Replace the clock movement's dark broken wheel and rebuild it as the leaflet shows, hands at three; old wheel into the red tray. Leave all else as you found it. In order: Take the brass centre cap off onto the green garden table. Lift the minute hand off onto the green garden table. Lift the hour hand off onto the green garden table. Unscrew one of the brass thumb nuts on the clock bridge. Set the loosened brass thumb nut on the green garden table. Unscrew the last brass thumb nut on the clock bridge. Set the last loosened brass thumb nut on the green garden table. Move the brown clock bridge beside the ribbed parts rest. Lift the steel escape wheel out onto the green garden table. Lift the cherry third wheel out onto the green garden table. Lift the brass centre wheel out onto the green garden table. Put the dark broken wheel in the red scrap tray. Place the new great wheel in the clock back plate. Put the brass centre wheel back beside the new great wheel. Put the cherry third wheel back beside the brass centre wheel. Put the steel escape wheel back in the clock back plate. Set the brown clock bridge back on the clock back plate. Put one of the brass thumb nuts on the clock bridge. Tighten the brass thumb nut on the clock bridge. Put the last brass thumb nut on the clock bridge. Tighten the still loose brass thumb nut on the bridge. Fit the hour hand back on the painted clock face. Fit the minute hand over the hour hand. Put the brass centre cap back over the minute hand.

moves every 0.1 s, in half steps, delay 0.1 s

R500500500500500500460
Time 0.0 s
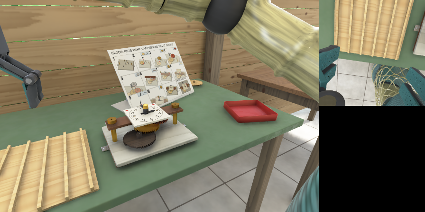C525 R425536323500600500595500532112e536497366

R509500508500500500460
R523504522500498500460
R542506543500496500460
R557510559500496500460
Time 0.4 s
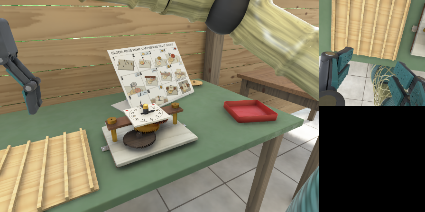C525 R430537328500600500594500533061e541497371

R567514567500496500469
R570516569
R571514571498496499500
R570514569498494499500
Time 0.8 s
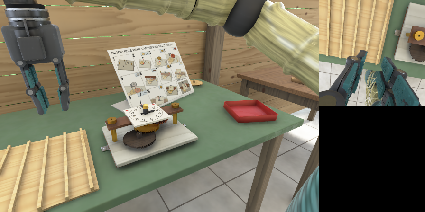C525 R445540343499600500593501536030e557500383

R570516569
R571516571501496498500
R571516571501494498500
R570516569
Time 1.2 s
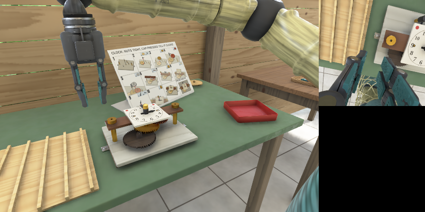C525 R459543356499600500592501539030e570503391

R567516570498496499500
R568516571498496499500
R570518569501496498500
R567516567501496498500
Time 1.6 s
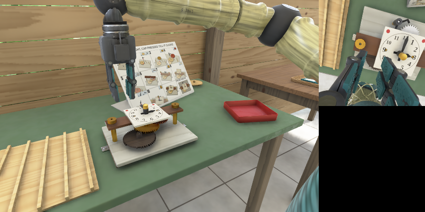C525 R475548373499600500591501542030e591509399

R556514555501496498500
R539510541
R522506521500498500500
R508502506
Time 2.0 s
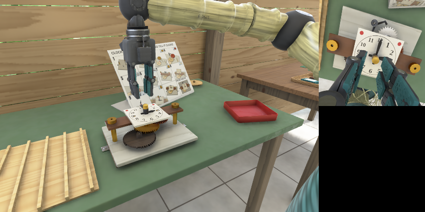C525 R485550382499600500590501544030e601513402

hold
hold
hold
R500500500
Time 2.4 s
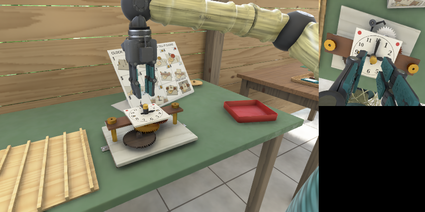C525 R485550382499600500590501544030e602513402

R502500501
R504500501 B500500502
R506500500 B501500505
R507500498 B502500508
R510500501501502498500 B503500511
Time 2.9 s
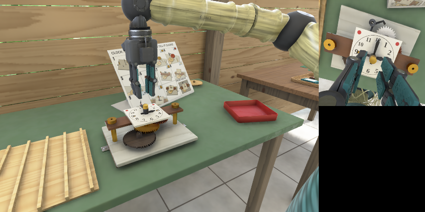C525 R485550382499600500589501545030e601513403

R516498500501504498500 B504500513
R520498502500504500500 B505500516
R526500504500504500500 B505500518
R531502507499506499500 B505500520
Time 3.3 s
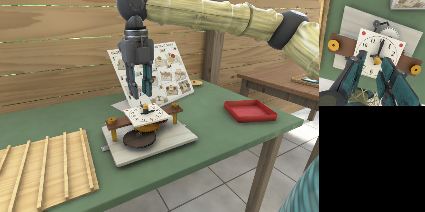C525 R482550380500600500588500547030e597512407

R536500506499508499500e536508506 B506500521
R537500508500508500500e538508507 B506500522
R540500512500508500500 B506500523
R544498511500508500500 B506500523
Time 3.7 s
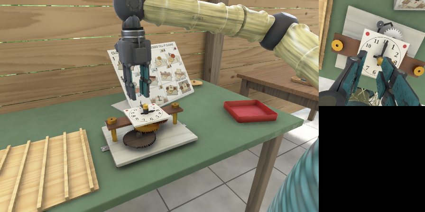C525 R481550380500600500588500547030e594514412

R543498512500508500500 B506500522
R545500514500508500500 B506500522
R543500513499508498500 B506500521
R540500514499508498500 B506500519
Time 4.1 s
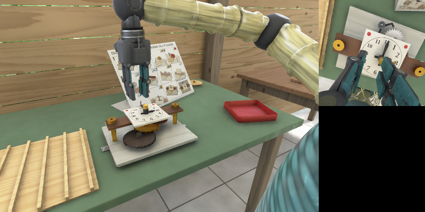C525 R480550379499600500588501548030e592514417

R540498514500508500500 B505500518
R535498513500508500500 B504500516
R533500510500506500500 B503500513
R528500511500506497500 B503500510
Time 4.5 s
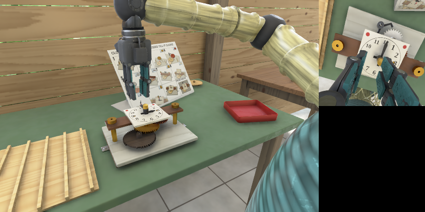C525 R481550380499600500588501547030e592514421

R525500511500506497500 B502500506
R519500509500504500500e520508503 B501500503
R515498507e515510504
R510498507500502500500
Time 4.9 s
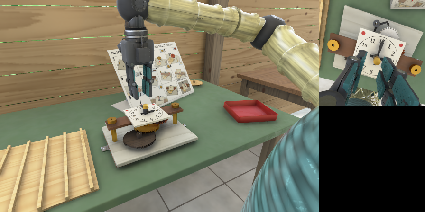C525 R483550381500600500589500546030e593515422

R505500504
R504500502500502500500
R503500500
hold
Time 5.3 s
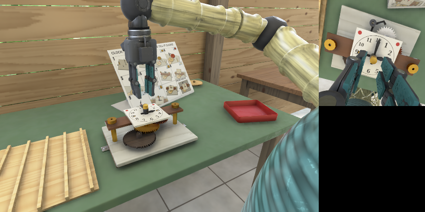C525 R485550382500600500590500545030e596516423

hold
hold
E493500
E470500
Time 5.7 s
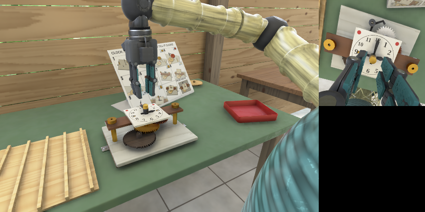C525 R485550382500600500590500544030e596516423

E438501
E409501
E396501
E403501
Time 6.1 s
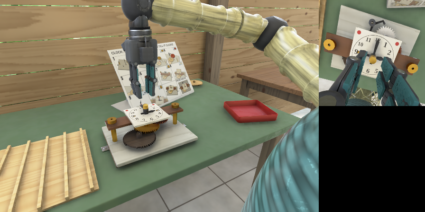C525 R485550382500600500590500544030e596516423

E429501
hold
hold
hold
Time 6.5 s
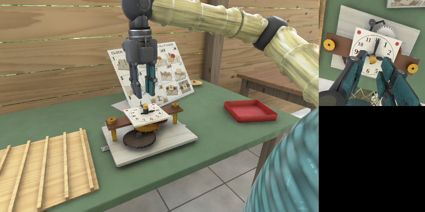C525 R485550382500600500590500544030e596516423

hold
hold
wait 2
R500512500
R502542501
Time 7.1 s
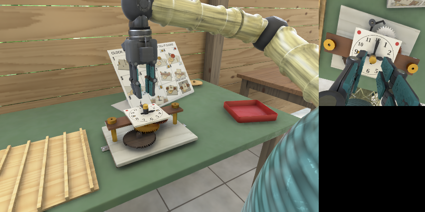C525 R485551382500600500590500544030e596516423

R504564501e510518506
R504554500500498500500e510506502
R503520499e504500500
hold
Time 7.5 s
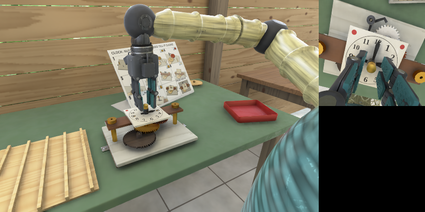C525 R486561382500600500589500545030e597518424

hold
hold
R501500498500500500470
hold
R500500500
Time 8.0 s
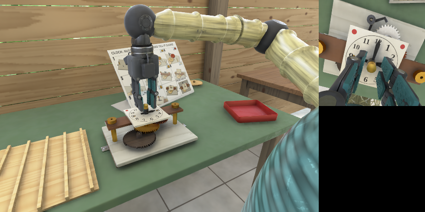C525 R486561382500600500589500545030e597518424

hold
hold
hold
R500492500
R500474500
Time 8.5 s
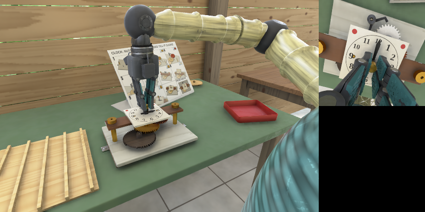C525 R486561382500600500589500545013e597518424

R504464495
R509474482
R519490462
R531502437
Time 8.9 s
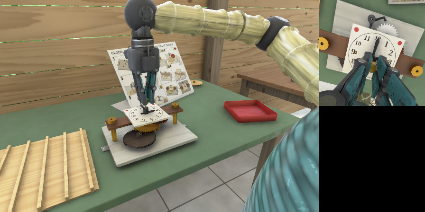C525 R487556380500600500589500545013e598515422

R541514419e506492496
R544528412e503500499
R543544414e497504501
R540558421e492510503
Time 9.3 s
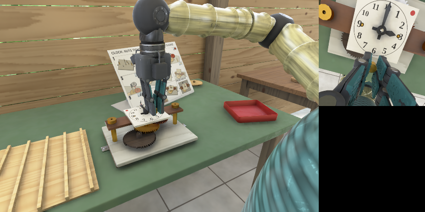C525 R496560363499600501589500545013e599514422

R533574433e488520508
R524590449e485532511
R517592468e483538510
R509582482498500499500e487540512
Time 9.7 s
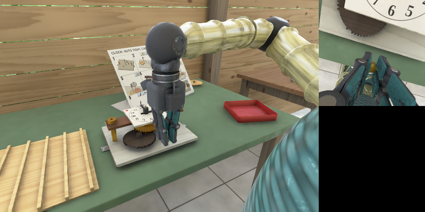C525 R502574351500600501589500545013e597517423

R503562493e489536511
R501542498e495522507
R500520500e499510504
R501506498
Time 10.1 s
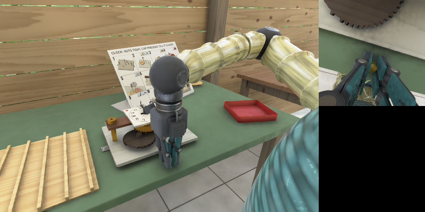C525 R503589349500600500589500545013e594524425

hold
hold
R500500500
hold
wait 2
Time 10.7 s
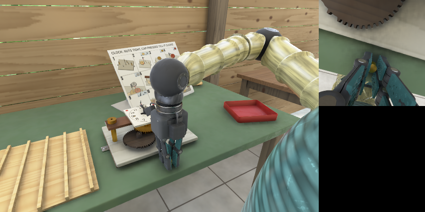C525 R503589349500600500589500545013e595525426

R500500500500500500518
hold
hold
hold
R498494499
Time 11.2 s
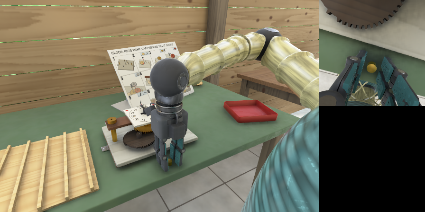C525 R503589349500600500589500545031e595525426

R499474497
R498454499
R497436503
R494424510
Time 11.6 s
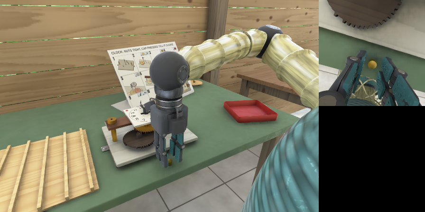C525 R503582349500600500589500545031e596520424

R488418525e514472491
R479420541
R468430558
R461442571
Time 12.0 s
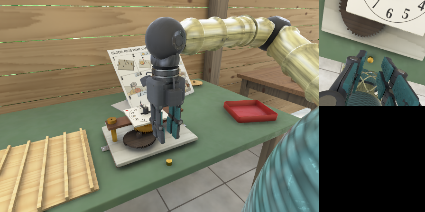C525 R500565355500600500589500545031e599514422

R458458578
R457470582
R457482582e490512504
R461492571e487516506
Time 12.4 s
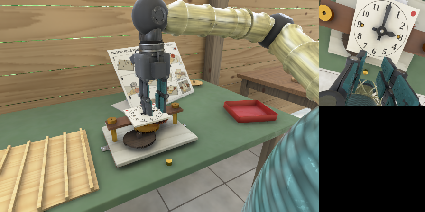C525 R491556372500600499589500545031e598514422

R473504552
R483514532
R492528514
R499536504
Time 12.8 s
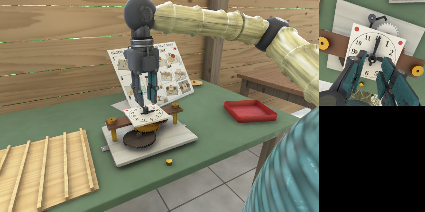C525 R486557382500600499589500545031e597517423

R500532500
R500520500
hold
R499502497
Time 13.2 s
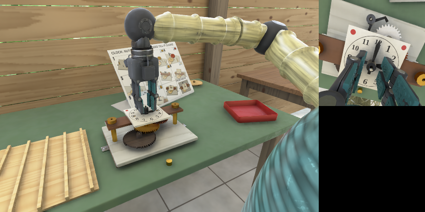C525 R486563383500600500589500545031e597519424

hold
hold
R500500500500500500470
hold
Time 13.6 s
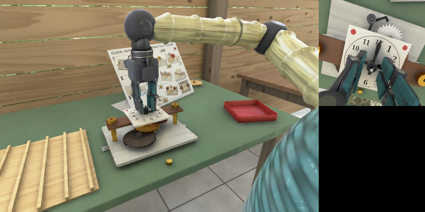C525 R486563382500600500589500545031e597519424

R501500498
hold
hold
hold
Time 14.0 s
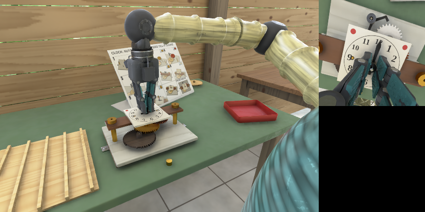C525 R486563382500600500589500545013e597519424

R500494500
R500478500
R499464497500502500500
R500462496500508500500
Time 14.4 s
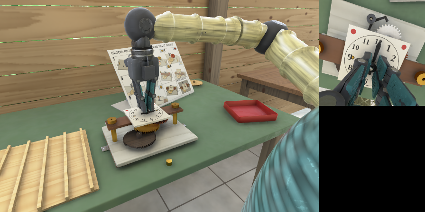C525 R486562382500600500589500545013e597518424

R499470487500518500500
R497480464500536500500
R495488438501554498500e477464487
R494496413501564498500e468458483
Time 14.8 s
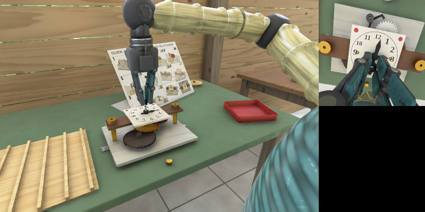C525 R485555377500600500597500526013e595511421

R492506402500570500500
R493516398499578502500
R494526403497580501500
R493542409498580499500
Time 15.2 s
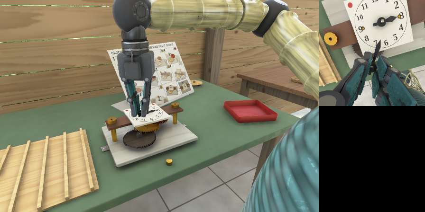C525 R484556359500600501598500479013e588502417

R494560418498578499500e452464474
R496578434499572502500e455478482
R498586456499564502500e462490487
R499582476497556501500e469498492
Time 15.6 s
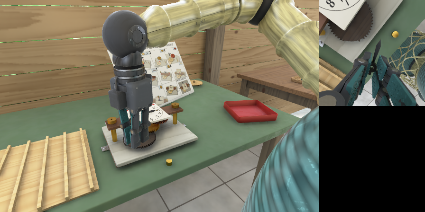C525 R483571340500600501566500425013e576492410

R498572488499542502500e477506499
R501560498499522502500
R503550499
R500534500
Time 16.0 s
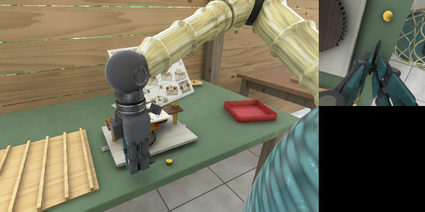C525 R483586338500600500545500411013e572495411

R498520499500500500500
hold
hold
R500504500500500500517
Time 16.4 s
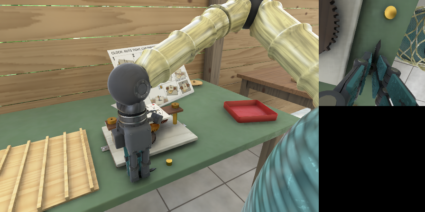C525 R482589338500600500545500411013e571496411

hold
hold
hold
R500492500
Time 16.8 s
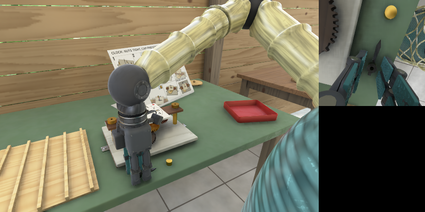C525 R482590338500600500545500411030e571496411

R500470500
R499444502
R500424506
R501416520
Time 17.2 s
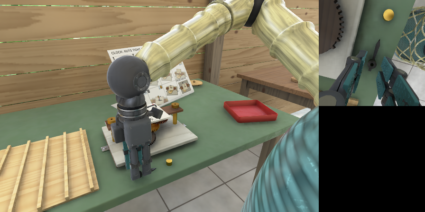C525 R482581339500600500545500411030e575492409

R503414542
R505420564
R504434581e560508511
R505450595e556518516
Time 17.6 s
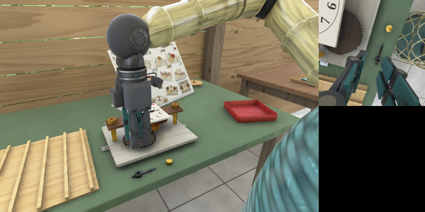C525 R483563349499600499545500411030e587490410

R506464604e554522517
R505474605
R505486601
R506496588
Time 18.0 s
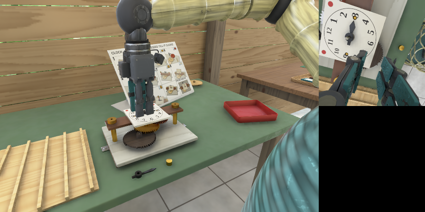C525 R485556368500600499545499411030e596493413

R504508560
R503520531
R500538511
R499546502
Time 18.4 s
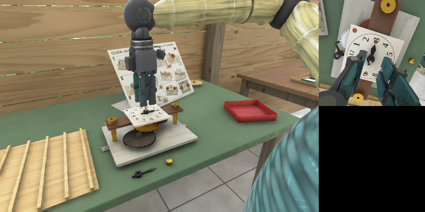C525 R486557382500600499545499411030e601497415

R498538499
R498522499
R501510498
hold
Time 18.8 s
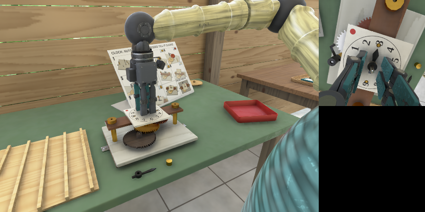C525 R486565382500600500545500411030e600500416

R500500500
hold
R498500499500500500470
hold
hold
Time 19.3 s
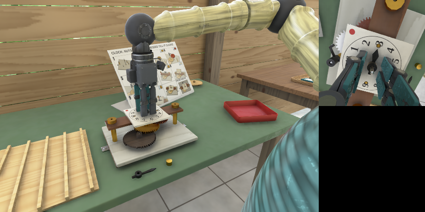C525 R486566382500600500545500411030e600500416

hold
R500494500
R500478500
R501462498
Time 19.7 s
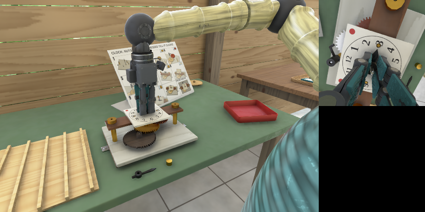C525 R486565382500600500545500411013e600500416

R501454498e503486493
R495458502e498490495
R478474511
R458490520
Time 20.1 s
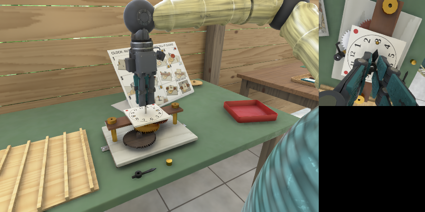C525 R486557382500600500545500411013e601497415

R432502531
R415508541
R407514545502500501500
R404520546
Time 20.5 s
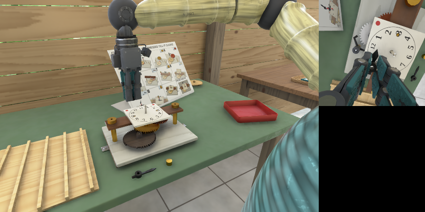C525 R472556389501600499545499411013e589497415

R406530547
R411540544
R417552540
R423566536e432546503
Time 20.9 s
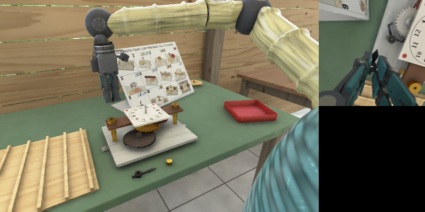C525 R450563400501600499545499411013e567503414

R439582529
R457590522
R476584512
R490568504
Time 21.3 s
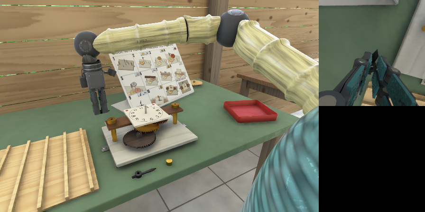C525 R438581406501600499545499411013e557513415

R497544501
R500526500
R500510500
hold
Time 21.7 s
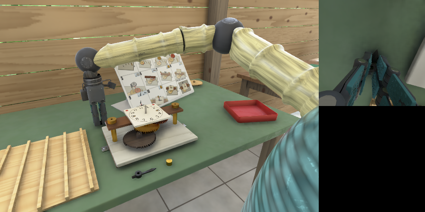C525 R438589406500600500545500411013e556516416

hold
R500500500
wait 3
R500500500500500500528
hold
hold
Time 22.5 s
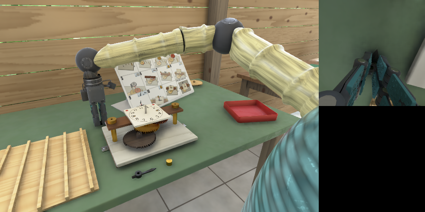C525 R438589406500600500545500411027e556516416

hold
R500496500
R500478500500504500500
R501456498500512500500
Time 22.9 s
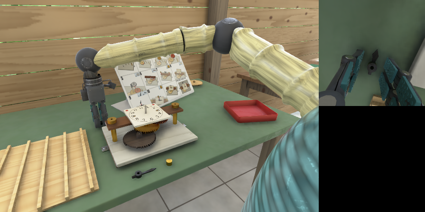C525 R438589406500600500545500411041e556516416

R503442493500536500500
R507440488500560500500
R512440481500576500500
R517444472500582500500
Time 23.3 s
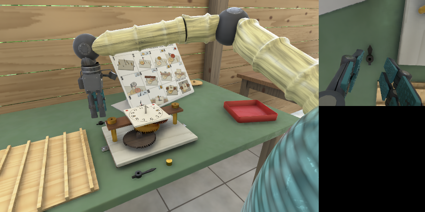C525 R439575404500600500506500400041e558506412

R523448464500588500500
R529454455500592500500
R531462450500596500500
R533470449498598499500
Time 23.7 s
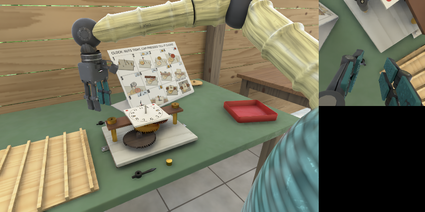C525 R445565395499600501442500419041e563492406

R534476447498600499500
R534480447499600497500
R536484443501600498500
R536488441500598500500
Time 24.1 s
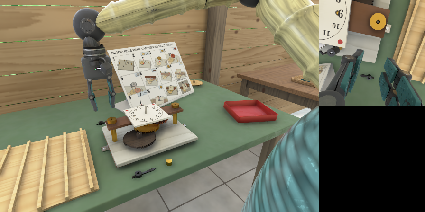C525 R452561383500600500402500480041e568477397

R536494443500592500500
R533498449498586499500
R525502458498580499500
R520504471500574500500
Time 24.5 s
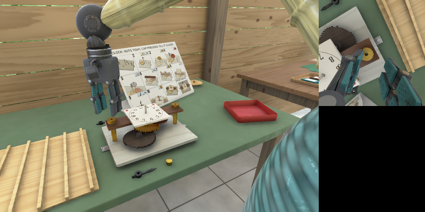C525 R459560373500600500407500538041e571466388

R511514483500556500500
R505526493500532500500e492492488
R500530500500514500500
R500526500
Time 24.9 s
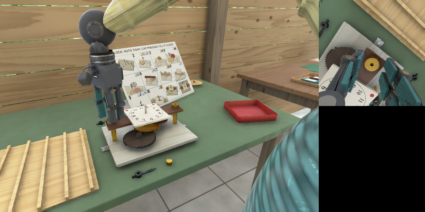C525 R461565370500600500427500568041e570460380

R501514498
hold
hold
hold
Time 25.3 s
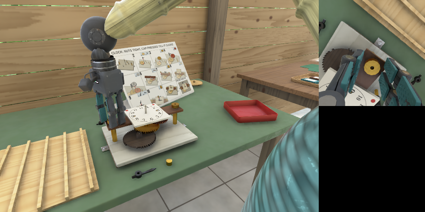C525 R461567370500600500427500568041e570460381

hold
hold
R497500497
R496500494
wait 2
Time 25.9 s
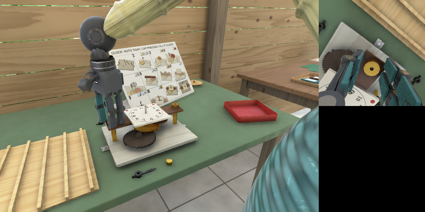C525 R460567369500600500427500568041e569460380

hold
R500500500500500500460
hold
hold
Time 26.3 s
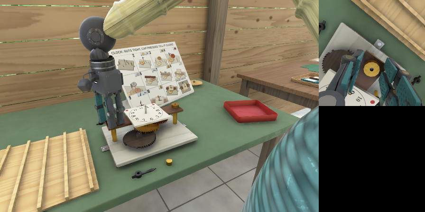C525 R460567369500600500427500568037e569460380

hold
R500500500498474499500
R500500500498432499500
R500500500500402500500
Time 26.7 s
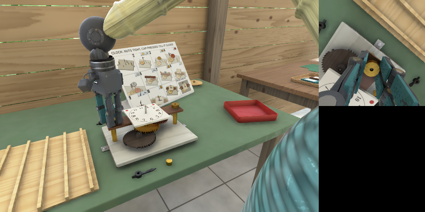C525 R460567369500600500418500557025e570464385

R498500499500390500500
R498500499498388499500
R498500499498388499500
R498500499497388501500
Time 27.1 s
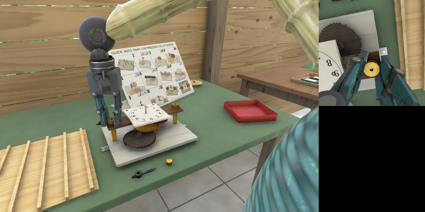C525 R461567369501600500402501480025e572476397

R496500499497390501500
R496500499499390502500
R496500499499390502500
R496500499497390501500
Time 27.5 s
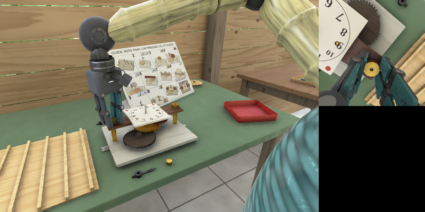C525 R461567369500600501448501415025e572487406

R497500497497388501500
R495500496497390501500e496558533
R495500496497390501500
R495500496497390501500
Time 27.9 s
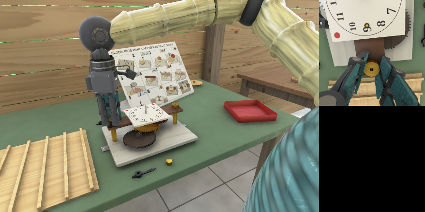C525 R461567370501600501526501404025e571498412

R495500496497388501500
R496498494497390501500
R496498494497392501500
R496498494497394501500e492548520
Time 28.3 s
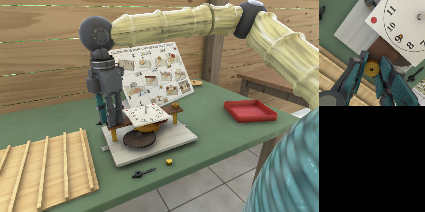C525 R461567370500600501588500453025e570507416

R496498494497394501500
R496498494497394501500
R496498494498394499500
R496498494498394499500e489544513
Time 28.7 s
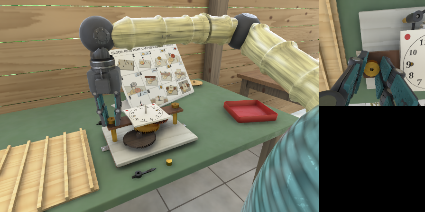C525 R461567370500600501598500519025e569514419

R496498494497394501500
R498498495497394501500
R498498495499394502500
R498498495499400502500
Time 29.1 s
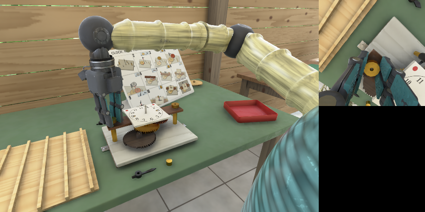C525 R461567370501600501547499588025e567523422

R498498495497438501500
hold
hold
R498498495
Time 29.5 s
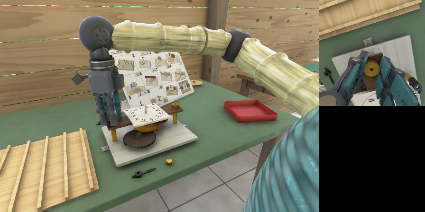C525 R461567370500600501512499599025e567525422

R500500500500500500500
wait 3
R499498497500504500512
R498498495499514502500
R498498495499550502500
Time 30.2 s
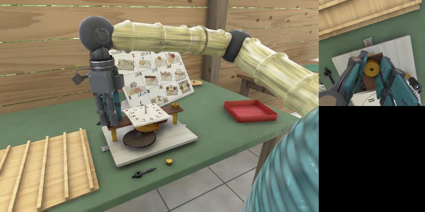C525 R460567369500600500514500599037e567525422

R499500497500586500500
R500500500498604499500
R500498500498606499500e507470492
R502498501500608500500
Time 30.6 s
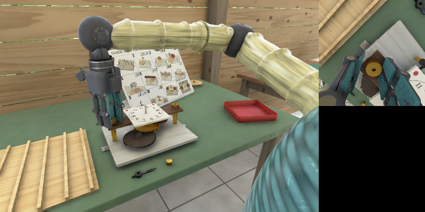C525 R460567369500600500570500571038e568518420

R500500500500606500500
R501500498500606500500
R500498500500606500500e507466488
R500500500500608500500
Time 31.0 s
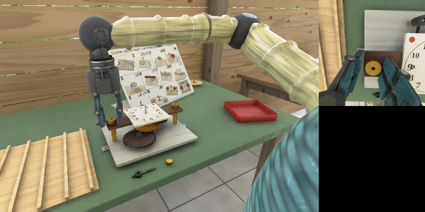C525 R460567369500600500600500510038e569512418

R500500500500606500500
R500498500500606500500
R500498500500606500500
R500500500500608500500e506460481
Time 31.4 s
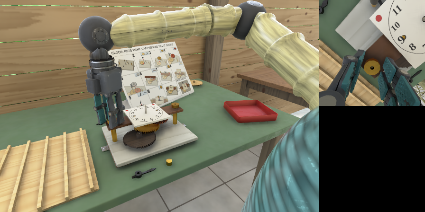C525 R460567369500600500576500436038e571503415

R500500500500606500500
R500500500500606500500
R499498497502608501500
R501498498502606501500
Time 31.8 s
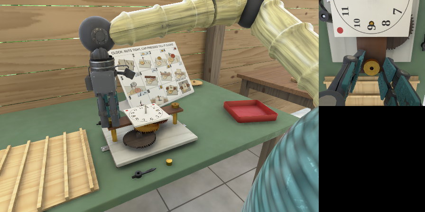C525 R460567369500600500497500400038e572491408

R500498500500606500500
R500498500500606500500e501456470
R500500500500608500500
R500500500500608500500
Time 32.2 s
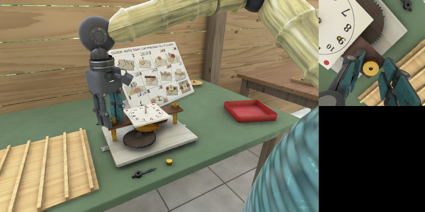C525 R460567369500600500426500433038e572480401

R500498500500606500500
R500498500500606500500
R500500500502606501500
R500498500502606501500
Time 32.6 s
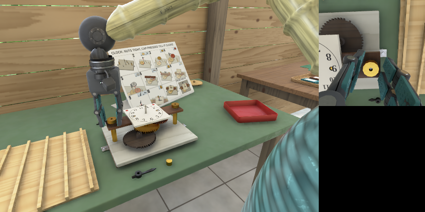C525 R460567369500600499400500506038e571468390

R501498498500598500500
R500498500500562500500
R500500500500522500500
R500500500
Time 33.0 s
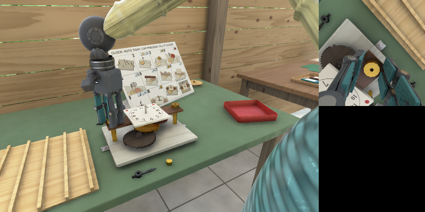C525 R460567369500600500420500560038e569461382

hold
R500498500500498500463
R500500500500496500500
R500500500500484500500
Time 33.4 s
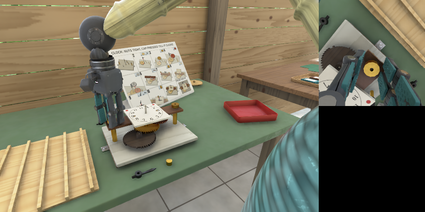C525 R460567369500600500420500559038e570462382

R499500497500448500500
R499500497500412500500
R498500499500394500500
R498500499498390499500
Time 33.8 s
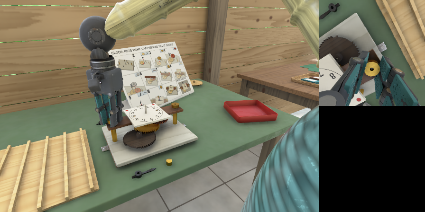C525 R460567369500600500402500518023e571469391

R498500499498390499500
R498500499498390499500
R499500497497392501500
R498498499497390501500
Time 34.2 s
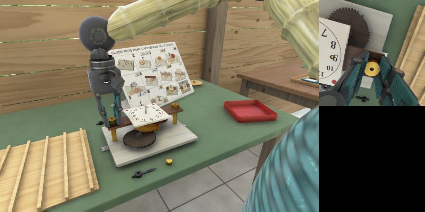C525 R461567369500600501419501441023e572481402

R498498499498390499500
R498498499498392499500
R498498499497390501500e499558536
R498498499497390501500
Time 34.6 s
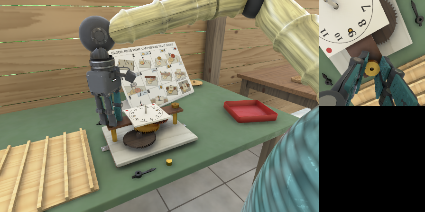C525 R461567370501600501487501401023e572492409

R498498499497390501500
R498498499497392501500
R498498499498392499500
R498498499498390499500e493552523
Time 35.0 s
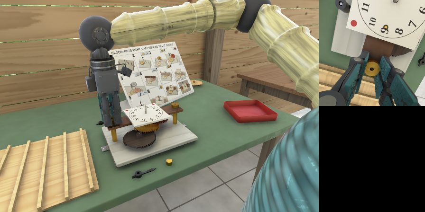C525 R461567370500600500563500422023e571502414

R498498499498390499500
R498498499498392499500
R498498499498390499500
R498498499498392499500
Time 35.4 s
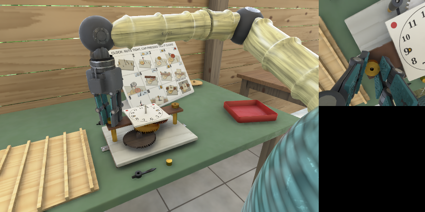C525 R461567370500600500598500483023e570510417

R498498499500392500500e491546516
R498498499500394500500
R498498499498396499500
R498498499500398500500
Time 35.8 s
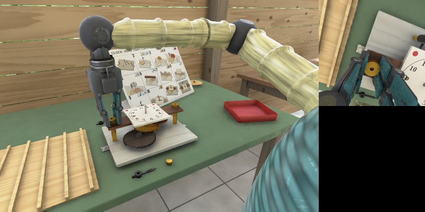C525 R461567370500600500581500558023e568518420

R498498499500396500500
R498498499500398500500
R498498499500426500500e493528506
R498498499500468500500
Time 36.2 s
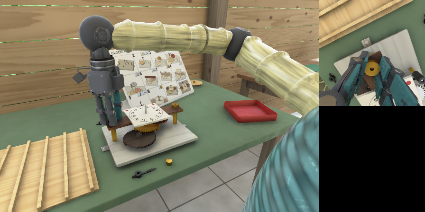C525 R461567370500600500511500599023e567526422

hold
hold
R500500500
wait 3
R498498499500504500514
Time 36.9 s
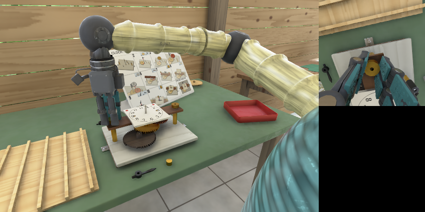C525 R461567370500600500504500600023e566527422

R498498499500516500500
R498498499500550500500
R500500500500586500500
R500498500499604502500
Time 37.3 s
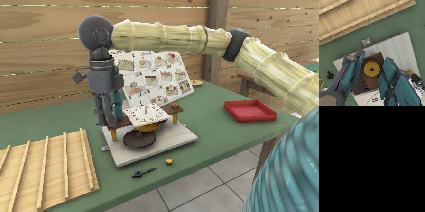C525 R460567370500600500539499592037e567523422

R501498498499608502500e509472493
R501498498500606500500
R498500499500606500500
R498500499500606500500
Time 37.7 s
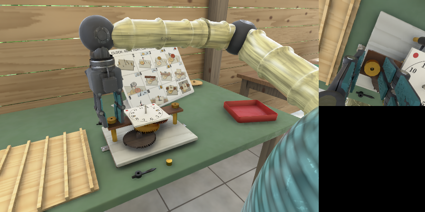C525 R460567370500600500593500536037e569516419

R501500498500608500500
R500500500500608500500e509466488
R500498500500606500500
R500500500500606500500
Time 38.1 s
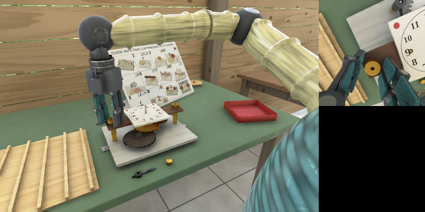C525 R460567370500600500591500458037e570507416

R501498498499606502500
R501498498499608502500
R500498500500608500500e506460481
R498500499500606500500
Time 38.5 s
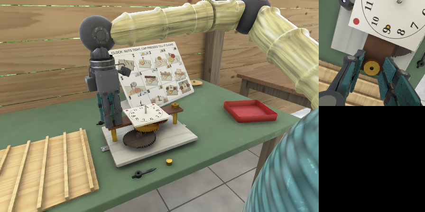C525 R460567369500600500533500406037e572498412

R498500499500606500500
R501498498500606500500
R501498498500606500500
R500500500500606500500
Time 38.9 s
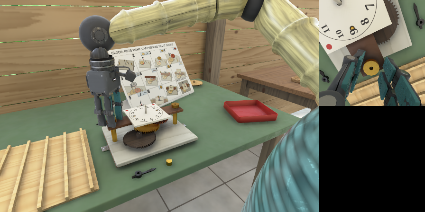C525 R460567369500600500456500410037e572488406

R500500500500606500500
R500498500500606500500e498450462
R501498498502606501500
R500498500502606501500
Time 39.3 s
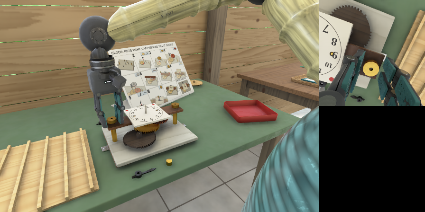C525 R460567369500600500405500469037e572476398

R500498500500606500500
R498498499500606500500
R500500500500600500500
R500500500500562500500
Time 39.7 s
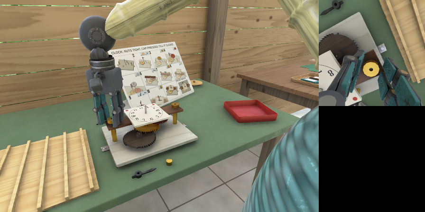C525 R460567369500600500407500537037e571467389

hold
hold
hold
R501498498500496500463
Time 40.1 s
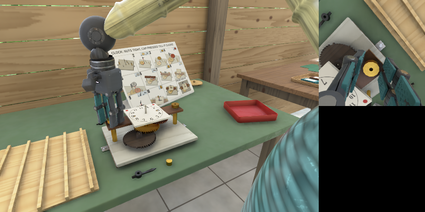C525 R460567369500600500415500553037e570463384

R501500498500484500500
R500500500500448500500
R500500500500412500500
R499500497500396500500e508560561
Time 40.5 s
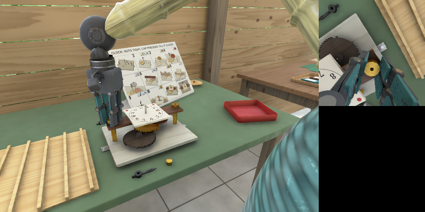C525 R460567369500600500402500520024e571468390

R499500497500392500500
R498500499500390500500
R498500499498390499500
R498500499498390499500
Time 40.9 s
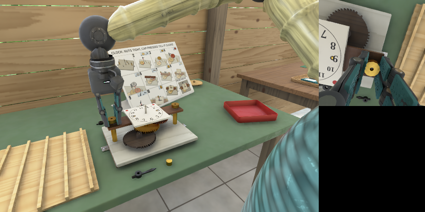C525 R461567369500600501418500443023e572481401

R498500499498390499500
R498500499497390501500
R498500499497390501500
R498500499499390502500
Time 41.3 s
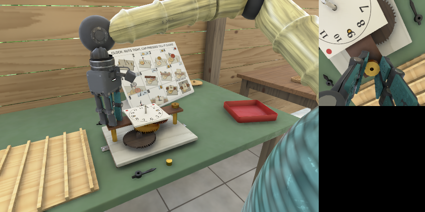C525 R461567370500600500475500403023e572489407

R498500499499390502500
R498500499498392499500e493554527
R498498499498390499500
R498498499498390499500
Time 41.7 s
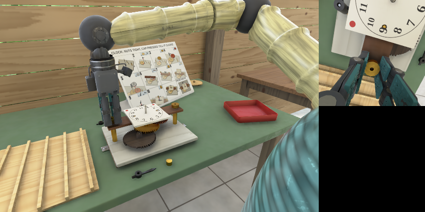C525 R461567370500600501561500421023e571502414

R498498499497390501500
R498498499497390501500
R498498499500392500500e491546518
R499498497500392500500
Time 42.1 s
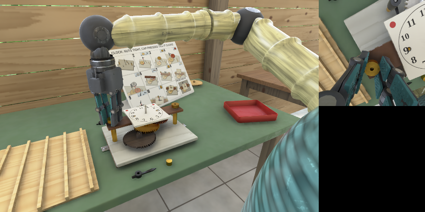C525 R461567370500600500598500480023e570509417

R498498499500390500500
R498498499500392500500
R498498499498396499500
R498498499500398500500e491542512
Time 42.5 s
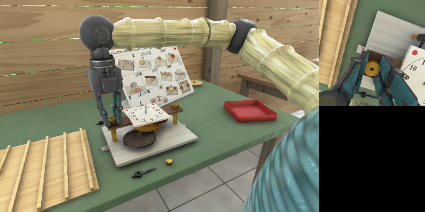C525 R461567370500600500582500557023e569517420

R498498499500398500500
R498498499500396500500
R498498499500398500500
R498498499500428500500
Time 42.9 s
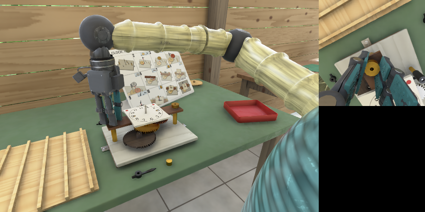C525 R461567370500600500511500599023e567526422

R500498500500468500500
hold
hold
R498498499500504500514
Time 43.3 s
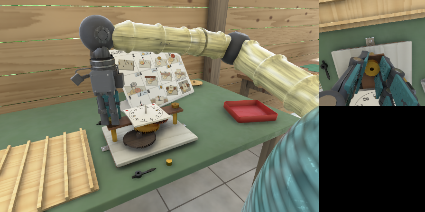C525 R461567370500600500497500600023e566527423

R498498499500516500500
R500500500500552500500e503492499
R500500500500586500500
R501500498500602500500
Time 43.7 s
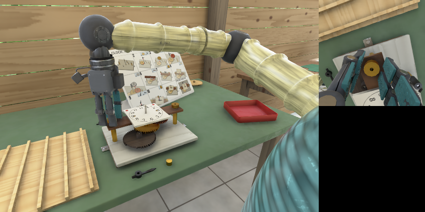C525 R460567370500600500523500597038e567526422

R501498498500606500500
R501498498500606500500
R500500500500606500500e508468490
R498500499500608500500
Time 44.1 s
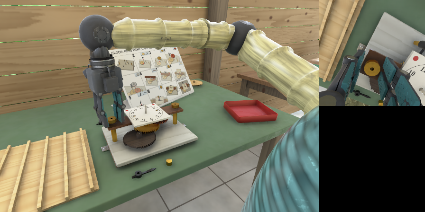C525 R461566370500600500585500552038e568518420

R498500499500608500500
R500498500500606500500
R501498498499606502500e509466488
R500498500499606502500
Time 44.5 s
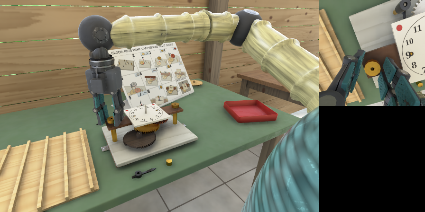C525 R460566369500600500594500465038e570509417

R500500500500606500500
R501498498500606500500
R501498498500606500500e506460481
R500500500500608500500
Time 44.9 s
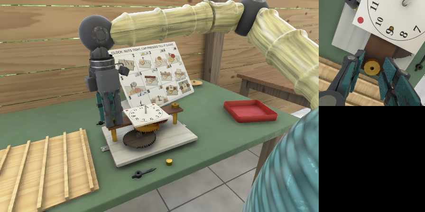C525 R461566369500600500540500408038e572499413

R498500499500606500500
R499498497500606500500
R501498498500606500500
R500500500500606500500e503454471
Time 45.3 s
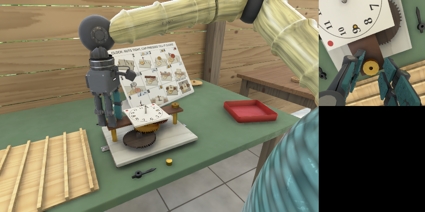C525 R460567369500600500462500407038e572489407

R500500500500606500500
R500500500500608500500
R500498500502606501500
R500498500500606500500
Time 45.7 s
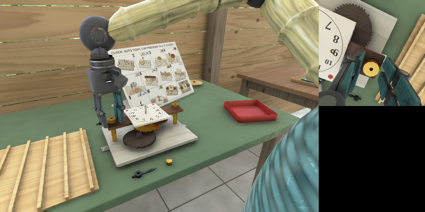C525 R460567369500600500412500453038e572481402

R500498500500608500500
R500498500500606500500
R499498497500598500500e491452451
R499500497500560500500
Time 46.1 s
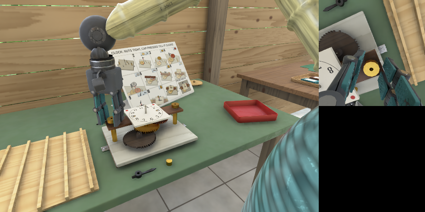C525 R460566369500600500408500538038e571467388

R500500500501522498500
hold
hold
R500500500500494500463
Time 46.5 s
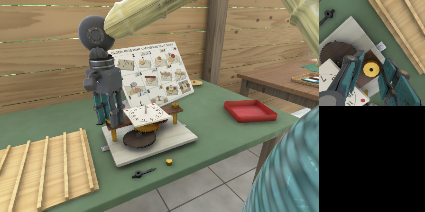C525 R460566369500600500412500547038e570465387

R500500500500484500500
R500500500500448500500
R498500499499412502500
R498500499499394502500
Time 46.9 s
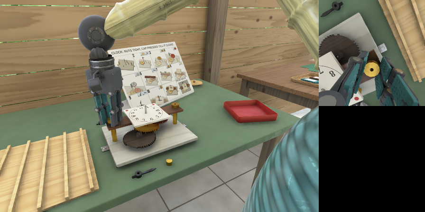C525 R460566369500600500401500513025e571471392

R498500499500390500500
R498500499500392500500
R498500499497392501500
R496500499497390501500
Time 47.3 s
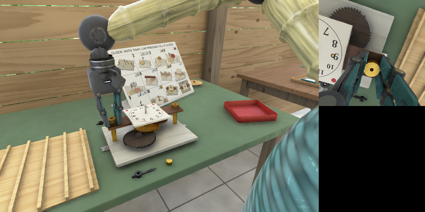C525 R461566369500600500422501437025e572482402

R496500499497392501500e499560540
R496500499499390502500
R496500499499390502500
R496500499497390501500
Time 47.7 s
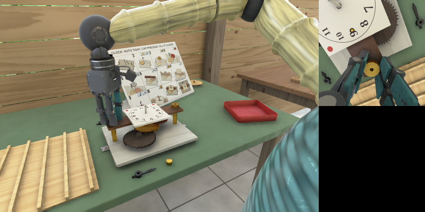C525 R461566370500600501492501400025e572493410

R496500499497390501500
R496500499497390501500e493554527
R497498497499390502500
R497498497497390501500
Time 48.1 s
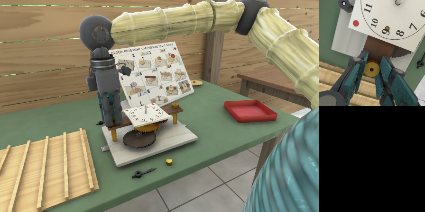C525 R461566370500600501559500419025e571501414

R497498497498390499500
R497498497500390500500e491548518
R497498497498390499500
R497498497497390501500
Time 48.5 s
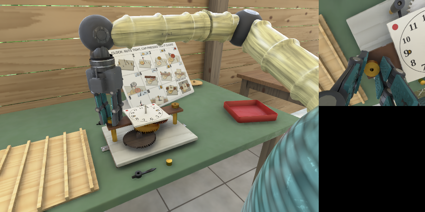C525 R461566370500600501600500497025e569513419

R499498497497392501500
R499498497500392500500
R499498497500394500500e491540512
R499498497500396500500
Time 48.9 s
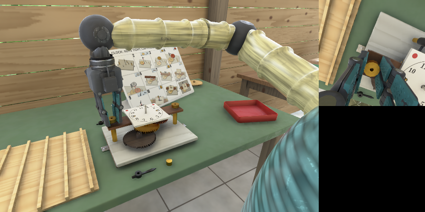C525 R460566370500600501572500569025e568520421

R501498498498396499500
R501498498498396499500
R501498498500396500500e491536507
R501498498500428500500
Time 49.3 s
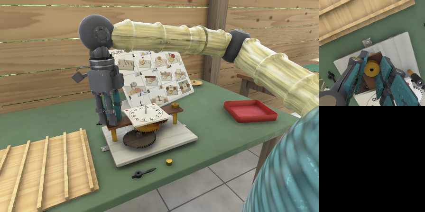C525 R460566370500600500503500600025e566528423

R500498500500470500500
hold
hold
R500498500500504500512
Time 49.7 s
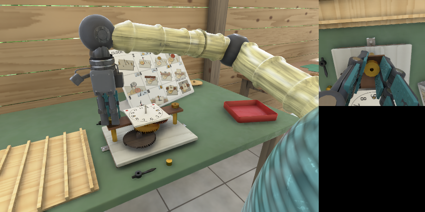C525 R460566370500600500489500599025e566529423

R500498500500514500500
R500498500500550500500
R501500498500586500500
R501500498500600500500
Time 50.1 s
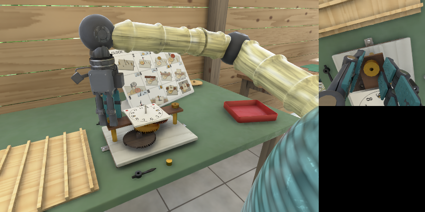C525 R460566370500600500515500599038e566527423

R500500500500602500500e507474494
R500498500500604500500
R500500500500604500500
R500498500500604500500
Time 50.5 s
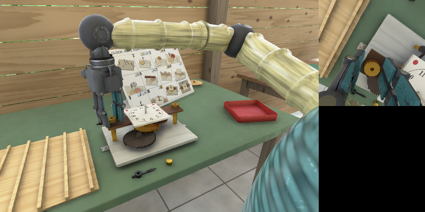C525 R460566370500600500585500553038e568518420

R501500498500604500500
R499500497499604502500e508468490
R498500499500604500500
R500498500500606500500
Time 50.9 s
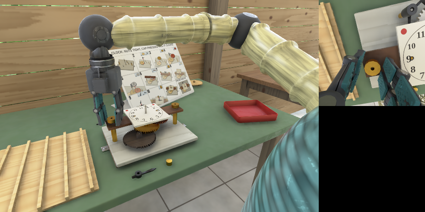C525 R460566369500600500599500487038e570512419

R500498500500608500500
R501498498500608500500e509462484
R500500500500608500500
R500500500500608500500
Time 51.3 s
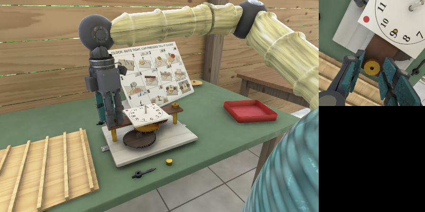C525 R460566370501600500550500414038e571501414

R501498498502608501500
R501498498502608501500e505456476
R498500499500608500500
R500500500499610502500
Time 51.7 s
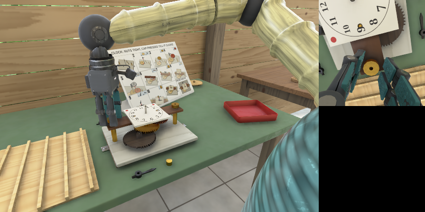C525 R460566369500600500472500404038e572492409

R500498500500610500500
R501498498500610500500
R498500499500608500500
R500500500500608500500
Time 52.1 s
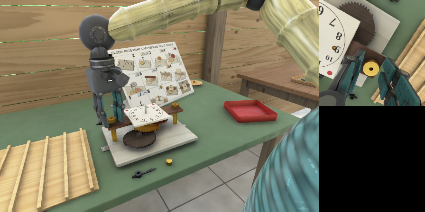C525 R460566369500600500411500455038e572480401

R500498500502610501500e497448458
R500498500502610501500
R500500500500608500500
R500500500500608500500
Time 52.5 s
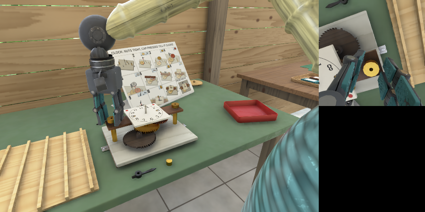C525 R460566369500600500406500534038e571469390

R501498498500608500500
R501498498500586500500
R500498500500542500500
R499500502
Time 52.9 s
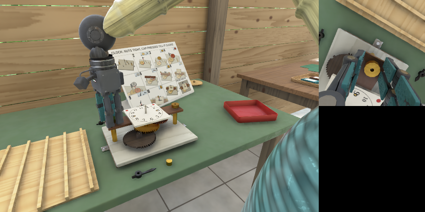C525 R460566369500600500441500581038e569460380

hold
hold
hold
R500500500500496500463
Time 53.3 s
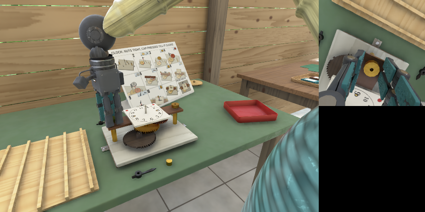C525 R460566369500600500441500581038e569460380

R500500500500484500500
R501500498500448500500
R500500500500412500500
R499500497500394500500
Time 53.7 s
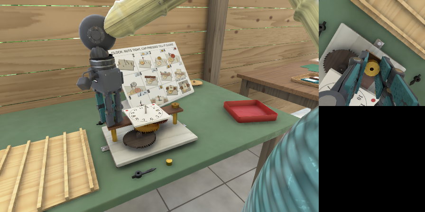C525 R460566369500600500416500554024e571465386

R499500497500392500500
R498500499498390499500
R498500499498390499500
R498500499498390499500
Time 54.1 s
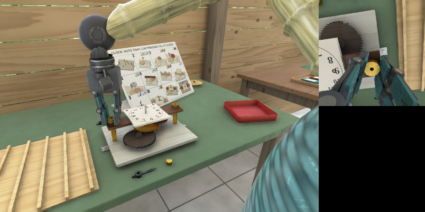C525 R461566369500600500403500477023e572477398

R498500499498390499500
R498500499498392499500
R496500499497390501500e499560540
R496500499499390502500
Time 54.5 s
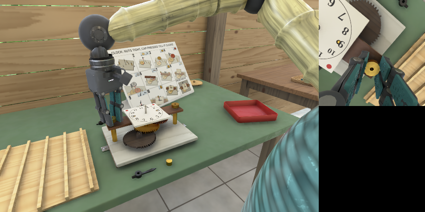C525 R461566369500600500449501414023e572488407

R496500499499390502500
R496500499498392499500
R496500499498390499500e494556530
R496500499497390501500
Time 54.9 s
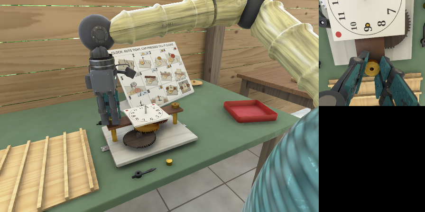C525 R461566370501600501528500404023e571499413

R496500499497390501500
R496500499497390501500
R496500499497392501500
R496500499497390501500
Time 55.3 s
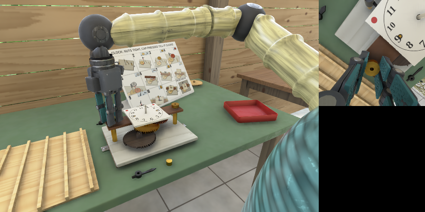C525 R461566370500600500589500454023e570508417

R496500499500390500500e491548518
R496500499500390500500
R498500499498392499500
R498500499499394502500
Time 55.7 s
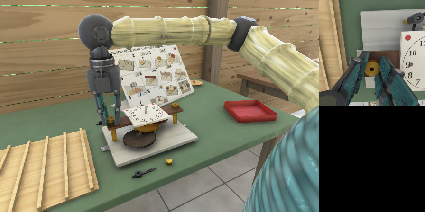C525 R461566370501600500595499532023e568517420

R498500499499394502500
R498498499500394500500e490538509
R498498499500400500500
R498496499500432500500
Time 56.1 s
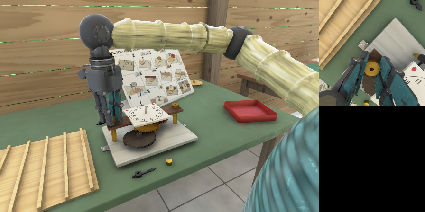C525 R461566370500600500545500589023e567524422

R498494499500472500500
R498494499
R498496499
hold
hold
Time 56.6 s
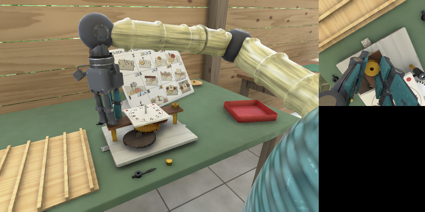C525 R460565370501600500534500594023e567525422

R500480500502504501500
R503464503502512501500
R516458515500532500500
R532466532500550500500
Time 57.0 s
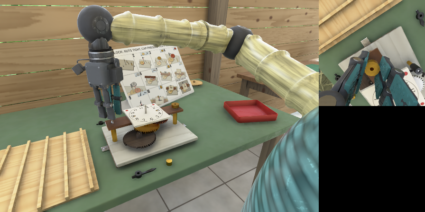C525 R462560371500600500544499590023e569521421

R554474554499560502500e572486509
R568482566500566500500e592492513
R576490575500570500500e601492510
R577498576500574500500e601494506
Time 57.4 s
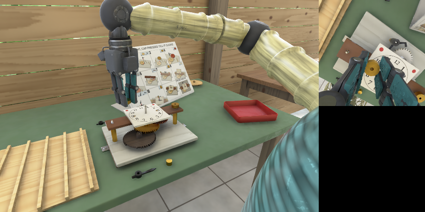C525 R476556385499600500581500559023e587518423

R578506574499578497500e602500504
R576510573499580497500e597502500
R574514573501582498500e594504497
R574522573501584498500e590510495
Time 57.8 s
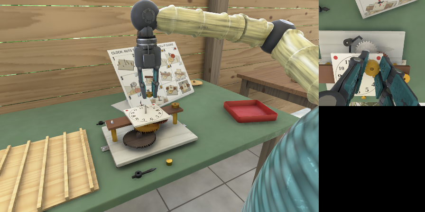C525 R492558401500600500600500502023e609519423

R574528573500584500500e587518494
R573536572500582500500
R570546567503576499500
R564554562503572499500
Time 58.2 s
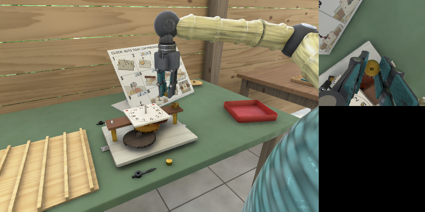C525 R508566416500600500583500445023e627523422

R554568554501568498500
R545580544500562500500
R529580529500554500500e535538499
R513568511500544500500e516530502
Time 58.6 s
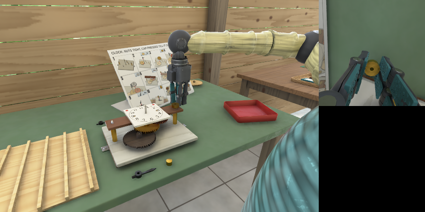C525 R518580425500600500553500415023e636528420

R504548501501526498500e507520503
R501528498
hold
R498502499
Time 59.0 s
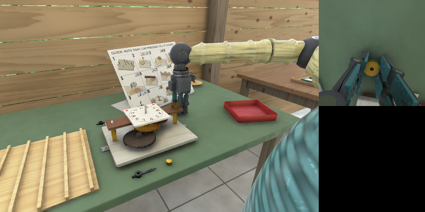C525 R519589426500600500539500408023e638533421

hold
hold
R500500500
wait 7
R500500500500500500518
hold
hold
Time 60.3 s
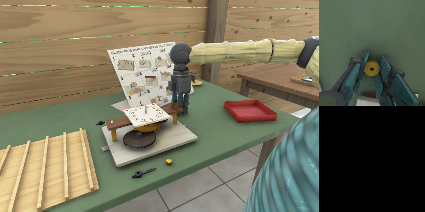C525 R519589426500600500539499408040e638533421

hold
R498494499
R498474499
R499454497502508501500
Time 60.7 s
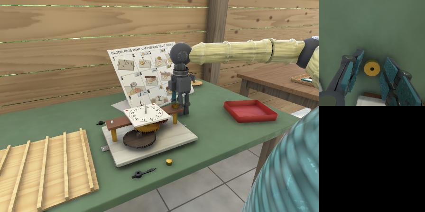C525 R519587426500600500539499408042e638532421

R498444495502534501500
R496446494500560500500
R496446488500574500500e494470493
R495444481500582500500e494468493
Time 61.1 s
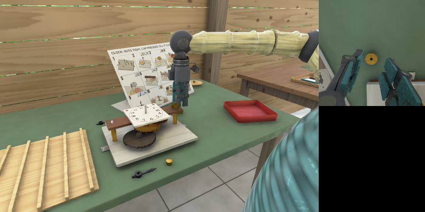C525 R518576425500600500501500400042e638526419

R492446471500588500500e492464493
R490450466500594500500e491460490
R490458460500594500500e489460489
R489464457500594500500e489460489
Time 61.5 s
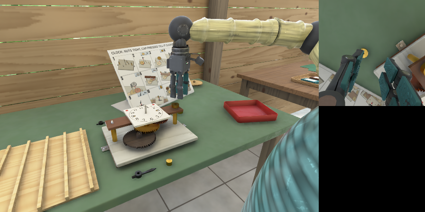C525 R517566419500600500445500416042e636519418

R488472454500594500500
R487478452498594499500
R486482449498594499500
R487486447500594500500e485462488
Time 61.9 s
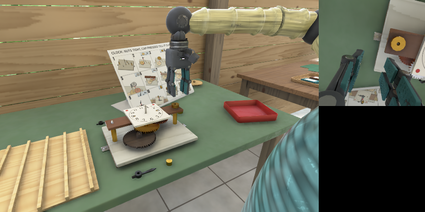C525 R514560409500600500404500472042e634510415

R487492447500592500500e487466489
R488500450500590500500e486462486
R490506461500584500500e488466487
R494510472500580500500e492472488
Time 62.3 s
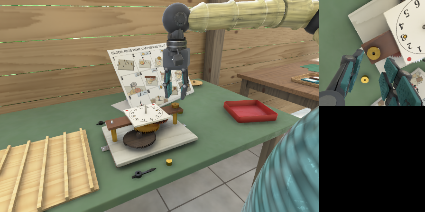C525 R511560397500600500411500545042e630500411

R496518483499564502500e497484492
R499526493499542502500
R499530497500520500500
R500528500500508500500
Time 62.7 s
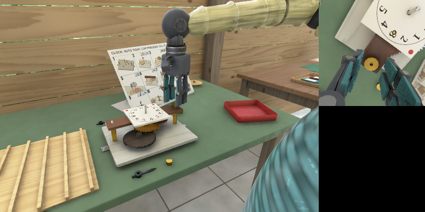C525 R511565395500600500431500573042e629498410

R500518500
R500506500
hold
hold
hold
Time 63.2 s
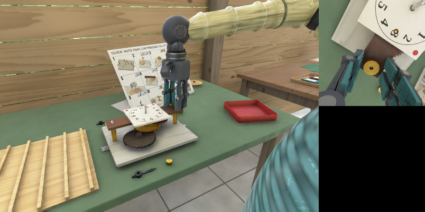C525 R511567395500600500432500573042e629499411

R500500500500500500460
hold
R499500497
R497500501500500500500
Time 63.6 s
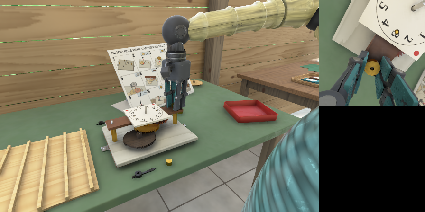C525 R511567395500600500432500573025e629499411

R498500499500492500500
R500500500500456500500
R498500499500418500500e499528514
R498498499500400500500
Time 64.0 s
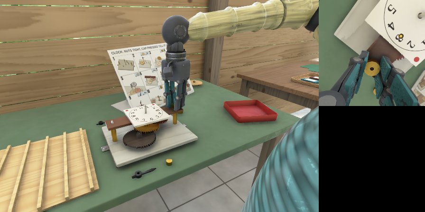C525 R511567395500600500413500549024e629501412

R498498499500396500500
R498498499500396500500e500532517
R498498499500394500500
R498498499500396500500
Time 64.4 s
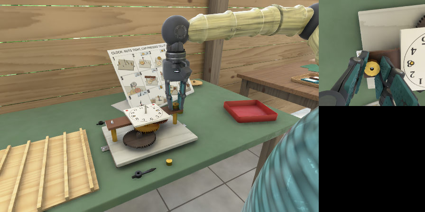C525 R511567395500600500402500483024e629506415

R498498499500396500500e499530513
R498498499500396500500
R500498500500396500500
R498498499500398500500e497528512
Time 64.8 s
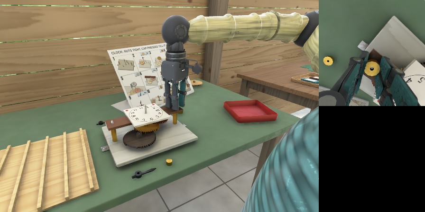C525 R511567395500600500451500413024e628513418

R498498499500398500500
R498498499498396499500
R498498499498394499500e496528511
R498498499500396500500
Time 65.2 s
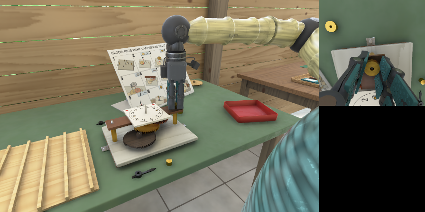C525 R511567395500600500526500404024e627519420

R498498499500398500500
R498498499500396500500e496526509
R498498499500394500500
R498498499500396500500
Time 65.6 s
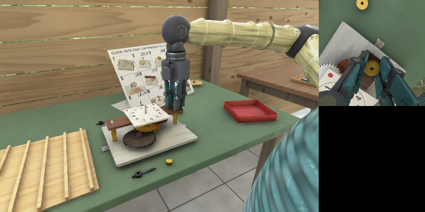C525 R511567395500600500586500450024e626525422

R498498499500396500500e494524509
R498498499500396500500
R498498499500396500500
R498498499500396500500e493522506
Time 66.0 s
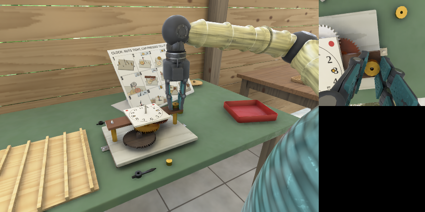C525 R511567395500600500597500525024e625529424

R498498499500396500500
R498498499500396500500e489524506
R498498499500396500500
R498498499500394500500
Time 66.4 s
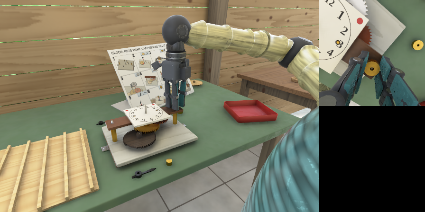C525 R511567395500600500560500580024e624533425

R498498499500402500500e491520505
R498498499500440500500
R498498499500478500500
hold
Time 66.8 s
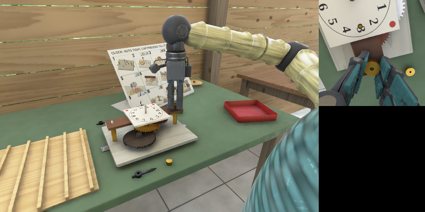C525 R511567395500600500507500600024e623537426

hold
R498498499500506500513
R498498499500516500500
R499498497500552500500
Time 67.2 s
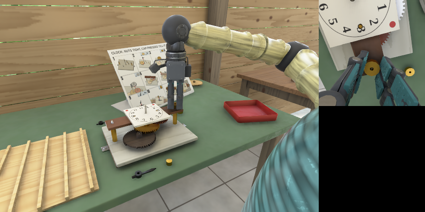C525 R511567395500600500512500599037e623537426

R499500497500588500500e501486496
R498500499500602500500
R500500500500606500500
R500498500500608500500e507478494
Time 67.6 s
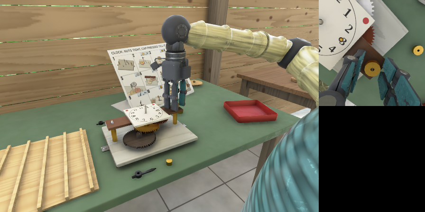C525 R511567395500600500574500567037e624532424

R501498498500608500500
R498500499500606500500
R500500500500606500500e505478493
R501500498500606500500
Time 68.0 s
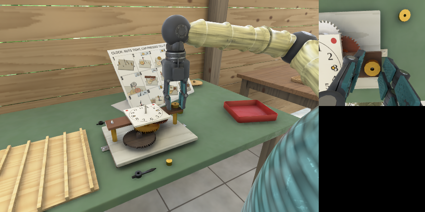C525 R511567395500600500600500494037e625527423

R500500500500606500500
R498498499500608500500e505478493
R498498499500606500500
R500500500500606500500
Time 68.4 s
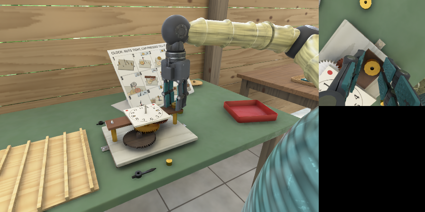C525 R511567395500600500565500424037e626522421

R501498498500608500500e506478491
R501498498500606500500
R500500500500608500500
R500500500500606500500e506474490
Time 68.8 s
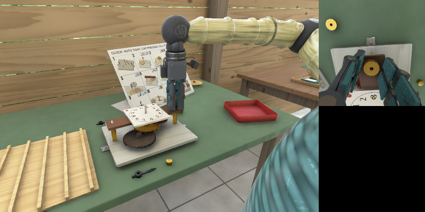C525 R511567395500600500491500400037e628517419

R498498499500606500500
R498498499500606500500e502476490
R500500500500608500500
R500500500500606500500
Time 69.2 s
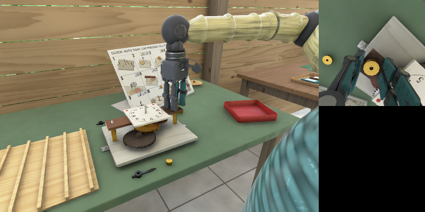C525 R510567394500600499429500430037e628513418

R500498500502606501500e503474488
R501498498501608498500
R500500500500606500500
R498500499500606500500e501470486
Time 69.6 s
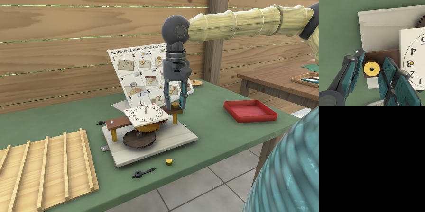C525 R511567395500600500400500503037e629506415

R501498498500598500500
R500498500500562500500
R500498500500522500500
R498500499
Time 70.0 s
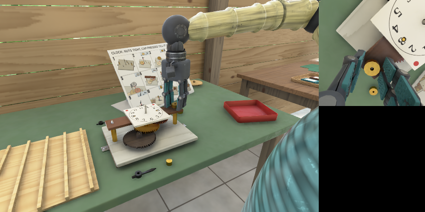C525 R511567395500600500417500556037e629500412

hold
hold
hold
R500500500500496500463
R500500500500486500500
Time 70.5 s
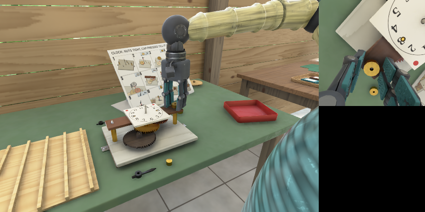C525 R511567395500600500417500556037e629501412

R500498500500450500500e498520510
R498498499500412500500
R498498499500394500500
R498498499502392501500e499532514
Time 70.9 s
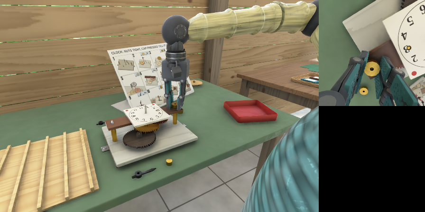C525 R511567395500600499403500524024e629504414

R498498499500392500500
R500498500500394500500
R500498500500392500500e497530514
R500498500500392500500
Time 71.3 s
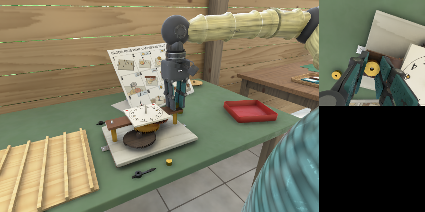C525 R511567395500600500422500438024e628512417

R500498500499392502500
R500498500500392500500e497530512
R500498500500392500500
R498498499500394500500
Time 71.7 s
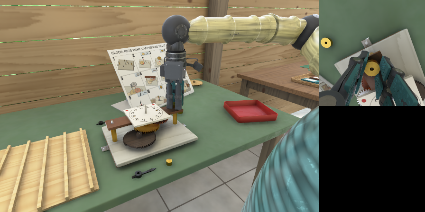C525 R511567395500600500491500400024e627518420

R498498499500394500500e496526509
R500498500500396500500
R500498500500396500500
R500498500500398500500e494524509
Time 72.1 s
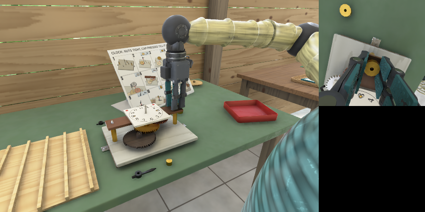C525 R511567395500600500564500423024e627523421

R500498500500398500500
R500498500500398500500
R500498500500396500500e491526507
R500498500500398500500
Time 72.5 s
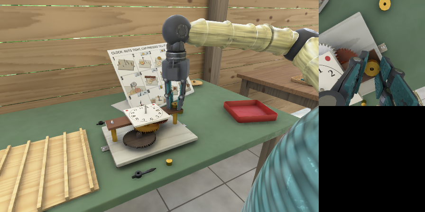C525 R511567395500600500599500489024e626528423

R500498500500398500500
R500498500500398500500e493520506
R500498500500396500500
R500498500500398500500e493522506
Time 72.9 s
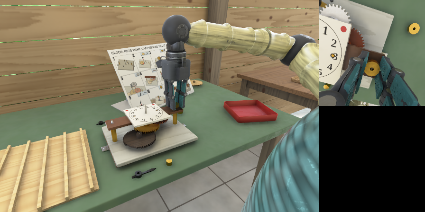C525 R511567395500600500579500561024e625533425

R500498500500398500500
R500498500500396500500
R500498500500412500500e491522505
R500498500500454500500
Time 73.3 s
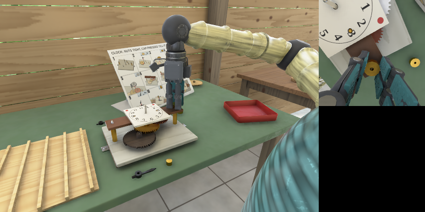C525 R511567395500600500515500599024e623537426

R500498500500486500500
hold
hold
R501498498500506500513
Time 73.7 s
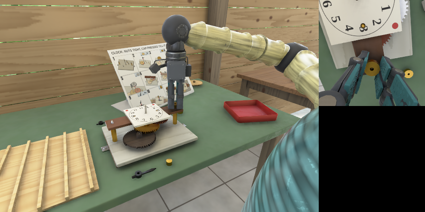C525 R511567395500600500503500600024e623538426

R500498500500516500500
R500498500500550500500
R499498497500586500500
R499500497500604500500e509478495
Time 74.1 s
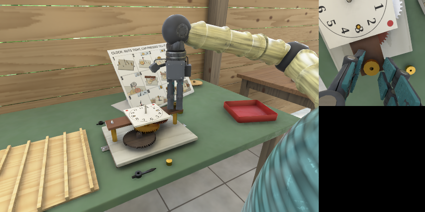C525 R511567395500600500529500596037e624535425

R500500500500606500500
R500500500500606500500e502482494
R498498499500608500500
R498498499500606500500
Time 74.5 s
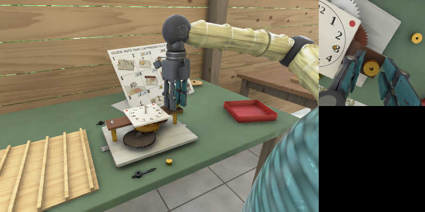C525 R511567395500600500584500555037e625532424

R500500500500606500500e505478493
R501500498500606500500
R501500498500608500500
R499498497500606500500e505478493
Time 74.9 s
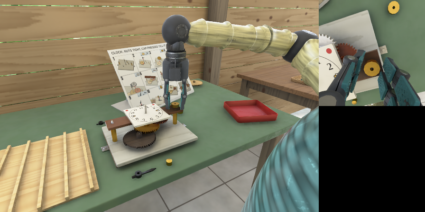C525 R511567395500600500595500468037e626525422

R498498499500606500500
R499500502500606500500
R500498500500606500500e506478491
R499498497500606500500
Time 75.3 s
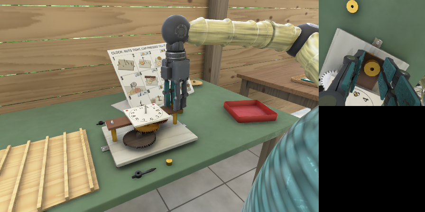C525 R511567395500600500552500415037e627521421

R500500500500608500500
R500498500500606500500e506478491
R501498498500606500500
R498500499500606500500
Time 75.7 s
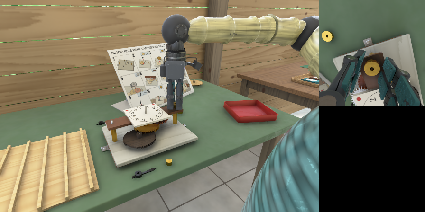C525 R511567395500600500466500406037e628515418

R498500499502606501500e503472488
R500498500502606501500
R500500500500608500500
R500498500500606500500e501474487
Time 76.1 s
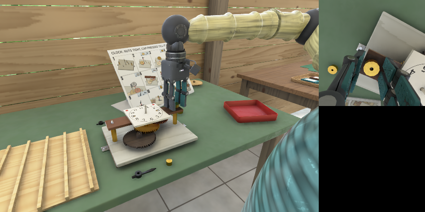C525 R511567395500600500409500459037e629508416

R498498499500606500500
R500500500500606500500
R501500498500600500500e501472487
R499498497500564500500
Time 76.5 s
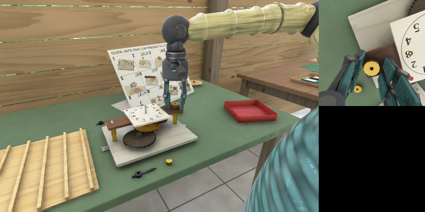C525 R511567395500600500407500536037e629502413

hold
hold
hold
hold
hold
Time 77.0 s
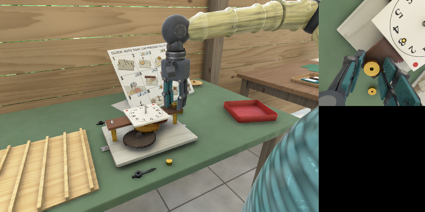C525 R511567395500600500415500552037e629501412

R500500500500496500463
R500500500500484500500
R500500500500450500500
R498500499500414500500e499526513
R498500499500396500500
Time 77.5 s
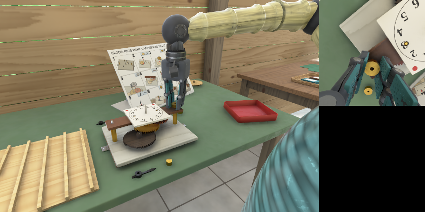C525 R511567395500600500407500537024e629502413

R498500499500392500500e498532516
R498500499500392500500
R498500499500392500500
R500500500500392500500e499532513
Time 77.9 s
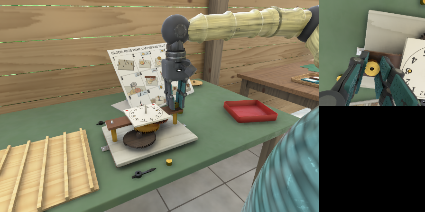C525 R511567395500600500413500451023e628510417

R500500500500392500500
R500500500500392500500
R498500499500394500500e497528512
R498500499500394500500
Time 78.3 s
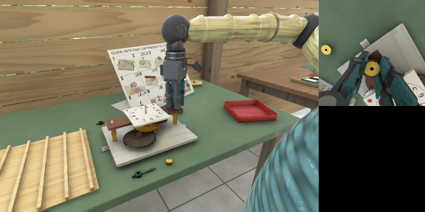C525 R511567395500600500475500403023e628516419

R498500499500396500500e496530511
R500500500500398500500
R500500500500396500500
R500500500500396500500e496524509
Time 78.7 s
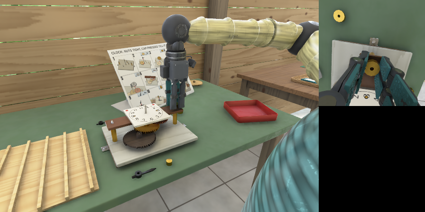C525 R511567395500600500550500414023e627522421

R500500500500398500500
R500498500500398500500
R498498499500396500500e493526508
R498498499500398500500
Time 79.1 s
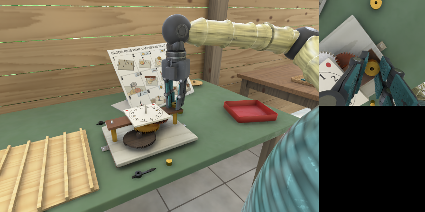C525 R511567395500600500593500464023e626525422

R500498500500398500500
R500498500500398500500e491526507
R500498500500396500500
R500498500500398500500
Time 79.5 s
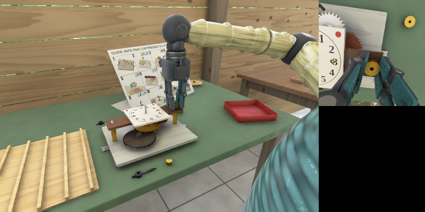C525 R511567395500600500592500538023e625531424

R498498499500398500500
R500498500500398500500e491522505
R500498500500398500500
R500498500500410500500
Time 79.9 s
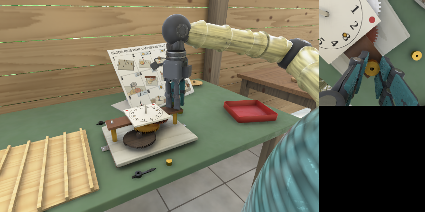C525 R511567395500600500531500595023e623537425

R500498500500448500500
hold
hold
R500498500500504500514
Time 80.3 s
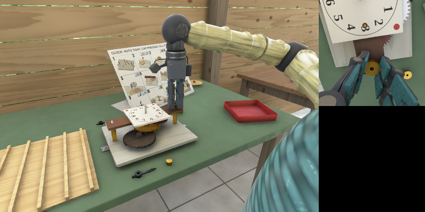C525 R511567395500600500499500600023e623537426

R500498500500514500500
R500498500500550500500e503494499
R499500497500584500500
R499502497500600500500
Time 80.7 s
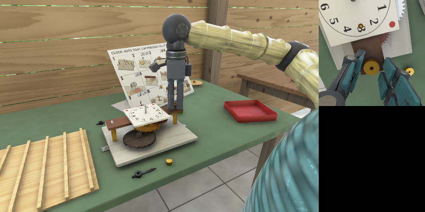C525 R511566395500600500515500599037e623537426

R498500499500604500500e504482495
R500498500500604500500
R500500500500606500500
R501498498500604500500e505478493
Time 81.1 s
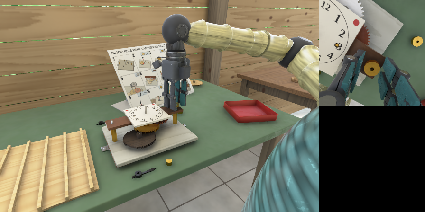C525 R511567395500600500585500553037e625531424

R499498497500604500500
R498500499500604500500
R500500500500604500500e505478493
R500498500500604500500
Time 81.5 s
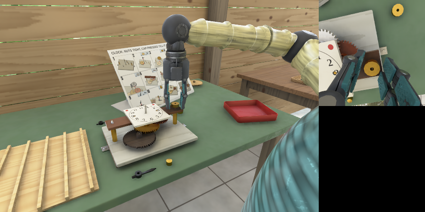C525 R511567395500600500599500487037e626527423

R500500500500604500500
R498498499500604500500e503480493
R498498499500604500500
R500500500500604500500
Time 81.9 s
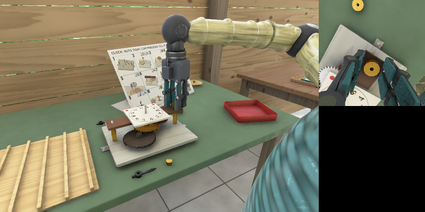C525 R511567395500600500554500416037e627521421

R501498498500604500500e506476491
R499498497500602500500
R498500499500604500500
R500500500500604500500e504478491
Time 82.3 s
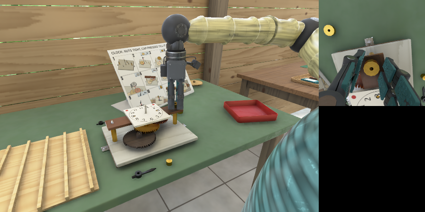C525 R511567395500600500489500401037e627517419

R500498500502604501500
R500500500500604500500
R501498498500602500500e504476489
R500498500500604500500
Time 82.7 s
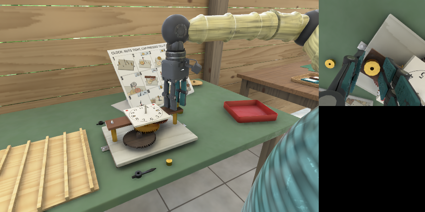C525 R511567395500600500422500437037e628511417

R500500500500604500500
R498498499500604500500e501472487
R499498497500604500500
R500500500500604500500
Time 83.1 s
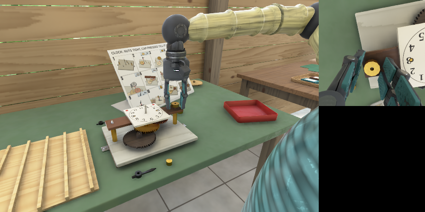C525 R511567395500600499402500519037e629504413

R500500500503604499500e500470485
R499500497501606498500
R498500499500578500500
hold
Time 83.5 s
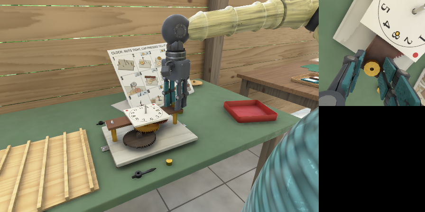C525 R511567394500600500443500582037e629497410

R500498500500506500500
R500500500
R500500500500500500463
R501500498500496500500
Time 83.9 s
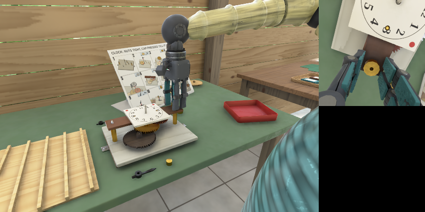C525 R511567395500600500449500586037e629497410

R498500499500490500500
R498500499500460500500
R498498499500422500500e500528515
R498498499500398500500
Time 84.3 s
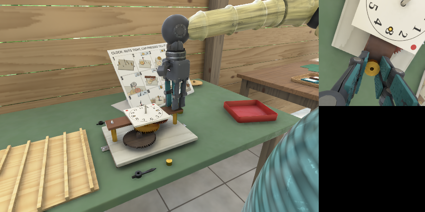C525 R511567395500600500438500579024e629498410

R500498500500392500500
R500498500500392500500e502536518
R500498500500392500500
R498498499500392500500
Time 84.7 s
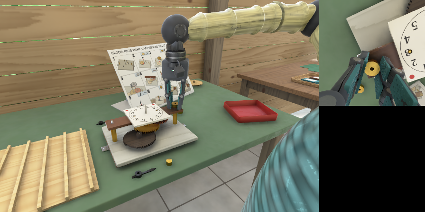C525 R511567395500600500401500513024e629505414

R498498499500394500500e499530514
R500498500500392500500
R500498500500392500500
R500498500500394500500e497528512
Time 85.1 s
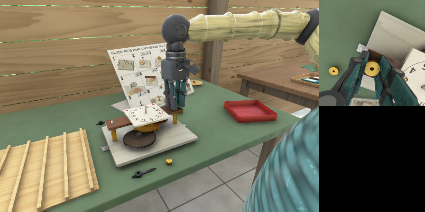C525 R511567395500600500429500429023e628512418

R500498500500392500500
R500498500500394500500e496528511
R500498500500396500500
R500498500500396500500
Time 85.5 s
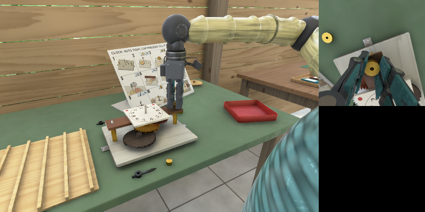C525 R511567395500600500501500400023e628519420

R500498500500398500500e494524509
R500498500500398500500
R500498500500398500500e493524508
R500498500500398500500
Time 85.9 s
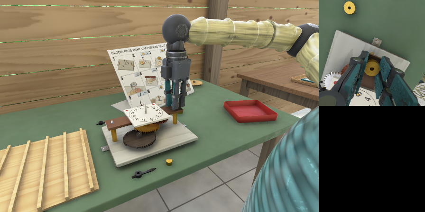C525 R511567395500600500563500423023e627522421

R500498500500398500500e493524508
R500498500500398500500
R500498500500398500500
R500498500502398501500e493522506
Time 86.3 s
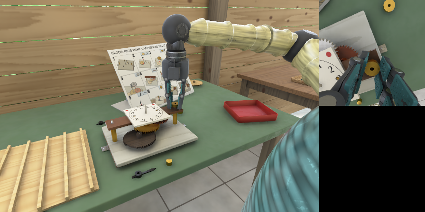C525 R511567395500600499600500498023e626529423

R500498500502398501500
R500498500500398500500
R500498500500396500500e493522506
R500498500502404501500
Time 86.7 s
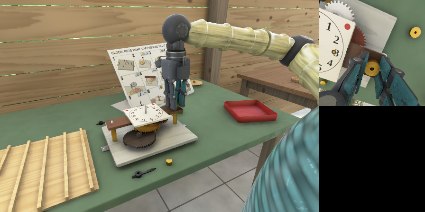C525 R511567395500600500574500568023e624533425

R500498500500440500500
hold
hold
R500498500500500500500
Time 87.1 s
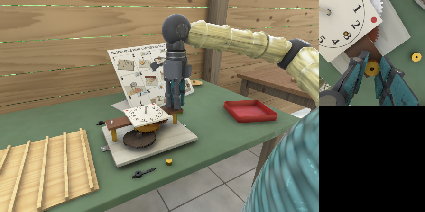C525 R511566395500600500545500589023e624535425

R500498500500500500514
R500498500500504500500
R500498500500516500500
R498500499500550500500e501492498
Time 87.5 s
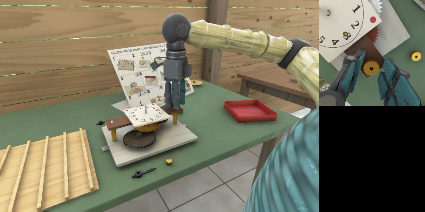C525 R511566395500600500549500587038e624534425

R499500497500586500500
R499500497500604500500e504482495
R500498500500606500500
R500500500500606500500
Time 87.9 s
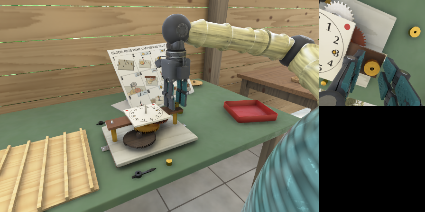C525 R511566395500600500594500534038e625531424

R500498500500608500500e505478493
R499498497500606500500
R498500499500606500500
R501500498500608500500e506476491
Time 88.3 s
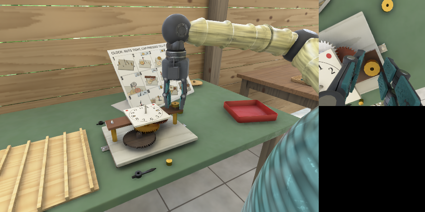C525 R511567395500600500590500457038e626525422

R500498500500608500500
R500500500500606500500e505480493
R498498499500606500500
R499498497500606500500
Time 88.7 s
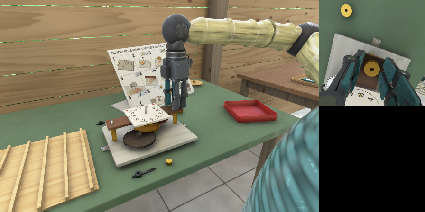C525 R511566395500600500531500405038e627520421

R500498500500606500500e504476491
R500500500500606500500
R500500500500608500500
R501498498500608500500e504476489
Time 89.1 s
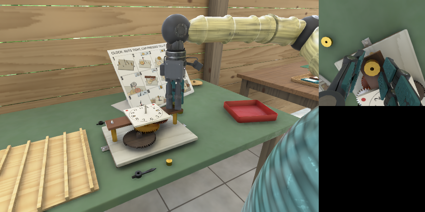C525 R511567395500600500454500411038e628514418

R499498497500606500500
R500500500500606500500
R500500500502608501500e503474488
R498498499502606501500
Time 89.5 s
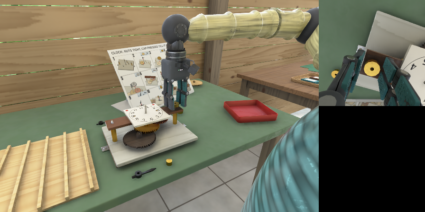C525 R511566395500600500407500462038e629510416

R500500500500606500500
R500500500500606500500
R501498498500606500500e500470485
R498498499500606500500
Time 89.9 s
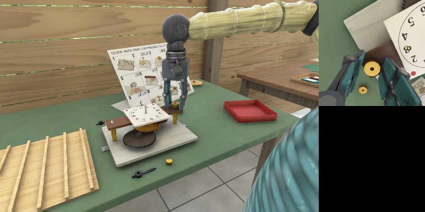C525 R511566395500600500413500549038e629502412

R500500500500600500500e500472485
R499498497500562500500
R501498498500522500500
R499500502
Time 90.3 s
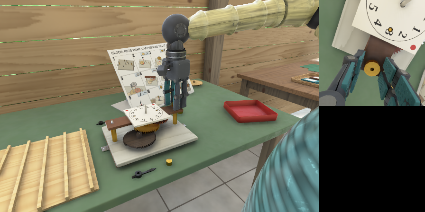C525 R511566394500600500445500584038e629498410

hold
R498500499500498500463
R501500498500496500500
R501500498500486500500
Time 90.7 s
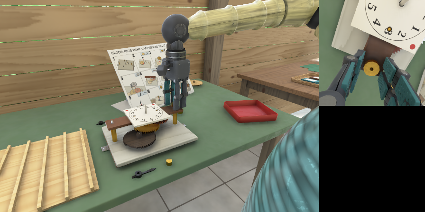C525 R511566395500600500444500583026e629498410

R500500500500448500500
R500500500500412500500e498530516
R500500500500396500500
R500500500500392500500
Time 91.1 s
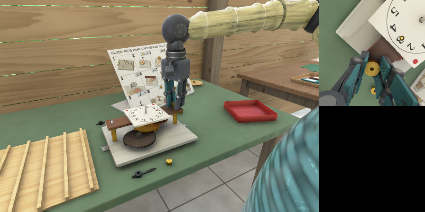C525 R511566395500600500409500541023e629503413

R500500500500392500500e498536516
R500500500500394500500
R500500500500394500500
R500500500500392500500e497530514
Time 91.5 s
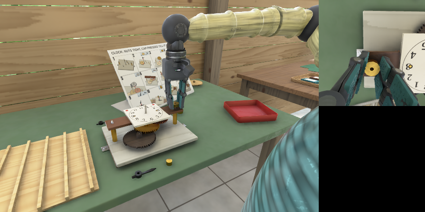C525 R511566395500600500407500463023e629509416

R500500500500392500500
R500500500500392500500
R500500500500392500500e496530511
R500500500500392500500
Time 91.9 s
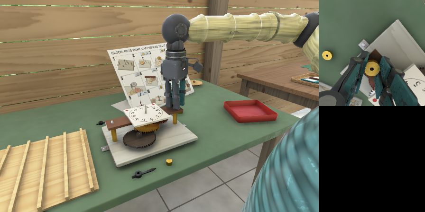C525 R511566395500600500454500411023e628513418

R500498500500394500500
R500498500500396500500e496526511
R500498500500398500500
R500498500500398500500
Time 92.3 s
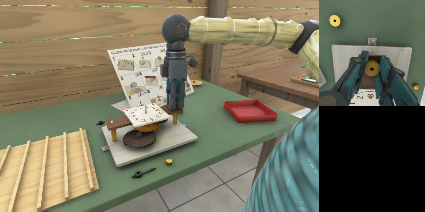C525 R511566395500600500539500408023e627521421

R500498500500398500500e494526509
R500498500500398500500
R500498500500396500500
R500498500500398500500e495522507
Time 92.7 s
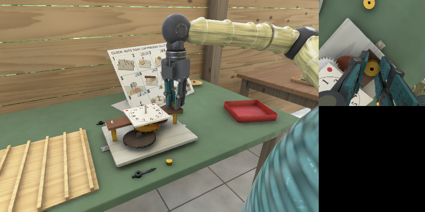C525 R511566395500600500592500461023e626526422

R500498500500398500500
R500498500500398500500
R499500497500396500500e493524508
R499500497500396500500
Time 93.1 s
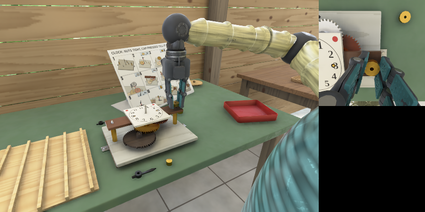C525 R511566395500600500596500527023e625529423

R500500500500398500500
R500500500500398500500e493524506
R500498500500414500500
R500494500500452500500
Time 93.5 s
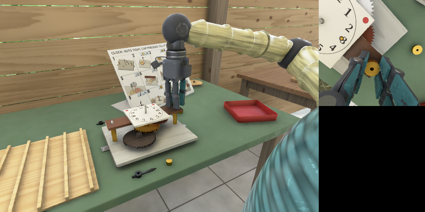C525 R511566395500600499546501589023e624535425

R501492498
hold
hold
R500484500500504500500e502476494
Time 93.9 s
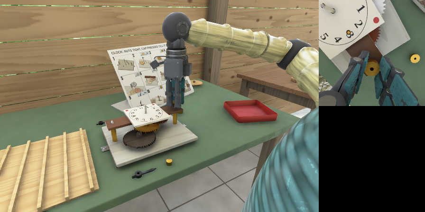C525 R511565395500600500541500591023e624535425

R503470499501510498500e508458490
R518470492501528498500e520460487
R536482484500550500500
R563500476500564500500
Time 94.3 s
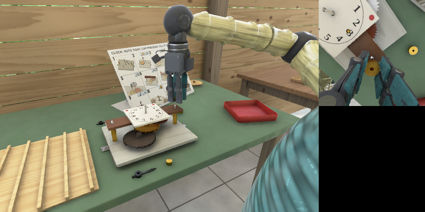C525 R515560393500600500559500581023e628527422

R581520470500572500500
R584542469500576500500
R576560470498578499500e581528476
R561578477498576499500e568538482
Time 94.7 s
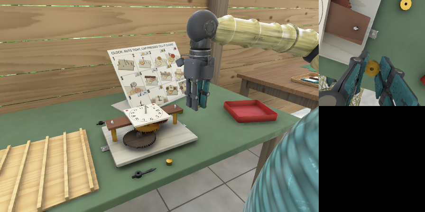C525 R532569387500600500593500537023e646530417

R545588484498568499500
R526582489498556499500
R511570494500544500500
R503546499500524500500
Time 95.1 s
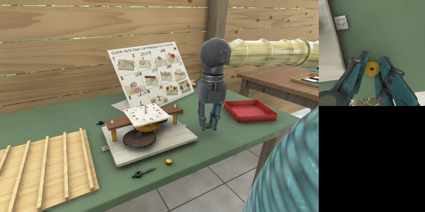C525 R538586384500600500600500495023e654536415

R500526500
R500510500
hold
hold
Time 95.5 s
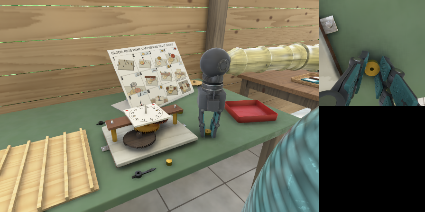C525 R539589384500600500600500491023e655538415

R500500500
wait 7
R500500500500500500540
R500500500500500500540
R498500499500500500539
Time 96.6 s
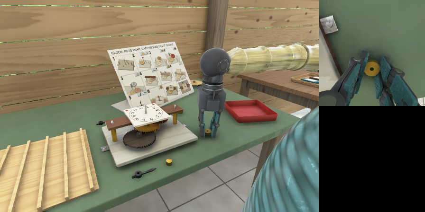C525 R539589384500600500600500491038e655538415

hold
hold
hold
R500494500
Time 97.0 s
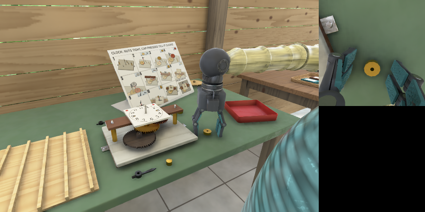C525 R539589384500600500600500491067e654538415

R500474500
R498450499500504500500
R496426499501518498500
R488412502501532498500
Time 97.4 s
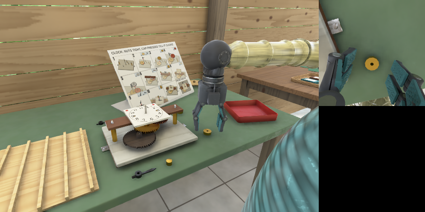C525 R538580385500600500599500486067e654533414

R472408506500546500500e469452503
R453414509500556500500e451450509
R433434516500562500500
R415456520500564500500
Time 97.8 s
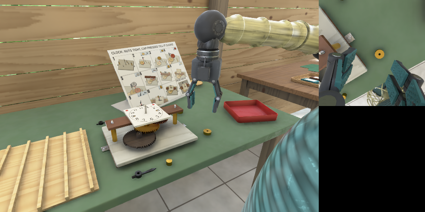C525 R529562387500600500586500449067e644522415

R402484524500564500500
R400504525500560500500
R418516521500554500500e426480513
R445522515502546501500e449494510
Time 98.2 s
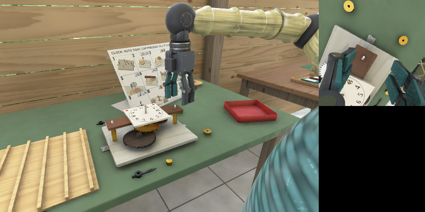C525 R511560391500600499559499419067e630514418

R474534507502526501500
R493542501
R500538500
R501526498
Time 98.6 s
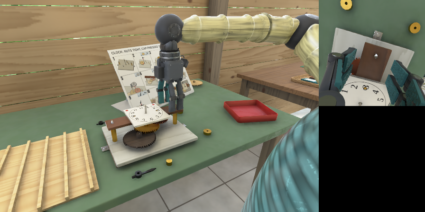C525 R506567393501600500545500411067e622515420

R501512498
hold
R500500500
hold
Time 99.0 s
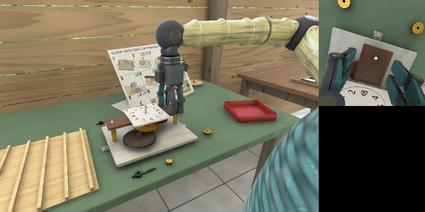C525 R506570393500600500545500411067e623516420

R498500499500500500467
hold
R501500498
hold
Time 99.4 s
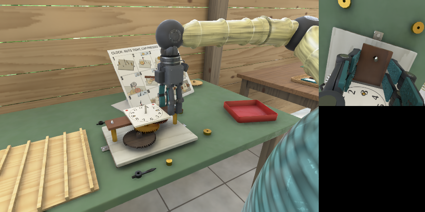C525 R506570393500600500545500411052e623516420

R501496498
R500480500
R498462499
R498452499
R499450497
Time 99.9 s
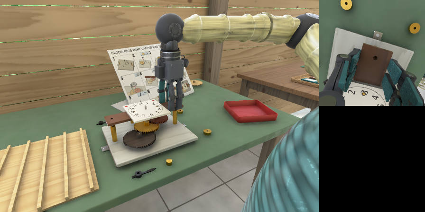C525 R506563393500600500545500411052e623513419

R498458499
R490466494
R469478481e467486502
R447488466e440484504
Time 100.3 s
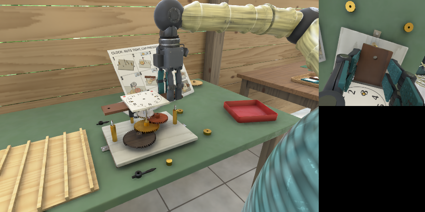C525 R504556391500600500545500411052e619509418

R426496453e417480503
R415498444
R410500440
R407502441
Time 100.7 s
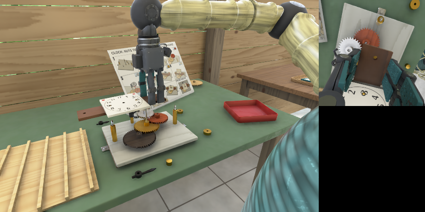C525 R486556380501600500545500411052e599503418

R409506442
R409508442e400490486
R409512442e399496483
R411518443e400498480
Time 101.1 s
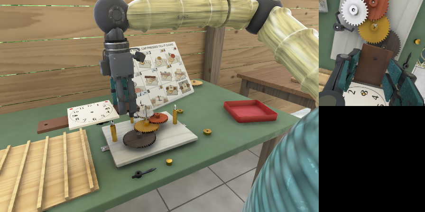C525 R466557368501600500545500411052e576500414

R413524444e404500477
R412532446e405506475
R417540448e409512475
R422552452e415520477
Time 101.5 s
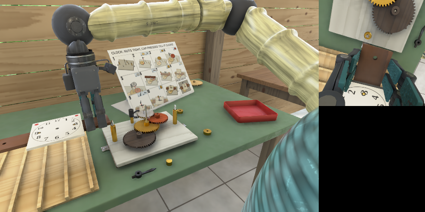C525 R450563357501600500545499411052e560500410

R435566459
R448576469
R469574481
R488566493
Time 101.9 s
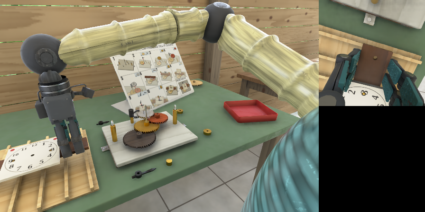C525 R436579349501600500545500411052e540507405

R499548497
R500528500
R500510500
hold
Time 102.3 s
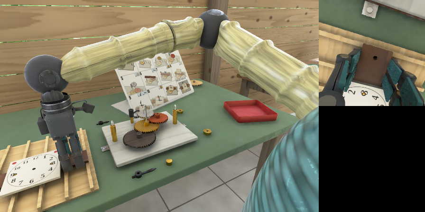C525 R436586349500600500545500411052e539510406

hold
R500500500
hold
hold
hold
R500500500500500500515
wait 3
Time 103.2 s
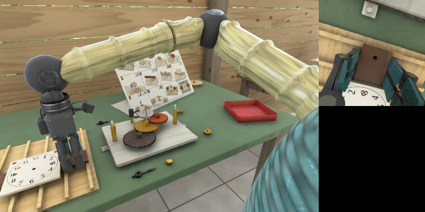C525 R436586349501600500545500411067e539510406

R500498500
R500480500
R500458500
R505440504499492502500
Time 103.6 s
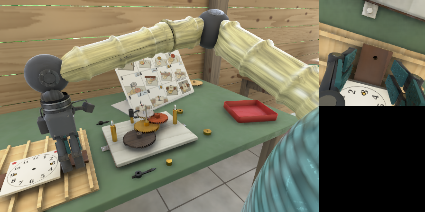C525 R436583349500600500545500411067e540508405

R512432513500482500500
R526428527500474500500
R542432540500470500500
R556444554500466500500
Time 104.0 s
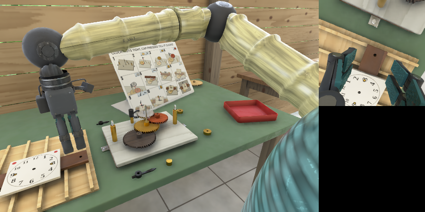C525 R440568353500600500558500418067e549504408

R565456565501464498500
R567466570501462498500
R569474570501460498500e582522537
R571482571501458498500
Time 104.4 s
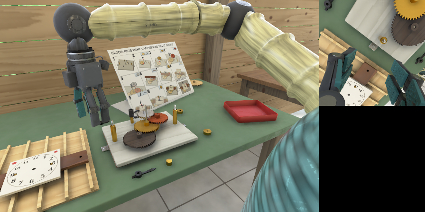C525 R452560365499600500575500434067e562504413

R573488572501460498500
R573490572501460498500
R573492572500462500500
R569496570501464498500e578534520
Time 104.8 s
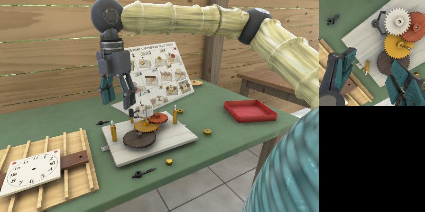C525 R468557380499600500592501460067e581510420

R568500568501466498500
R552504553501470498500
R535504536501472498500
R515504517501482498500
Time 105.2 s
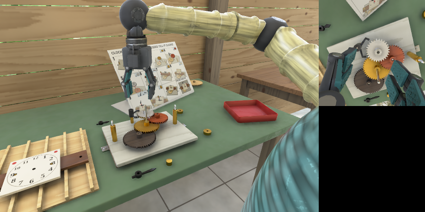C525 R483556395499600500599501487067e599517423

hold
R500500500
hold
R501502498500500500463
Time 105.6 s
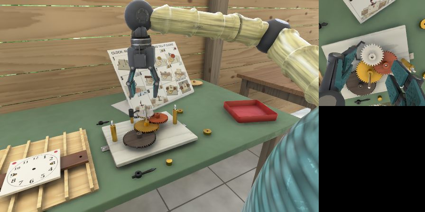C525 R484557397500600500600500493067e599518424

R501520498
R500540500
R500550500
R500546500
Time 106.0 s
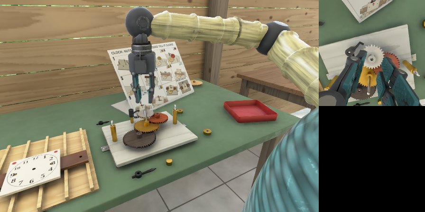C525 R484564397500600500600500493030e600521424

R501540498
R500536500
R500528500e498522506
R501520498e500516504
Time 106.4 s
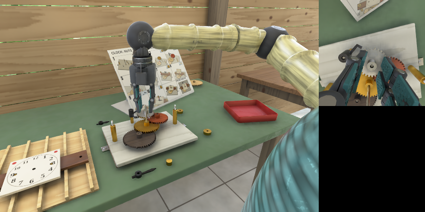C525 R484571397500600500600500493030e600523425

hold
R500502500
hold
hold
R498500499500500500470
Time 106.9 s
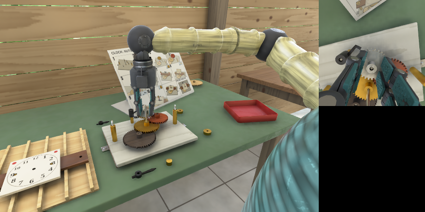C525 R484573397500600500600500493030e600526426

hold
hold
hold
R500498500
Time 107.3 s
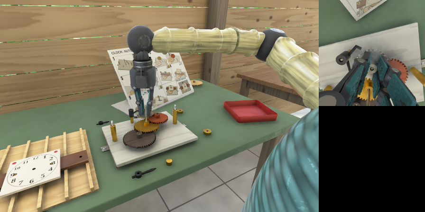C525 R484573397500600500600500493015e600525426

R500484500
R500466500
R499454497
R501454498
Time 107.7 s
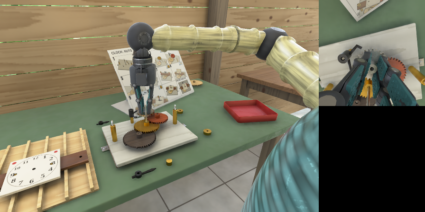C525 R484569397500600500600500493015e600523425

R511462504
R530472510
R555474518e555504498
R577470522
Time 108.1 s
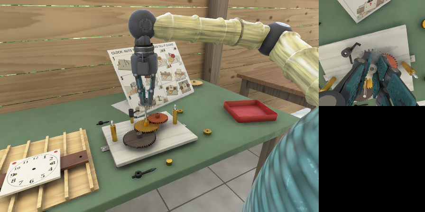C525 R487562398500600500600500493015e603520424

R590474527
R598482530
R598500528
R597514528e597532485
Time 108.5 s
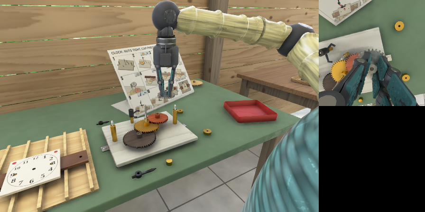C525 R506557403499600500600501493015e622522422

R585534525e585544487
R573556523e577544485
R553578517e561542488
R537588510e542542491
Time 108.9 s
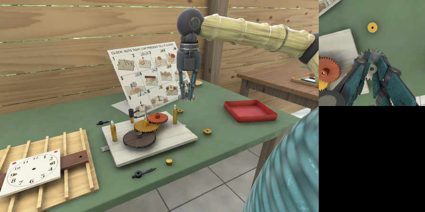C525 R526566409499600500600501493015e645532418

R520586504e527538496
R508572501e515532500
R502546501
R501526498
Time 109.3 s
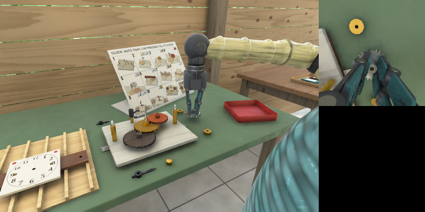C525 R530584410500600500600500493015e649539418

R501510498
hold
R498502499
hold
R500498500
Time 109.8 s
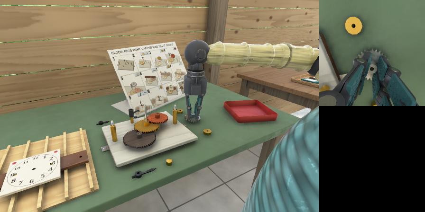C525 R530586410500600500600500493015e649540418

hold
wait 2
R498500499500500500516
hold
hold
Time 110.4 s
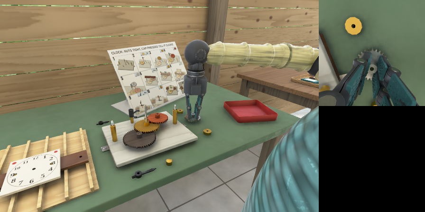C525 R530586410500600500600500493016e649540418

hold
R501498498
R499484497
R498462499
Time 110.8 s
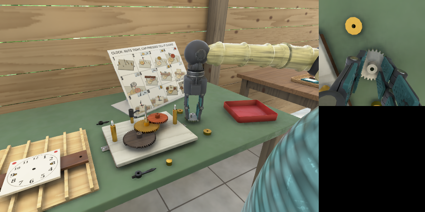C525 R530586410500600500600500493031e649539418

R493440497
R488424493
R472420484
R454426475e443464514
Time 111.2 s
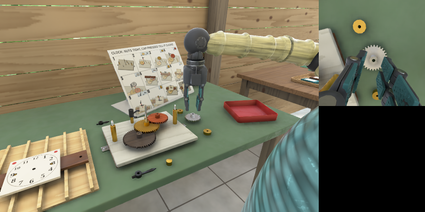C525 R529574410499600500600501493031e647534418

R434442465
R419458459
R412476452
R410494451
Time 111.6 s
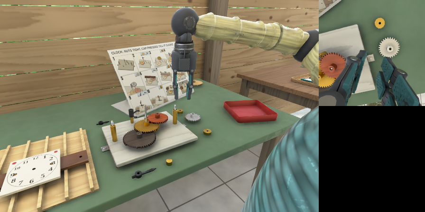C525 R513560402500600500600500493031e627524422

R418510457e411484512
R429522461e422500512
R453532473
R477538487
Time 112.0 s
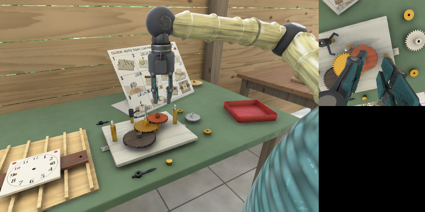C525 R497563393500600500600500493031e610522424

R493542497
R498546499
R500540500
R500528500
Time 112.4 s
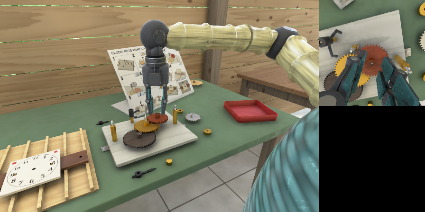C525 R495572392500600500600500493031e609526425

R501514498
hold
hold
R500500500500500500470
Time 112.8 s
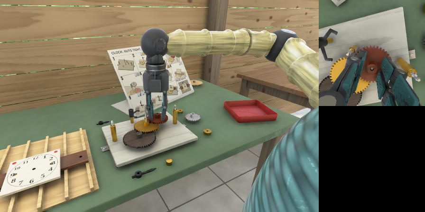C525 R495575392500600500600500493031e610526426

hold
hold
hold
hold
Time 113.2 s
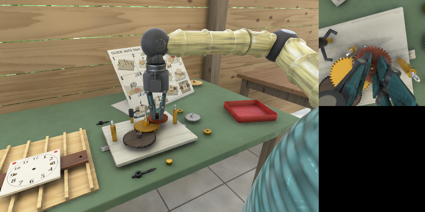C525 R495575392500600500600500493014e610526426

R500486500
R500468500
R500456500
R498452499e497486497
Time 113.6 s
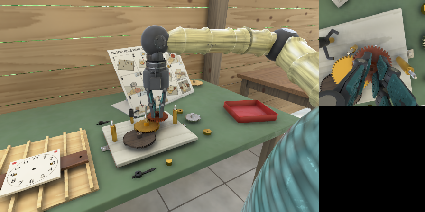C525 R495572392500600500600500493014e610525425

R503452499e500484496
R508452501e505480493
R529450503
R553454506
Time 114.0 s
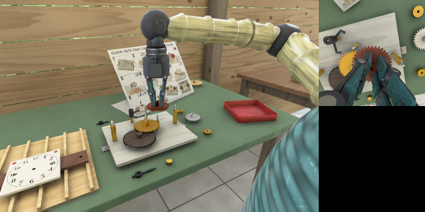C525 R496560392500600500600500493014e612520423

R579466512
R594478514
R600494514e599524483
R602506515e602532481
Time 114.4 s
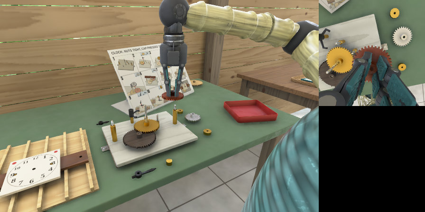C525 R514554394499600500600501493014e632522420

R602520515e603534474
R600532514e600542471
R592544513
R584558512
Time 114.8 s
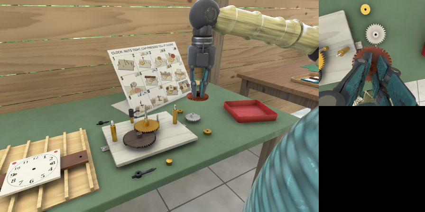C525 R533558397499600500600501493014e649528416

R572574509
R555584507
R535584505
R516574502
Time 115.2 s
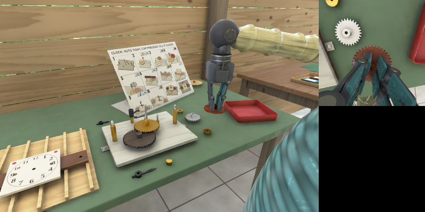C525 R549573399500600500600500493014e666538409

R504552500
R501532498
R501516498e504512500
Re502510501
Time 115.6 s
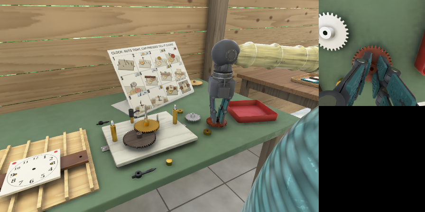C525 R551586400500600500600500493014e670543407

R498502499
hold
R500500500
hold
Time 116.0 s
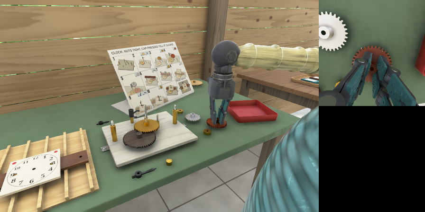C525 R551586400500600500600500493014e670544407

hold
hold
hold
R498500499500500500517
hold
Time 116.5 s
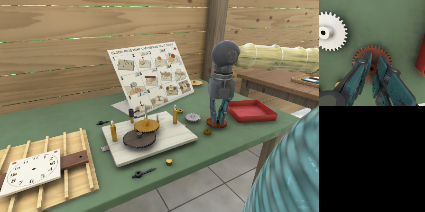C525 R551586400500600500600500493014e670544407

hold
hold
R500486500
R498466499
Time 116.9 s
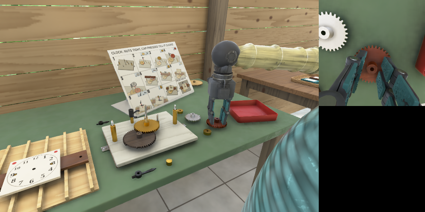C525 R551586400500600500600500493031e670544407

R493446497
R485430494
R466426489
R444430484
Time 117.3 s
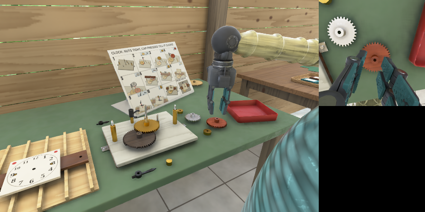C525 R549573399499600500600501493031e667540408

R422440480e409456539
R409454474
R403464472
R402472472
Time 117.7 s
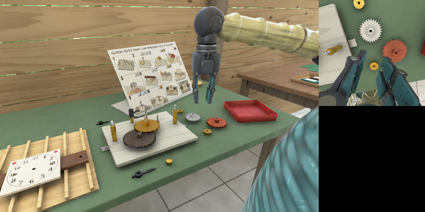C525 R532561395500600500600500493031e650530415

R399478473e391464525
R399484473e390468521
R399490473e393470515
R400494471e392476511
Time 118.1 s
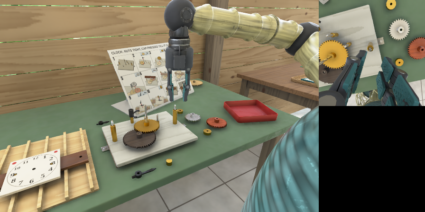C525 R510557389500600500600500493031e626521421

R402496472e394482507
R408498476
R428504480
R458514487
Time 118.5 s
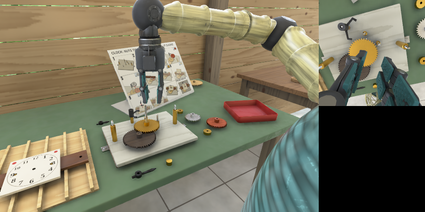C525 R488556383501600500600499493031e600515423

R481526494
R494540500
R500550500
R502552501
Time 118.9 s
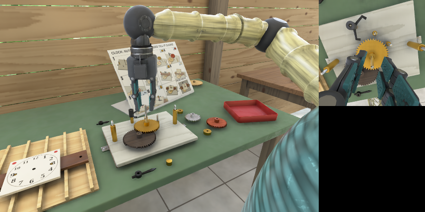C525 R486564382500600500600500493031e597518424

R500550500
R500550500e499528508
R501544498e499528508
R500532500
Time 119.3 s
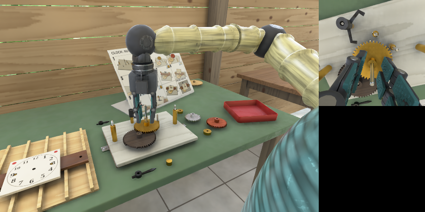C525 R486574382500600500600500493031e597522425

R500516500
hold
hold
R501500498
hold
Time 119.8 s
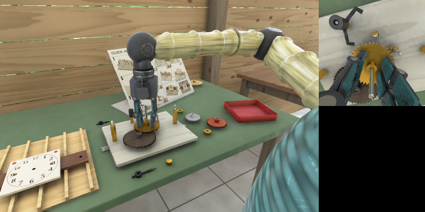C525 R486577382500600500600500493031e597525426

R498500499500500500469
hold
hold
hold
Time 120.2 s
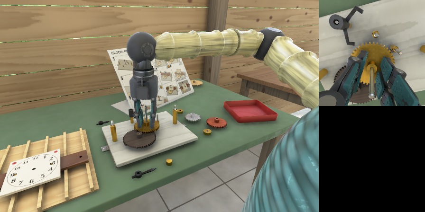C525 R486577382500600500600500493015e597525426

hold
hold
R501490498
R501472498
R498454499
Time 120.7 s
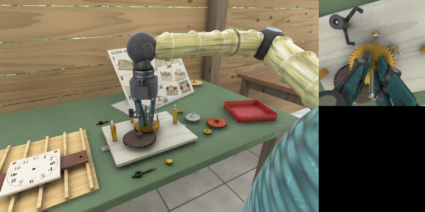C525 R486577382500600500600500493015e597524426

R498444499
R500444500
R501448498
R500448500e496484494
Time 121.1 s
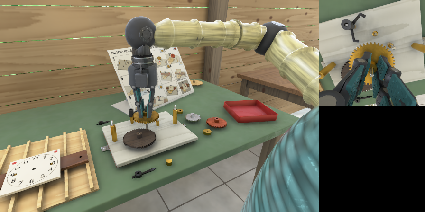C525 R486565382500600500600500493015e598518424

R498446499e496482494
R498452499
R498456499
R485466505
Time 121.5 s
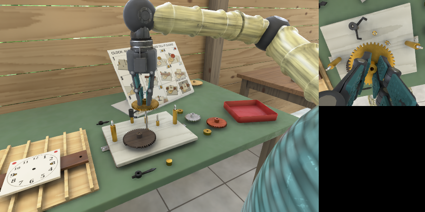C525 R486555382500600500600500493015e597514422

R462482515
R435498523
R412510532
R400516535
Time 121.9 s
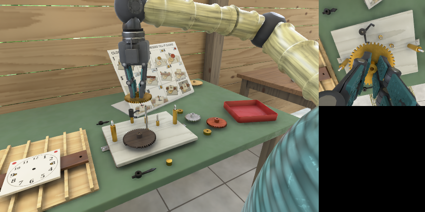C525 R476552386500600500600500493015e586513421

R396522538e412516493
R396526538
R399530537
R399530537
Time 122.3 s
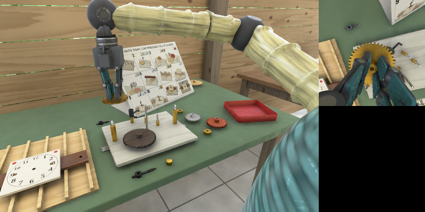C525 R454557395501600499600499493015e567516419

R400534535
R402540536
R404544535
R409552533
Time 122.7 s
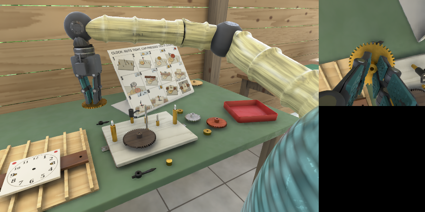C525 R435564402501600499600499493015e553519416

R415562531
R435566523
R460566514
R480556507
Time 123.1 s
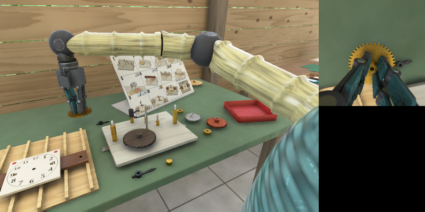C525 R417577408501600499600499493015e537527411

R495536502
R500518500
hold
hold
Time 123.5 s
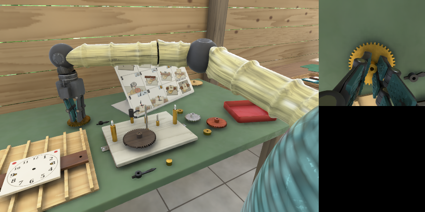C525 R415586409500600500600500493015e535531411

R500498500
hold
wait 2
R501500498500500500516
hold
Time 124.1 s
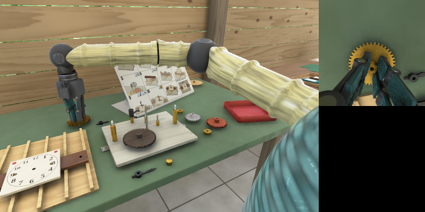C525 R415586409500600500600500493018e535531411

hold
hold
R500490500
R500470500
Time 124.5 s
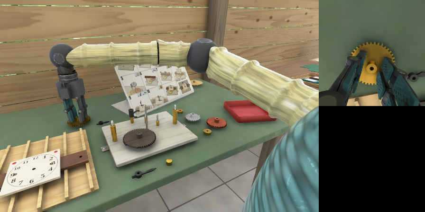C525 R415585409500600500600500493031e535531411

R505452498
R517444490
R535442477
R558442463
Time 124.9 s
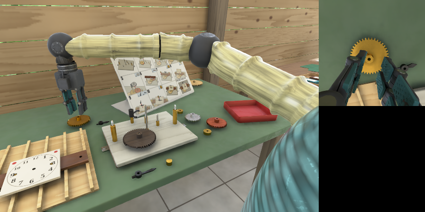C525 R419574407500600500600500493031e539525411

R578446451
R585456448
R589464445
R591470444
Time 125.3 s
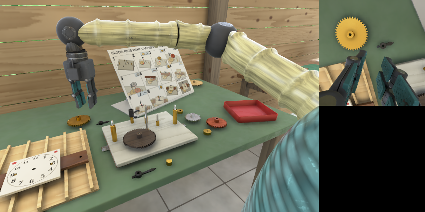C525 R436564396499600501600501493031e554517416

R592474442e571484517
R595482441e571490517
R594490443
R595496441
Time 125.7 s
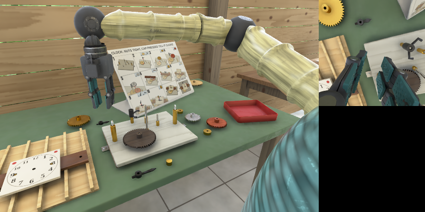C525 R456560384499600501600501493031e570514419

R595504441
R591518444
R583534449e553516513
R564548459
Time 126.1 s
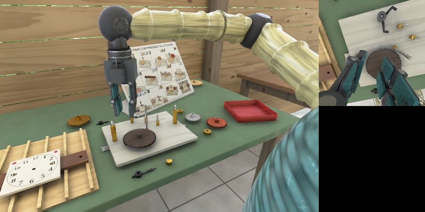C525 R475564371499600501600501493031e584514422

R542560471
R520562487
R506554496
R501538498
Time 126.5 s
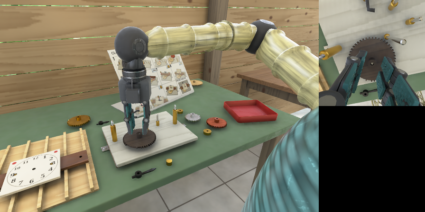C525 R481576368500600500600500493031e587519424

R501522498
R501510498
hold
R500500500
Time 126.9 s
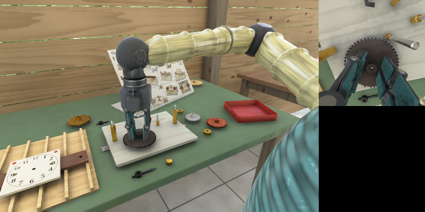C525 R481579368500600500600500493031e587521424

hold
R500500500500500500469
hold
R497500501
hold
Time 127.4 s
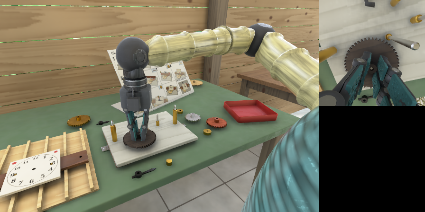C525 R481579368500600500600500493014e587521424

R500492500
R500476500
R500460500
R498454499
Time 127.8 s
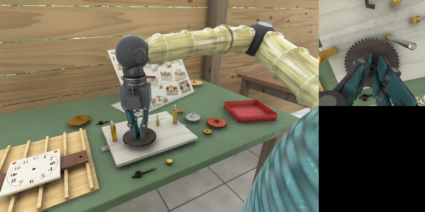C525 R481576368500600500600500493014e587518423

R506462496e506486496
R527478491e520496499
R553494487
R579498480
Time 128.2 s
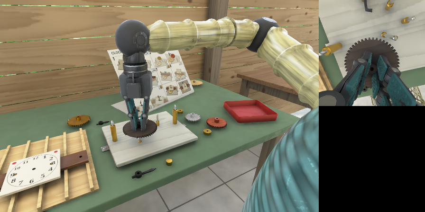C525 R485570367500600500600500493014e592516423

R596500476
R605500479
R609500485e598514496
R609502492
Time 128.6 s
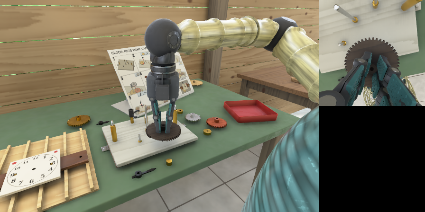C525 R505570362499600501600501493014e612517423

R608504498
R608502504
R607502512
R605502523e627544469
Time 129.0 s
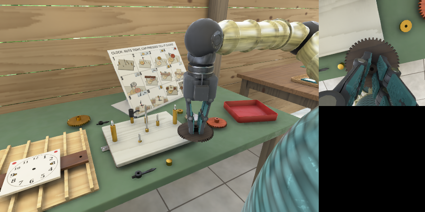C525 R526570362499600500600501493014e631521420

R604502531
R600502542
R594500550
R591504558
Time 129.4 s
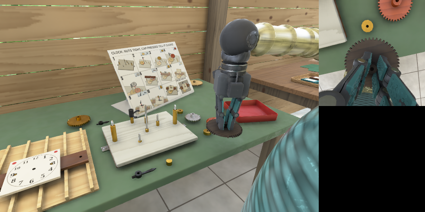C525 R548571368499600500600501493014e659531411

R588506565
R581504571
R574504579
R567504585
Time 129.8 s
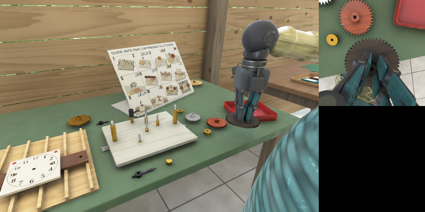C525 R569572384499600499600501493014e687545393

R563504590
R557504594
R552504596
R546506596
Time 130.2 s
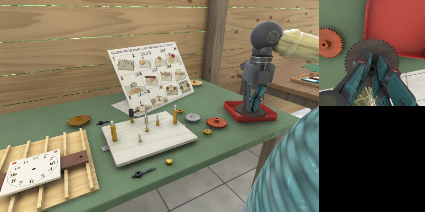C525 R583573403499600499600501493014e696552384

R539506586
R528506569
R516506545
R506502522
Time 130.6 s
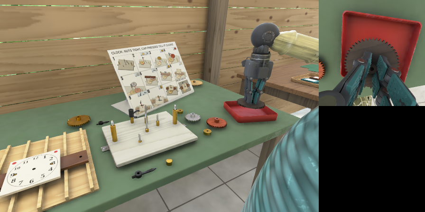C525 R590574418499600499600501493014e698553382

hold
hold
hold
hold
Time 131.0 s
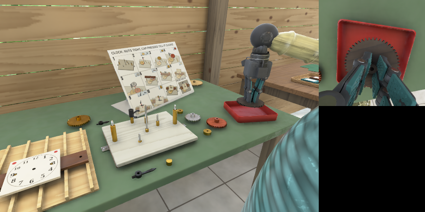C525 R591575421500600500600500493014e698553382

hold
hold
R498498499
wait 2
R498510499
R499522497
R501526498
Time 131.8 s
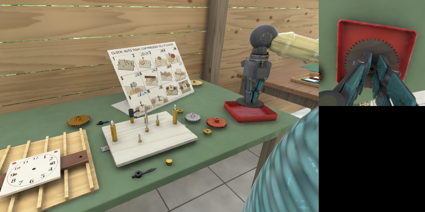C525 R590577421500600500600500493014e698554382

R500524500
R498522499
R498520499
R499516497
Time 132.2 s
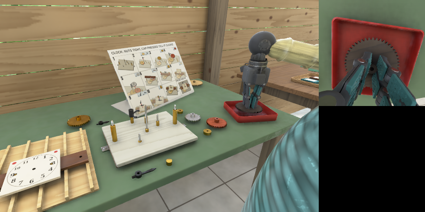C525 R590582421500600500600500493014e699555381

R499514497
R500512500
R500508500
hold
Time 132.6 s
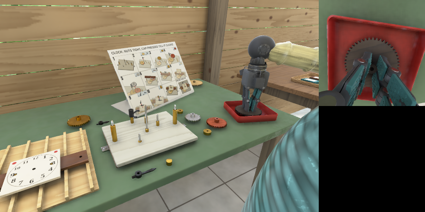C525 R591585421500600500600500493014e700555380

hold
R498500499500500500516
hold
hold
hold
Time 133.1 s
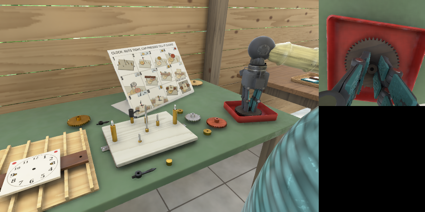C525 R590585421500600500600500493030e700555380

R500496500
R500478500
R499462502
R497466512501498498500
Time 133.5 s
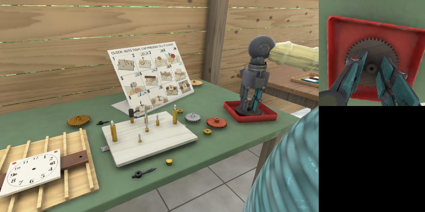C525 R591583421500600500600500493030e699555380

R496482531501496498500
R493494562500492500500
R489498586500492500500
R486498600500492500500e461490543
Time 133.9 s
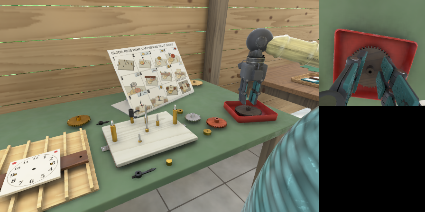C525 R590579428500600500600500496030e697553384

R482500605500490500500
R479502608502490501500
R474498608504490500500
R469498604503488499500
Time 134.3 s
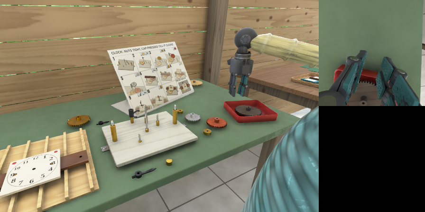C525 R587579451500600499600501503030e688550393

R467500605503488499500
R465500604503488499500
R462500601504488500500e428490551
R456500601504488501500
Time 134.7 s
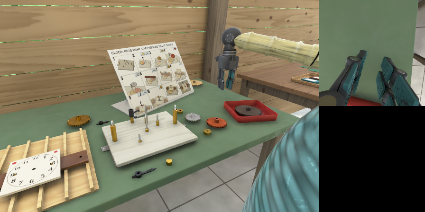C525 R579579476500600498599500513030e670545407

R453502597502488501500
R450498598504490500500
R447500595504490500500
R443500596503490499500
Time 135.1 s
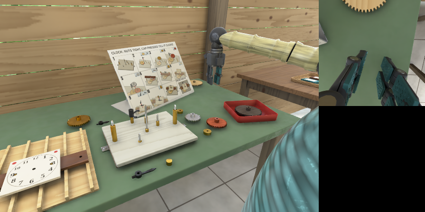C525 R571579495500600499598501520030e657543415

R439500594503490499500e394496540
R437500589504490500500
R440502581504490500500
R451502562504492500500
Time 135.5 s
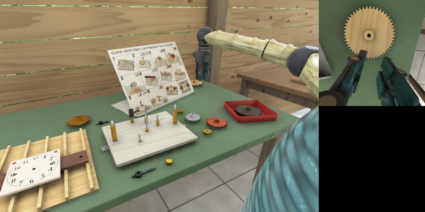C525 R557579517500600498596501528030e627540425

R464502542504494500500
R483500521
R493500506503498499500
hold
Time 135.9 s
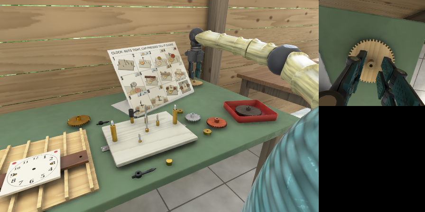C525 R551580525500600499595500532030e618540427

hold
R502508494
R504518489
R504522491
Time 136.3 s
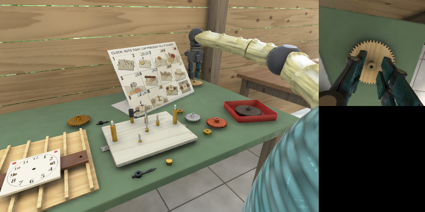C525 R551581525500600500595500532030e618540427

R500518494
R498514495
R501508498
R501504498
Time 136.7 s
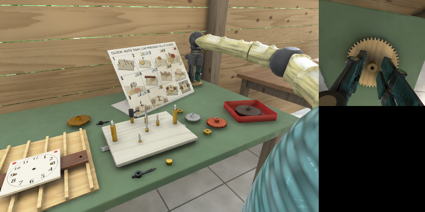C525 R551585523500600500595500532030e621542427

hold
hold
hold
hold
R500498500500500500470
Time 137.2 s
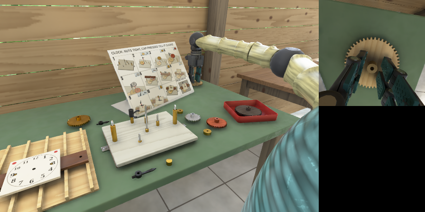C525 R552586523500600500595500532030e622542427

hold
hold
hold
R500494500
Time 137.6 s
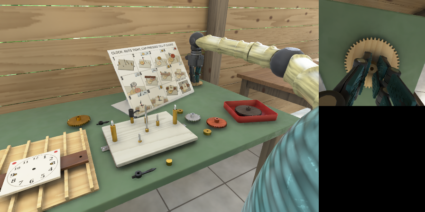C525 R552586523500600500595500532014e622542427

R500478500
R500456496500502500500
R504432480500504500500
R510418465500504500500
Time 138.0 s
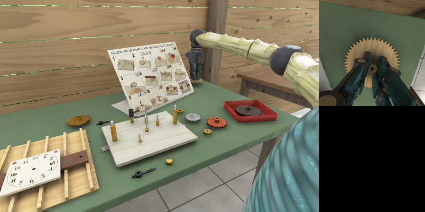C525 R552580523500600500595500531014e621540427

R518416445500504500500
R523426427500504500500
R525440415498506499500e574490476
R524448406e572498477
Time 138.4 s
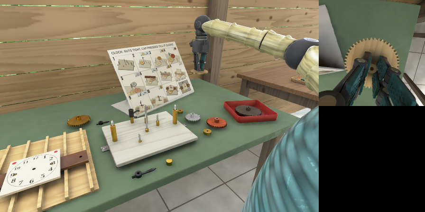C525 R556563510500600501596500528014e632534423

R520458402498504499500e568494475
R519462398498506499500e568480469
R516468395496506500500e565480468
R512470393496506500500e561478466
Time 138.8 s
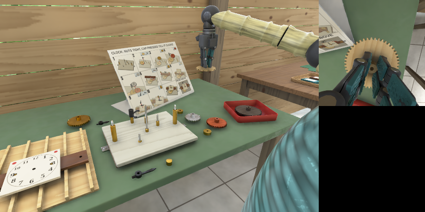C525 R561553486500600501597500524014e651531415

R508476393497506501500e554480468
R504480392497506501500e548490472
R498484392496506499500
R492486391496506499500
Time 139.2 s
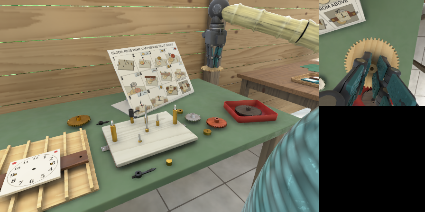C525 R562549466500600501598500520014e660529410

R485488391497506501500
R481488391497508501500
R473492395497508501500
R466494396498506499500
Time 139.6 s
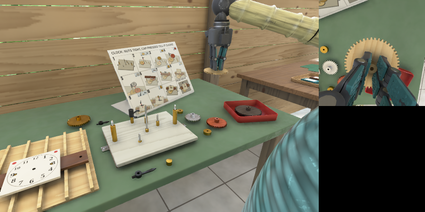C525 R559547443500600501599500514014e666528406

R459496398496506499500
R455496398496506500500
R448500404497506501500e472480510
R441502405497508501500e461480517
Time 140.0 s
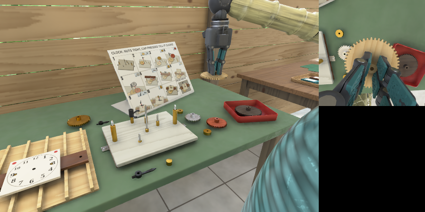C525 R550546422500600501599500510014e664524406

R433502409498508499500
R429502414498506499500
R426504417497506501500
R422506421497506501500
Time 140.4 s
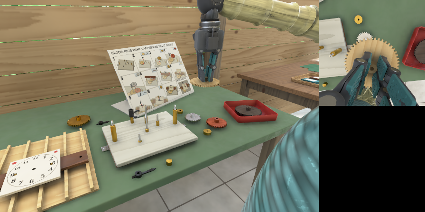C525 R536547403501600501600499505014e654518410

R417508426499506502500
R412508428499506502500e411462518
R411508432499506502500e403464517
R410508438e400464512
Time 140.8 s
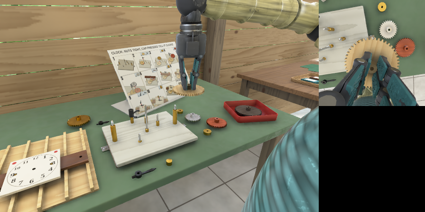C525 R516548386500600501600500500014e631506414

R405510441497504501500e396464508
R404510444497506501500e393470505
R402510448499506502500
R403512451499504502500
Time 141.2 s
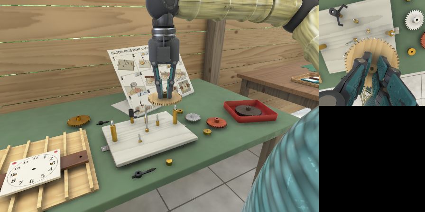C525 R499550376501600500600499497014e614500415

R413510459500504500500
R428512469500504500500
R456520480499504502500
R480530492
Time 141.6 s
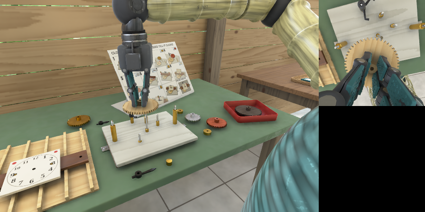C525 R482552368501600500600499493014e594495414

R494542498
R496550499
R498552499
R501552498
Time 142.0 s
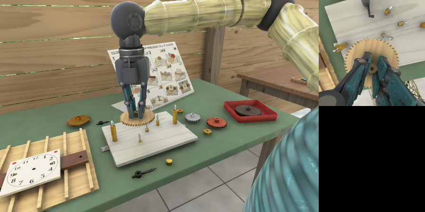C525 R481562368500600500600500493014e590498415

R501548498
R500540500e496524511
R500522500
hold
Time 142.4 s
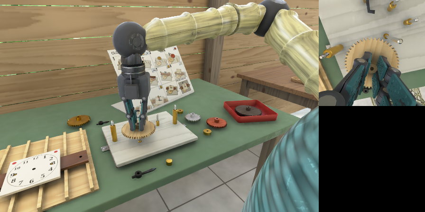C525 R481571368500600500600500493014e589503417

hold
R498500499
hold
hold
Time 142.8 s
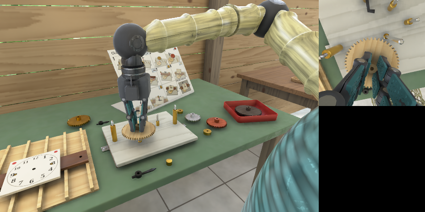C525 R481572368500600500600500493014e589503418

R501502498
R501504498
R500506500
R500506500
R500506500
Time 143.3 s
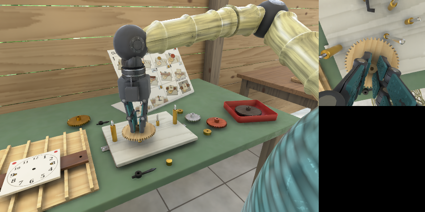C525 R481573368500600500600500493014e589504418

R500506500
R500506500
R500508500
R498508499
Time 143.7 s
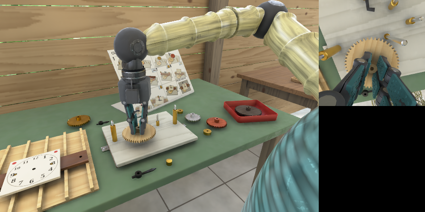C525 R481574368500600500600500493014e589504418

R498510499
R500510500
R500510500
R500510500
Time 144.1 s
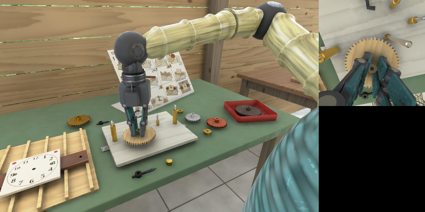C525 R481576368500600500600500493014e588505418

R500510500
R500510500
R500510500
R500508500
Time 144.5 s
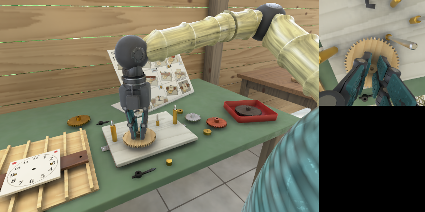C525 R481579368500600500600500493014e588506419

hold
hold
R500500500
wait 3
R500500500500500500516
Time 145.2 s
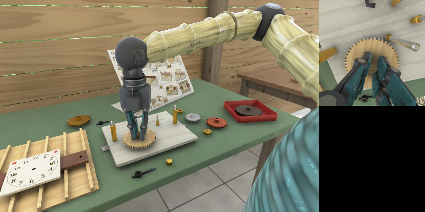C525 R481579368500600500600500493014e588506419

hold
hold
hold
R498492499
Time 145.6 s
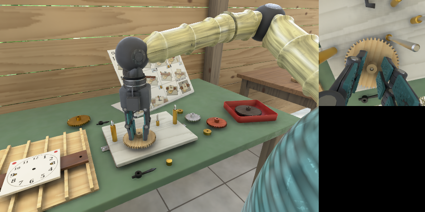C525 R481579368500600500600500493030e588506419

R498470499
R497448501
R492432503
R478430511
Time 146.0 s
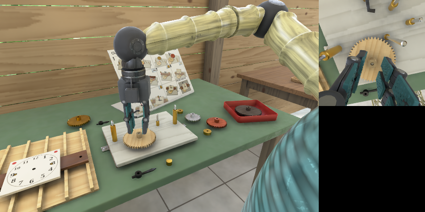C525 R480569368500600500600500493030e589502417

R461442523
R443458535
R424478545
R413494551
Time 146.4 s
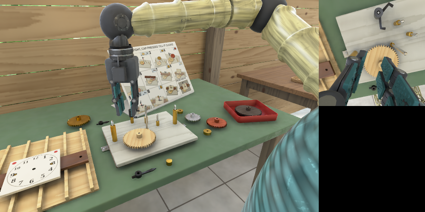C525 R471560374500600499600500493030e585499415

R409510554502500501500
R411518555
R411526555
R411532555
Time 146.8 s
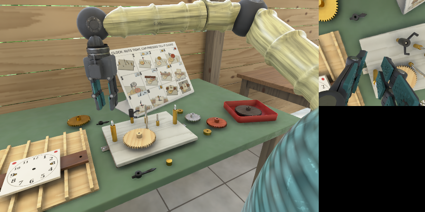C525 R450563387501600499600499493030e566503413

R414536554
R415536552
R415540550
R417544551
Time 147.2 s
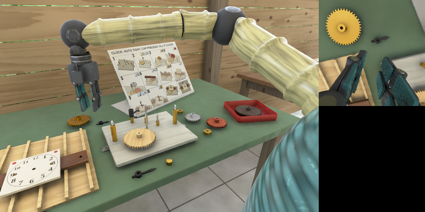C525 R433569398501600499600499493030e554508412

R421544548
R429540543
R446534532
R468524520
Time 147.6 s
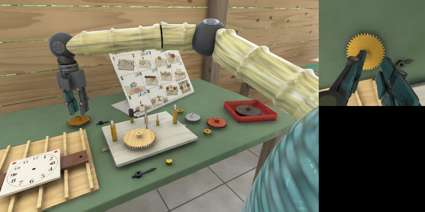C525 R416578408501600499600499493030e536518407

hold
R497502501
hold
hold
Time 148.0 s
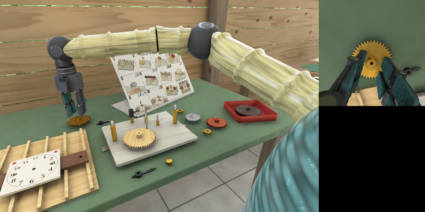C525 R415580409500600500600500493030e535519407

hold
R500500500
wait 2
R501510498
R501520498
R500524500
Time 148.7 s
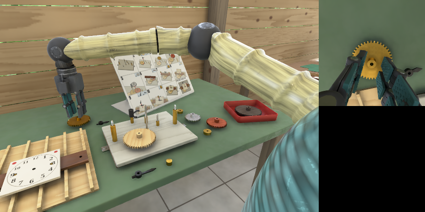C525 R415581409500600500600500493030e535519407

R500520500
R500514500
R500510500
hold
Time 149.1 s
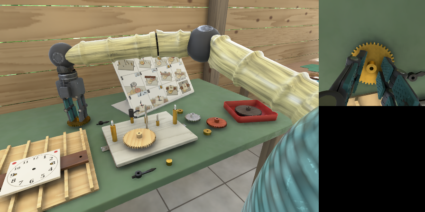C525 R415586409500600500600500493030e535522408

hold
hold
R501500498500500500470
R499500497
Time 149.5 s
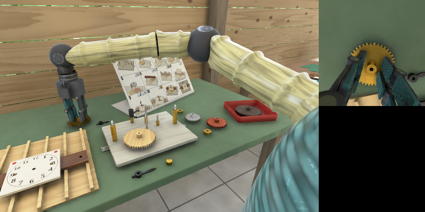C525 R415586409500600500600500493024e535522408

hold
hold
R500490500
R501470498
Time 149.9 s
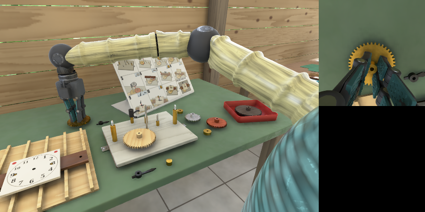C525 R415585409500600500600500493015e534521408

R513448494
R531432487
R553430480
R571434474
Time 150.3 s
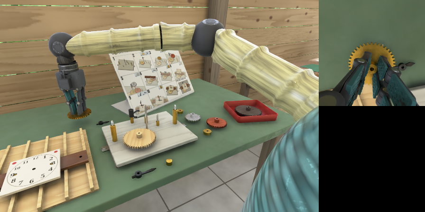C525 R421573407500600500600500493015e541514409

R583442471
R588448468
R591454467
R591460465
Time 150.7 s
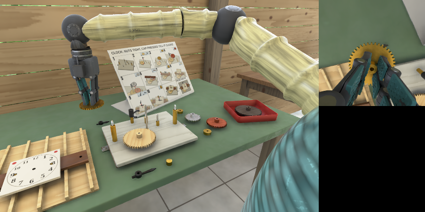C525 R439562400499600501600501493015e559506413

R594464464
R594466464
R596470465e584488512
R597472463
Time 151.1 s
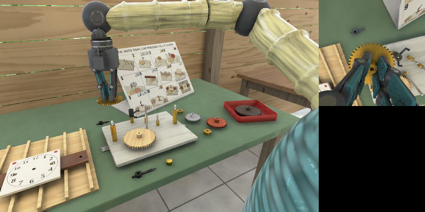C525 R457556393499600501600501493015e573502414

R597478463
R596480465
R588484468
R571492474
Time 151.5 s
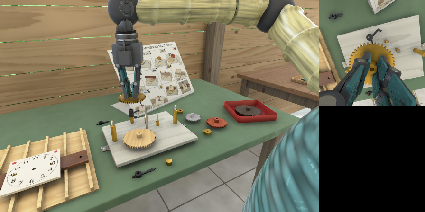C525 R479552385499600500600501493015e595499416

R546504482
R523516490
R508518497
hold
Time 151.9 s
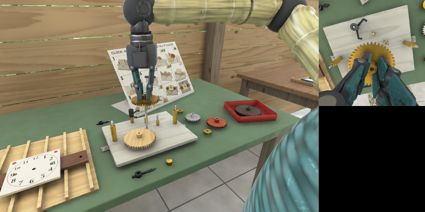C525 R486554382500600500600500493015e601500416

hold
hold
R498500499
R498502499
R500504500
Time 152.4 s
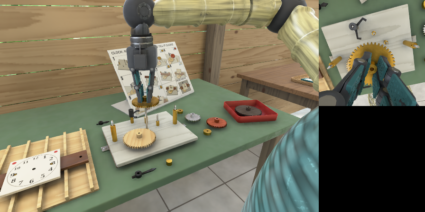C525 R486555382500600500600500493015e601500416

R500504500
R500506500
R498506499
hold
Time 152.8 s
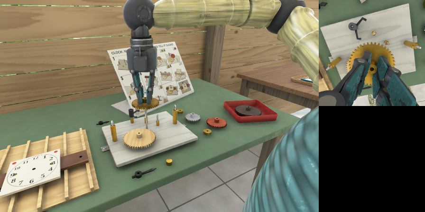C525 R486556382500600500600500493015e600501417

hold
R501496498
hold
R500500500
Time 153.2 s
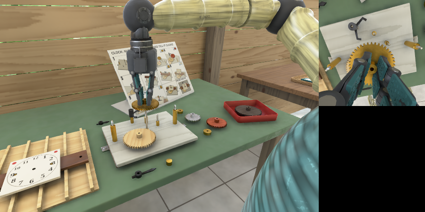C525 R486557382500600500600500493015e600501417

R500514500
R500530500
R500536500
R501534498
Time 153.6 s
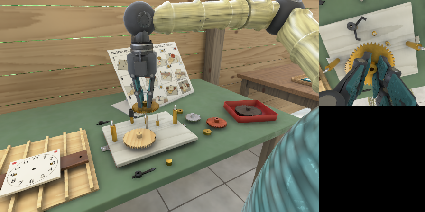C525 R486561382500600500600500493015e600503418

R501534498
R500532500
R500528500
R500526500
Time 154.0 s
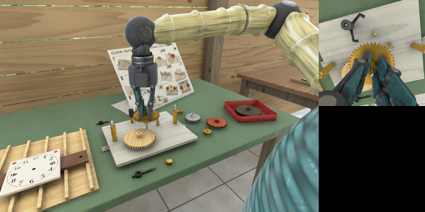C525 R486569382500600500600500493015e600506419

R500524500
R501522498e497518507
R501520498e497516507
R500518500
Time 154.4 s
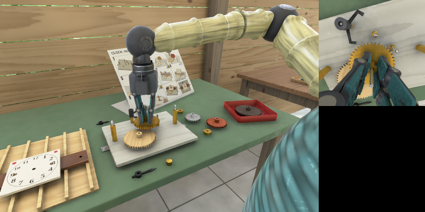C525 R486575382500600500600500493015e599509420

R500512500
R500508500
R500504500
hold
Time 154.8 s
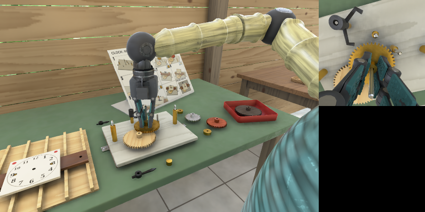C525 R486577382500600500600500493015e599510421

hold
R500502500500500500516
hold
hold
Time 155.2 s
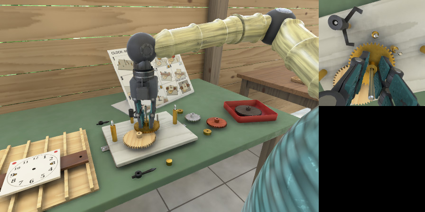C525 R486578382500600500600500493029e599510421

R499498497
R499486497
R500466500
R500446500
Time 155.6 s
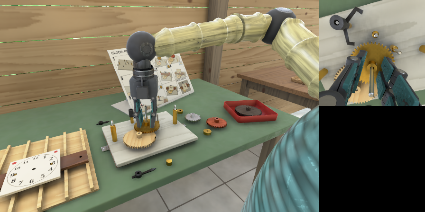C525 R486574382500600500600500493031e599508420

R500434500
R498432499
R498434499
R504446501
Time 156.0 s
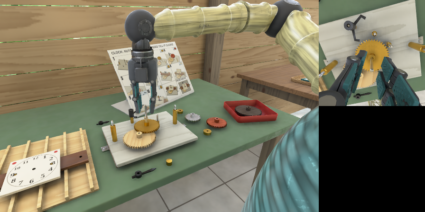C525 R486560382500600500600500493031e600502417

R516466504
R537486510
R564498517
R586508521e589528503
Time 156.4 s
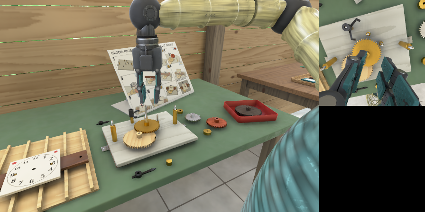C525 R494556384500600500600500493031e609502416

R597514526e601536499
R599520527e605538495
R599522527e605540490
R601526527e607544486
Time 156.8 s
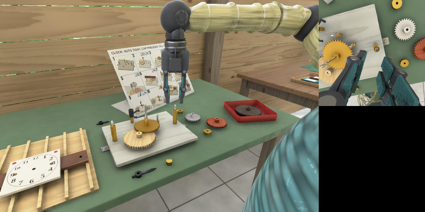C525 R515560390499600500600501493031e632510415

R599530527e606548482
R597534526e601552478
R595538525e599556473
R592544524e592558470
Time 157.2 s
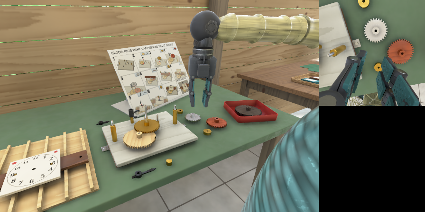C525 R536567396499600500600501493031e655522410

R585552523
R564554517
R538548508
R516532504
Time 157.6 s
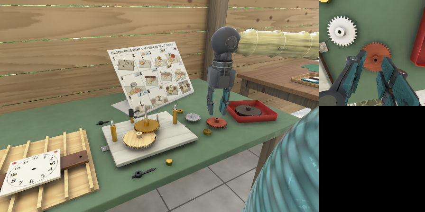C525 R551578399499600500600501493031e670532405

hold
hold
hold
R498500499
hold
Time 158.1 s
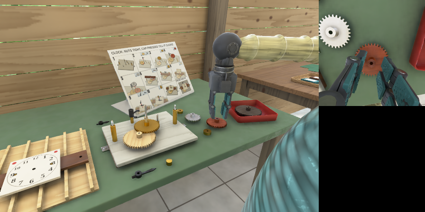C525 R551580400500600500600500493031e671533404

hold
R498500499
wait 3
R500510500
R498520499
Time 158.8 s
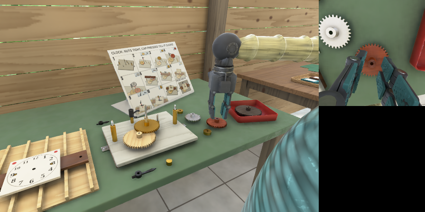C525 R551581400500600500600500493031e670533405

R498522499
R500518500
R501514498
R501510498
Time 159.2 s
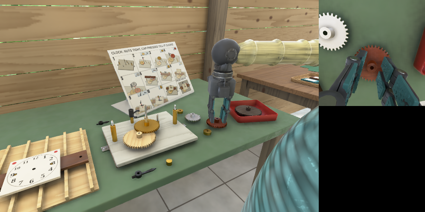C525 R551585400500600500600500493031e671535405

R498504499
hold
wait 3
R500500500500500500469
hold
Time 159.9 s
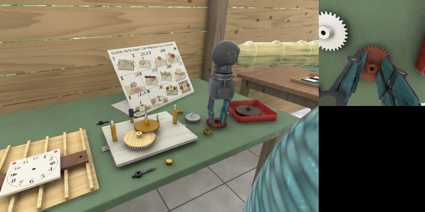C525 R551586400500600500600500493031e671535405

hold
hold
R500496500
R498480499
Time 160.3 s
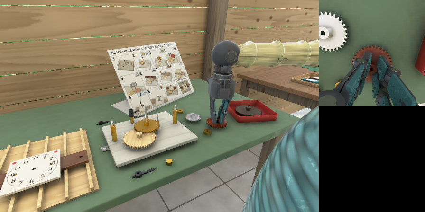C525 R551586400500600500600500493014e671535405

R496458499
R488434497
R475418497
R455414493e450452519
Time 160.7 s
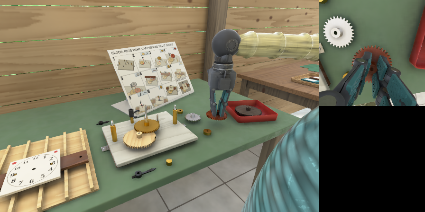C525 R549573399499600500600501493014e668529405

R437420490e429446526
R421434488e415442529
R411446486
R403462485
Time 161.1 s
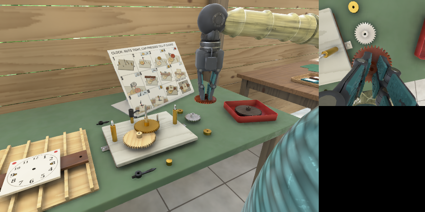C525 R533558397500600500600500493014e650516411

R398474485
R396488485
R396500485
R399516483e398484518
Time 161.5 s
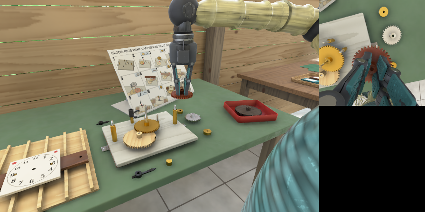C525 R513554394501600500600499493014e634508414

R408528487e407496517
R433540490
R460548493
R482548497
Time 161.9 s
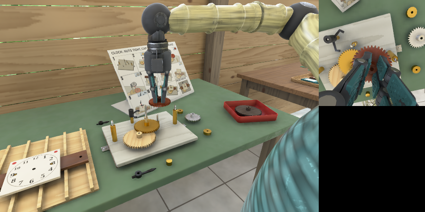C525 R496561392501600500600499493014e614506418

R496540500
R500524500
hold
hold
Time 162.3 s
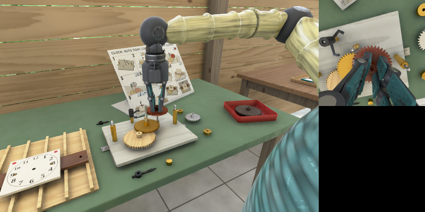C525 R495568392500600500600500493014e611509419

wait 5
R503500499
R503504499
R500506500
R498506499
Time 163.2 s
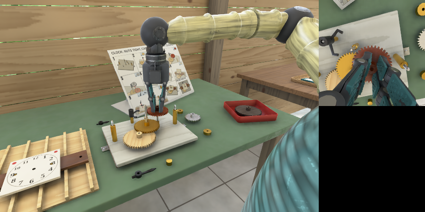C525 R495568392500600500600500493014e612509420

R498506499
R501506498
R500506500
R500508500
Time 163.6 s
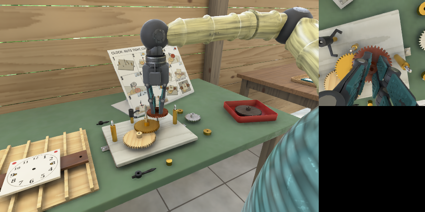C525 R495570392500600500600500493014e612510420

R500510500
R500510500
R500510500
R500510500
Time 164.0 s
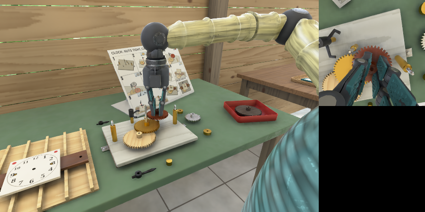C525 R495572392500600500600500493014e611511420

R501510498
R501510498
R500510500
R500510500
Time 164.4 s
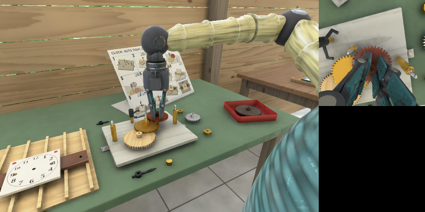C525 R495574392500600500600500493014e611512420

hold
R501502498
hold
hold
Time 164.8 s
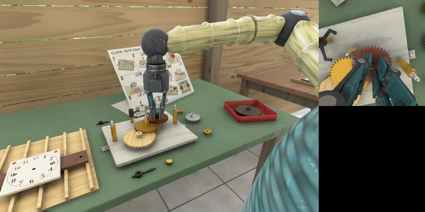C525 R495575392500600500600500493014e611512421

R500500500500500500517
hold
hold
hold
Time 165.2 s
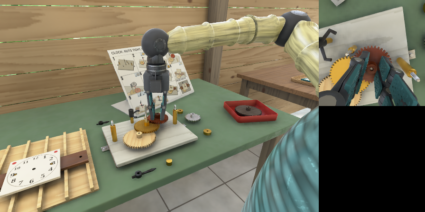C525 R495575392499600500600501493031e612512421

R498496499
R500478500
R501458498
R501448498
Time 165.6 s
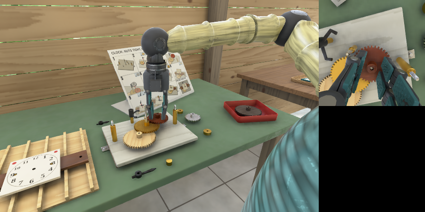C525 R495572392499600500600501493031e612510420

R502450501
R515458510e517494494
R535466520
R560476533
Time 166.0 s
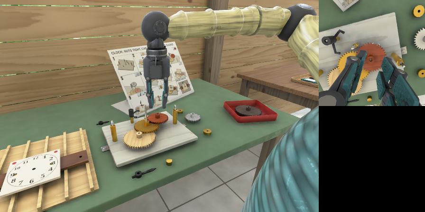C525 R496563392499600500600501493031e614507418

R579484540
R586498543
R585512545
R580532543
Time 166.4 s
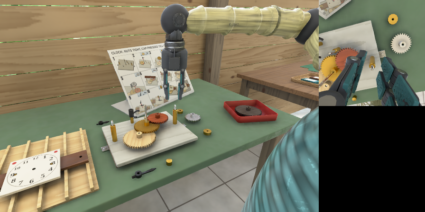C525 R514560402499600500600501493031e636513416

R571548539e572550492
R555564530e556548494
R539570522501500498500e538544498
R520560510
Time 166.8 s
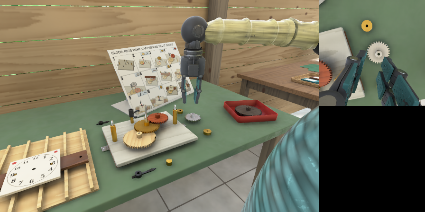C525 R527570409499600500600501493031e647521414

R507546503
R503524499
hold
hold
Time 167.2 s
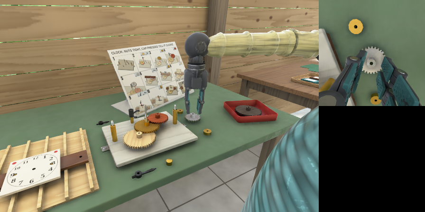C525 R530580410500600500600500493031e650526414

R498500499
hold
hold
hold
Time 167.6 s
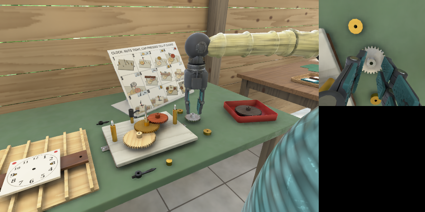C525 R530580410500600500600500493031e650526414

R498498499
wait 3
R498510499
R498520499
R500522500
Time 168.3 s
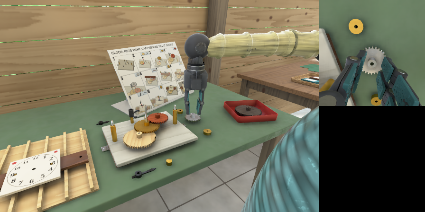C525 R530582410500600500600500493031e650527415

R500520500
R500516500
R498510499
R498504499
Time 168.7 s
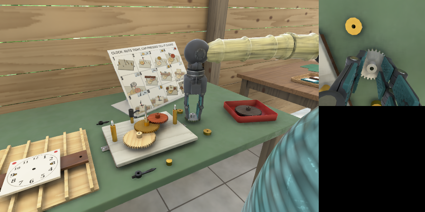C525 R530586410500600500600500493031e650528415

hold
hold
R501500498500500500469
hold
hold
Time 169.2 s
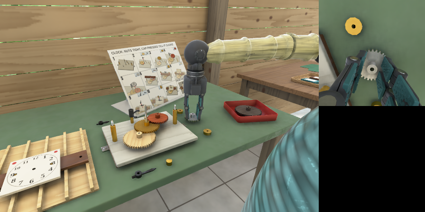C525 R530586410500600500600500493023e650528415

hold
R499496497
R499478497
R498456499
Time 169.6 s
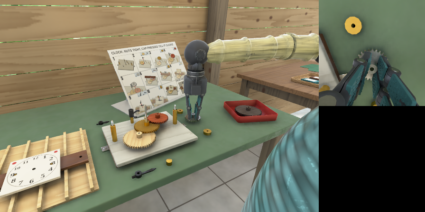C525 R530584410500600500600500493015e650527415

R493432497
R485416494
R469410492e462460502
R452414485
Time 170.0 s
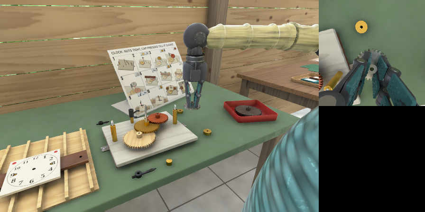C525 R528570409500600500600500493015e648522414

R431434479
R415454475
R404476470
R402496470
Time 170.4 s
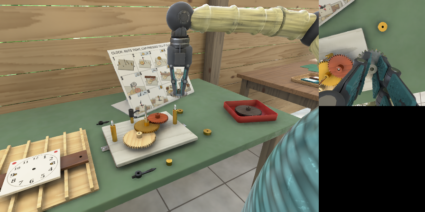C525 R509557404500600500600500493015e628510417

R402512470e400484514
R404520470
R416526473
R435526479
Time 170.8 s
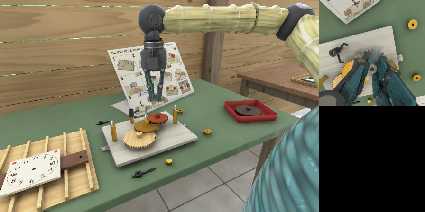C525 R489561398501600500600499493015e607507419

R462526487
R484524496
R496516499
R500504500
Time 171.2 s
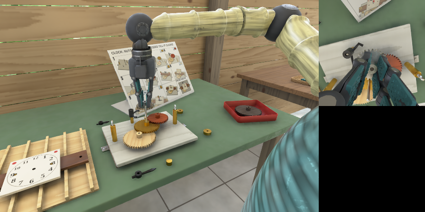C525 R484566396500600500600500493015e602507420

hold
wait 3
R500500500
R500504500
R501506498
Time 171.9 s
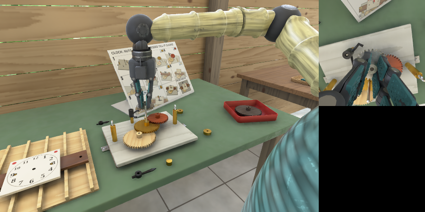C525 R484566397500600500600500493015e602508420

R501506498
R501504498
R500504500
R498506499
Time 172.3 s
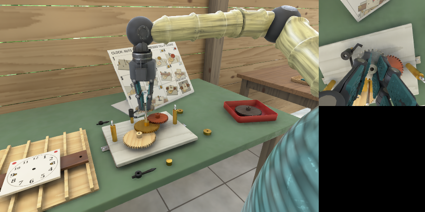C525 R484567396500600500600500493015e602508420

R498508499
R500508500
R501508498
R501508498
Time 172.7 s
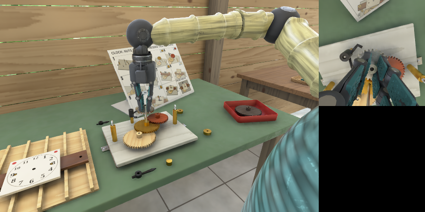C525 R484569397500600500600500493015e602509420

R500508500
R500508500
R500510500
R498510499
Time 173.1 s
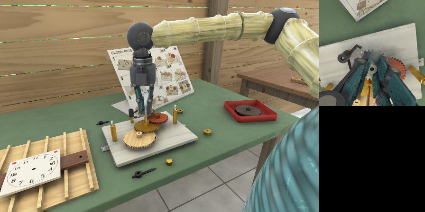C525 R484572397500600500600500493015e602510421

R498510499
R501506498
hold
R500500500
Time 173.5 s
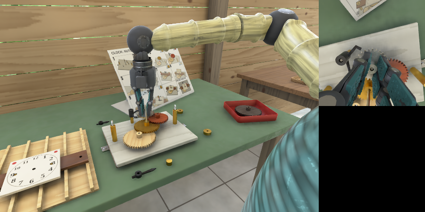C525 R484573396500600500600500493015e601510421

hold
hold
R500500500500500500516
hold
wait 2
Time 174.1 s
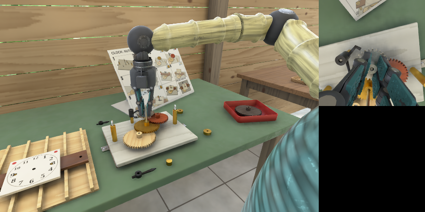C525 R484573397500600500600500493015e601511421

hold
hold
hold
R499500497
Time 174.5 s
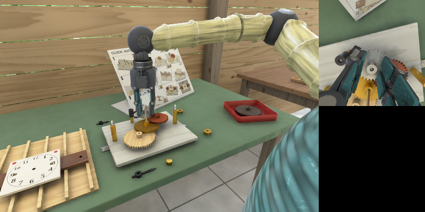C525 R484573397500600500600500493031e601511421

R499488497
R500466500
R498446499500504500500
R495434496500510500500e496474488
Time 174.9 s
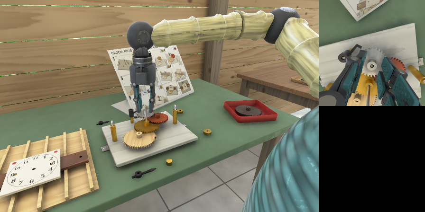C525 R484567397500600500600500492031e602508420

R484434485500518500500e484468485
R472444472501524498500e468462483
R454454454500528500500
R438470439500530500500
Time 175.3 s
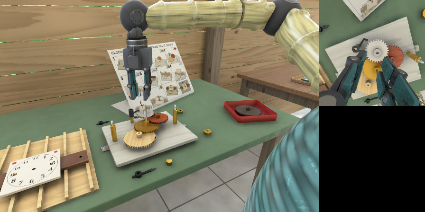C525 R480556392500600500598500478031e598502417

R430486431500532500500
R428500428500534500500
R430512427500534500500
R430520427500536500500
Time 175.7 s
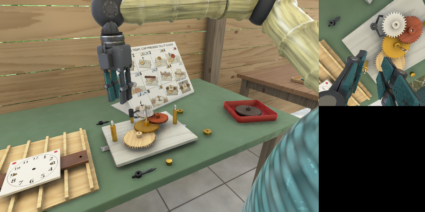C525 R463554376500600500588500452031e577492410

R429528429500538500500
R430534431499538502500
R434542433501536503500
R435550435501534503500
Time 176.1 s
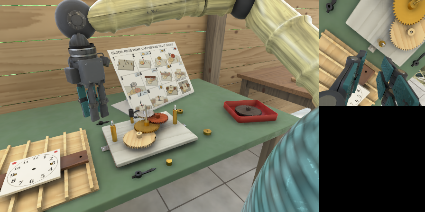C525 R448561361501600500571500429031e559488402

R442558440499532502500
R449566450499530502500
R463564464499528502500
R479554477499526502500
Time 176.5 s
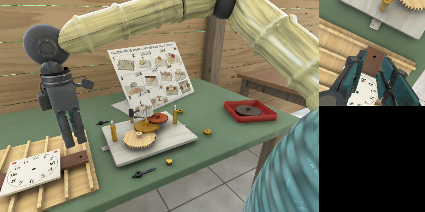C525 R437574350501600500553500415031e543489396

R492536493499520502500
hold
R500502500
hold
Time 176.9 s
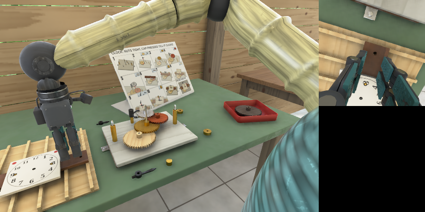C525 R436579349500600500545500411031e541490395

hold
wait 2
R502500501
hold
hold
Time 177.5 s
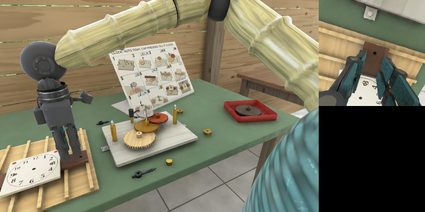C525 R436579349500600500545500411031e542490395

hold
R500500500500500500537
hold
hold
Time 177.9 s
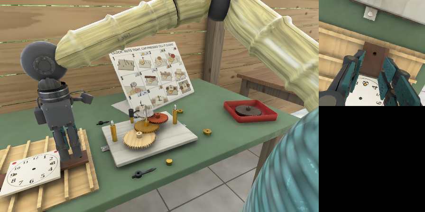C525 R436579349500600500545500411059e542490395

hold
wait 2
R500506500
R498518499
R499526497
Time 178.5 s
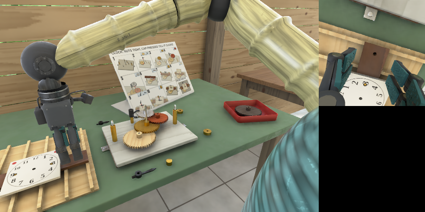C525 R436579349500600500545500411068e542490396

R501526498
R501520498
R500514500
R500510500
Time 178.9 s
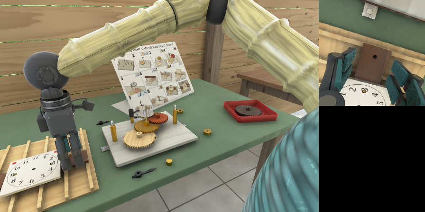C525 R436585348500600500545500411068e540492396

hold
hold
hold
R500500500500498500466
hold
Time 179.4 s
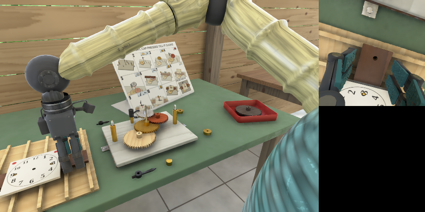C525 R436586349500600500545500411068e540492396

hold
hold
R501488498
R501468498
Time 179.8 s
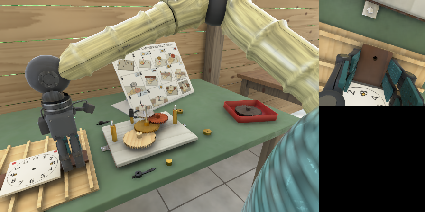C525 R436586349500600500546500411052e540492396

R507444505
R519424512
R539418526500502500500
R559424536
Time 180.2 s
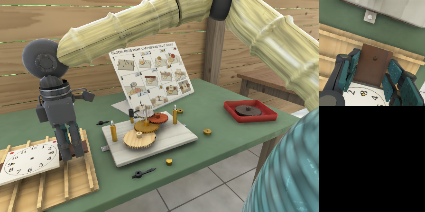C525 R438575350500600500546500411052e545488396

R572440546
R583452552
R586462554
R589470557
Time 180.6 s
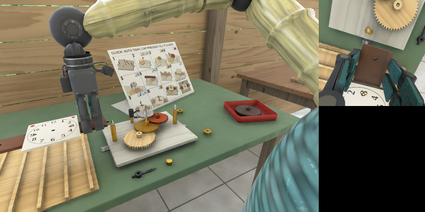C525 R455561360500600500545500411052e569483402

R591478558
R593484559
R593488559
R591492558
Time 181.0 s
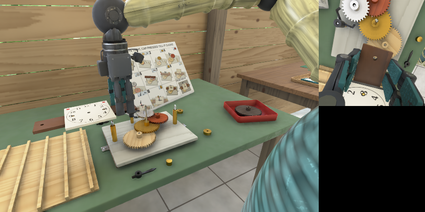C525 R472556371499600500546500411052e586484406

R593496559
R593498559
R587502556
R581506552e590536508
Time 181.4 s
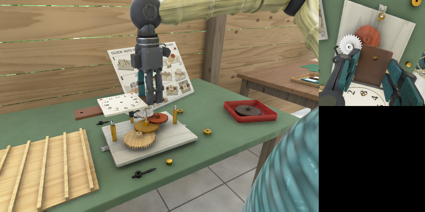C525 R495555385499600500546500411052e615490409

R562508538
R536512523
R513512510
R504508501
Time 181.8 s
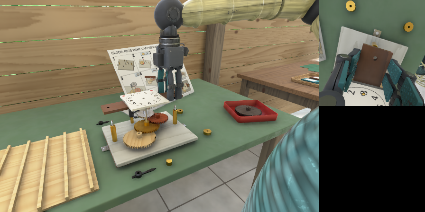C525 R506557392500600500545500411052e624494410

hold
hold
hold
hold
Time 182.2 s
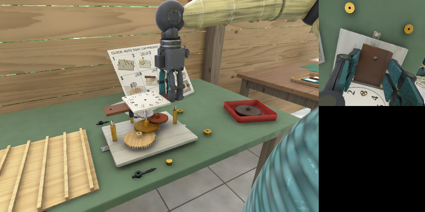C525 R507558392500600500545500411052e625495410

R498502499
R498504499499502502500
R499506497
R501506498
R500508500
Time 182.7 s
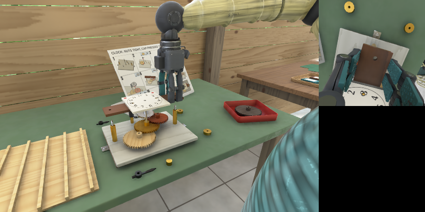C525 R506559392500600500545500411052e625495410

R500506500
R500504500
hold
hold
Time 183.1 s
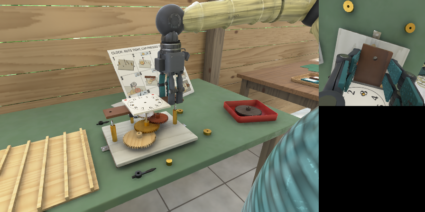C525 R506561392500600500545500411052e625496410

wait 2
R500500500
R500504500
R498508499
R498508499
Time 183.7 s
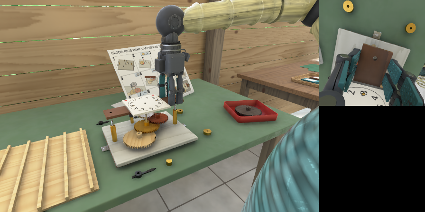C525 R506562393500600500545500411052e625496410

R499508497
R501510498
R500510500
R500510500
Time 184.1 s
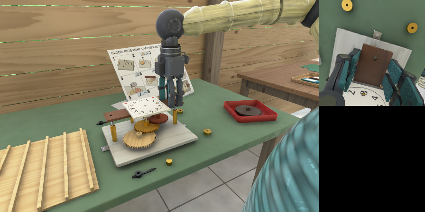C525 R506564392500600500545500411052e624496411

R501510498
R501510498
R498510499
R498510499
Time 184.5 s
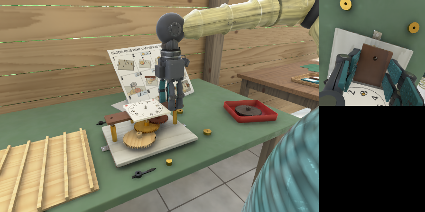C525 R506566392500600500545500411052e624497411

R500510500
R500510500
R500510500
R498508499
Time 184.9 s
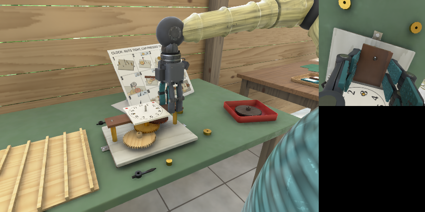C525 R506568392500600500545500411052e624498412

R498508499
R501506498
R501504498
hold
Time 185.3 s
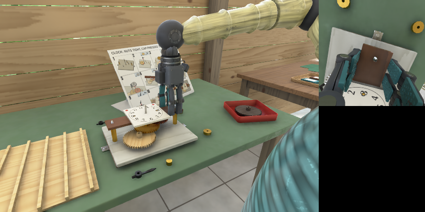C525 R506570392500600500545500410052e624499412

hold
R500500500500500500515
hold
hold
hold
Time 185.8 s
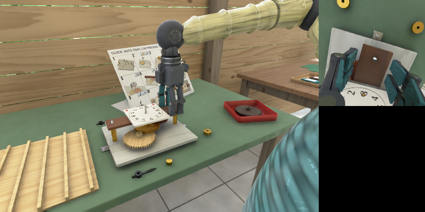C525 R507570392500600500545500410067e624499412

R498488499
R498466499
R501452498500494500500
R505454498501482498500
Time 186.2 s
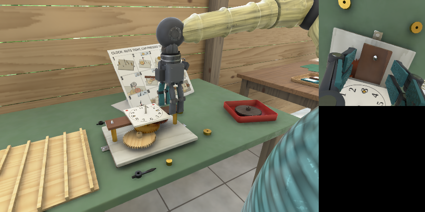C525 R506567392500600500545500410067e624497411

R524464494501468498500
R550474488500454500500
R576490481500444500500e574540499
R591508478500436500500
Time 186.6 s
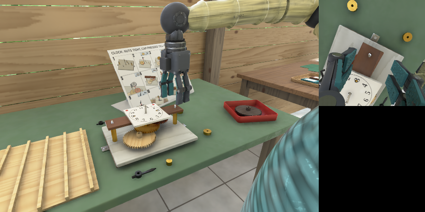C525 R512559391500600500564500423067e630498410

R591532478498434499500
R586552478499434497500
R569570482499436497500
R550584488499440497500
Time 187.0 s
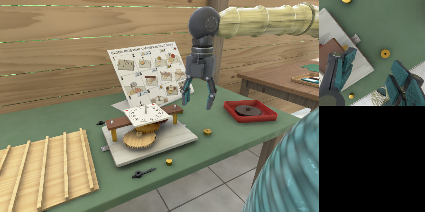C525 R533567386499600500594501467067e652514409

R530580490500450500500
R513564494500464500500
R503538497501478498500
R498514499
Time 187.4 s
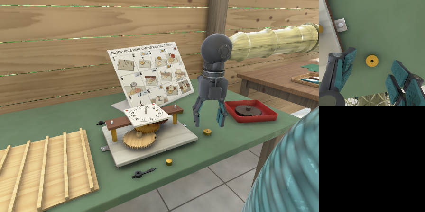C525 R539582384500600500600500500067e656521410

R498502499500498500500
R500500500
hold
R500506500500500500475
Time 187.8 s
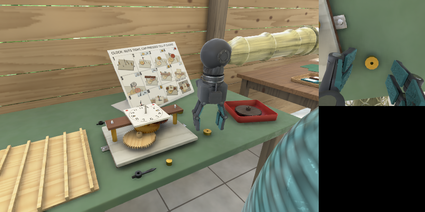C525 R539583384500600500600500502067e656522410

R499516497
R499522497
R500522500
R500518500
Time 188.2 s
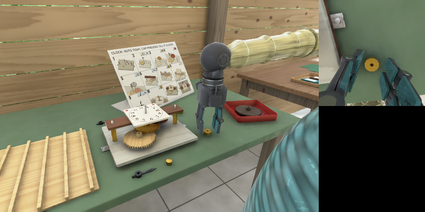C525 R539587384500600500600500502042e655523411

R498514499e498512506
R498508499
hold
hold
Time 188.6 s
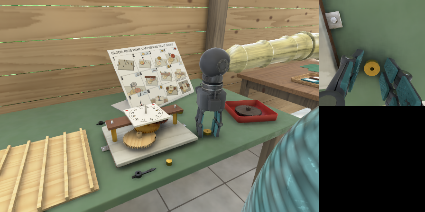C525 R538589384500600500600500502042e655525411

hold
hold
R500500500500500500460
R500500500500500500460
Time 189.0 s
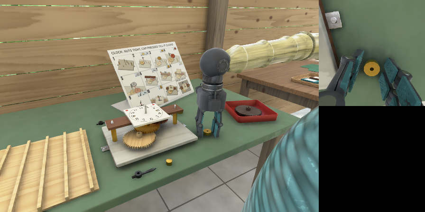C525 R539589384500600500600500502041e655525411

R498500499500500500464
hold
R498488499500496500500
R500468500500490500500
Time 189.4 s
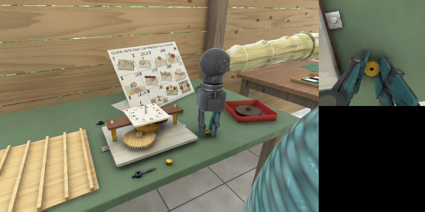C525 R538589384500600500600500503024e655525411

R493442501500476500500
R483418504500458500500
R465408512501442498500
R447412520501432498500
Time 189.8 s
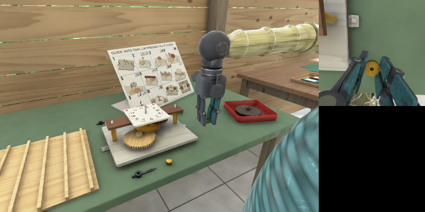C525 R535573386500600500595500532024e652518411

R427426527500428500500e423472521
R412444532500426500500
R412468532500428500500
R422490527500434500500
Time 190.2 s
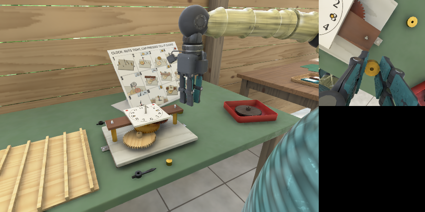C525 R520560391500600500569500572024e640513414

R448510518502448501500
R475522509501466503500
R492522503501482503500
R498512499
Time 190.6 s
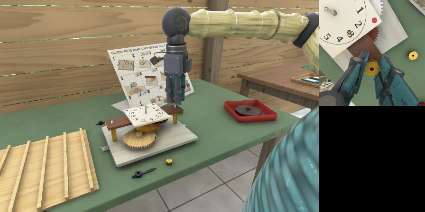C525 R511563395500600500541500591024e628514418

hold
hold
R500500500
R500502500
R500504500
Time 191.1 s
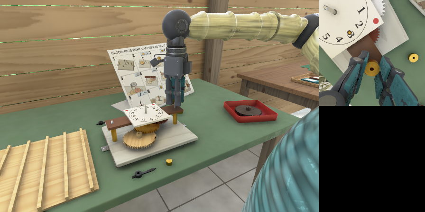C525 R511564395499600500541500591024e628515418

R500506500
R500506500
R500506500
R500506500
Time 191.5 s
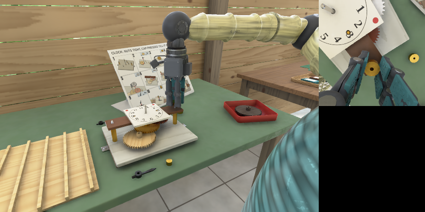C525 R511565395500600500541500591024e628515419

R500508500
R500508500
hold
hold
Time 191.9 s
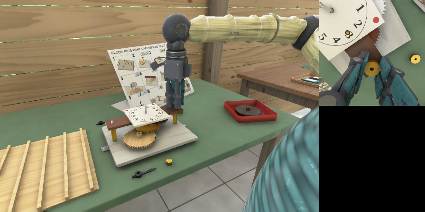C525 R511566395499600500541500591024e628516419

R502502501501542498500
R502502501501586498500
R502502501501604498500e501478492
R502502501501604498500
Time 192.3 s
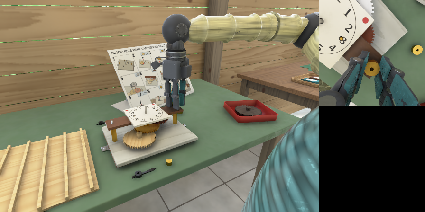C525 R511566395499600500567500575024e629513418

R502502501500606500500
R502502501500604500500
R502502501501604498500
R502502501501606498500
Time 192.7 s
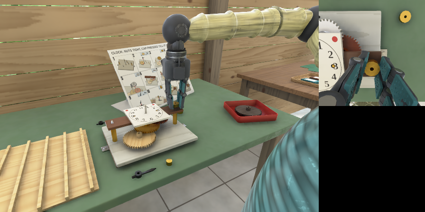C525 R511566395499600500600501498023e629506415

R502502501500606500500e499476487
R502502501500606500500
R502502501498608499500
R502502501500608500500
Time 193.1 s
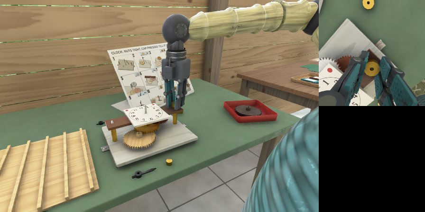C525 R511566395499600500569500428023e629500411

R502502501501610498500
R502502501501610498500
R502502501500612500500e497466480
R502502501500610500500
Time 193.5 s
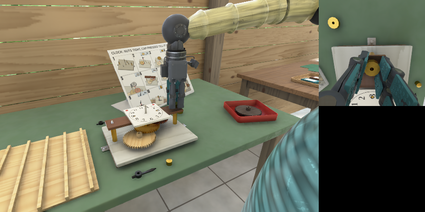C525 R511566395500600500495500400023e629492407

R502502501501610498500
R502502501501610498500
R501502503500612500500
R501502503500612500500e492458471
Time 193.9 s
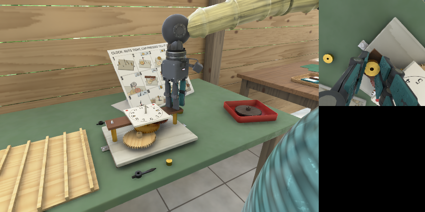C525 R511566394500600500431500428023e628485403

R501502503501610498500
R501502503501610498500
R501502503500610500500
R501502503501610498500
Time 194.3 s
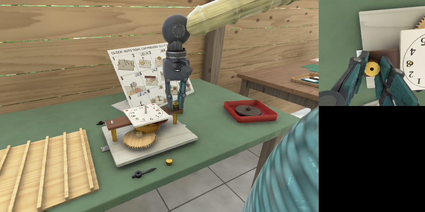C525 R511567394500600500400500501023e626475396

R501502503501612498500
R501502503501612498500e477444445
R503500503501586498500
R503500503501542498500
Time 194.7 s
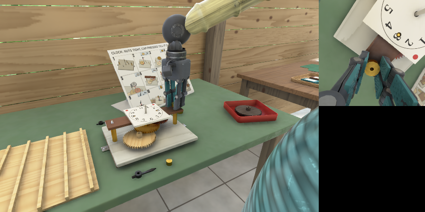C525 R511567394499600499439500579023e621462383

hold
hold
R500500500500500500500
hold
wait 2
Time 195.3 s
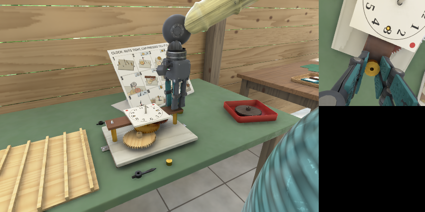C525 R511567394499600499448500585023e620461382

R502500501501496498514
R503500503501484498500
R501500503501448498500
R498500499500414500500
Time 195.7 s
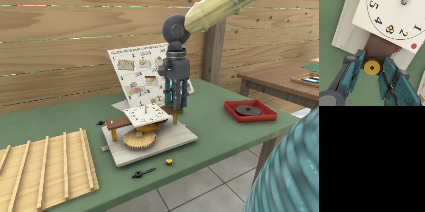C525 R511566395500600500433500574038e621463385

R498502499500398500500
R501502498500394500500
R501500498500394500500
R498500499500394500500
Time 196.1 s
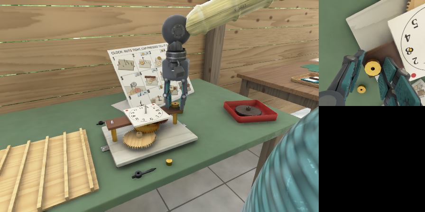C525 R511567395500600500400500505038e626474394

R498500499500394500500
R498500499500394500500e512554539
R500500500498394499500
R500502500498394499500
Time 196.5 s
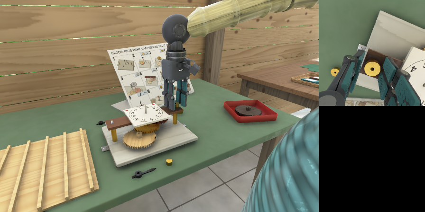C525 R511567395500600500427500432038e628485403

R498500499500394500500
R499500497500392500500
R499500497500394500500
R500500500500394500500
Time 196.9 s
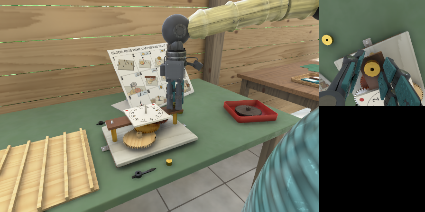C525 R511567395500600500488500401038e629491407

R500500500498394499500
R500500500498394499500e500540522
R498500499500394500500
R498500499500392500500
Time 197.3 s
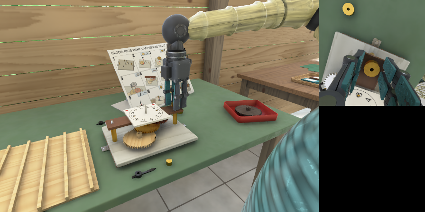C525 R511567395500600500562500421038e629499411

R499500497500392500500
R500500500500394500500
R500500500500394500500e498534516
R498500499500394500500
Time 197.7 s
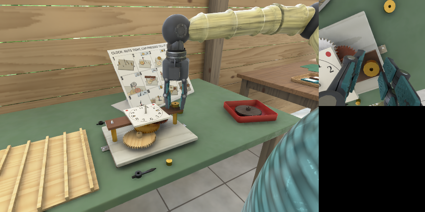C525 R511566395500600500600500490038e629506414

R498500499500394500500
R501500498500394500500
R501500498500394500500
R500500500500402500500e493530512
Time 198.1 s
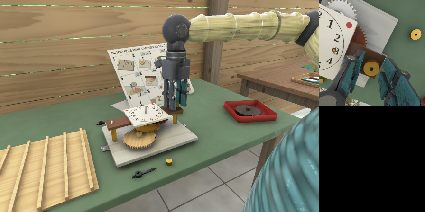C525 R511566395500600500570500572038e629513418

R498500499500438500500
R498500499500478500500
hold
hold
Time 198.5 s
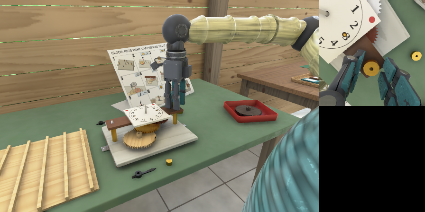C525 R511566395500600500547500588038e628516419

R500500500500504500463
R500500500500516500500
R500500500500550500500
R500500500501586498500
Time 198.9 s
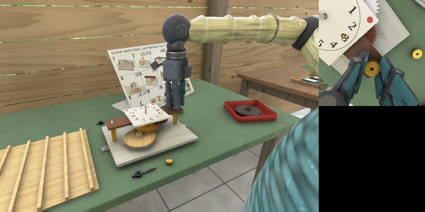C525 R511567395499600500562501579023e628515418

R500500500501602498500
R500500500500606500500
R500500500500606500500e504476489
R500500500501606498500
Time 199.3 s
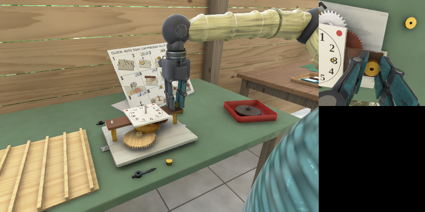C525 R511567395500600500599500513023e629509416

R500500500500604500500
R500500500500604500500
R500500500501604498500e499472487
R500500500501606498500
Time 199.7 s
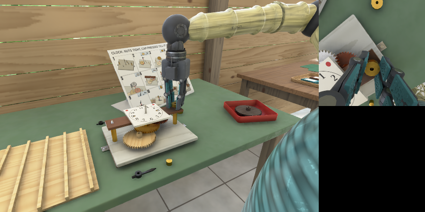C525 R511567395500600500580500440023e629502413

R500500500500606500500
R500500500500604500500
R500500500500604500500
R500500500500604500500
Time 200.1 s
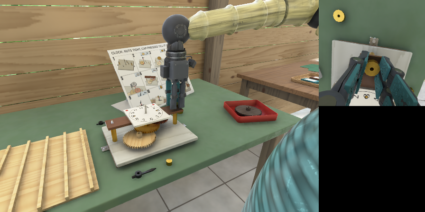C525 R511567395499600500513500401023e629495409

R500500500500604500500e497468481
R500500500500604500500
R500500500500604500500
R500500500500604500500
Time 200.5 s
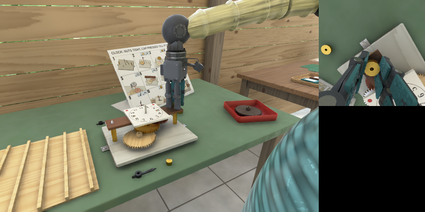C525 R511567394500600500440500420023e628487404

R500500500500604500500
R500500500500606500500
R500500500500606500500e491458468
R500500500500606500500
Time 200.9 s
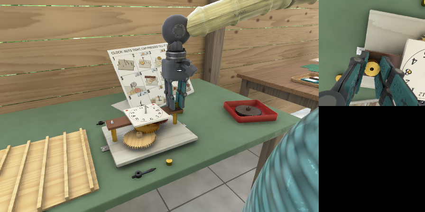C525 R511567394500600500403500477023e627480399

R500500500500604500500
R500500500500604500500
R500500500500604500500
R500500500501598498500
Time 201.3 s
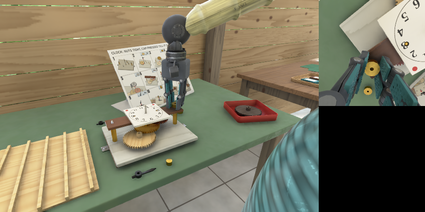C525 R511567394499600500420500560023e623467388

R500500500501562498500
hold
hold
hold
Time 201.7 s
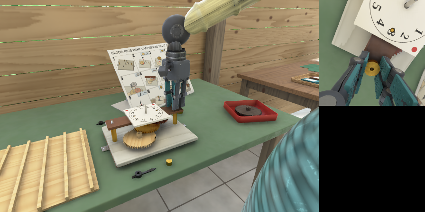C525 R510567394500600500439500579023e620462384

R500500500500500500500
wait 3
R500500500500494500514
R500500500500484500500
R500500500500450500500
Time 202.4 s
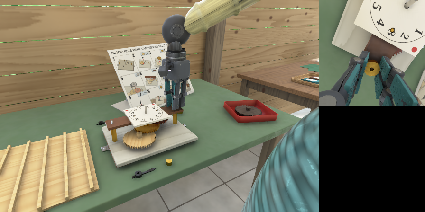C525 R511567394500600500437500578028e621463384

R500500500501414498500
R500500500500396500500
R500500500500394500500
R500500500500392500500
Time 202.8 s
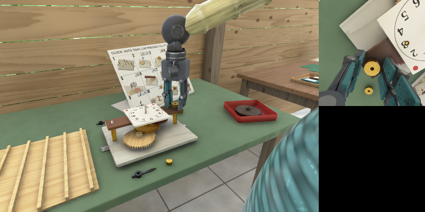C525 R511567395500600500403500525037e625473394

R498500499500394500500
R498500499500394500500
R501500498500394500500e509552536
R500500500498394499500
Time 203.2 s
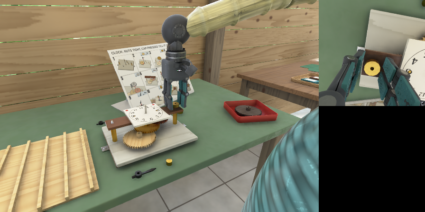C525 R511567395500600500415500448037e628484401

R500502500498394499500
R498500499500394500500
R499500497500392500500
R498500499500394500500
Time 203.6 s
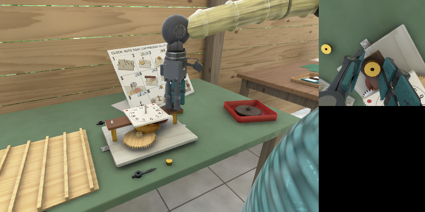C525 R511567395500600500477500403037e629492407

R500500500500394500500
R500500500500394500500e502540522
R498500499500394500500
R500502500498394499500
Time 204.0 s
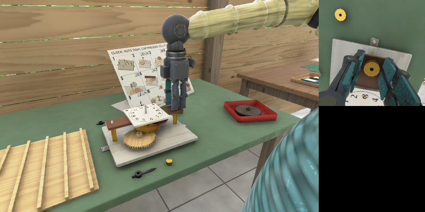C525 R511567395500600500546500411037e629498411

R501500498498392499500
R500500500500394500500
R498500499500394500500
R498500499500394500500e496534516
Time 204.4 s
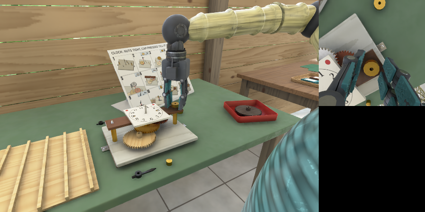C525 R511567395500600500598500481037e629507415

R498500499500394500500
R500500500500394500500
R500500500500394500500
R501500498500396500500
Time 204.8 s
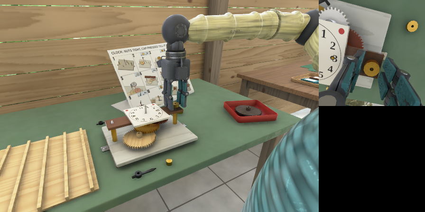C525 R511567395500600500582500557037e628513418

R501500498500400500500e497528512
R498500499500438500500
R498500499500478500500
hold
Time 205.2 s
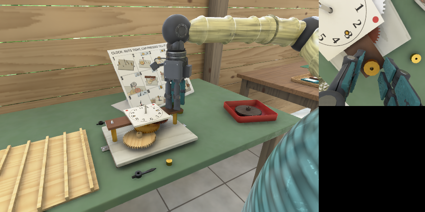C525 R511567395500600500539500592037e628517419

hold
R500500500500504500463
R500500500500514500500
R500500500500550500500
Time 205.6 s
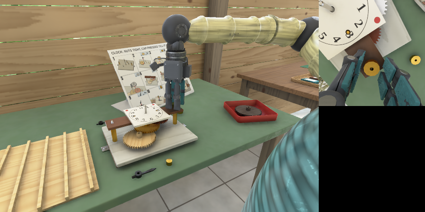C525 R511567395500600500540501591026e628517419

R500500500501586498500
R500500500501602498500
R500500500500606500500e502476490
R500500500500604500500
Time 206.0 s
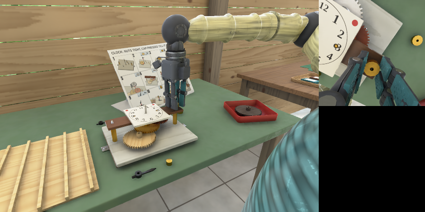C525 R511567395500600500581500559025e628512417

R500500500500604500500
R500500500501606498500
R500500500501606498500e501474487
R498500499500604500500
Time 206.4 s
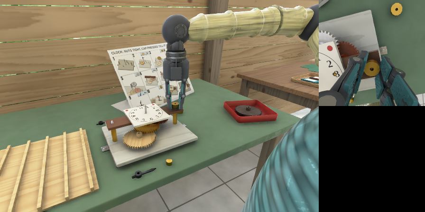C525 R511567395500600500599500484025e629506415

R498500499500604500500
R498500499501604498500
R498500499501604498500
R498500499500606500500e498468482
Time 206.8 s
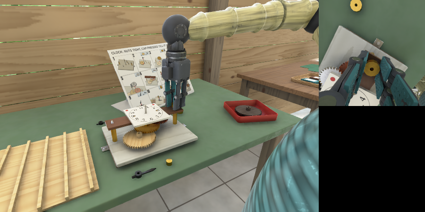C525 R511567395500600500551500414025e629498410

R500500500500606500500
R500500500500604500500
R498500499500604500500
R498500499500604500500e496464479
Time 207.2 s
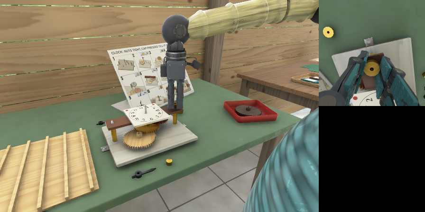C525 R511567394500600500475500403025e628490406

R498500499500604500500
R498500499500604500500
R499500502500604500500
R499500502500606500500
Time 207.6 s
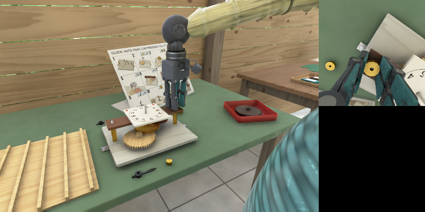C525 R511567394500600500414500449025e627481400

R499500502501604498500e487456467
R499500502501604498500
R500500500501604498500
R500500500501604498500
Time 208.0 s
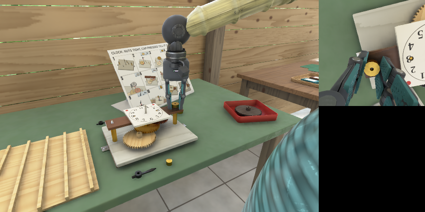C525 R511567394500600499403500525025e624471392

R500500500501598498500e478450457
R500500500501562498500
hold
hold
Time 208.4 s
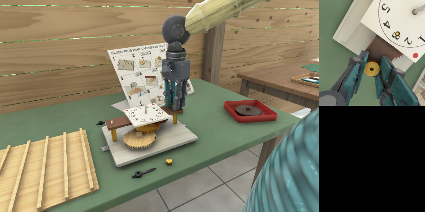C525 R510567394499600500431500573025e622465386

hold
R500500500501496498512
R500500500501484498500
R500500500501448498500
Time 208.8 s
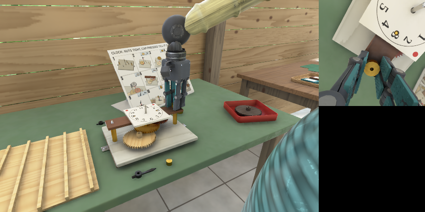C525 R511567394500600500428500569037e622465387

R500500500500414500500
R500500500500396500500
R500500500500394500500
R498500499500392500500
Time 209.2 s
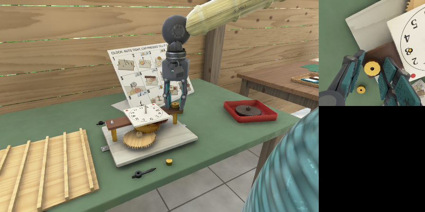C525 R511567394500600500400500505038e625475395

R498500499500394500500
R500500500500394500500e511552537
R500500500498392499500
R500502500498394499500
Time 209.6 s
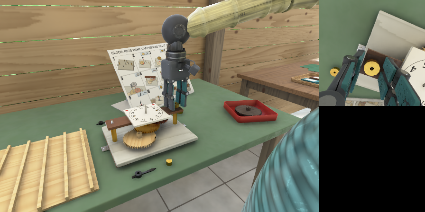C525 R511567395500600500427500432038e628486403

R498500499500394500500
R499500497500392500500
R499500497500394500500
R500502500500394500500e503542525
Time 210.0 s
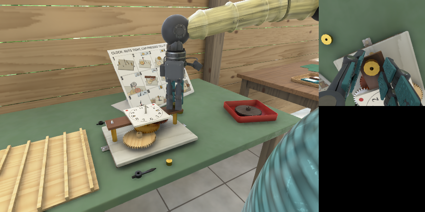C525 R511567394500600500488500401038e628492407

R500500500500394500500
R500500500500394500500
R500500500500394500500
R498500499500394500500
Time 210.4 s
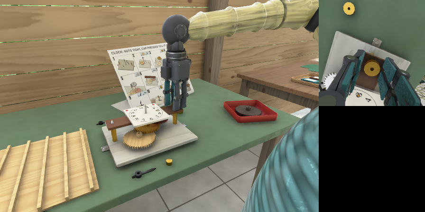C525 R511567395500600500570501428038e629502412

R500500500500394500500
R500500500501394498500e495536517
R499500497501394498500
R498502499498394499500
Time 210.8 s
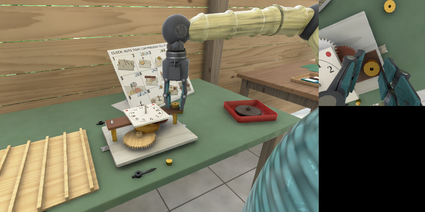C525 R511567395500600500600500500038e629509416

R500500500500394500500
R500500500500394500500
R500500500500392500500
R500500500500394500500e497530512
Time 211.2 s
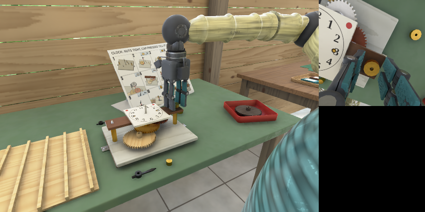C525 R511567395500600500577500564038e628513418

R501500498500400500500
R499502497500438500500
R498500499500476500500
hold
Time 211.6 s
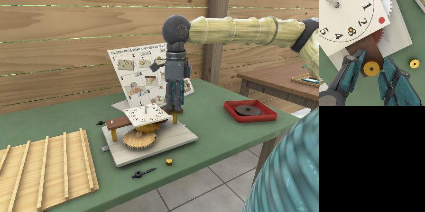C525 R511567395500600500529500596038e628518420

hold
R500500500500506500463
R498500499500516500500
R499500497501550498500
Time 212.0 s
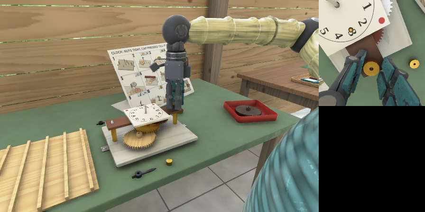C525 R511567395500600500533501594024e628518419

R500500500501586498500
R500500500500602500500e504478491
R500500500500604500500
R500500500500604500500
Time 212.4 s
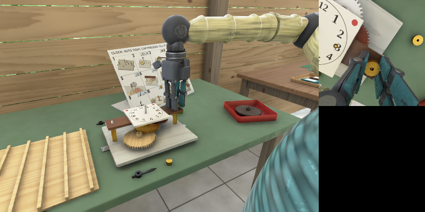C525 R511567395500600500586500551023e628512417

R500500500500604500500
R500500500501604498500e500476489
R500500500501604498500
R500500500500606500500
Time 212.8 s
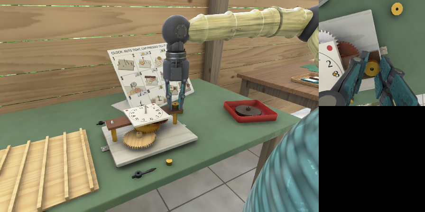C525 R511567395500600500599500485023e629508415

R500500500500606500500
R500500500501604498500
R500500500501604498500e497470486
R500500500500604500500
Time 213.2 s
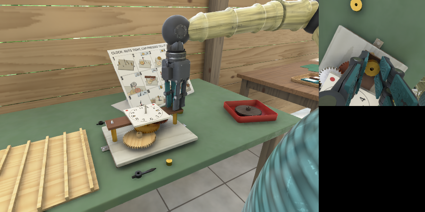C525 R511567395500600500551500414023e629500411

R500500500500604500500
R500500500500606500500
R500500500501606498500
R500500500501606498500e496464479
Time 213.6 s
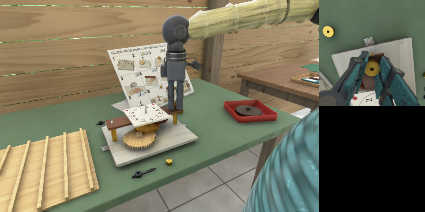C525 R511567395500600500475500403023e629492407

R500500500500604500500
R500500500500604500500
R500500500500604500500
R500500500501606498500
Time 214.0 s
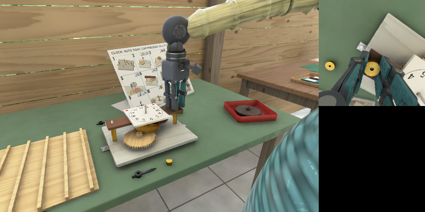C525 R511567395500600500414499448023e628484401

R500500500501606498500
R500500500501604498500e487456467
R500500500501604498500
R500500500501604498500
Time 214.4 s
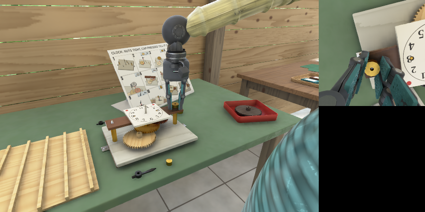C525 R511567394500600500401500515023e626476396

R500500500501598498500
R500500500501562498500
hold
hold
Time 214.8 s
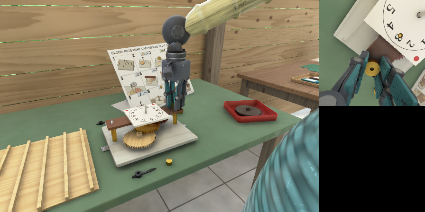C525 R511567394500600500425500566023e623467388

hold
R500500500500496500514
R500500500500484500500
R498498499501448498500
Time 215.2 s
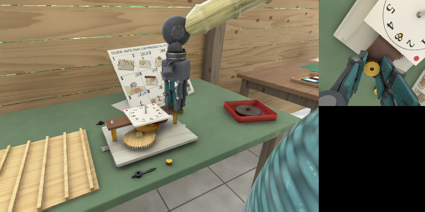C525 R511567394499600500421500562037e623468389

R498498499501414498500
R498502499500398500500e518556548
R500502500500394500500
R500500500500392500500
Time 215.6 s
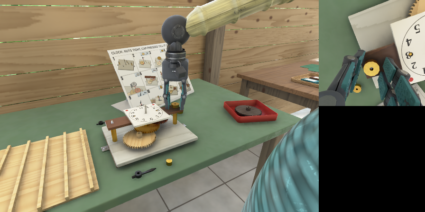C525 R510567394500600500400500506037e625475395

R499500497498392499500
R501500498498392499500
R499500502500394500500
R500500500500394500500
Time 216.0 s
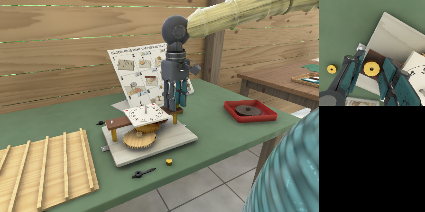C525 R511567395500600500434500425037e628487404

R498500499500394500500
R498502499500394500500e504544527
R500500500500394500500
R500500500498394499500
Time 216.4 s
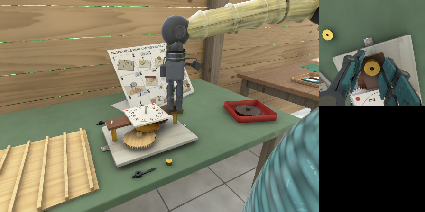C525 R511567395500600500507500400037e629496409

R501500498500392500500
R498500499500392500500
R500500500500394500500
R500502500500394500500e502536518
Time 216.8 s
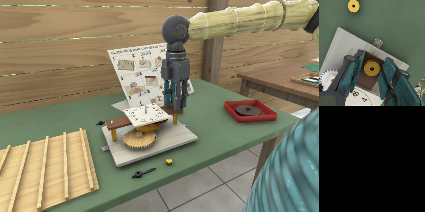C525 R511567395500600500570500429037e629501412

R501500498500394500500
R498500499500394500500
R498500499501394498500
R498500499500392500500e499532514
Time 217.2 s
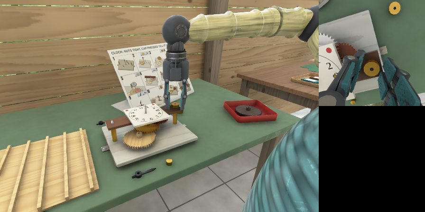C525 R511567395500600500599500510037e629509416

R500500500500394500500
R500500500500394500500
R501500498501392498500
R501500498500394500500e496530511
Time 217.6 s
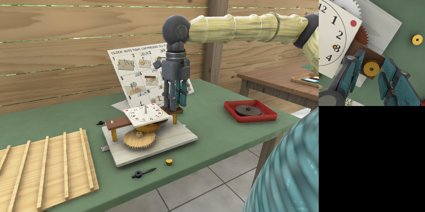C525 R511567395500600500561500579037e628515419

R500500500500402500500
R500500500500438500500
R496500499500478500500
hold
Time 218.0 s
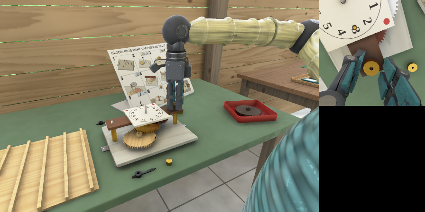C525 R511567395500600500519500598037e628519420

R500500500
R500500500500502500463
R501500498500506500500
R499500497500516500500
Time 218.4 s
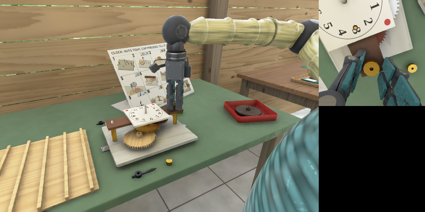C525 R511567395500600500520500598024e628519420

R500500500500550500500
R500500500500584500500e500484494
R500500500500602500500
R500500500500606500500
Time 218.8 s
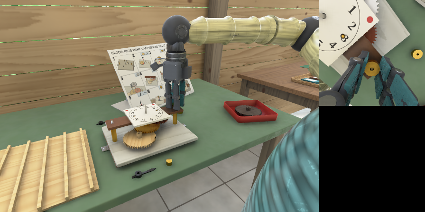C525 R511567395500600500560500580024e628517419

R500500500500604500500
R500500500500604500500
R500500500500606500500e502476490
R500500500500606500500
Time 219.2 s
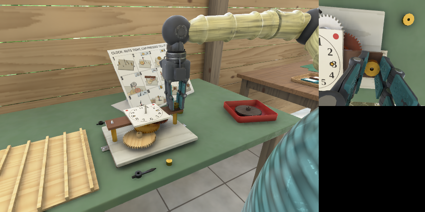C525 R511567395500600500600500505024e629509416

R500500500500604500500
R500500500500604500500
R500500500500604500500
R500500500500604500500e500472485
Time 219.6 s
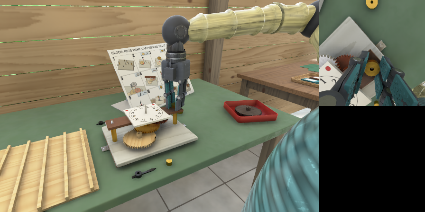C525 R511567395500600500574500433024e629502413

R500500500500606500500
R500500500500606500500
R500500500500604500500
R500500500500604500500e498468482
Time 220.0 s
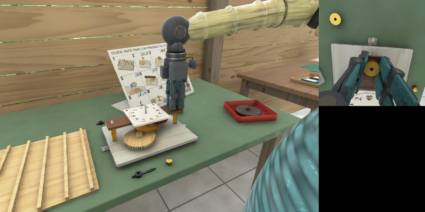C525 R511567395500600500505500400024e629495409

R500500500500606500500
R500500500500606500500
R500500500500604500500
R500500500500604500500
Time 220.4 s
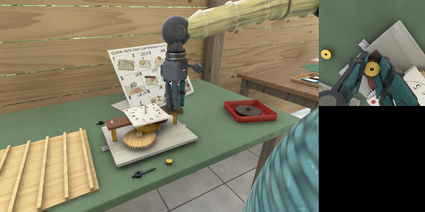C525 R511567395500600500433500426024e628487404

R500500500500604500500e493462474
R500500500500604500500
R500500500500604500500
R500500500501604498500
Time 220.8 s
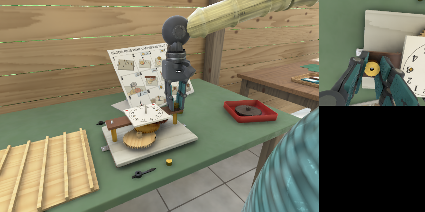C525 R511567394500600500400500495024e626478398

R500500500501604498500e484454464
R500500500501598498500
R500500500501562498500
hold
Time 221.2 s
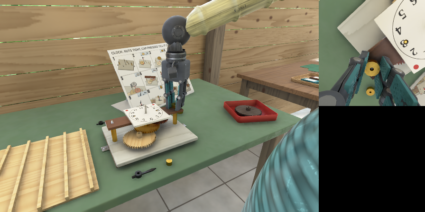C525 R511567394500600500415500553024e624471392

R500498500500506500500
hold
R500498500500502500518
hold
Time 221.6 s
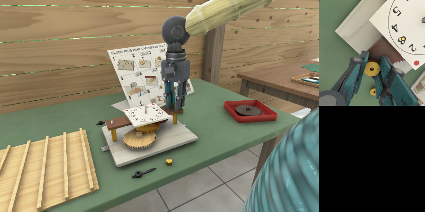C525 R511567394500600500418500557029e624470391

hold
hold
R498498499
R500480500
R500464500500496500500
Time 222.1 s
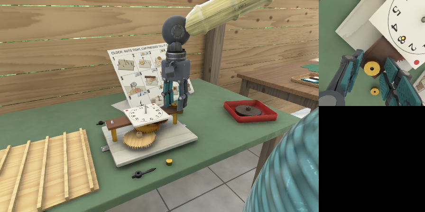C525 R511567395500600500418500557042e624469390

R501464503500480500500
R501474509500458500500
R504484523500440500500
R509490536500428500500
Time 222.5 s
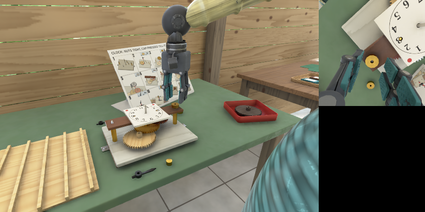C525 R511560396500600500408500538042e627472392

R513498553500418500500
R516506562500412500500
R516516567500408500500
R515524564501406498500e520566542
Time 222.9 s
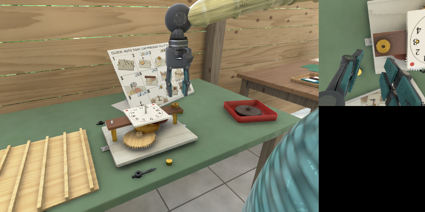C525 R514560408500600500403499477042e633485401

R513532559501404498500
R513540553500402500500
R512550546502404501500
R509558538502406501500
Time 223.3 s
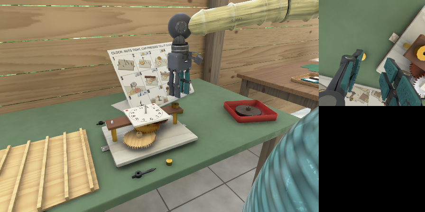C525 R517567420500600499442500419042e636498408

R505560526500412500500
R505556515500416500500
R503546508500422500500
R501532503500428500500
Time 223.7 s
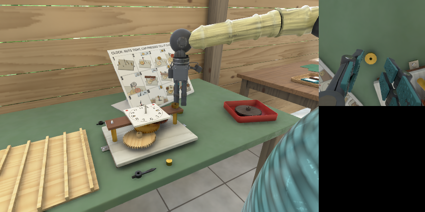C525 R519580426500600500503500400042e637507413

R498516499502454501500
R499504497502482501500
hold
hold
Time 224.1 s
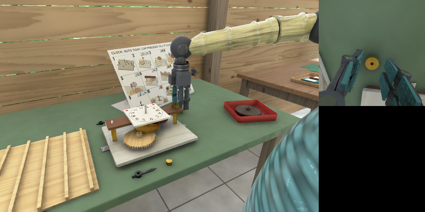C525 R519583426500600500530500405042e637509413

R500512500
R500522500
R498524499
R498520499e500514506
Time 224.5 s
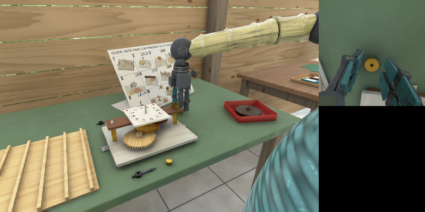C525 R519586426500600500530500405042e637510414

R499514497
R500512500
R500506500
hold
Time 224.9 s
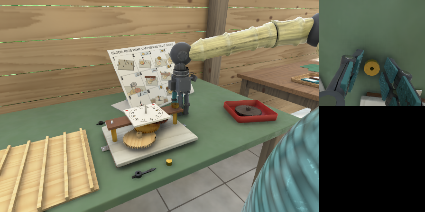C525 R519589426500600500530500405042e636512415

hold
hold
R498500499500500500460
R499500497500500500460
R499498497500500500460
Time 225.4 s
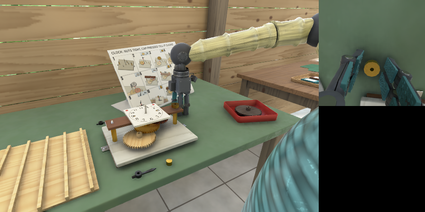C525 R519589426500600500530500405041e636512415

hold
R500496500500498500500
R500478500500492500500
R497456497500480500500
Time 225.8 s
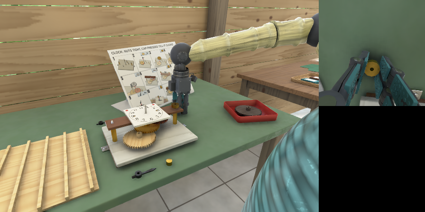C525 R519589426500600500532500405023e637512415

R486430486500462500500
R474416474500444500500
R456416459501434498500
R442426445499430497500
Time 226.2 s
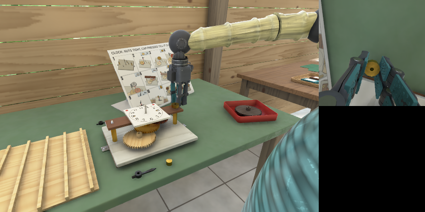C525 R516576423499600500555501417023e635508413

R432438434498424499500
R429450431500420500500
R426462427500416500500e425490511
R422470426498412499500
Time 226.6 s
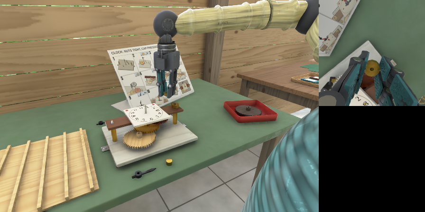C525 R500561408500600501594500467023e617500414

R422478426497410501500
R421482423499410502500
R421488423499414502500
R419494422500418500500
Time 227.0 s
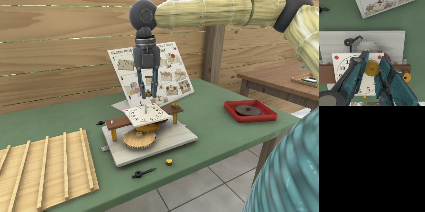C525 R483556392500600500595500532023e598500416

R420504421500422500500
R423510424499426502500
R432520432499430502500
R446528446499438502500
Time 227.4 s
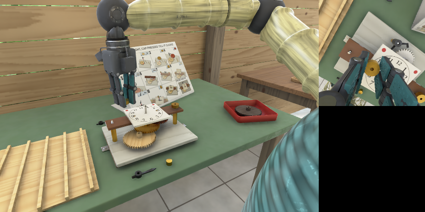C525 R466557375500600500561500579023e577502415

R469532470500454500500
R487530489500470500500
R499520497499484502500
hold
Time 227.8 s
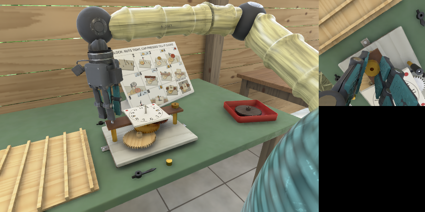C525 R460564370500600500534500594023e571506416

hold
hold
R500502500
R500506500
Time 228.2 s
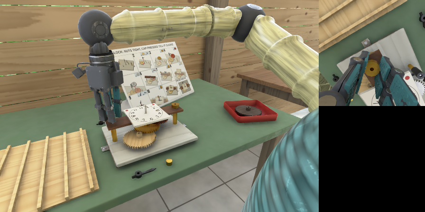C525 R460564370500600500533500594023e571507416

R501508498
R501506498
R500504500
R500506500
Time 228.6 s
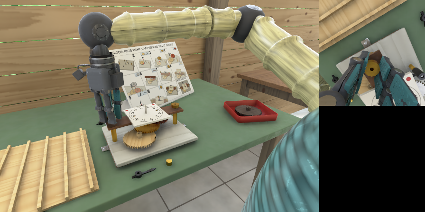C525 R460565370500600500533500594023e571507416

R500508500
R500508500
hold
hold
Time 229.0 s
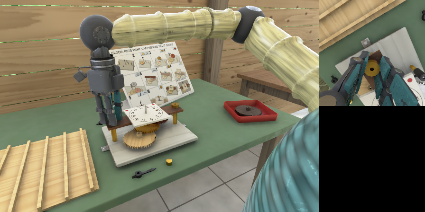C525 R461566370500600500533500594023e571508417

R498502499500544500500
R498502499500590500500
R498502499500606500500
R500502500500608500500
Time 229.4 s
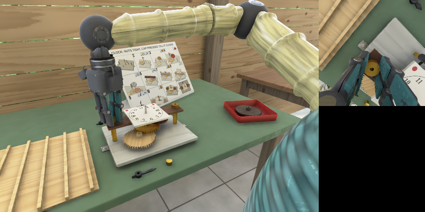C525 R461566370500600500576500565023e572502414

R499502502500608500500
R499502502500606500500
R499502502500606500500
R499502502500606500500
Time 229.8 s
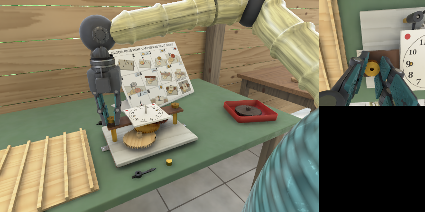C525 R461566370500600500600500491023e572492409

R499502502500606500500
R499502502500606500500
R499502502500608500500
R499502502501608498500
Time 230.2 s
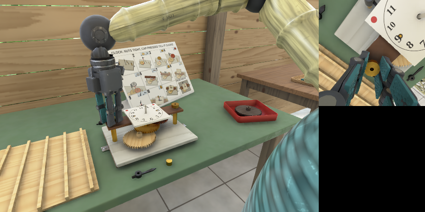C525 R461566370500600499571500430023e573484404

R499502502501608498500
R499502502503606499500
R501502503503606499500
R501502503502606501500
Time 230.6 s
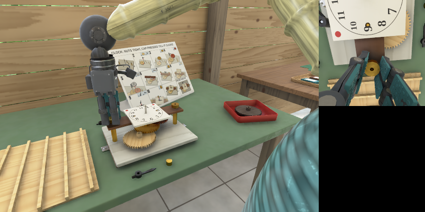C525 R461566369500600499499499400023e572473395

R501502503503606499500
R501502503501608498500e483442429
R501502503501608498500
R501502503503608499500
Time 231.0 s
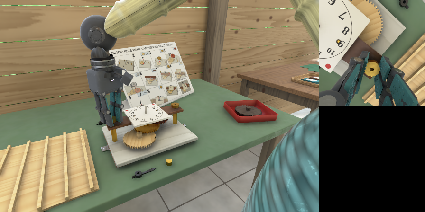C525 R460567369500600499421499439023e569459378

R501502503503606499500
R501502503503608499500e471450411
R501502503503606499500
R503502503501606498500e464458402
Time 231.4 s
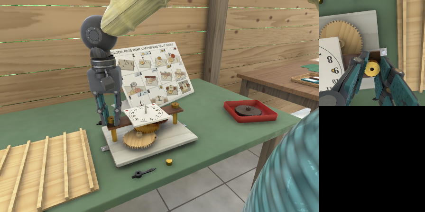C525 R460567369499600499400499504023e566451366

R502502505501606498500
R502500505503600497500
R502500505503562497500e476486447
hold
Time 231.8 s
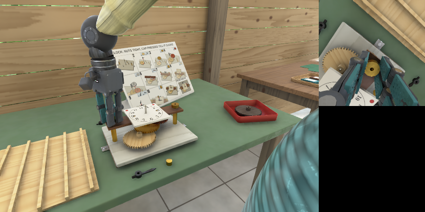C525 R460567369499600500431500572023e558443345

R502500505501504498500
hold
hold
R500500500500500500500
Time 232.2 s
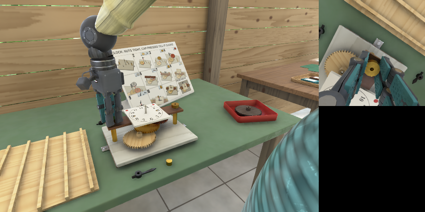C525 R460567369499600499432500574023e558443345

hold
hold
hold
R500500500500500500500
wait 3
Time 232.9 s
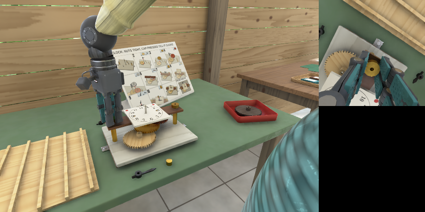C525 R460567369499600499433500574023e558443344

R500500500500498500514
R501500503501494498500e505504515
R501500503501482498500e513510537
R501500503500454500500e526522569
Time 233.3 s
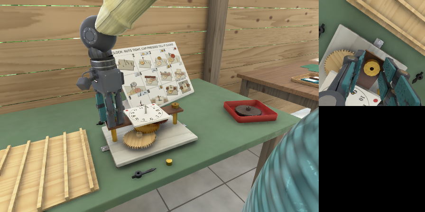C525 R461567369500600500430500572037e558444346

R502500501500426500500
R500500500500410500500
R499500497500400500500
R498502499500394500500
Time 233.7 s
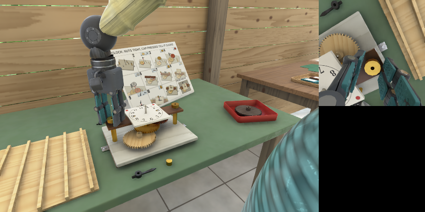C525 R461566369500600500401500514037e566451366

R500502500500392500500
R500500500498394499500e517550576
R501500498498394499500
R498500499500394500500
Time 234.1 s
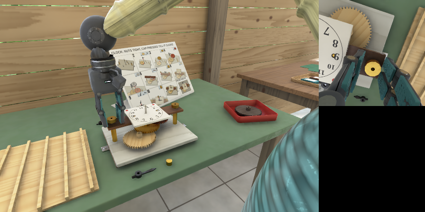C525 R461566370500600500421500438037e570462383

R500502500500394500500
R498500499500394500500
R499500497500394500500
R501500498500398500500e505548543
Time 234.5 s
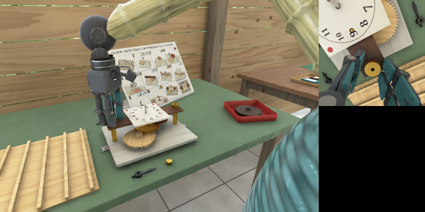C525 R461567370500600500479500402037e572472393

R500500500500404500500e502532527
R500500500500408500500
R499500497498404499500
R500502500498398499500
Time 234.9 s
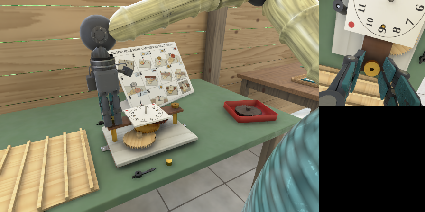C525 R461566370500600500558500418037e573483403

R500502500500394500500
R499500497500394500500
R498500499500394500500
R498500499500392500500
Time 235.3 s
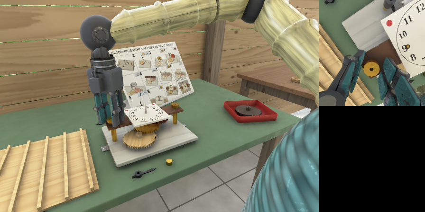C525 R461567370500600500599500484037e573494410

R501500498500394500500
R501500498500394500500
R500500500500394500500
R500500500500394500500
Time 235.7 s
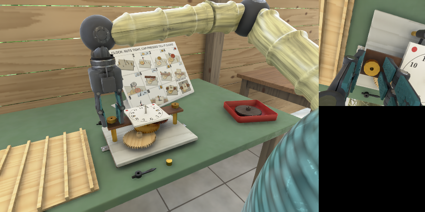C525 R461567370500600500586500551037e572502414

R498500499500394500500
R498500499502406501500
R501500498502446501500
R501500498
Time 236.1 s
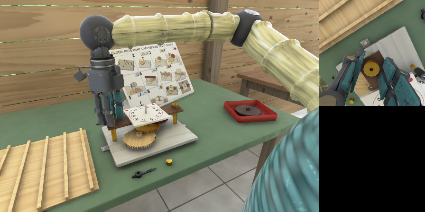C525 R461567370500600500530500595037e571511418

R498500499500498500500
R498500499
hold
hold
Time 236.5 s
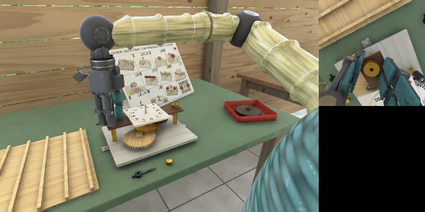C525 R461567370500600500529500596037e570511418

R500500500500504500463
R500500500501516498500
R500500500500550500500
R500500500500586500500
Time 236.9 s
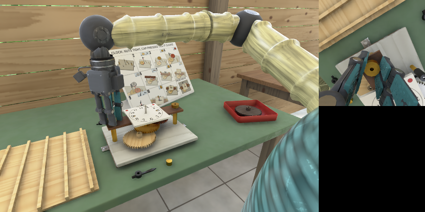C525 R461567370500600500538500592024e570510418

R500500500500602500500
R500500500500606500500
R500500500501606498500
R500500500501606498500
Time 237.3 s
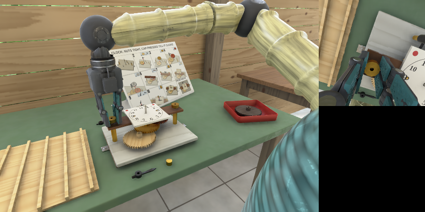C525 R461567370500600500595500532024e572500413

R500500500500604500500
R500500500500606500500
R498500499501606498500
R499500497501604498500
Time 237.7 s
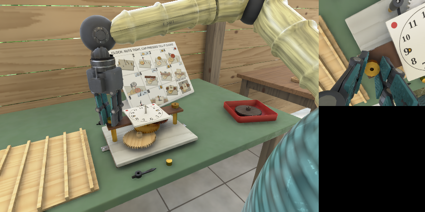C525 R461567370500600500593500464024e573493409

R498500499500604500500
R500500500500604500500
R500500500500606500500
R498500499503606499500
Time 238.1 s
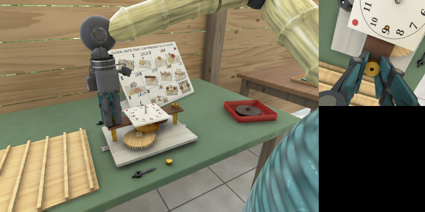C525 R461567369500600499531499405024e573479400

R498500499503604499500
R498500499500604500500e492442443
R500500500502604501500
R500500500503606499500
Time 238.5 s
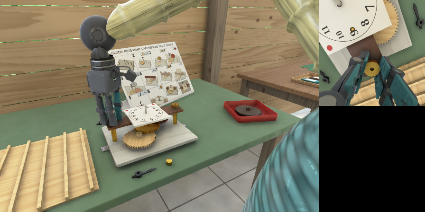C525 R461567369500600499464499407024e572471392

R500500500501606498500
R498500499501606498500
R498500499503606499500
R500500500503604499500e475446417
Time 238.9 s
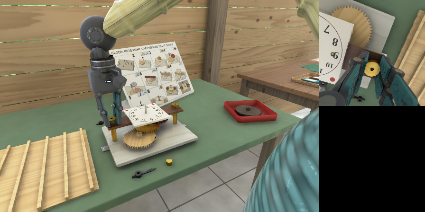C525 R460567369500600499408499460024e569459378

R500500500503604499500
R500500500503606499500
R500500500501604498500
R500500500501598498500e465468409
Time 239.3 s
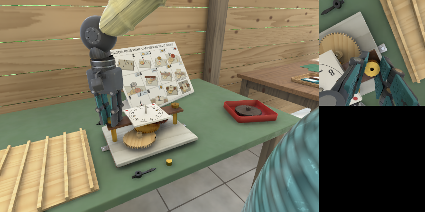C525 R460567369499600499411500545024e562447357

R500500500503562499500
R500500500503522499500
hold
hold
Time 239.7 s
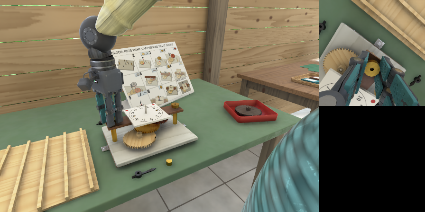C525 R460567369500600500427500568024e559444348

R500500500500494500514e503504514
R500500500500484500500e513512537
R500500500500454500500e524526570
R500498500500424500500
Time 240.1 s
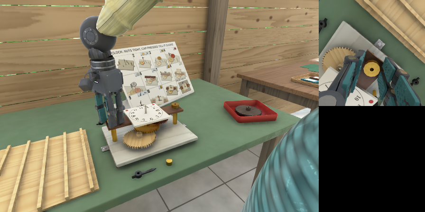C525 R460567369500600500417500556038e562447356

R500500500500406500500
R498500499500398500500
R498500499500394500500
R500500500500394500500
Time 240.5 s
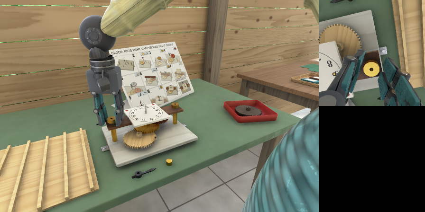C525 R460567369500600500400500495038e567454370

R501502498500394500500
R500502500500394500500e513554565
R500500500498394499500
R501500498498394499500
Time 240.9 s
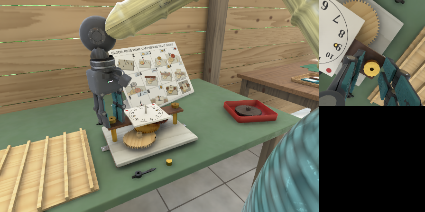C525 R460567369500600500434500425038e571465386

R500500500500394500500
R498502499500394500500
R498500499500398500500e501534530
R500500500500406500500
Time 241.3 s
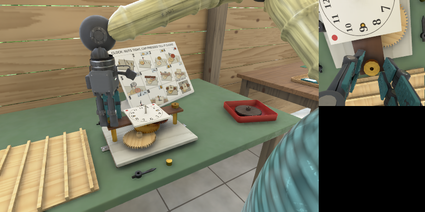C525 R460567370500600500516500401038e572479399

R501500498500408500500
R500502500500402500500
R500502500500396500500
R501500498501394498500
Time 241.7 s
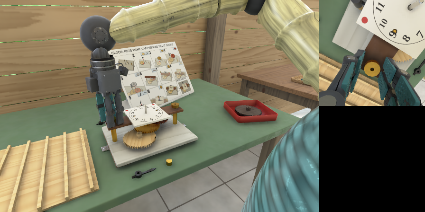C525 R460567370500600500572500430038e573486405

R500500500501392498500
R498500499500394500500
R498500499500394500500
R500500500500394500500
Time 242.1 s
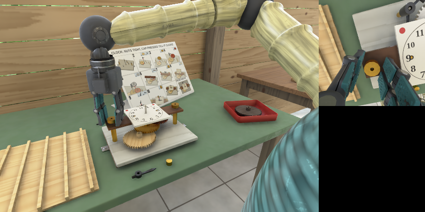C525 R460567370500600500599500513038e572499413

R500500500500394500500
R500502500500394500500
R501500498500394500500
R500500500501394498500
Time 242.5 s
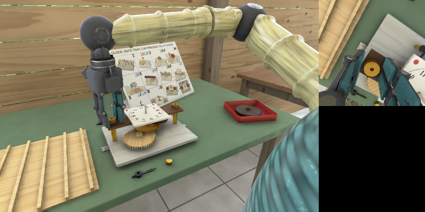C525 R461567370499600500560500580038e571508417

R500500500501410498500
R500500500500450500500
R501500498500484500500
R501500498
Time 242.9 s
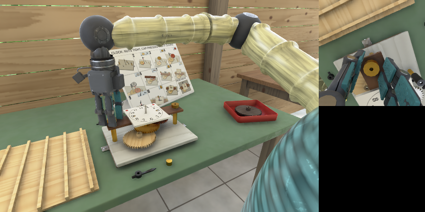C525 R461567370500600500522500598038e570513419

hold
hold
R500500500500504500463
R500500500500516500500
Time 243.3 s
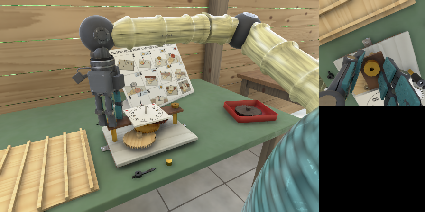C525 R461567370500600500523500597033e570512418

R500500500500550500500
R500500500500586500500
R500500500500602500500
R500500500500604500500
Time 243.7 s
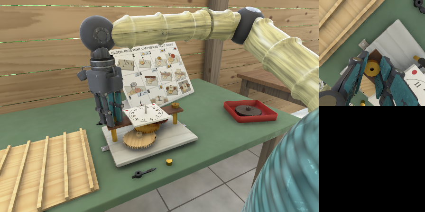C525 R461567370500600500570500571024e571506416

R500500500500606500500
R498500499500606500500
R498500499501606498500
R498500499500606500500
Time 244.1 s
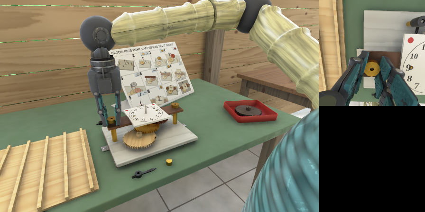C525 R461567370500600500599500510024e572499413

R500500500500604500500
R500500500500604500500
R498500499501606498500
R498500499501604498500
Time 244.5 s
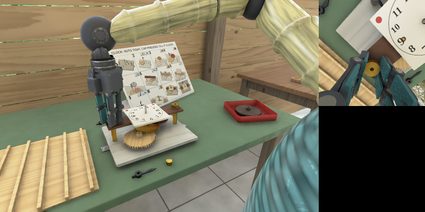C525 R461567370500600499570500429024e573486405

R498500499501604498500
R498500499503606499500
R498500499503606499500
R498500499502606501500
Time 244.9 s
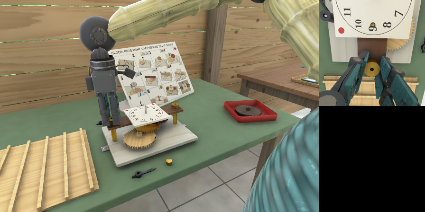C525 R461567369500600500499500400024e572475397

R498500499502604501500
R498500499500604500500
R498500499500604500500
R498500499503606499500
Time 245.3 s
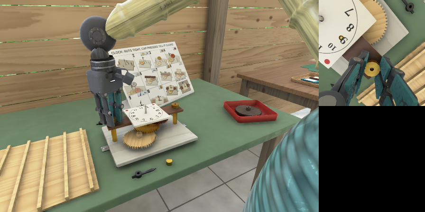C525 R460567369500600499429499429024e570465385

R498500499503606499500
R498500499503606499500e481444419
R498500499503606499500
R498500499503604499500
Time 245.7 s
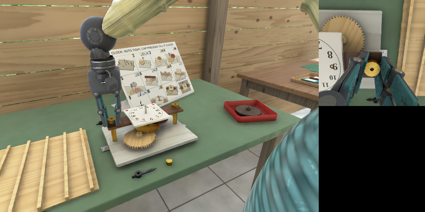C525 R460567369500600499400500492024e568456374

R498498499503604499500e470454408
R498498499503598499500
R498498499503560499500
R498498499500522500500
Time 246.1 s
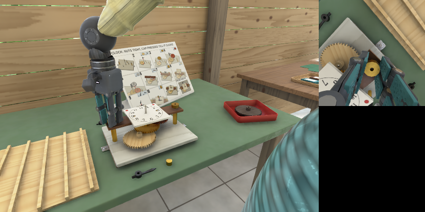C525 R460567369500600500420500560024e562447356

R500498500500504500500
hold
R498498499500496500513
R498498499500494500500
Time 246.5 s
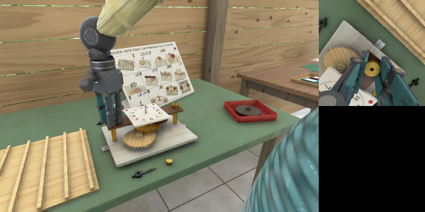C525 R460567369500600500423500563024e561446354

R498498499500486500500e510512528
R501500498500454500500e523528565
R502502501500424500500
R502502501500406500500
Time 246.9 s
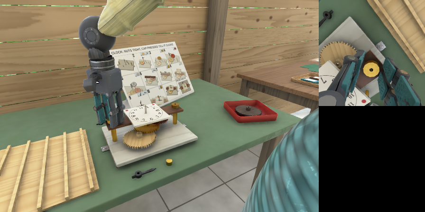C525 R460567369500600500410500543037e564449360

R499500497500396500500
R498500499500394500500
R499500502500394500500
R500500500500394500500
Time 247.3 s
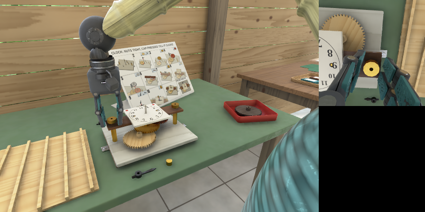C525 R460567369500600500405500468037e569459378

R501500498500394500500
R501502498498392499500
R500502500498394499500
R500500500500400500500
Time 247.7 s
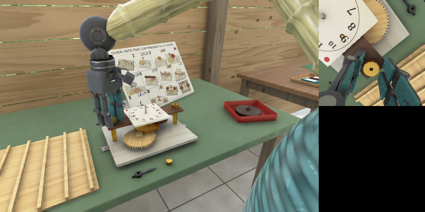C525 R461567369500600500457500410037e572471393

R500500500500408500500e501528524
R500500500500408500500
R499500497500402500500
R500502500500396500500
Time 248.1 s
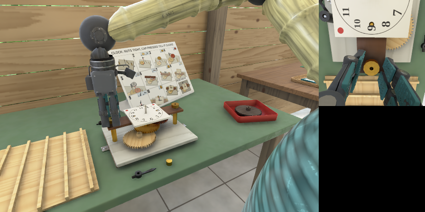C525 R460567369500600500527500404037e573480400

R500502500500394500500
R499500497500392500500
R500500500501394498500
R499500502501394498500
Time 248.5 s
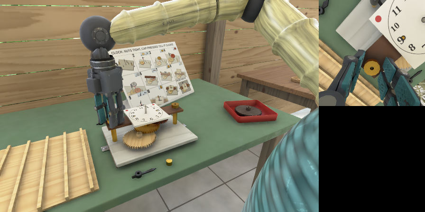C525 R461567370500600500592500461037e572494410

R498500499500394500500
R501500498500392500500
R503502499500394500500
R500500500500394500500
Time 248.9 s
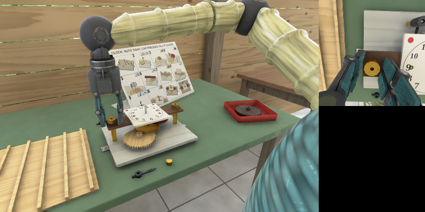C525 R461567370500600500592500539037e571504415

R498500499500394500500
R498500499500394500500
R500500500500394500500
R500500500501408498500
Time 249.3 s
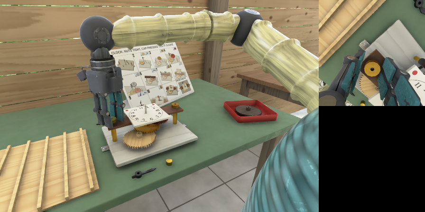C525 R461567370500600500536500593037e570512418

R500500500501452498500
R501500498500486500500
R501500498
R500500500500500500500
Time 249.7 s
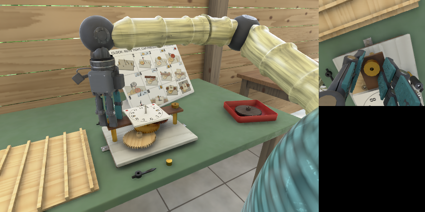C525 R461567370500600500515500599037e570514419

hold
hold
R501500498500506500463
R500500500500516500500
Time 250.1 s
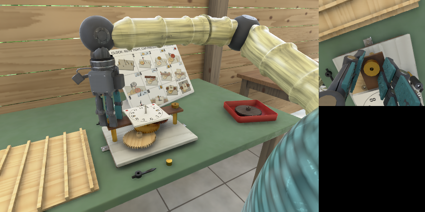C525 R461567370500600500516500599037e570514419

R498500499500550500500
R498500499500584500500
R500500500500602500500
R500500500500606500500
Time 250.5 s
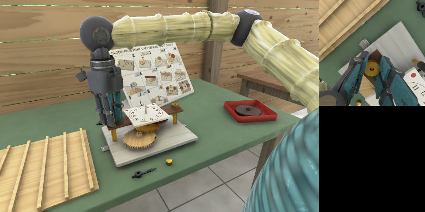C525 R461567370500600500565500576023e571508417

R500500500500606500500
R500500500500604500500
R498500499500606500500
R498500499501606498500e502460479
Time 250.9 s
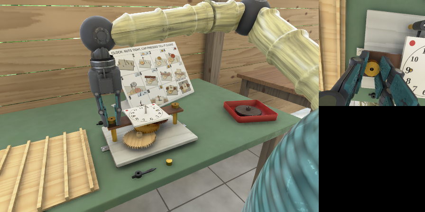C525 R461567370500600500598500518023e572501414

R498500499501606498500
R498500499500606500500
R498500499500606500500
R498500499501604498500
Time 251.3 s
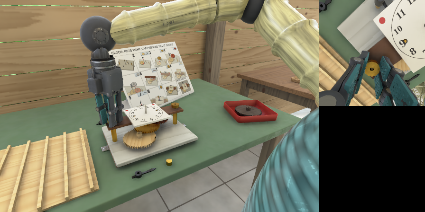C525 R461567370500600500575500434023e573489407

R498500499501604498500
R498500499500606500500
R498500499500606500500
R498500499502606501500
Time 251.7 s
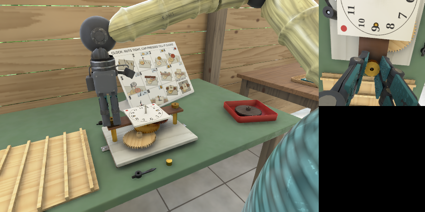C525 R461567369500600499507499400023e572479399

R498500499503606499500
R498500499503604499500
R498500499503604499500
R498500499503606499500
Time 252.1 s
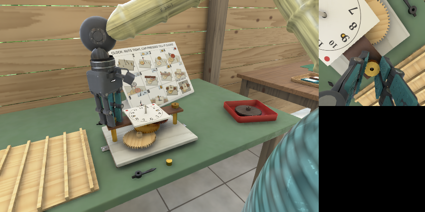C525 R460567369500600499434499425023e571467389

R498500499503606499500e484440427
R498500499503606499500
R498500499503604499500
R500500500501604498500
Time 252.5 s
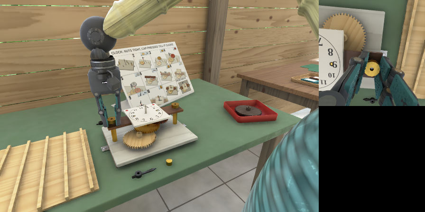C525 R460567369500600499400500494023e568456374

R500500500501604498500e471452411
R500500500503598499500
R498500499503562499500
R498500499503522499500
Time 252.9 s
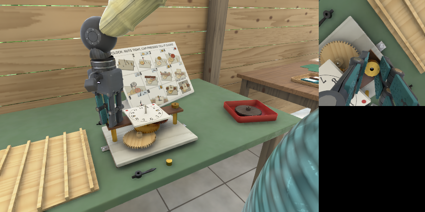C525 R460567369499600499416500554023e564449360

hold
hold
R500500500500494500514e503506514
R500500500500484500500e511516537
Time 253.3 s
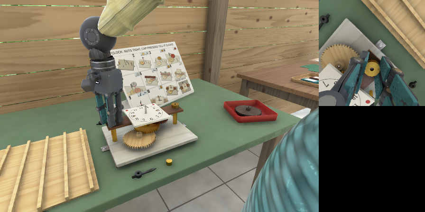C525 R460567369500600500418500557028e563448358

R500500500500454500500e521532566
R500500500500422500500
R500500500500404500500
R500500500500398500500
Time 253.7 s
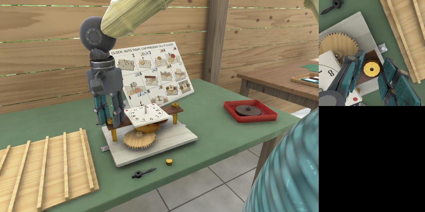C525 R460567369500600500400500510037e568456374

R500500500500396500500
R500500500500398500500
R498500499500396500500
R499500497500396500500
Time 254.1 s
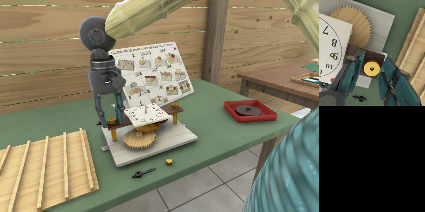C525 R460567369500600500422500437037e571468389

R500502500498396499500
R500502500498396499500
R500500500500402500500e502534529
R501500498500406500500
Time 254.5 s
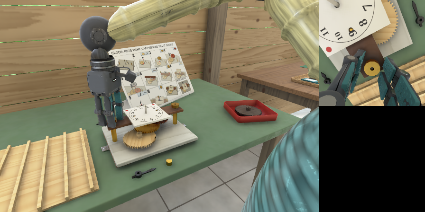C525 R460567370500600500488500401037e572478399

R501498498500406500500
R499502502500402500500
R500502500500398500500
R499500497500396500500
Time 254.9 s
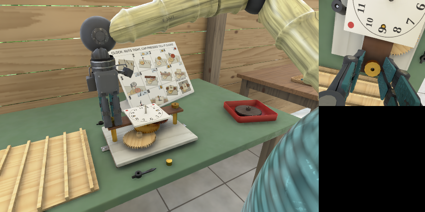C525 R461567370500600500558500418037e573488406

R500500500500398500500
R500502500500398500500
R501502498501396498500
R501500498501396498500
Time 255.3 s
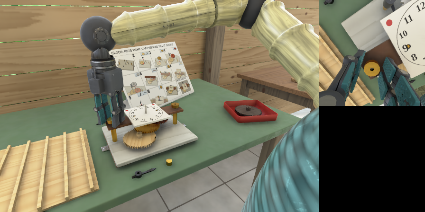C525 R461567370500600500598500482037e572498412

R498500499500396500500
R500500500500396500500
R500500500500396500500
R500500500500396500500
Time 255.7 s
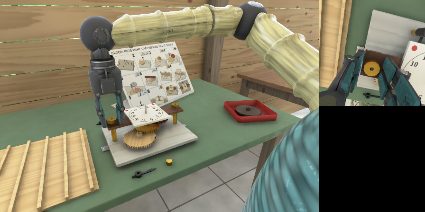C525 R461567370500600500583500556037e571507416

R500500500500420500500
R500500500500460500500
hold
hold
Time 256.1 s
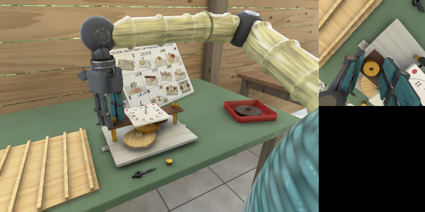C525 R461567370500600500557500582037e571511418

R498500499500506500463
R498500499500516500500
R501500498500550500500
R500500500500586500500
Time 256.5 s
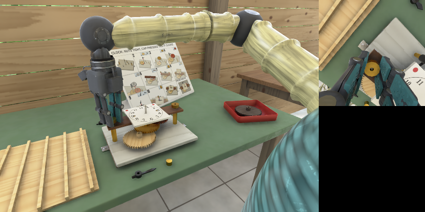C525 R461567370500600500570500571024e571509417

R500500500501602498500
R500500500500606500500
R501500498500606500500
R500500500500604500500
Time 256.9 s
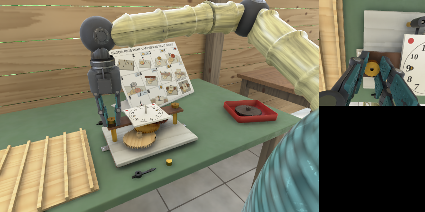C525 R461567370500600500600500502023e572500413

R500500500500606500500
R498500499500606500500
R498500499500606500500
R498500499501606498500
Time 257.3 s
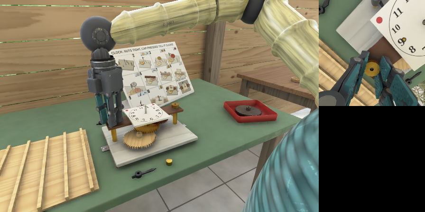C525 R461567370500600500571500430023e573490407

R498500499501604498500
R498500499500604500500
R498500499502604501500
R498500499502606501500
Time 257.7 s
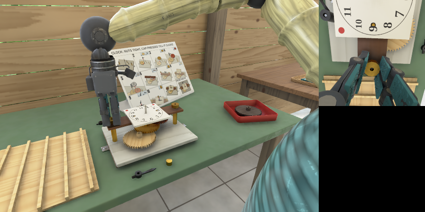C525 R461567369500600500501500400023e572479399

R498500499502606501500
R498500499501606498500
R500500500501606498500
R500500500503604499500
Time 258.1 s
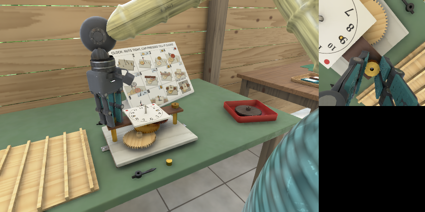C525 R461567369500600499437499423023e572470392

R500500500503604499500
R500500500503604499500
R500500500503606499500
R500500500503606499500
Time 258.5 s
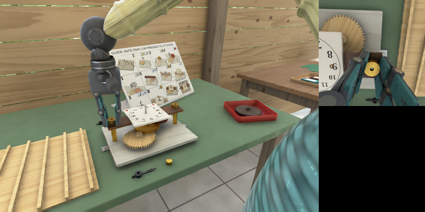C525 R460567369499600499400499500023e568457375

R500500500501604498500
R500500500501604498500e468454408
R500500500501606498500
R500500500503600497500
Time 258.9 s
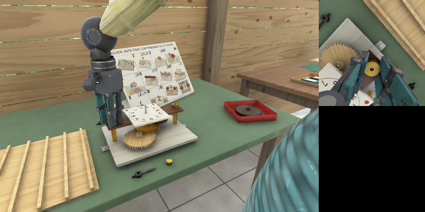C525 R460567369499600499429500571023e562447357

R500500500503562499500
R500500500501524498500
hold
R499500502500502500500
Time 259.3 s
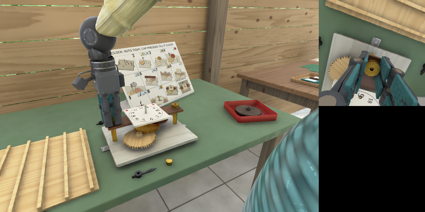C525 R460567369500600500451500587024e559445349

R500500500500504500500
R500500500500522500500e501502507
R500500500500538500500e505504515
R500500500500530500500e504504512
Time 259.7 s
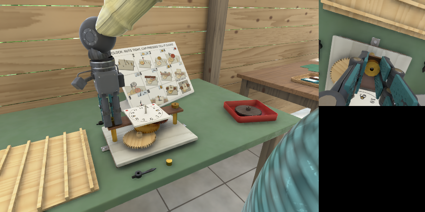C525 R460567369500600500460500591024e559445350

R500500500500514500500
hold
hold
R500500500500504500518
hold
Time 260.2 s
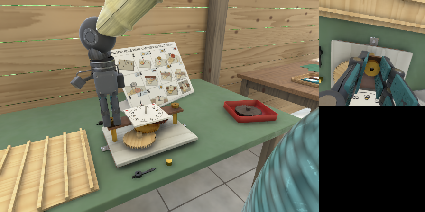C525 R460567369500600500467500595024e560446351

hold
hold
R500488500e510500508
R500468500e523502522
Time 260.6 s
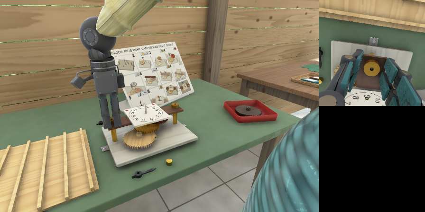C525 R460567369500600500469500595042e561445352

R499464502500488500500e534514550
R495476507500466500500e533532580
R486490518500444500500e520542585
R480496529500430500500
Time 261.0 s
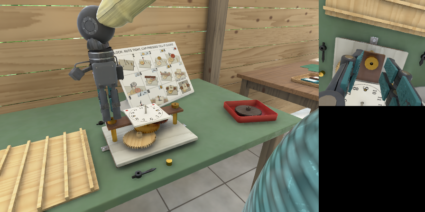C525 R460561370500600500453500588042e567451366

R475498535500422500500
R469500546500418500500
R466504553498412499500
R465508555498406499500
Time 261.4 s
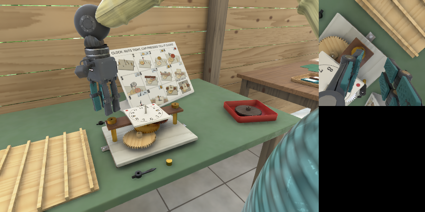C525 R454561379500600500412500547042e566463382

R466510553500402500500
R467512551502400501500
R468516548499398502500
R468522548499398502500
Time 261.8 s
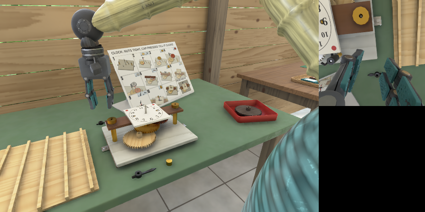C525 R447563391500600500403500475042e563479397

R470528548500398500500
R472534543502398501500
R474540539502400501500
R480546533500406500500
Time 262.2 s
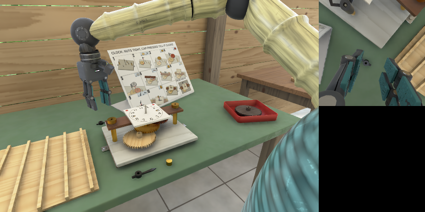C525 R441569401500600500447500415042e558494406

R484548524500410500500e486546520
R490548515499414502500e490534515
R493540508501420503500e495536517
R497530503502424501500
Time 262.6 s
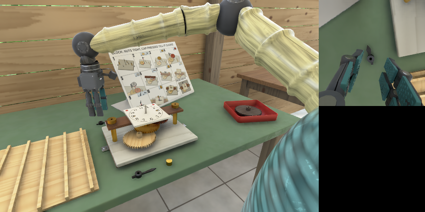C525 R438579406500600500511500401042e556504410

R499520502500438500500
R501508498500466500500
hold
hold
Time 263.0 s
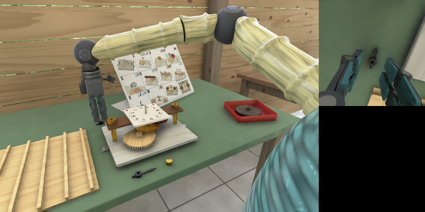C525 R438583406500600500545500411042e556508412

hold
R500512500500500500488
R501522498500498500500
R501526498
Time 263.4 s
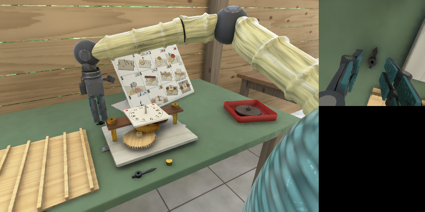C525 R438584406500600500545500411032e556509413

R500520500
R500514500
R500510500
R500506500
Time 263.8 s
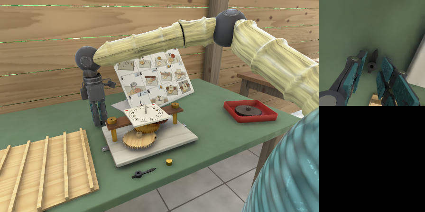C525 R438588406500600500546500411030e555510413

hold
hold
R500500500500500500470
hold
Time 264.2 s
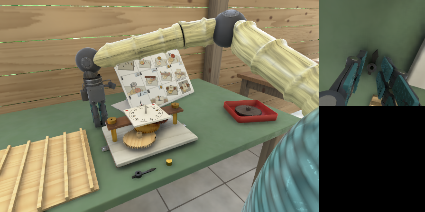C525 R438589406500600500546500411027e555510413

hold
R498498499
R498496499
R501478498
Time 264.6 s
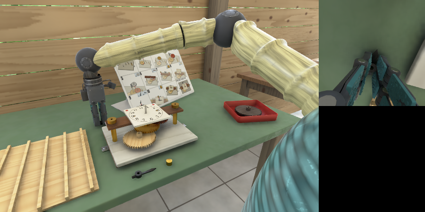C525 R438589406500600500546500411013e555510413

R503456497
R513428494
R528414490
R548412482
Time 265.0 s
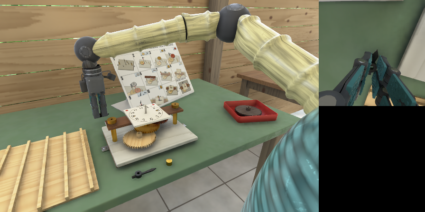C525 R439578405500600500546500411013e557506412

R565420477
R580434472
R590448469
R597462468499502497500
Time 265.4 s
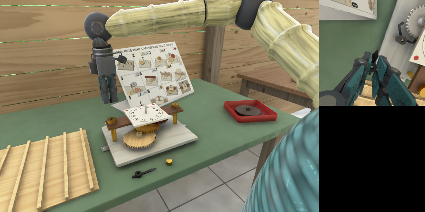C525 R457561399499600501546501411013e576495411

R600470465
R603478463
R602486465
R595494467
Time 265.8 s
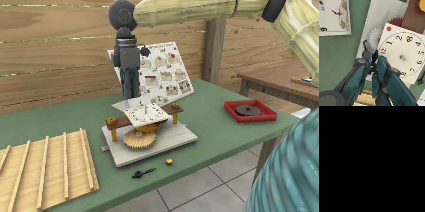C525 R478556392499600501545501411013e597491411

R583498471
R556506479
R528512490
R509512495
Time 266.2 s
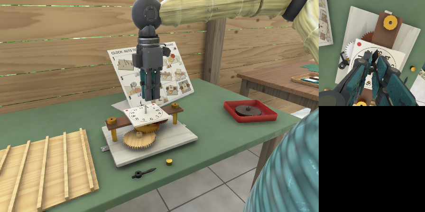C525 R491556387500600501545501411013e607491411

hold
hold
hold
R490502492500502500500
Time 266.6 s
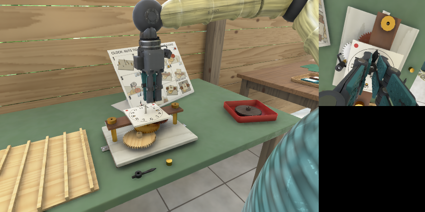C525 R491557387500600500545500411013e608492411

R481502484
R476502480
R480502481
R486502486
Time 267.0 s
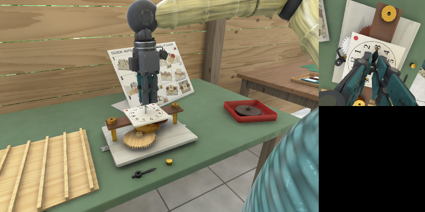C525 R487558383501600500544500410013e603490410

R489502489499500502500
hold
R498502499
R500506500
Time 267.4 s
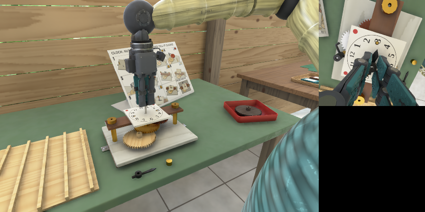C525 R486558382500600500544500410013e602490410

R500508500
R500508500
R500506500
R501504498
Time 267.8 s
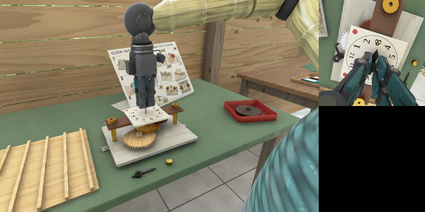C525 R486560382500600500544500410013e602490410

hold
hold
hold
R500510500
R500520500
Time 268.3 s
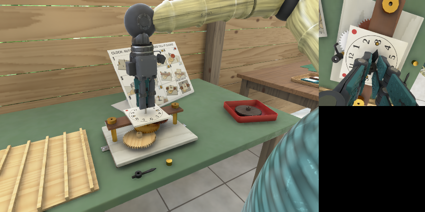C525 R486560382500600500544500410013e602491411

R500522500
R500520500
R500516500
R500512500
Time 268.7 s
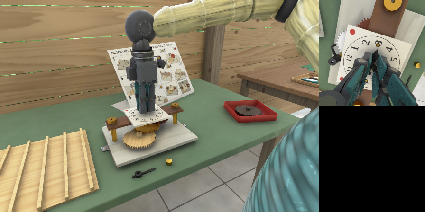C525 R486564382500600500545500410013e601492411

hold
hold
R500502500500500500517
hold
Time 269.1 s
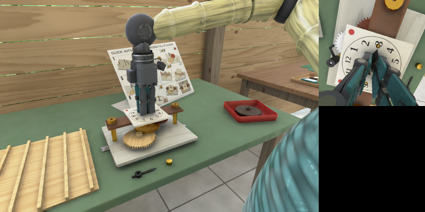C525 R486566382500600500544500410014e601493412

hold
hold
R498494499
R498476499
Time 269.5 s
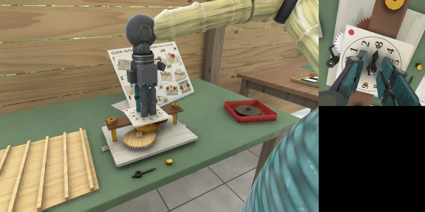C525 R486566382500600500544500410030e601493412

R501456498
R501452496e503488493
R499460491
R497478471
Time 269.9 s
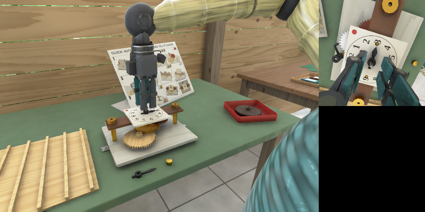C525 R486559382499600500544500410030e602490410

R494490444
R494504418
R492514402
R491524398
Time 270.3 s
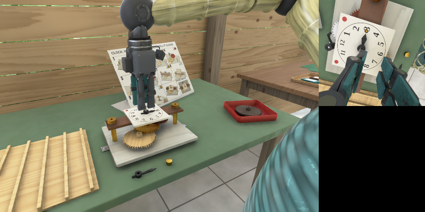C525 R485557368500600500544500410030e596485407

R493534398
R495548405
R494560413498498499500
R495574431
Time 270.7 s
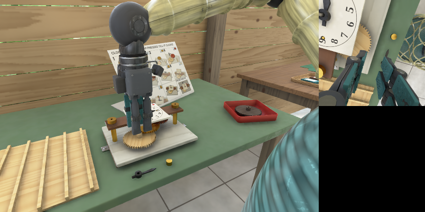C525 R483565347500600501545501411030e584481403

R496582451
R498572473
R500552489
R501528496
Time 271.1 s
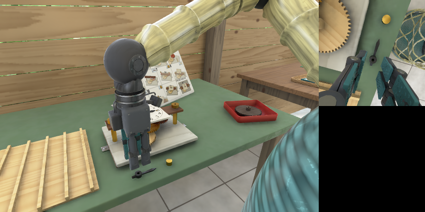C525 R482581338500600500545500411030e574483403

hold
hold
hold
R498510499e495512507
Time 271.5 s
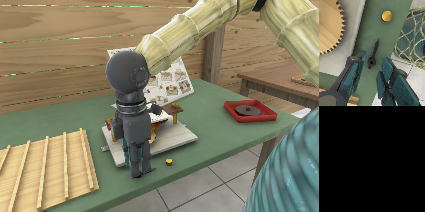C525 R482583338500600500545500411030e574484404

R498520499e491516507
R500524500500498500500e490512504
R500520500
R500516500
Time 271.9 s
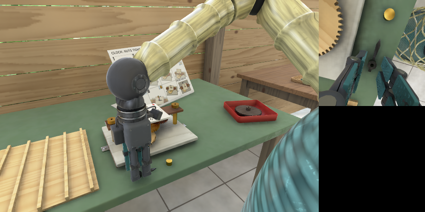C525 R482587338500600500546500411030e572486405

R500512500
R500506500
hold
hold
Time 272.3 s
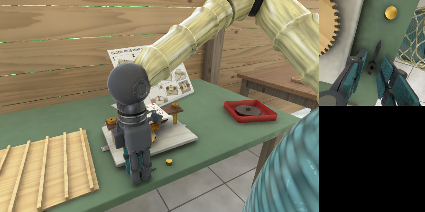C525 R482589338500600500546500411030e571487405

R500500500500500500470
R501500498
hold
hold
hold
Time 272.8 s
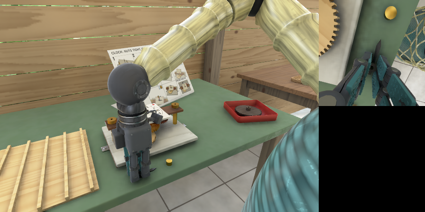C525 R482589338500600500546500411013e571487405

hold
R500490500
R500472500
R500456500500496500500
R500446500500488500500
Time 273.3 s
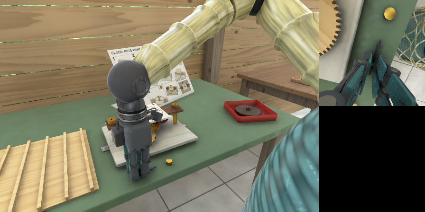C525 R483585338500600500546500411013e573485404

R498434506500472500500
R500418517500452500500
R502410538501436498500
R504414560501426498500
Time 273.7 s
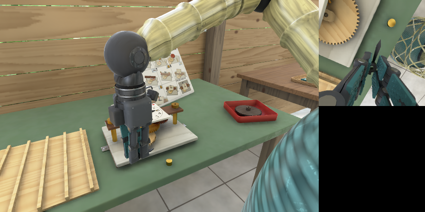C525 R483569341499600500568501427013e581485406

R503432579501418498500
R505452590501418498500
R506470599501418498500
R506482608500418500500
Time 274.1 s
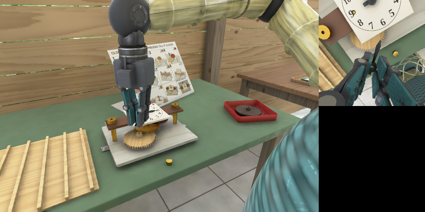C525 R484556358500600500597500478013e592496414

R507494606500422500500
R506504593503430499500e528558528
R503512568503442499500
R500520539503460499500
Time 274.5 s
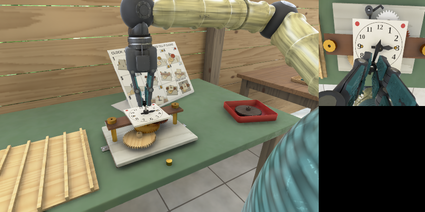C525 R486555379500600499595500532013e598509420

R500520515502478501500
hold
R500502500
hold
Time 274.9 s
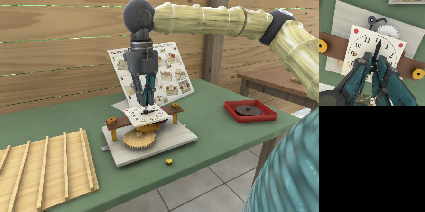C525 R486558382500600500589500545013e599511421

hold
hold
R500502500
hold
R500504500
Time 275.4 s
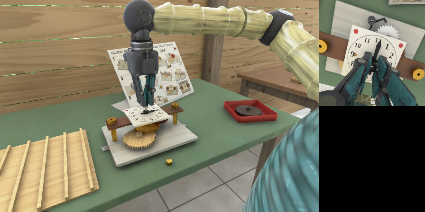C525 R486558382500600500589500545013e599511421

R501506498
R499506497
R498506499
R500506500
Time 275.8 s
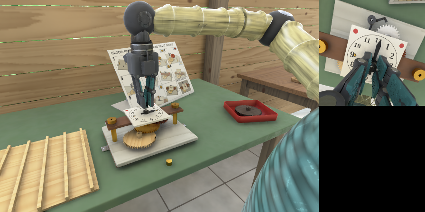C525 R486559382500600500589500545013e599511421

R500508500
R500510500
R498510499
R501510498
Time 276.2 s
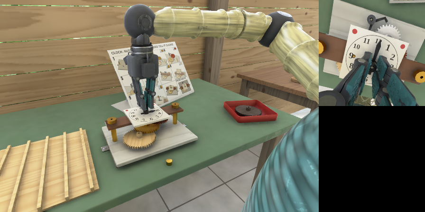C525 R486561382500600500589500545013e599512421

R501510498
R500510500
R500508500
hold
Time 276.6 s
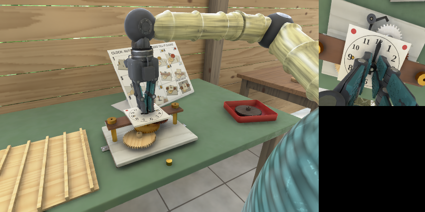C525 R486563382500600500589500545013e599513422

hold
hold
hold
R498500499500500500517
hold
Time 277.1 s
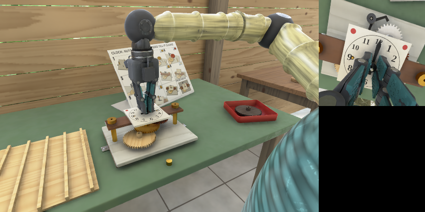C525 R486564382500600500589500545018e599513422

hold
hold
R500490500
R500470500
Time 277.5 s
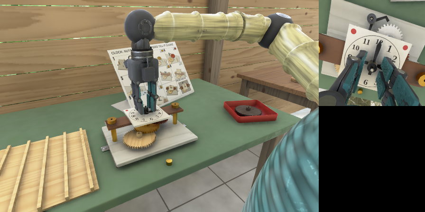C525 R486563382500600500589500545030e599513422

R502458494
R505464487
R514482471
R528496446e508492497
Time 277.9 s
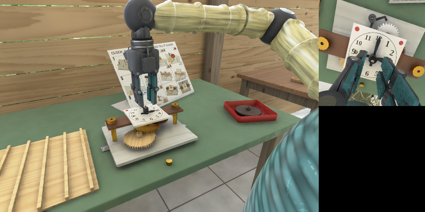C525 R487556379500600500589500545030e599509420

R539508423e510494497
R546522413e508494497
R546540411e503498499
R545554415
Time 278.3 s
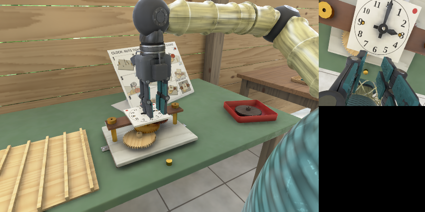C525 R495559364499600501589500545030e601508420

R538570427
R528584446
R519586464
R509568482
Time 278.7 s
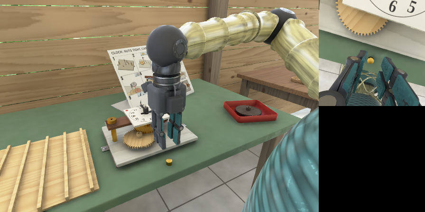C525 R502577350500600501589500545030e598511421

R503544493
R501518498
R500504500
hold
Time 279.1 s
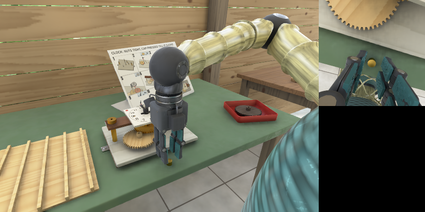C525 R503583349500600500589500545030e597514422

hold
R498510499
R501520498e494514504
R501524498e493518506
R501520498
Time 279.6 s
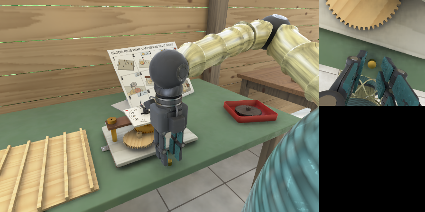C525 R503586349500600500589500545030e596516423

R499516497
R498510499
R500506500
hold
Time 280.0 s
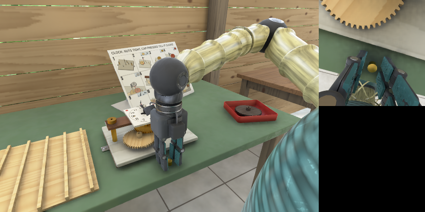C525 R503589349500600500589500545030e595517423

hold
hold
R500500500500500500470
hold
hold
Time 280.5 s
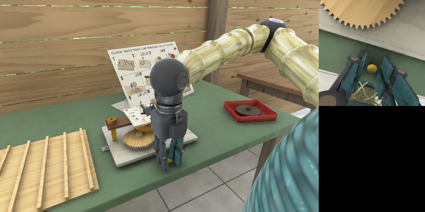C525 R503589349500600500589500545018e596517423

R499500497
R499488497
R500470500
R499446504
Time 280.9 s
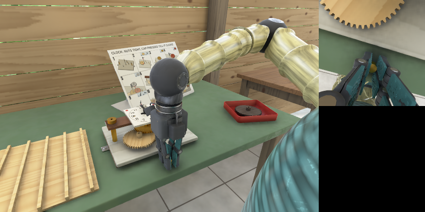C525 R503588348500600500589500545013e596516423

R494422510
R486410525e516470487
R478408539
R470420555
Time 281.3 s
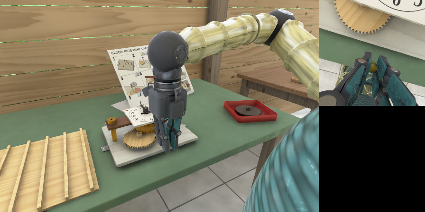C525 R501571352499600500589501545013e600509420

R462432569
R457450582
R454466589
R455480585
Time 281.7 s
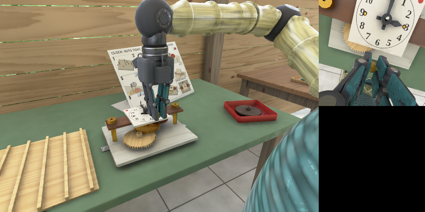C525 R494558365500600499589500545013e601507419

R460492574e484516507
R471506551
R485518526
R494516509
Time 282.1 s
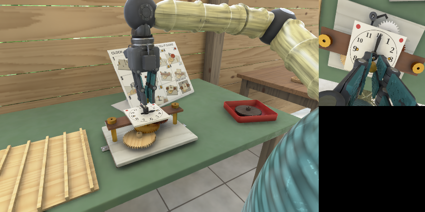C525 R486556382500600499589500545013e599511421

R499508502
hold
hold
hold
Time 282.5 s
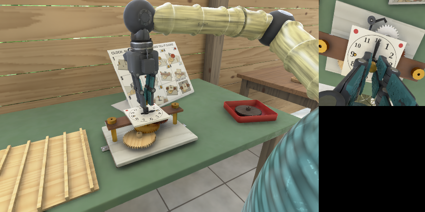C525 R486558382500600500589500545013e599511421

R498502499
R498504499
R501506498
R501506498
R500506500
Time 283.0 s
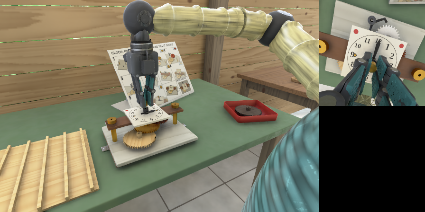C525 R486559382500600500589500545013e599512421

R500506500
R500506500
R499506497
R499508497
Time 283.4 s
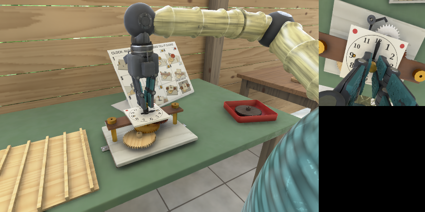C525 R486560382500600500589500545013e599512421

R500508500
R500508500
R500510500
R500512500
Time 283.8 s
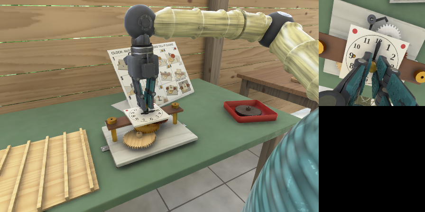C525 R486561382499600500589500545013e599512422

hold
hold
R498504499
R498498499
hold
hold
R500500500
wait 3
R498500499500500500540
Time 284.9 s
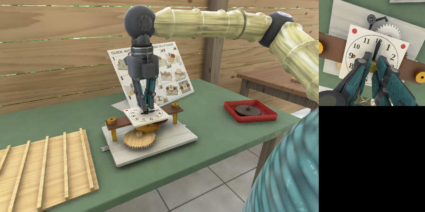C525 R486561382500600500589500545013e599512422

R498500499500500500540
R500500500500500500540
R501500498500500500540
R501500498500500500524
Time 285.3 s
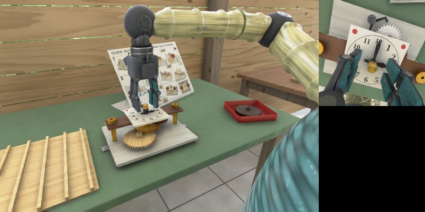C525 R486561382500600500589500545060e599512422

hold
R500492500
R500474500
R499456497
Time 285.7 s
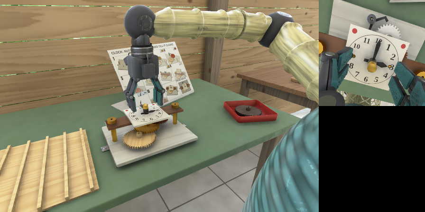C525 R486560382500600500589500545079e599511421

R501444492
R509438482
R519436464
R527440448
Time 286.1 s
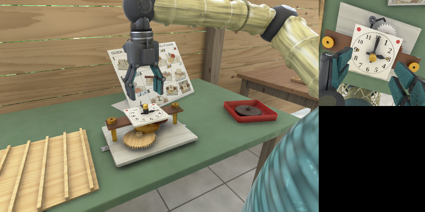C525 R487548379499600500589501545079e600505418

R531450439
R529460443
R523476453e506484491
R514488469e500494496
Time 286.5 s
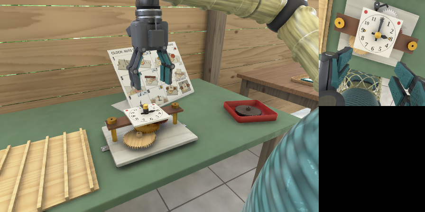C525 R493538367499600500589500545079e602498415

R505496487
hold
R500500500
hold
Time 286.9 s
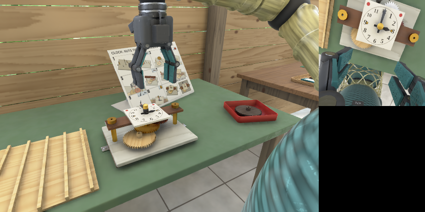C525 R495537365500600500589500545079e602498415

hold
hold
hold
hold
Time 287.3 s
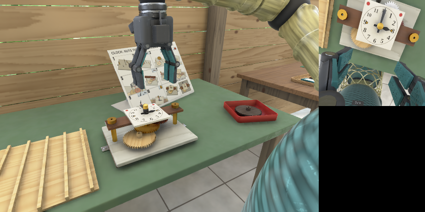C525 R495537365500600500589500545079e602498415

hold
hold
hold
hold
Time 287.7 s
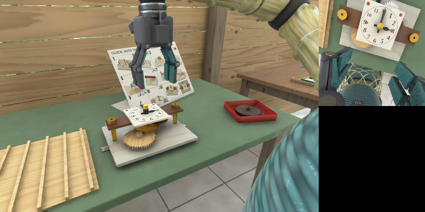C525 R495537365500600500589500545079e602498415

done
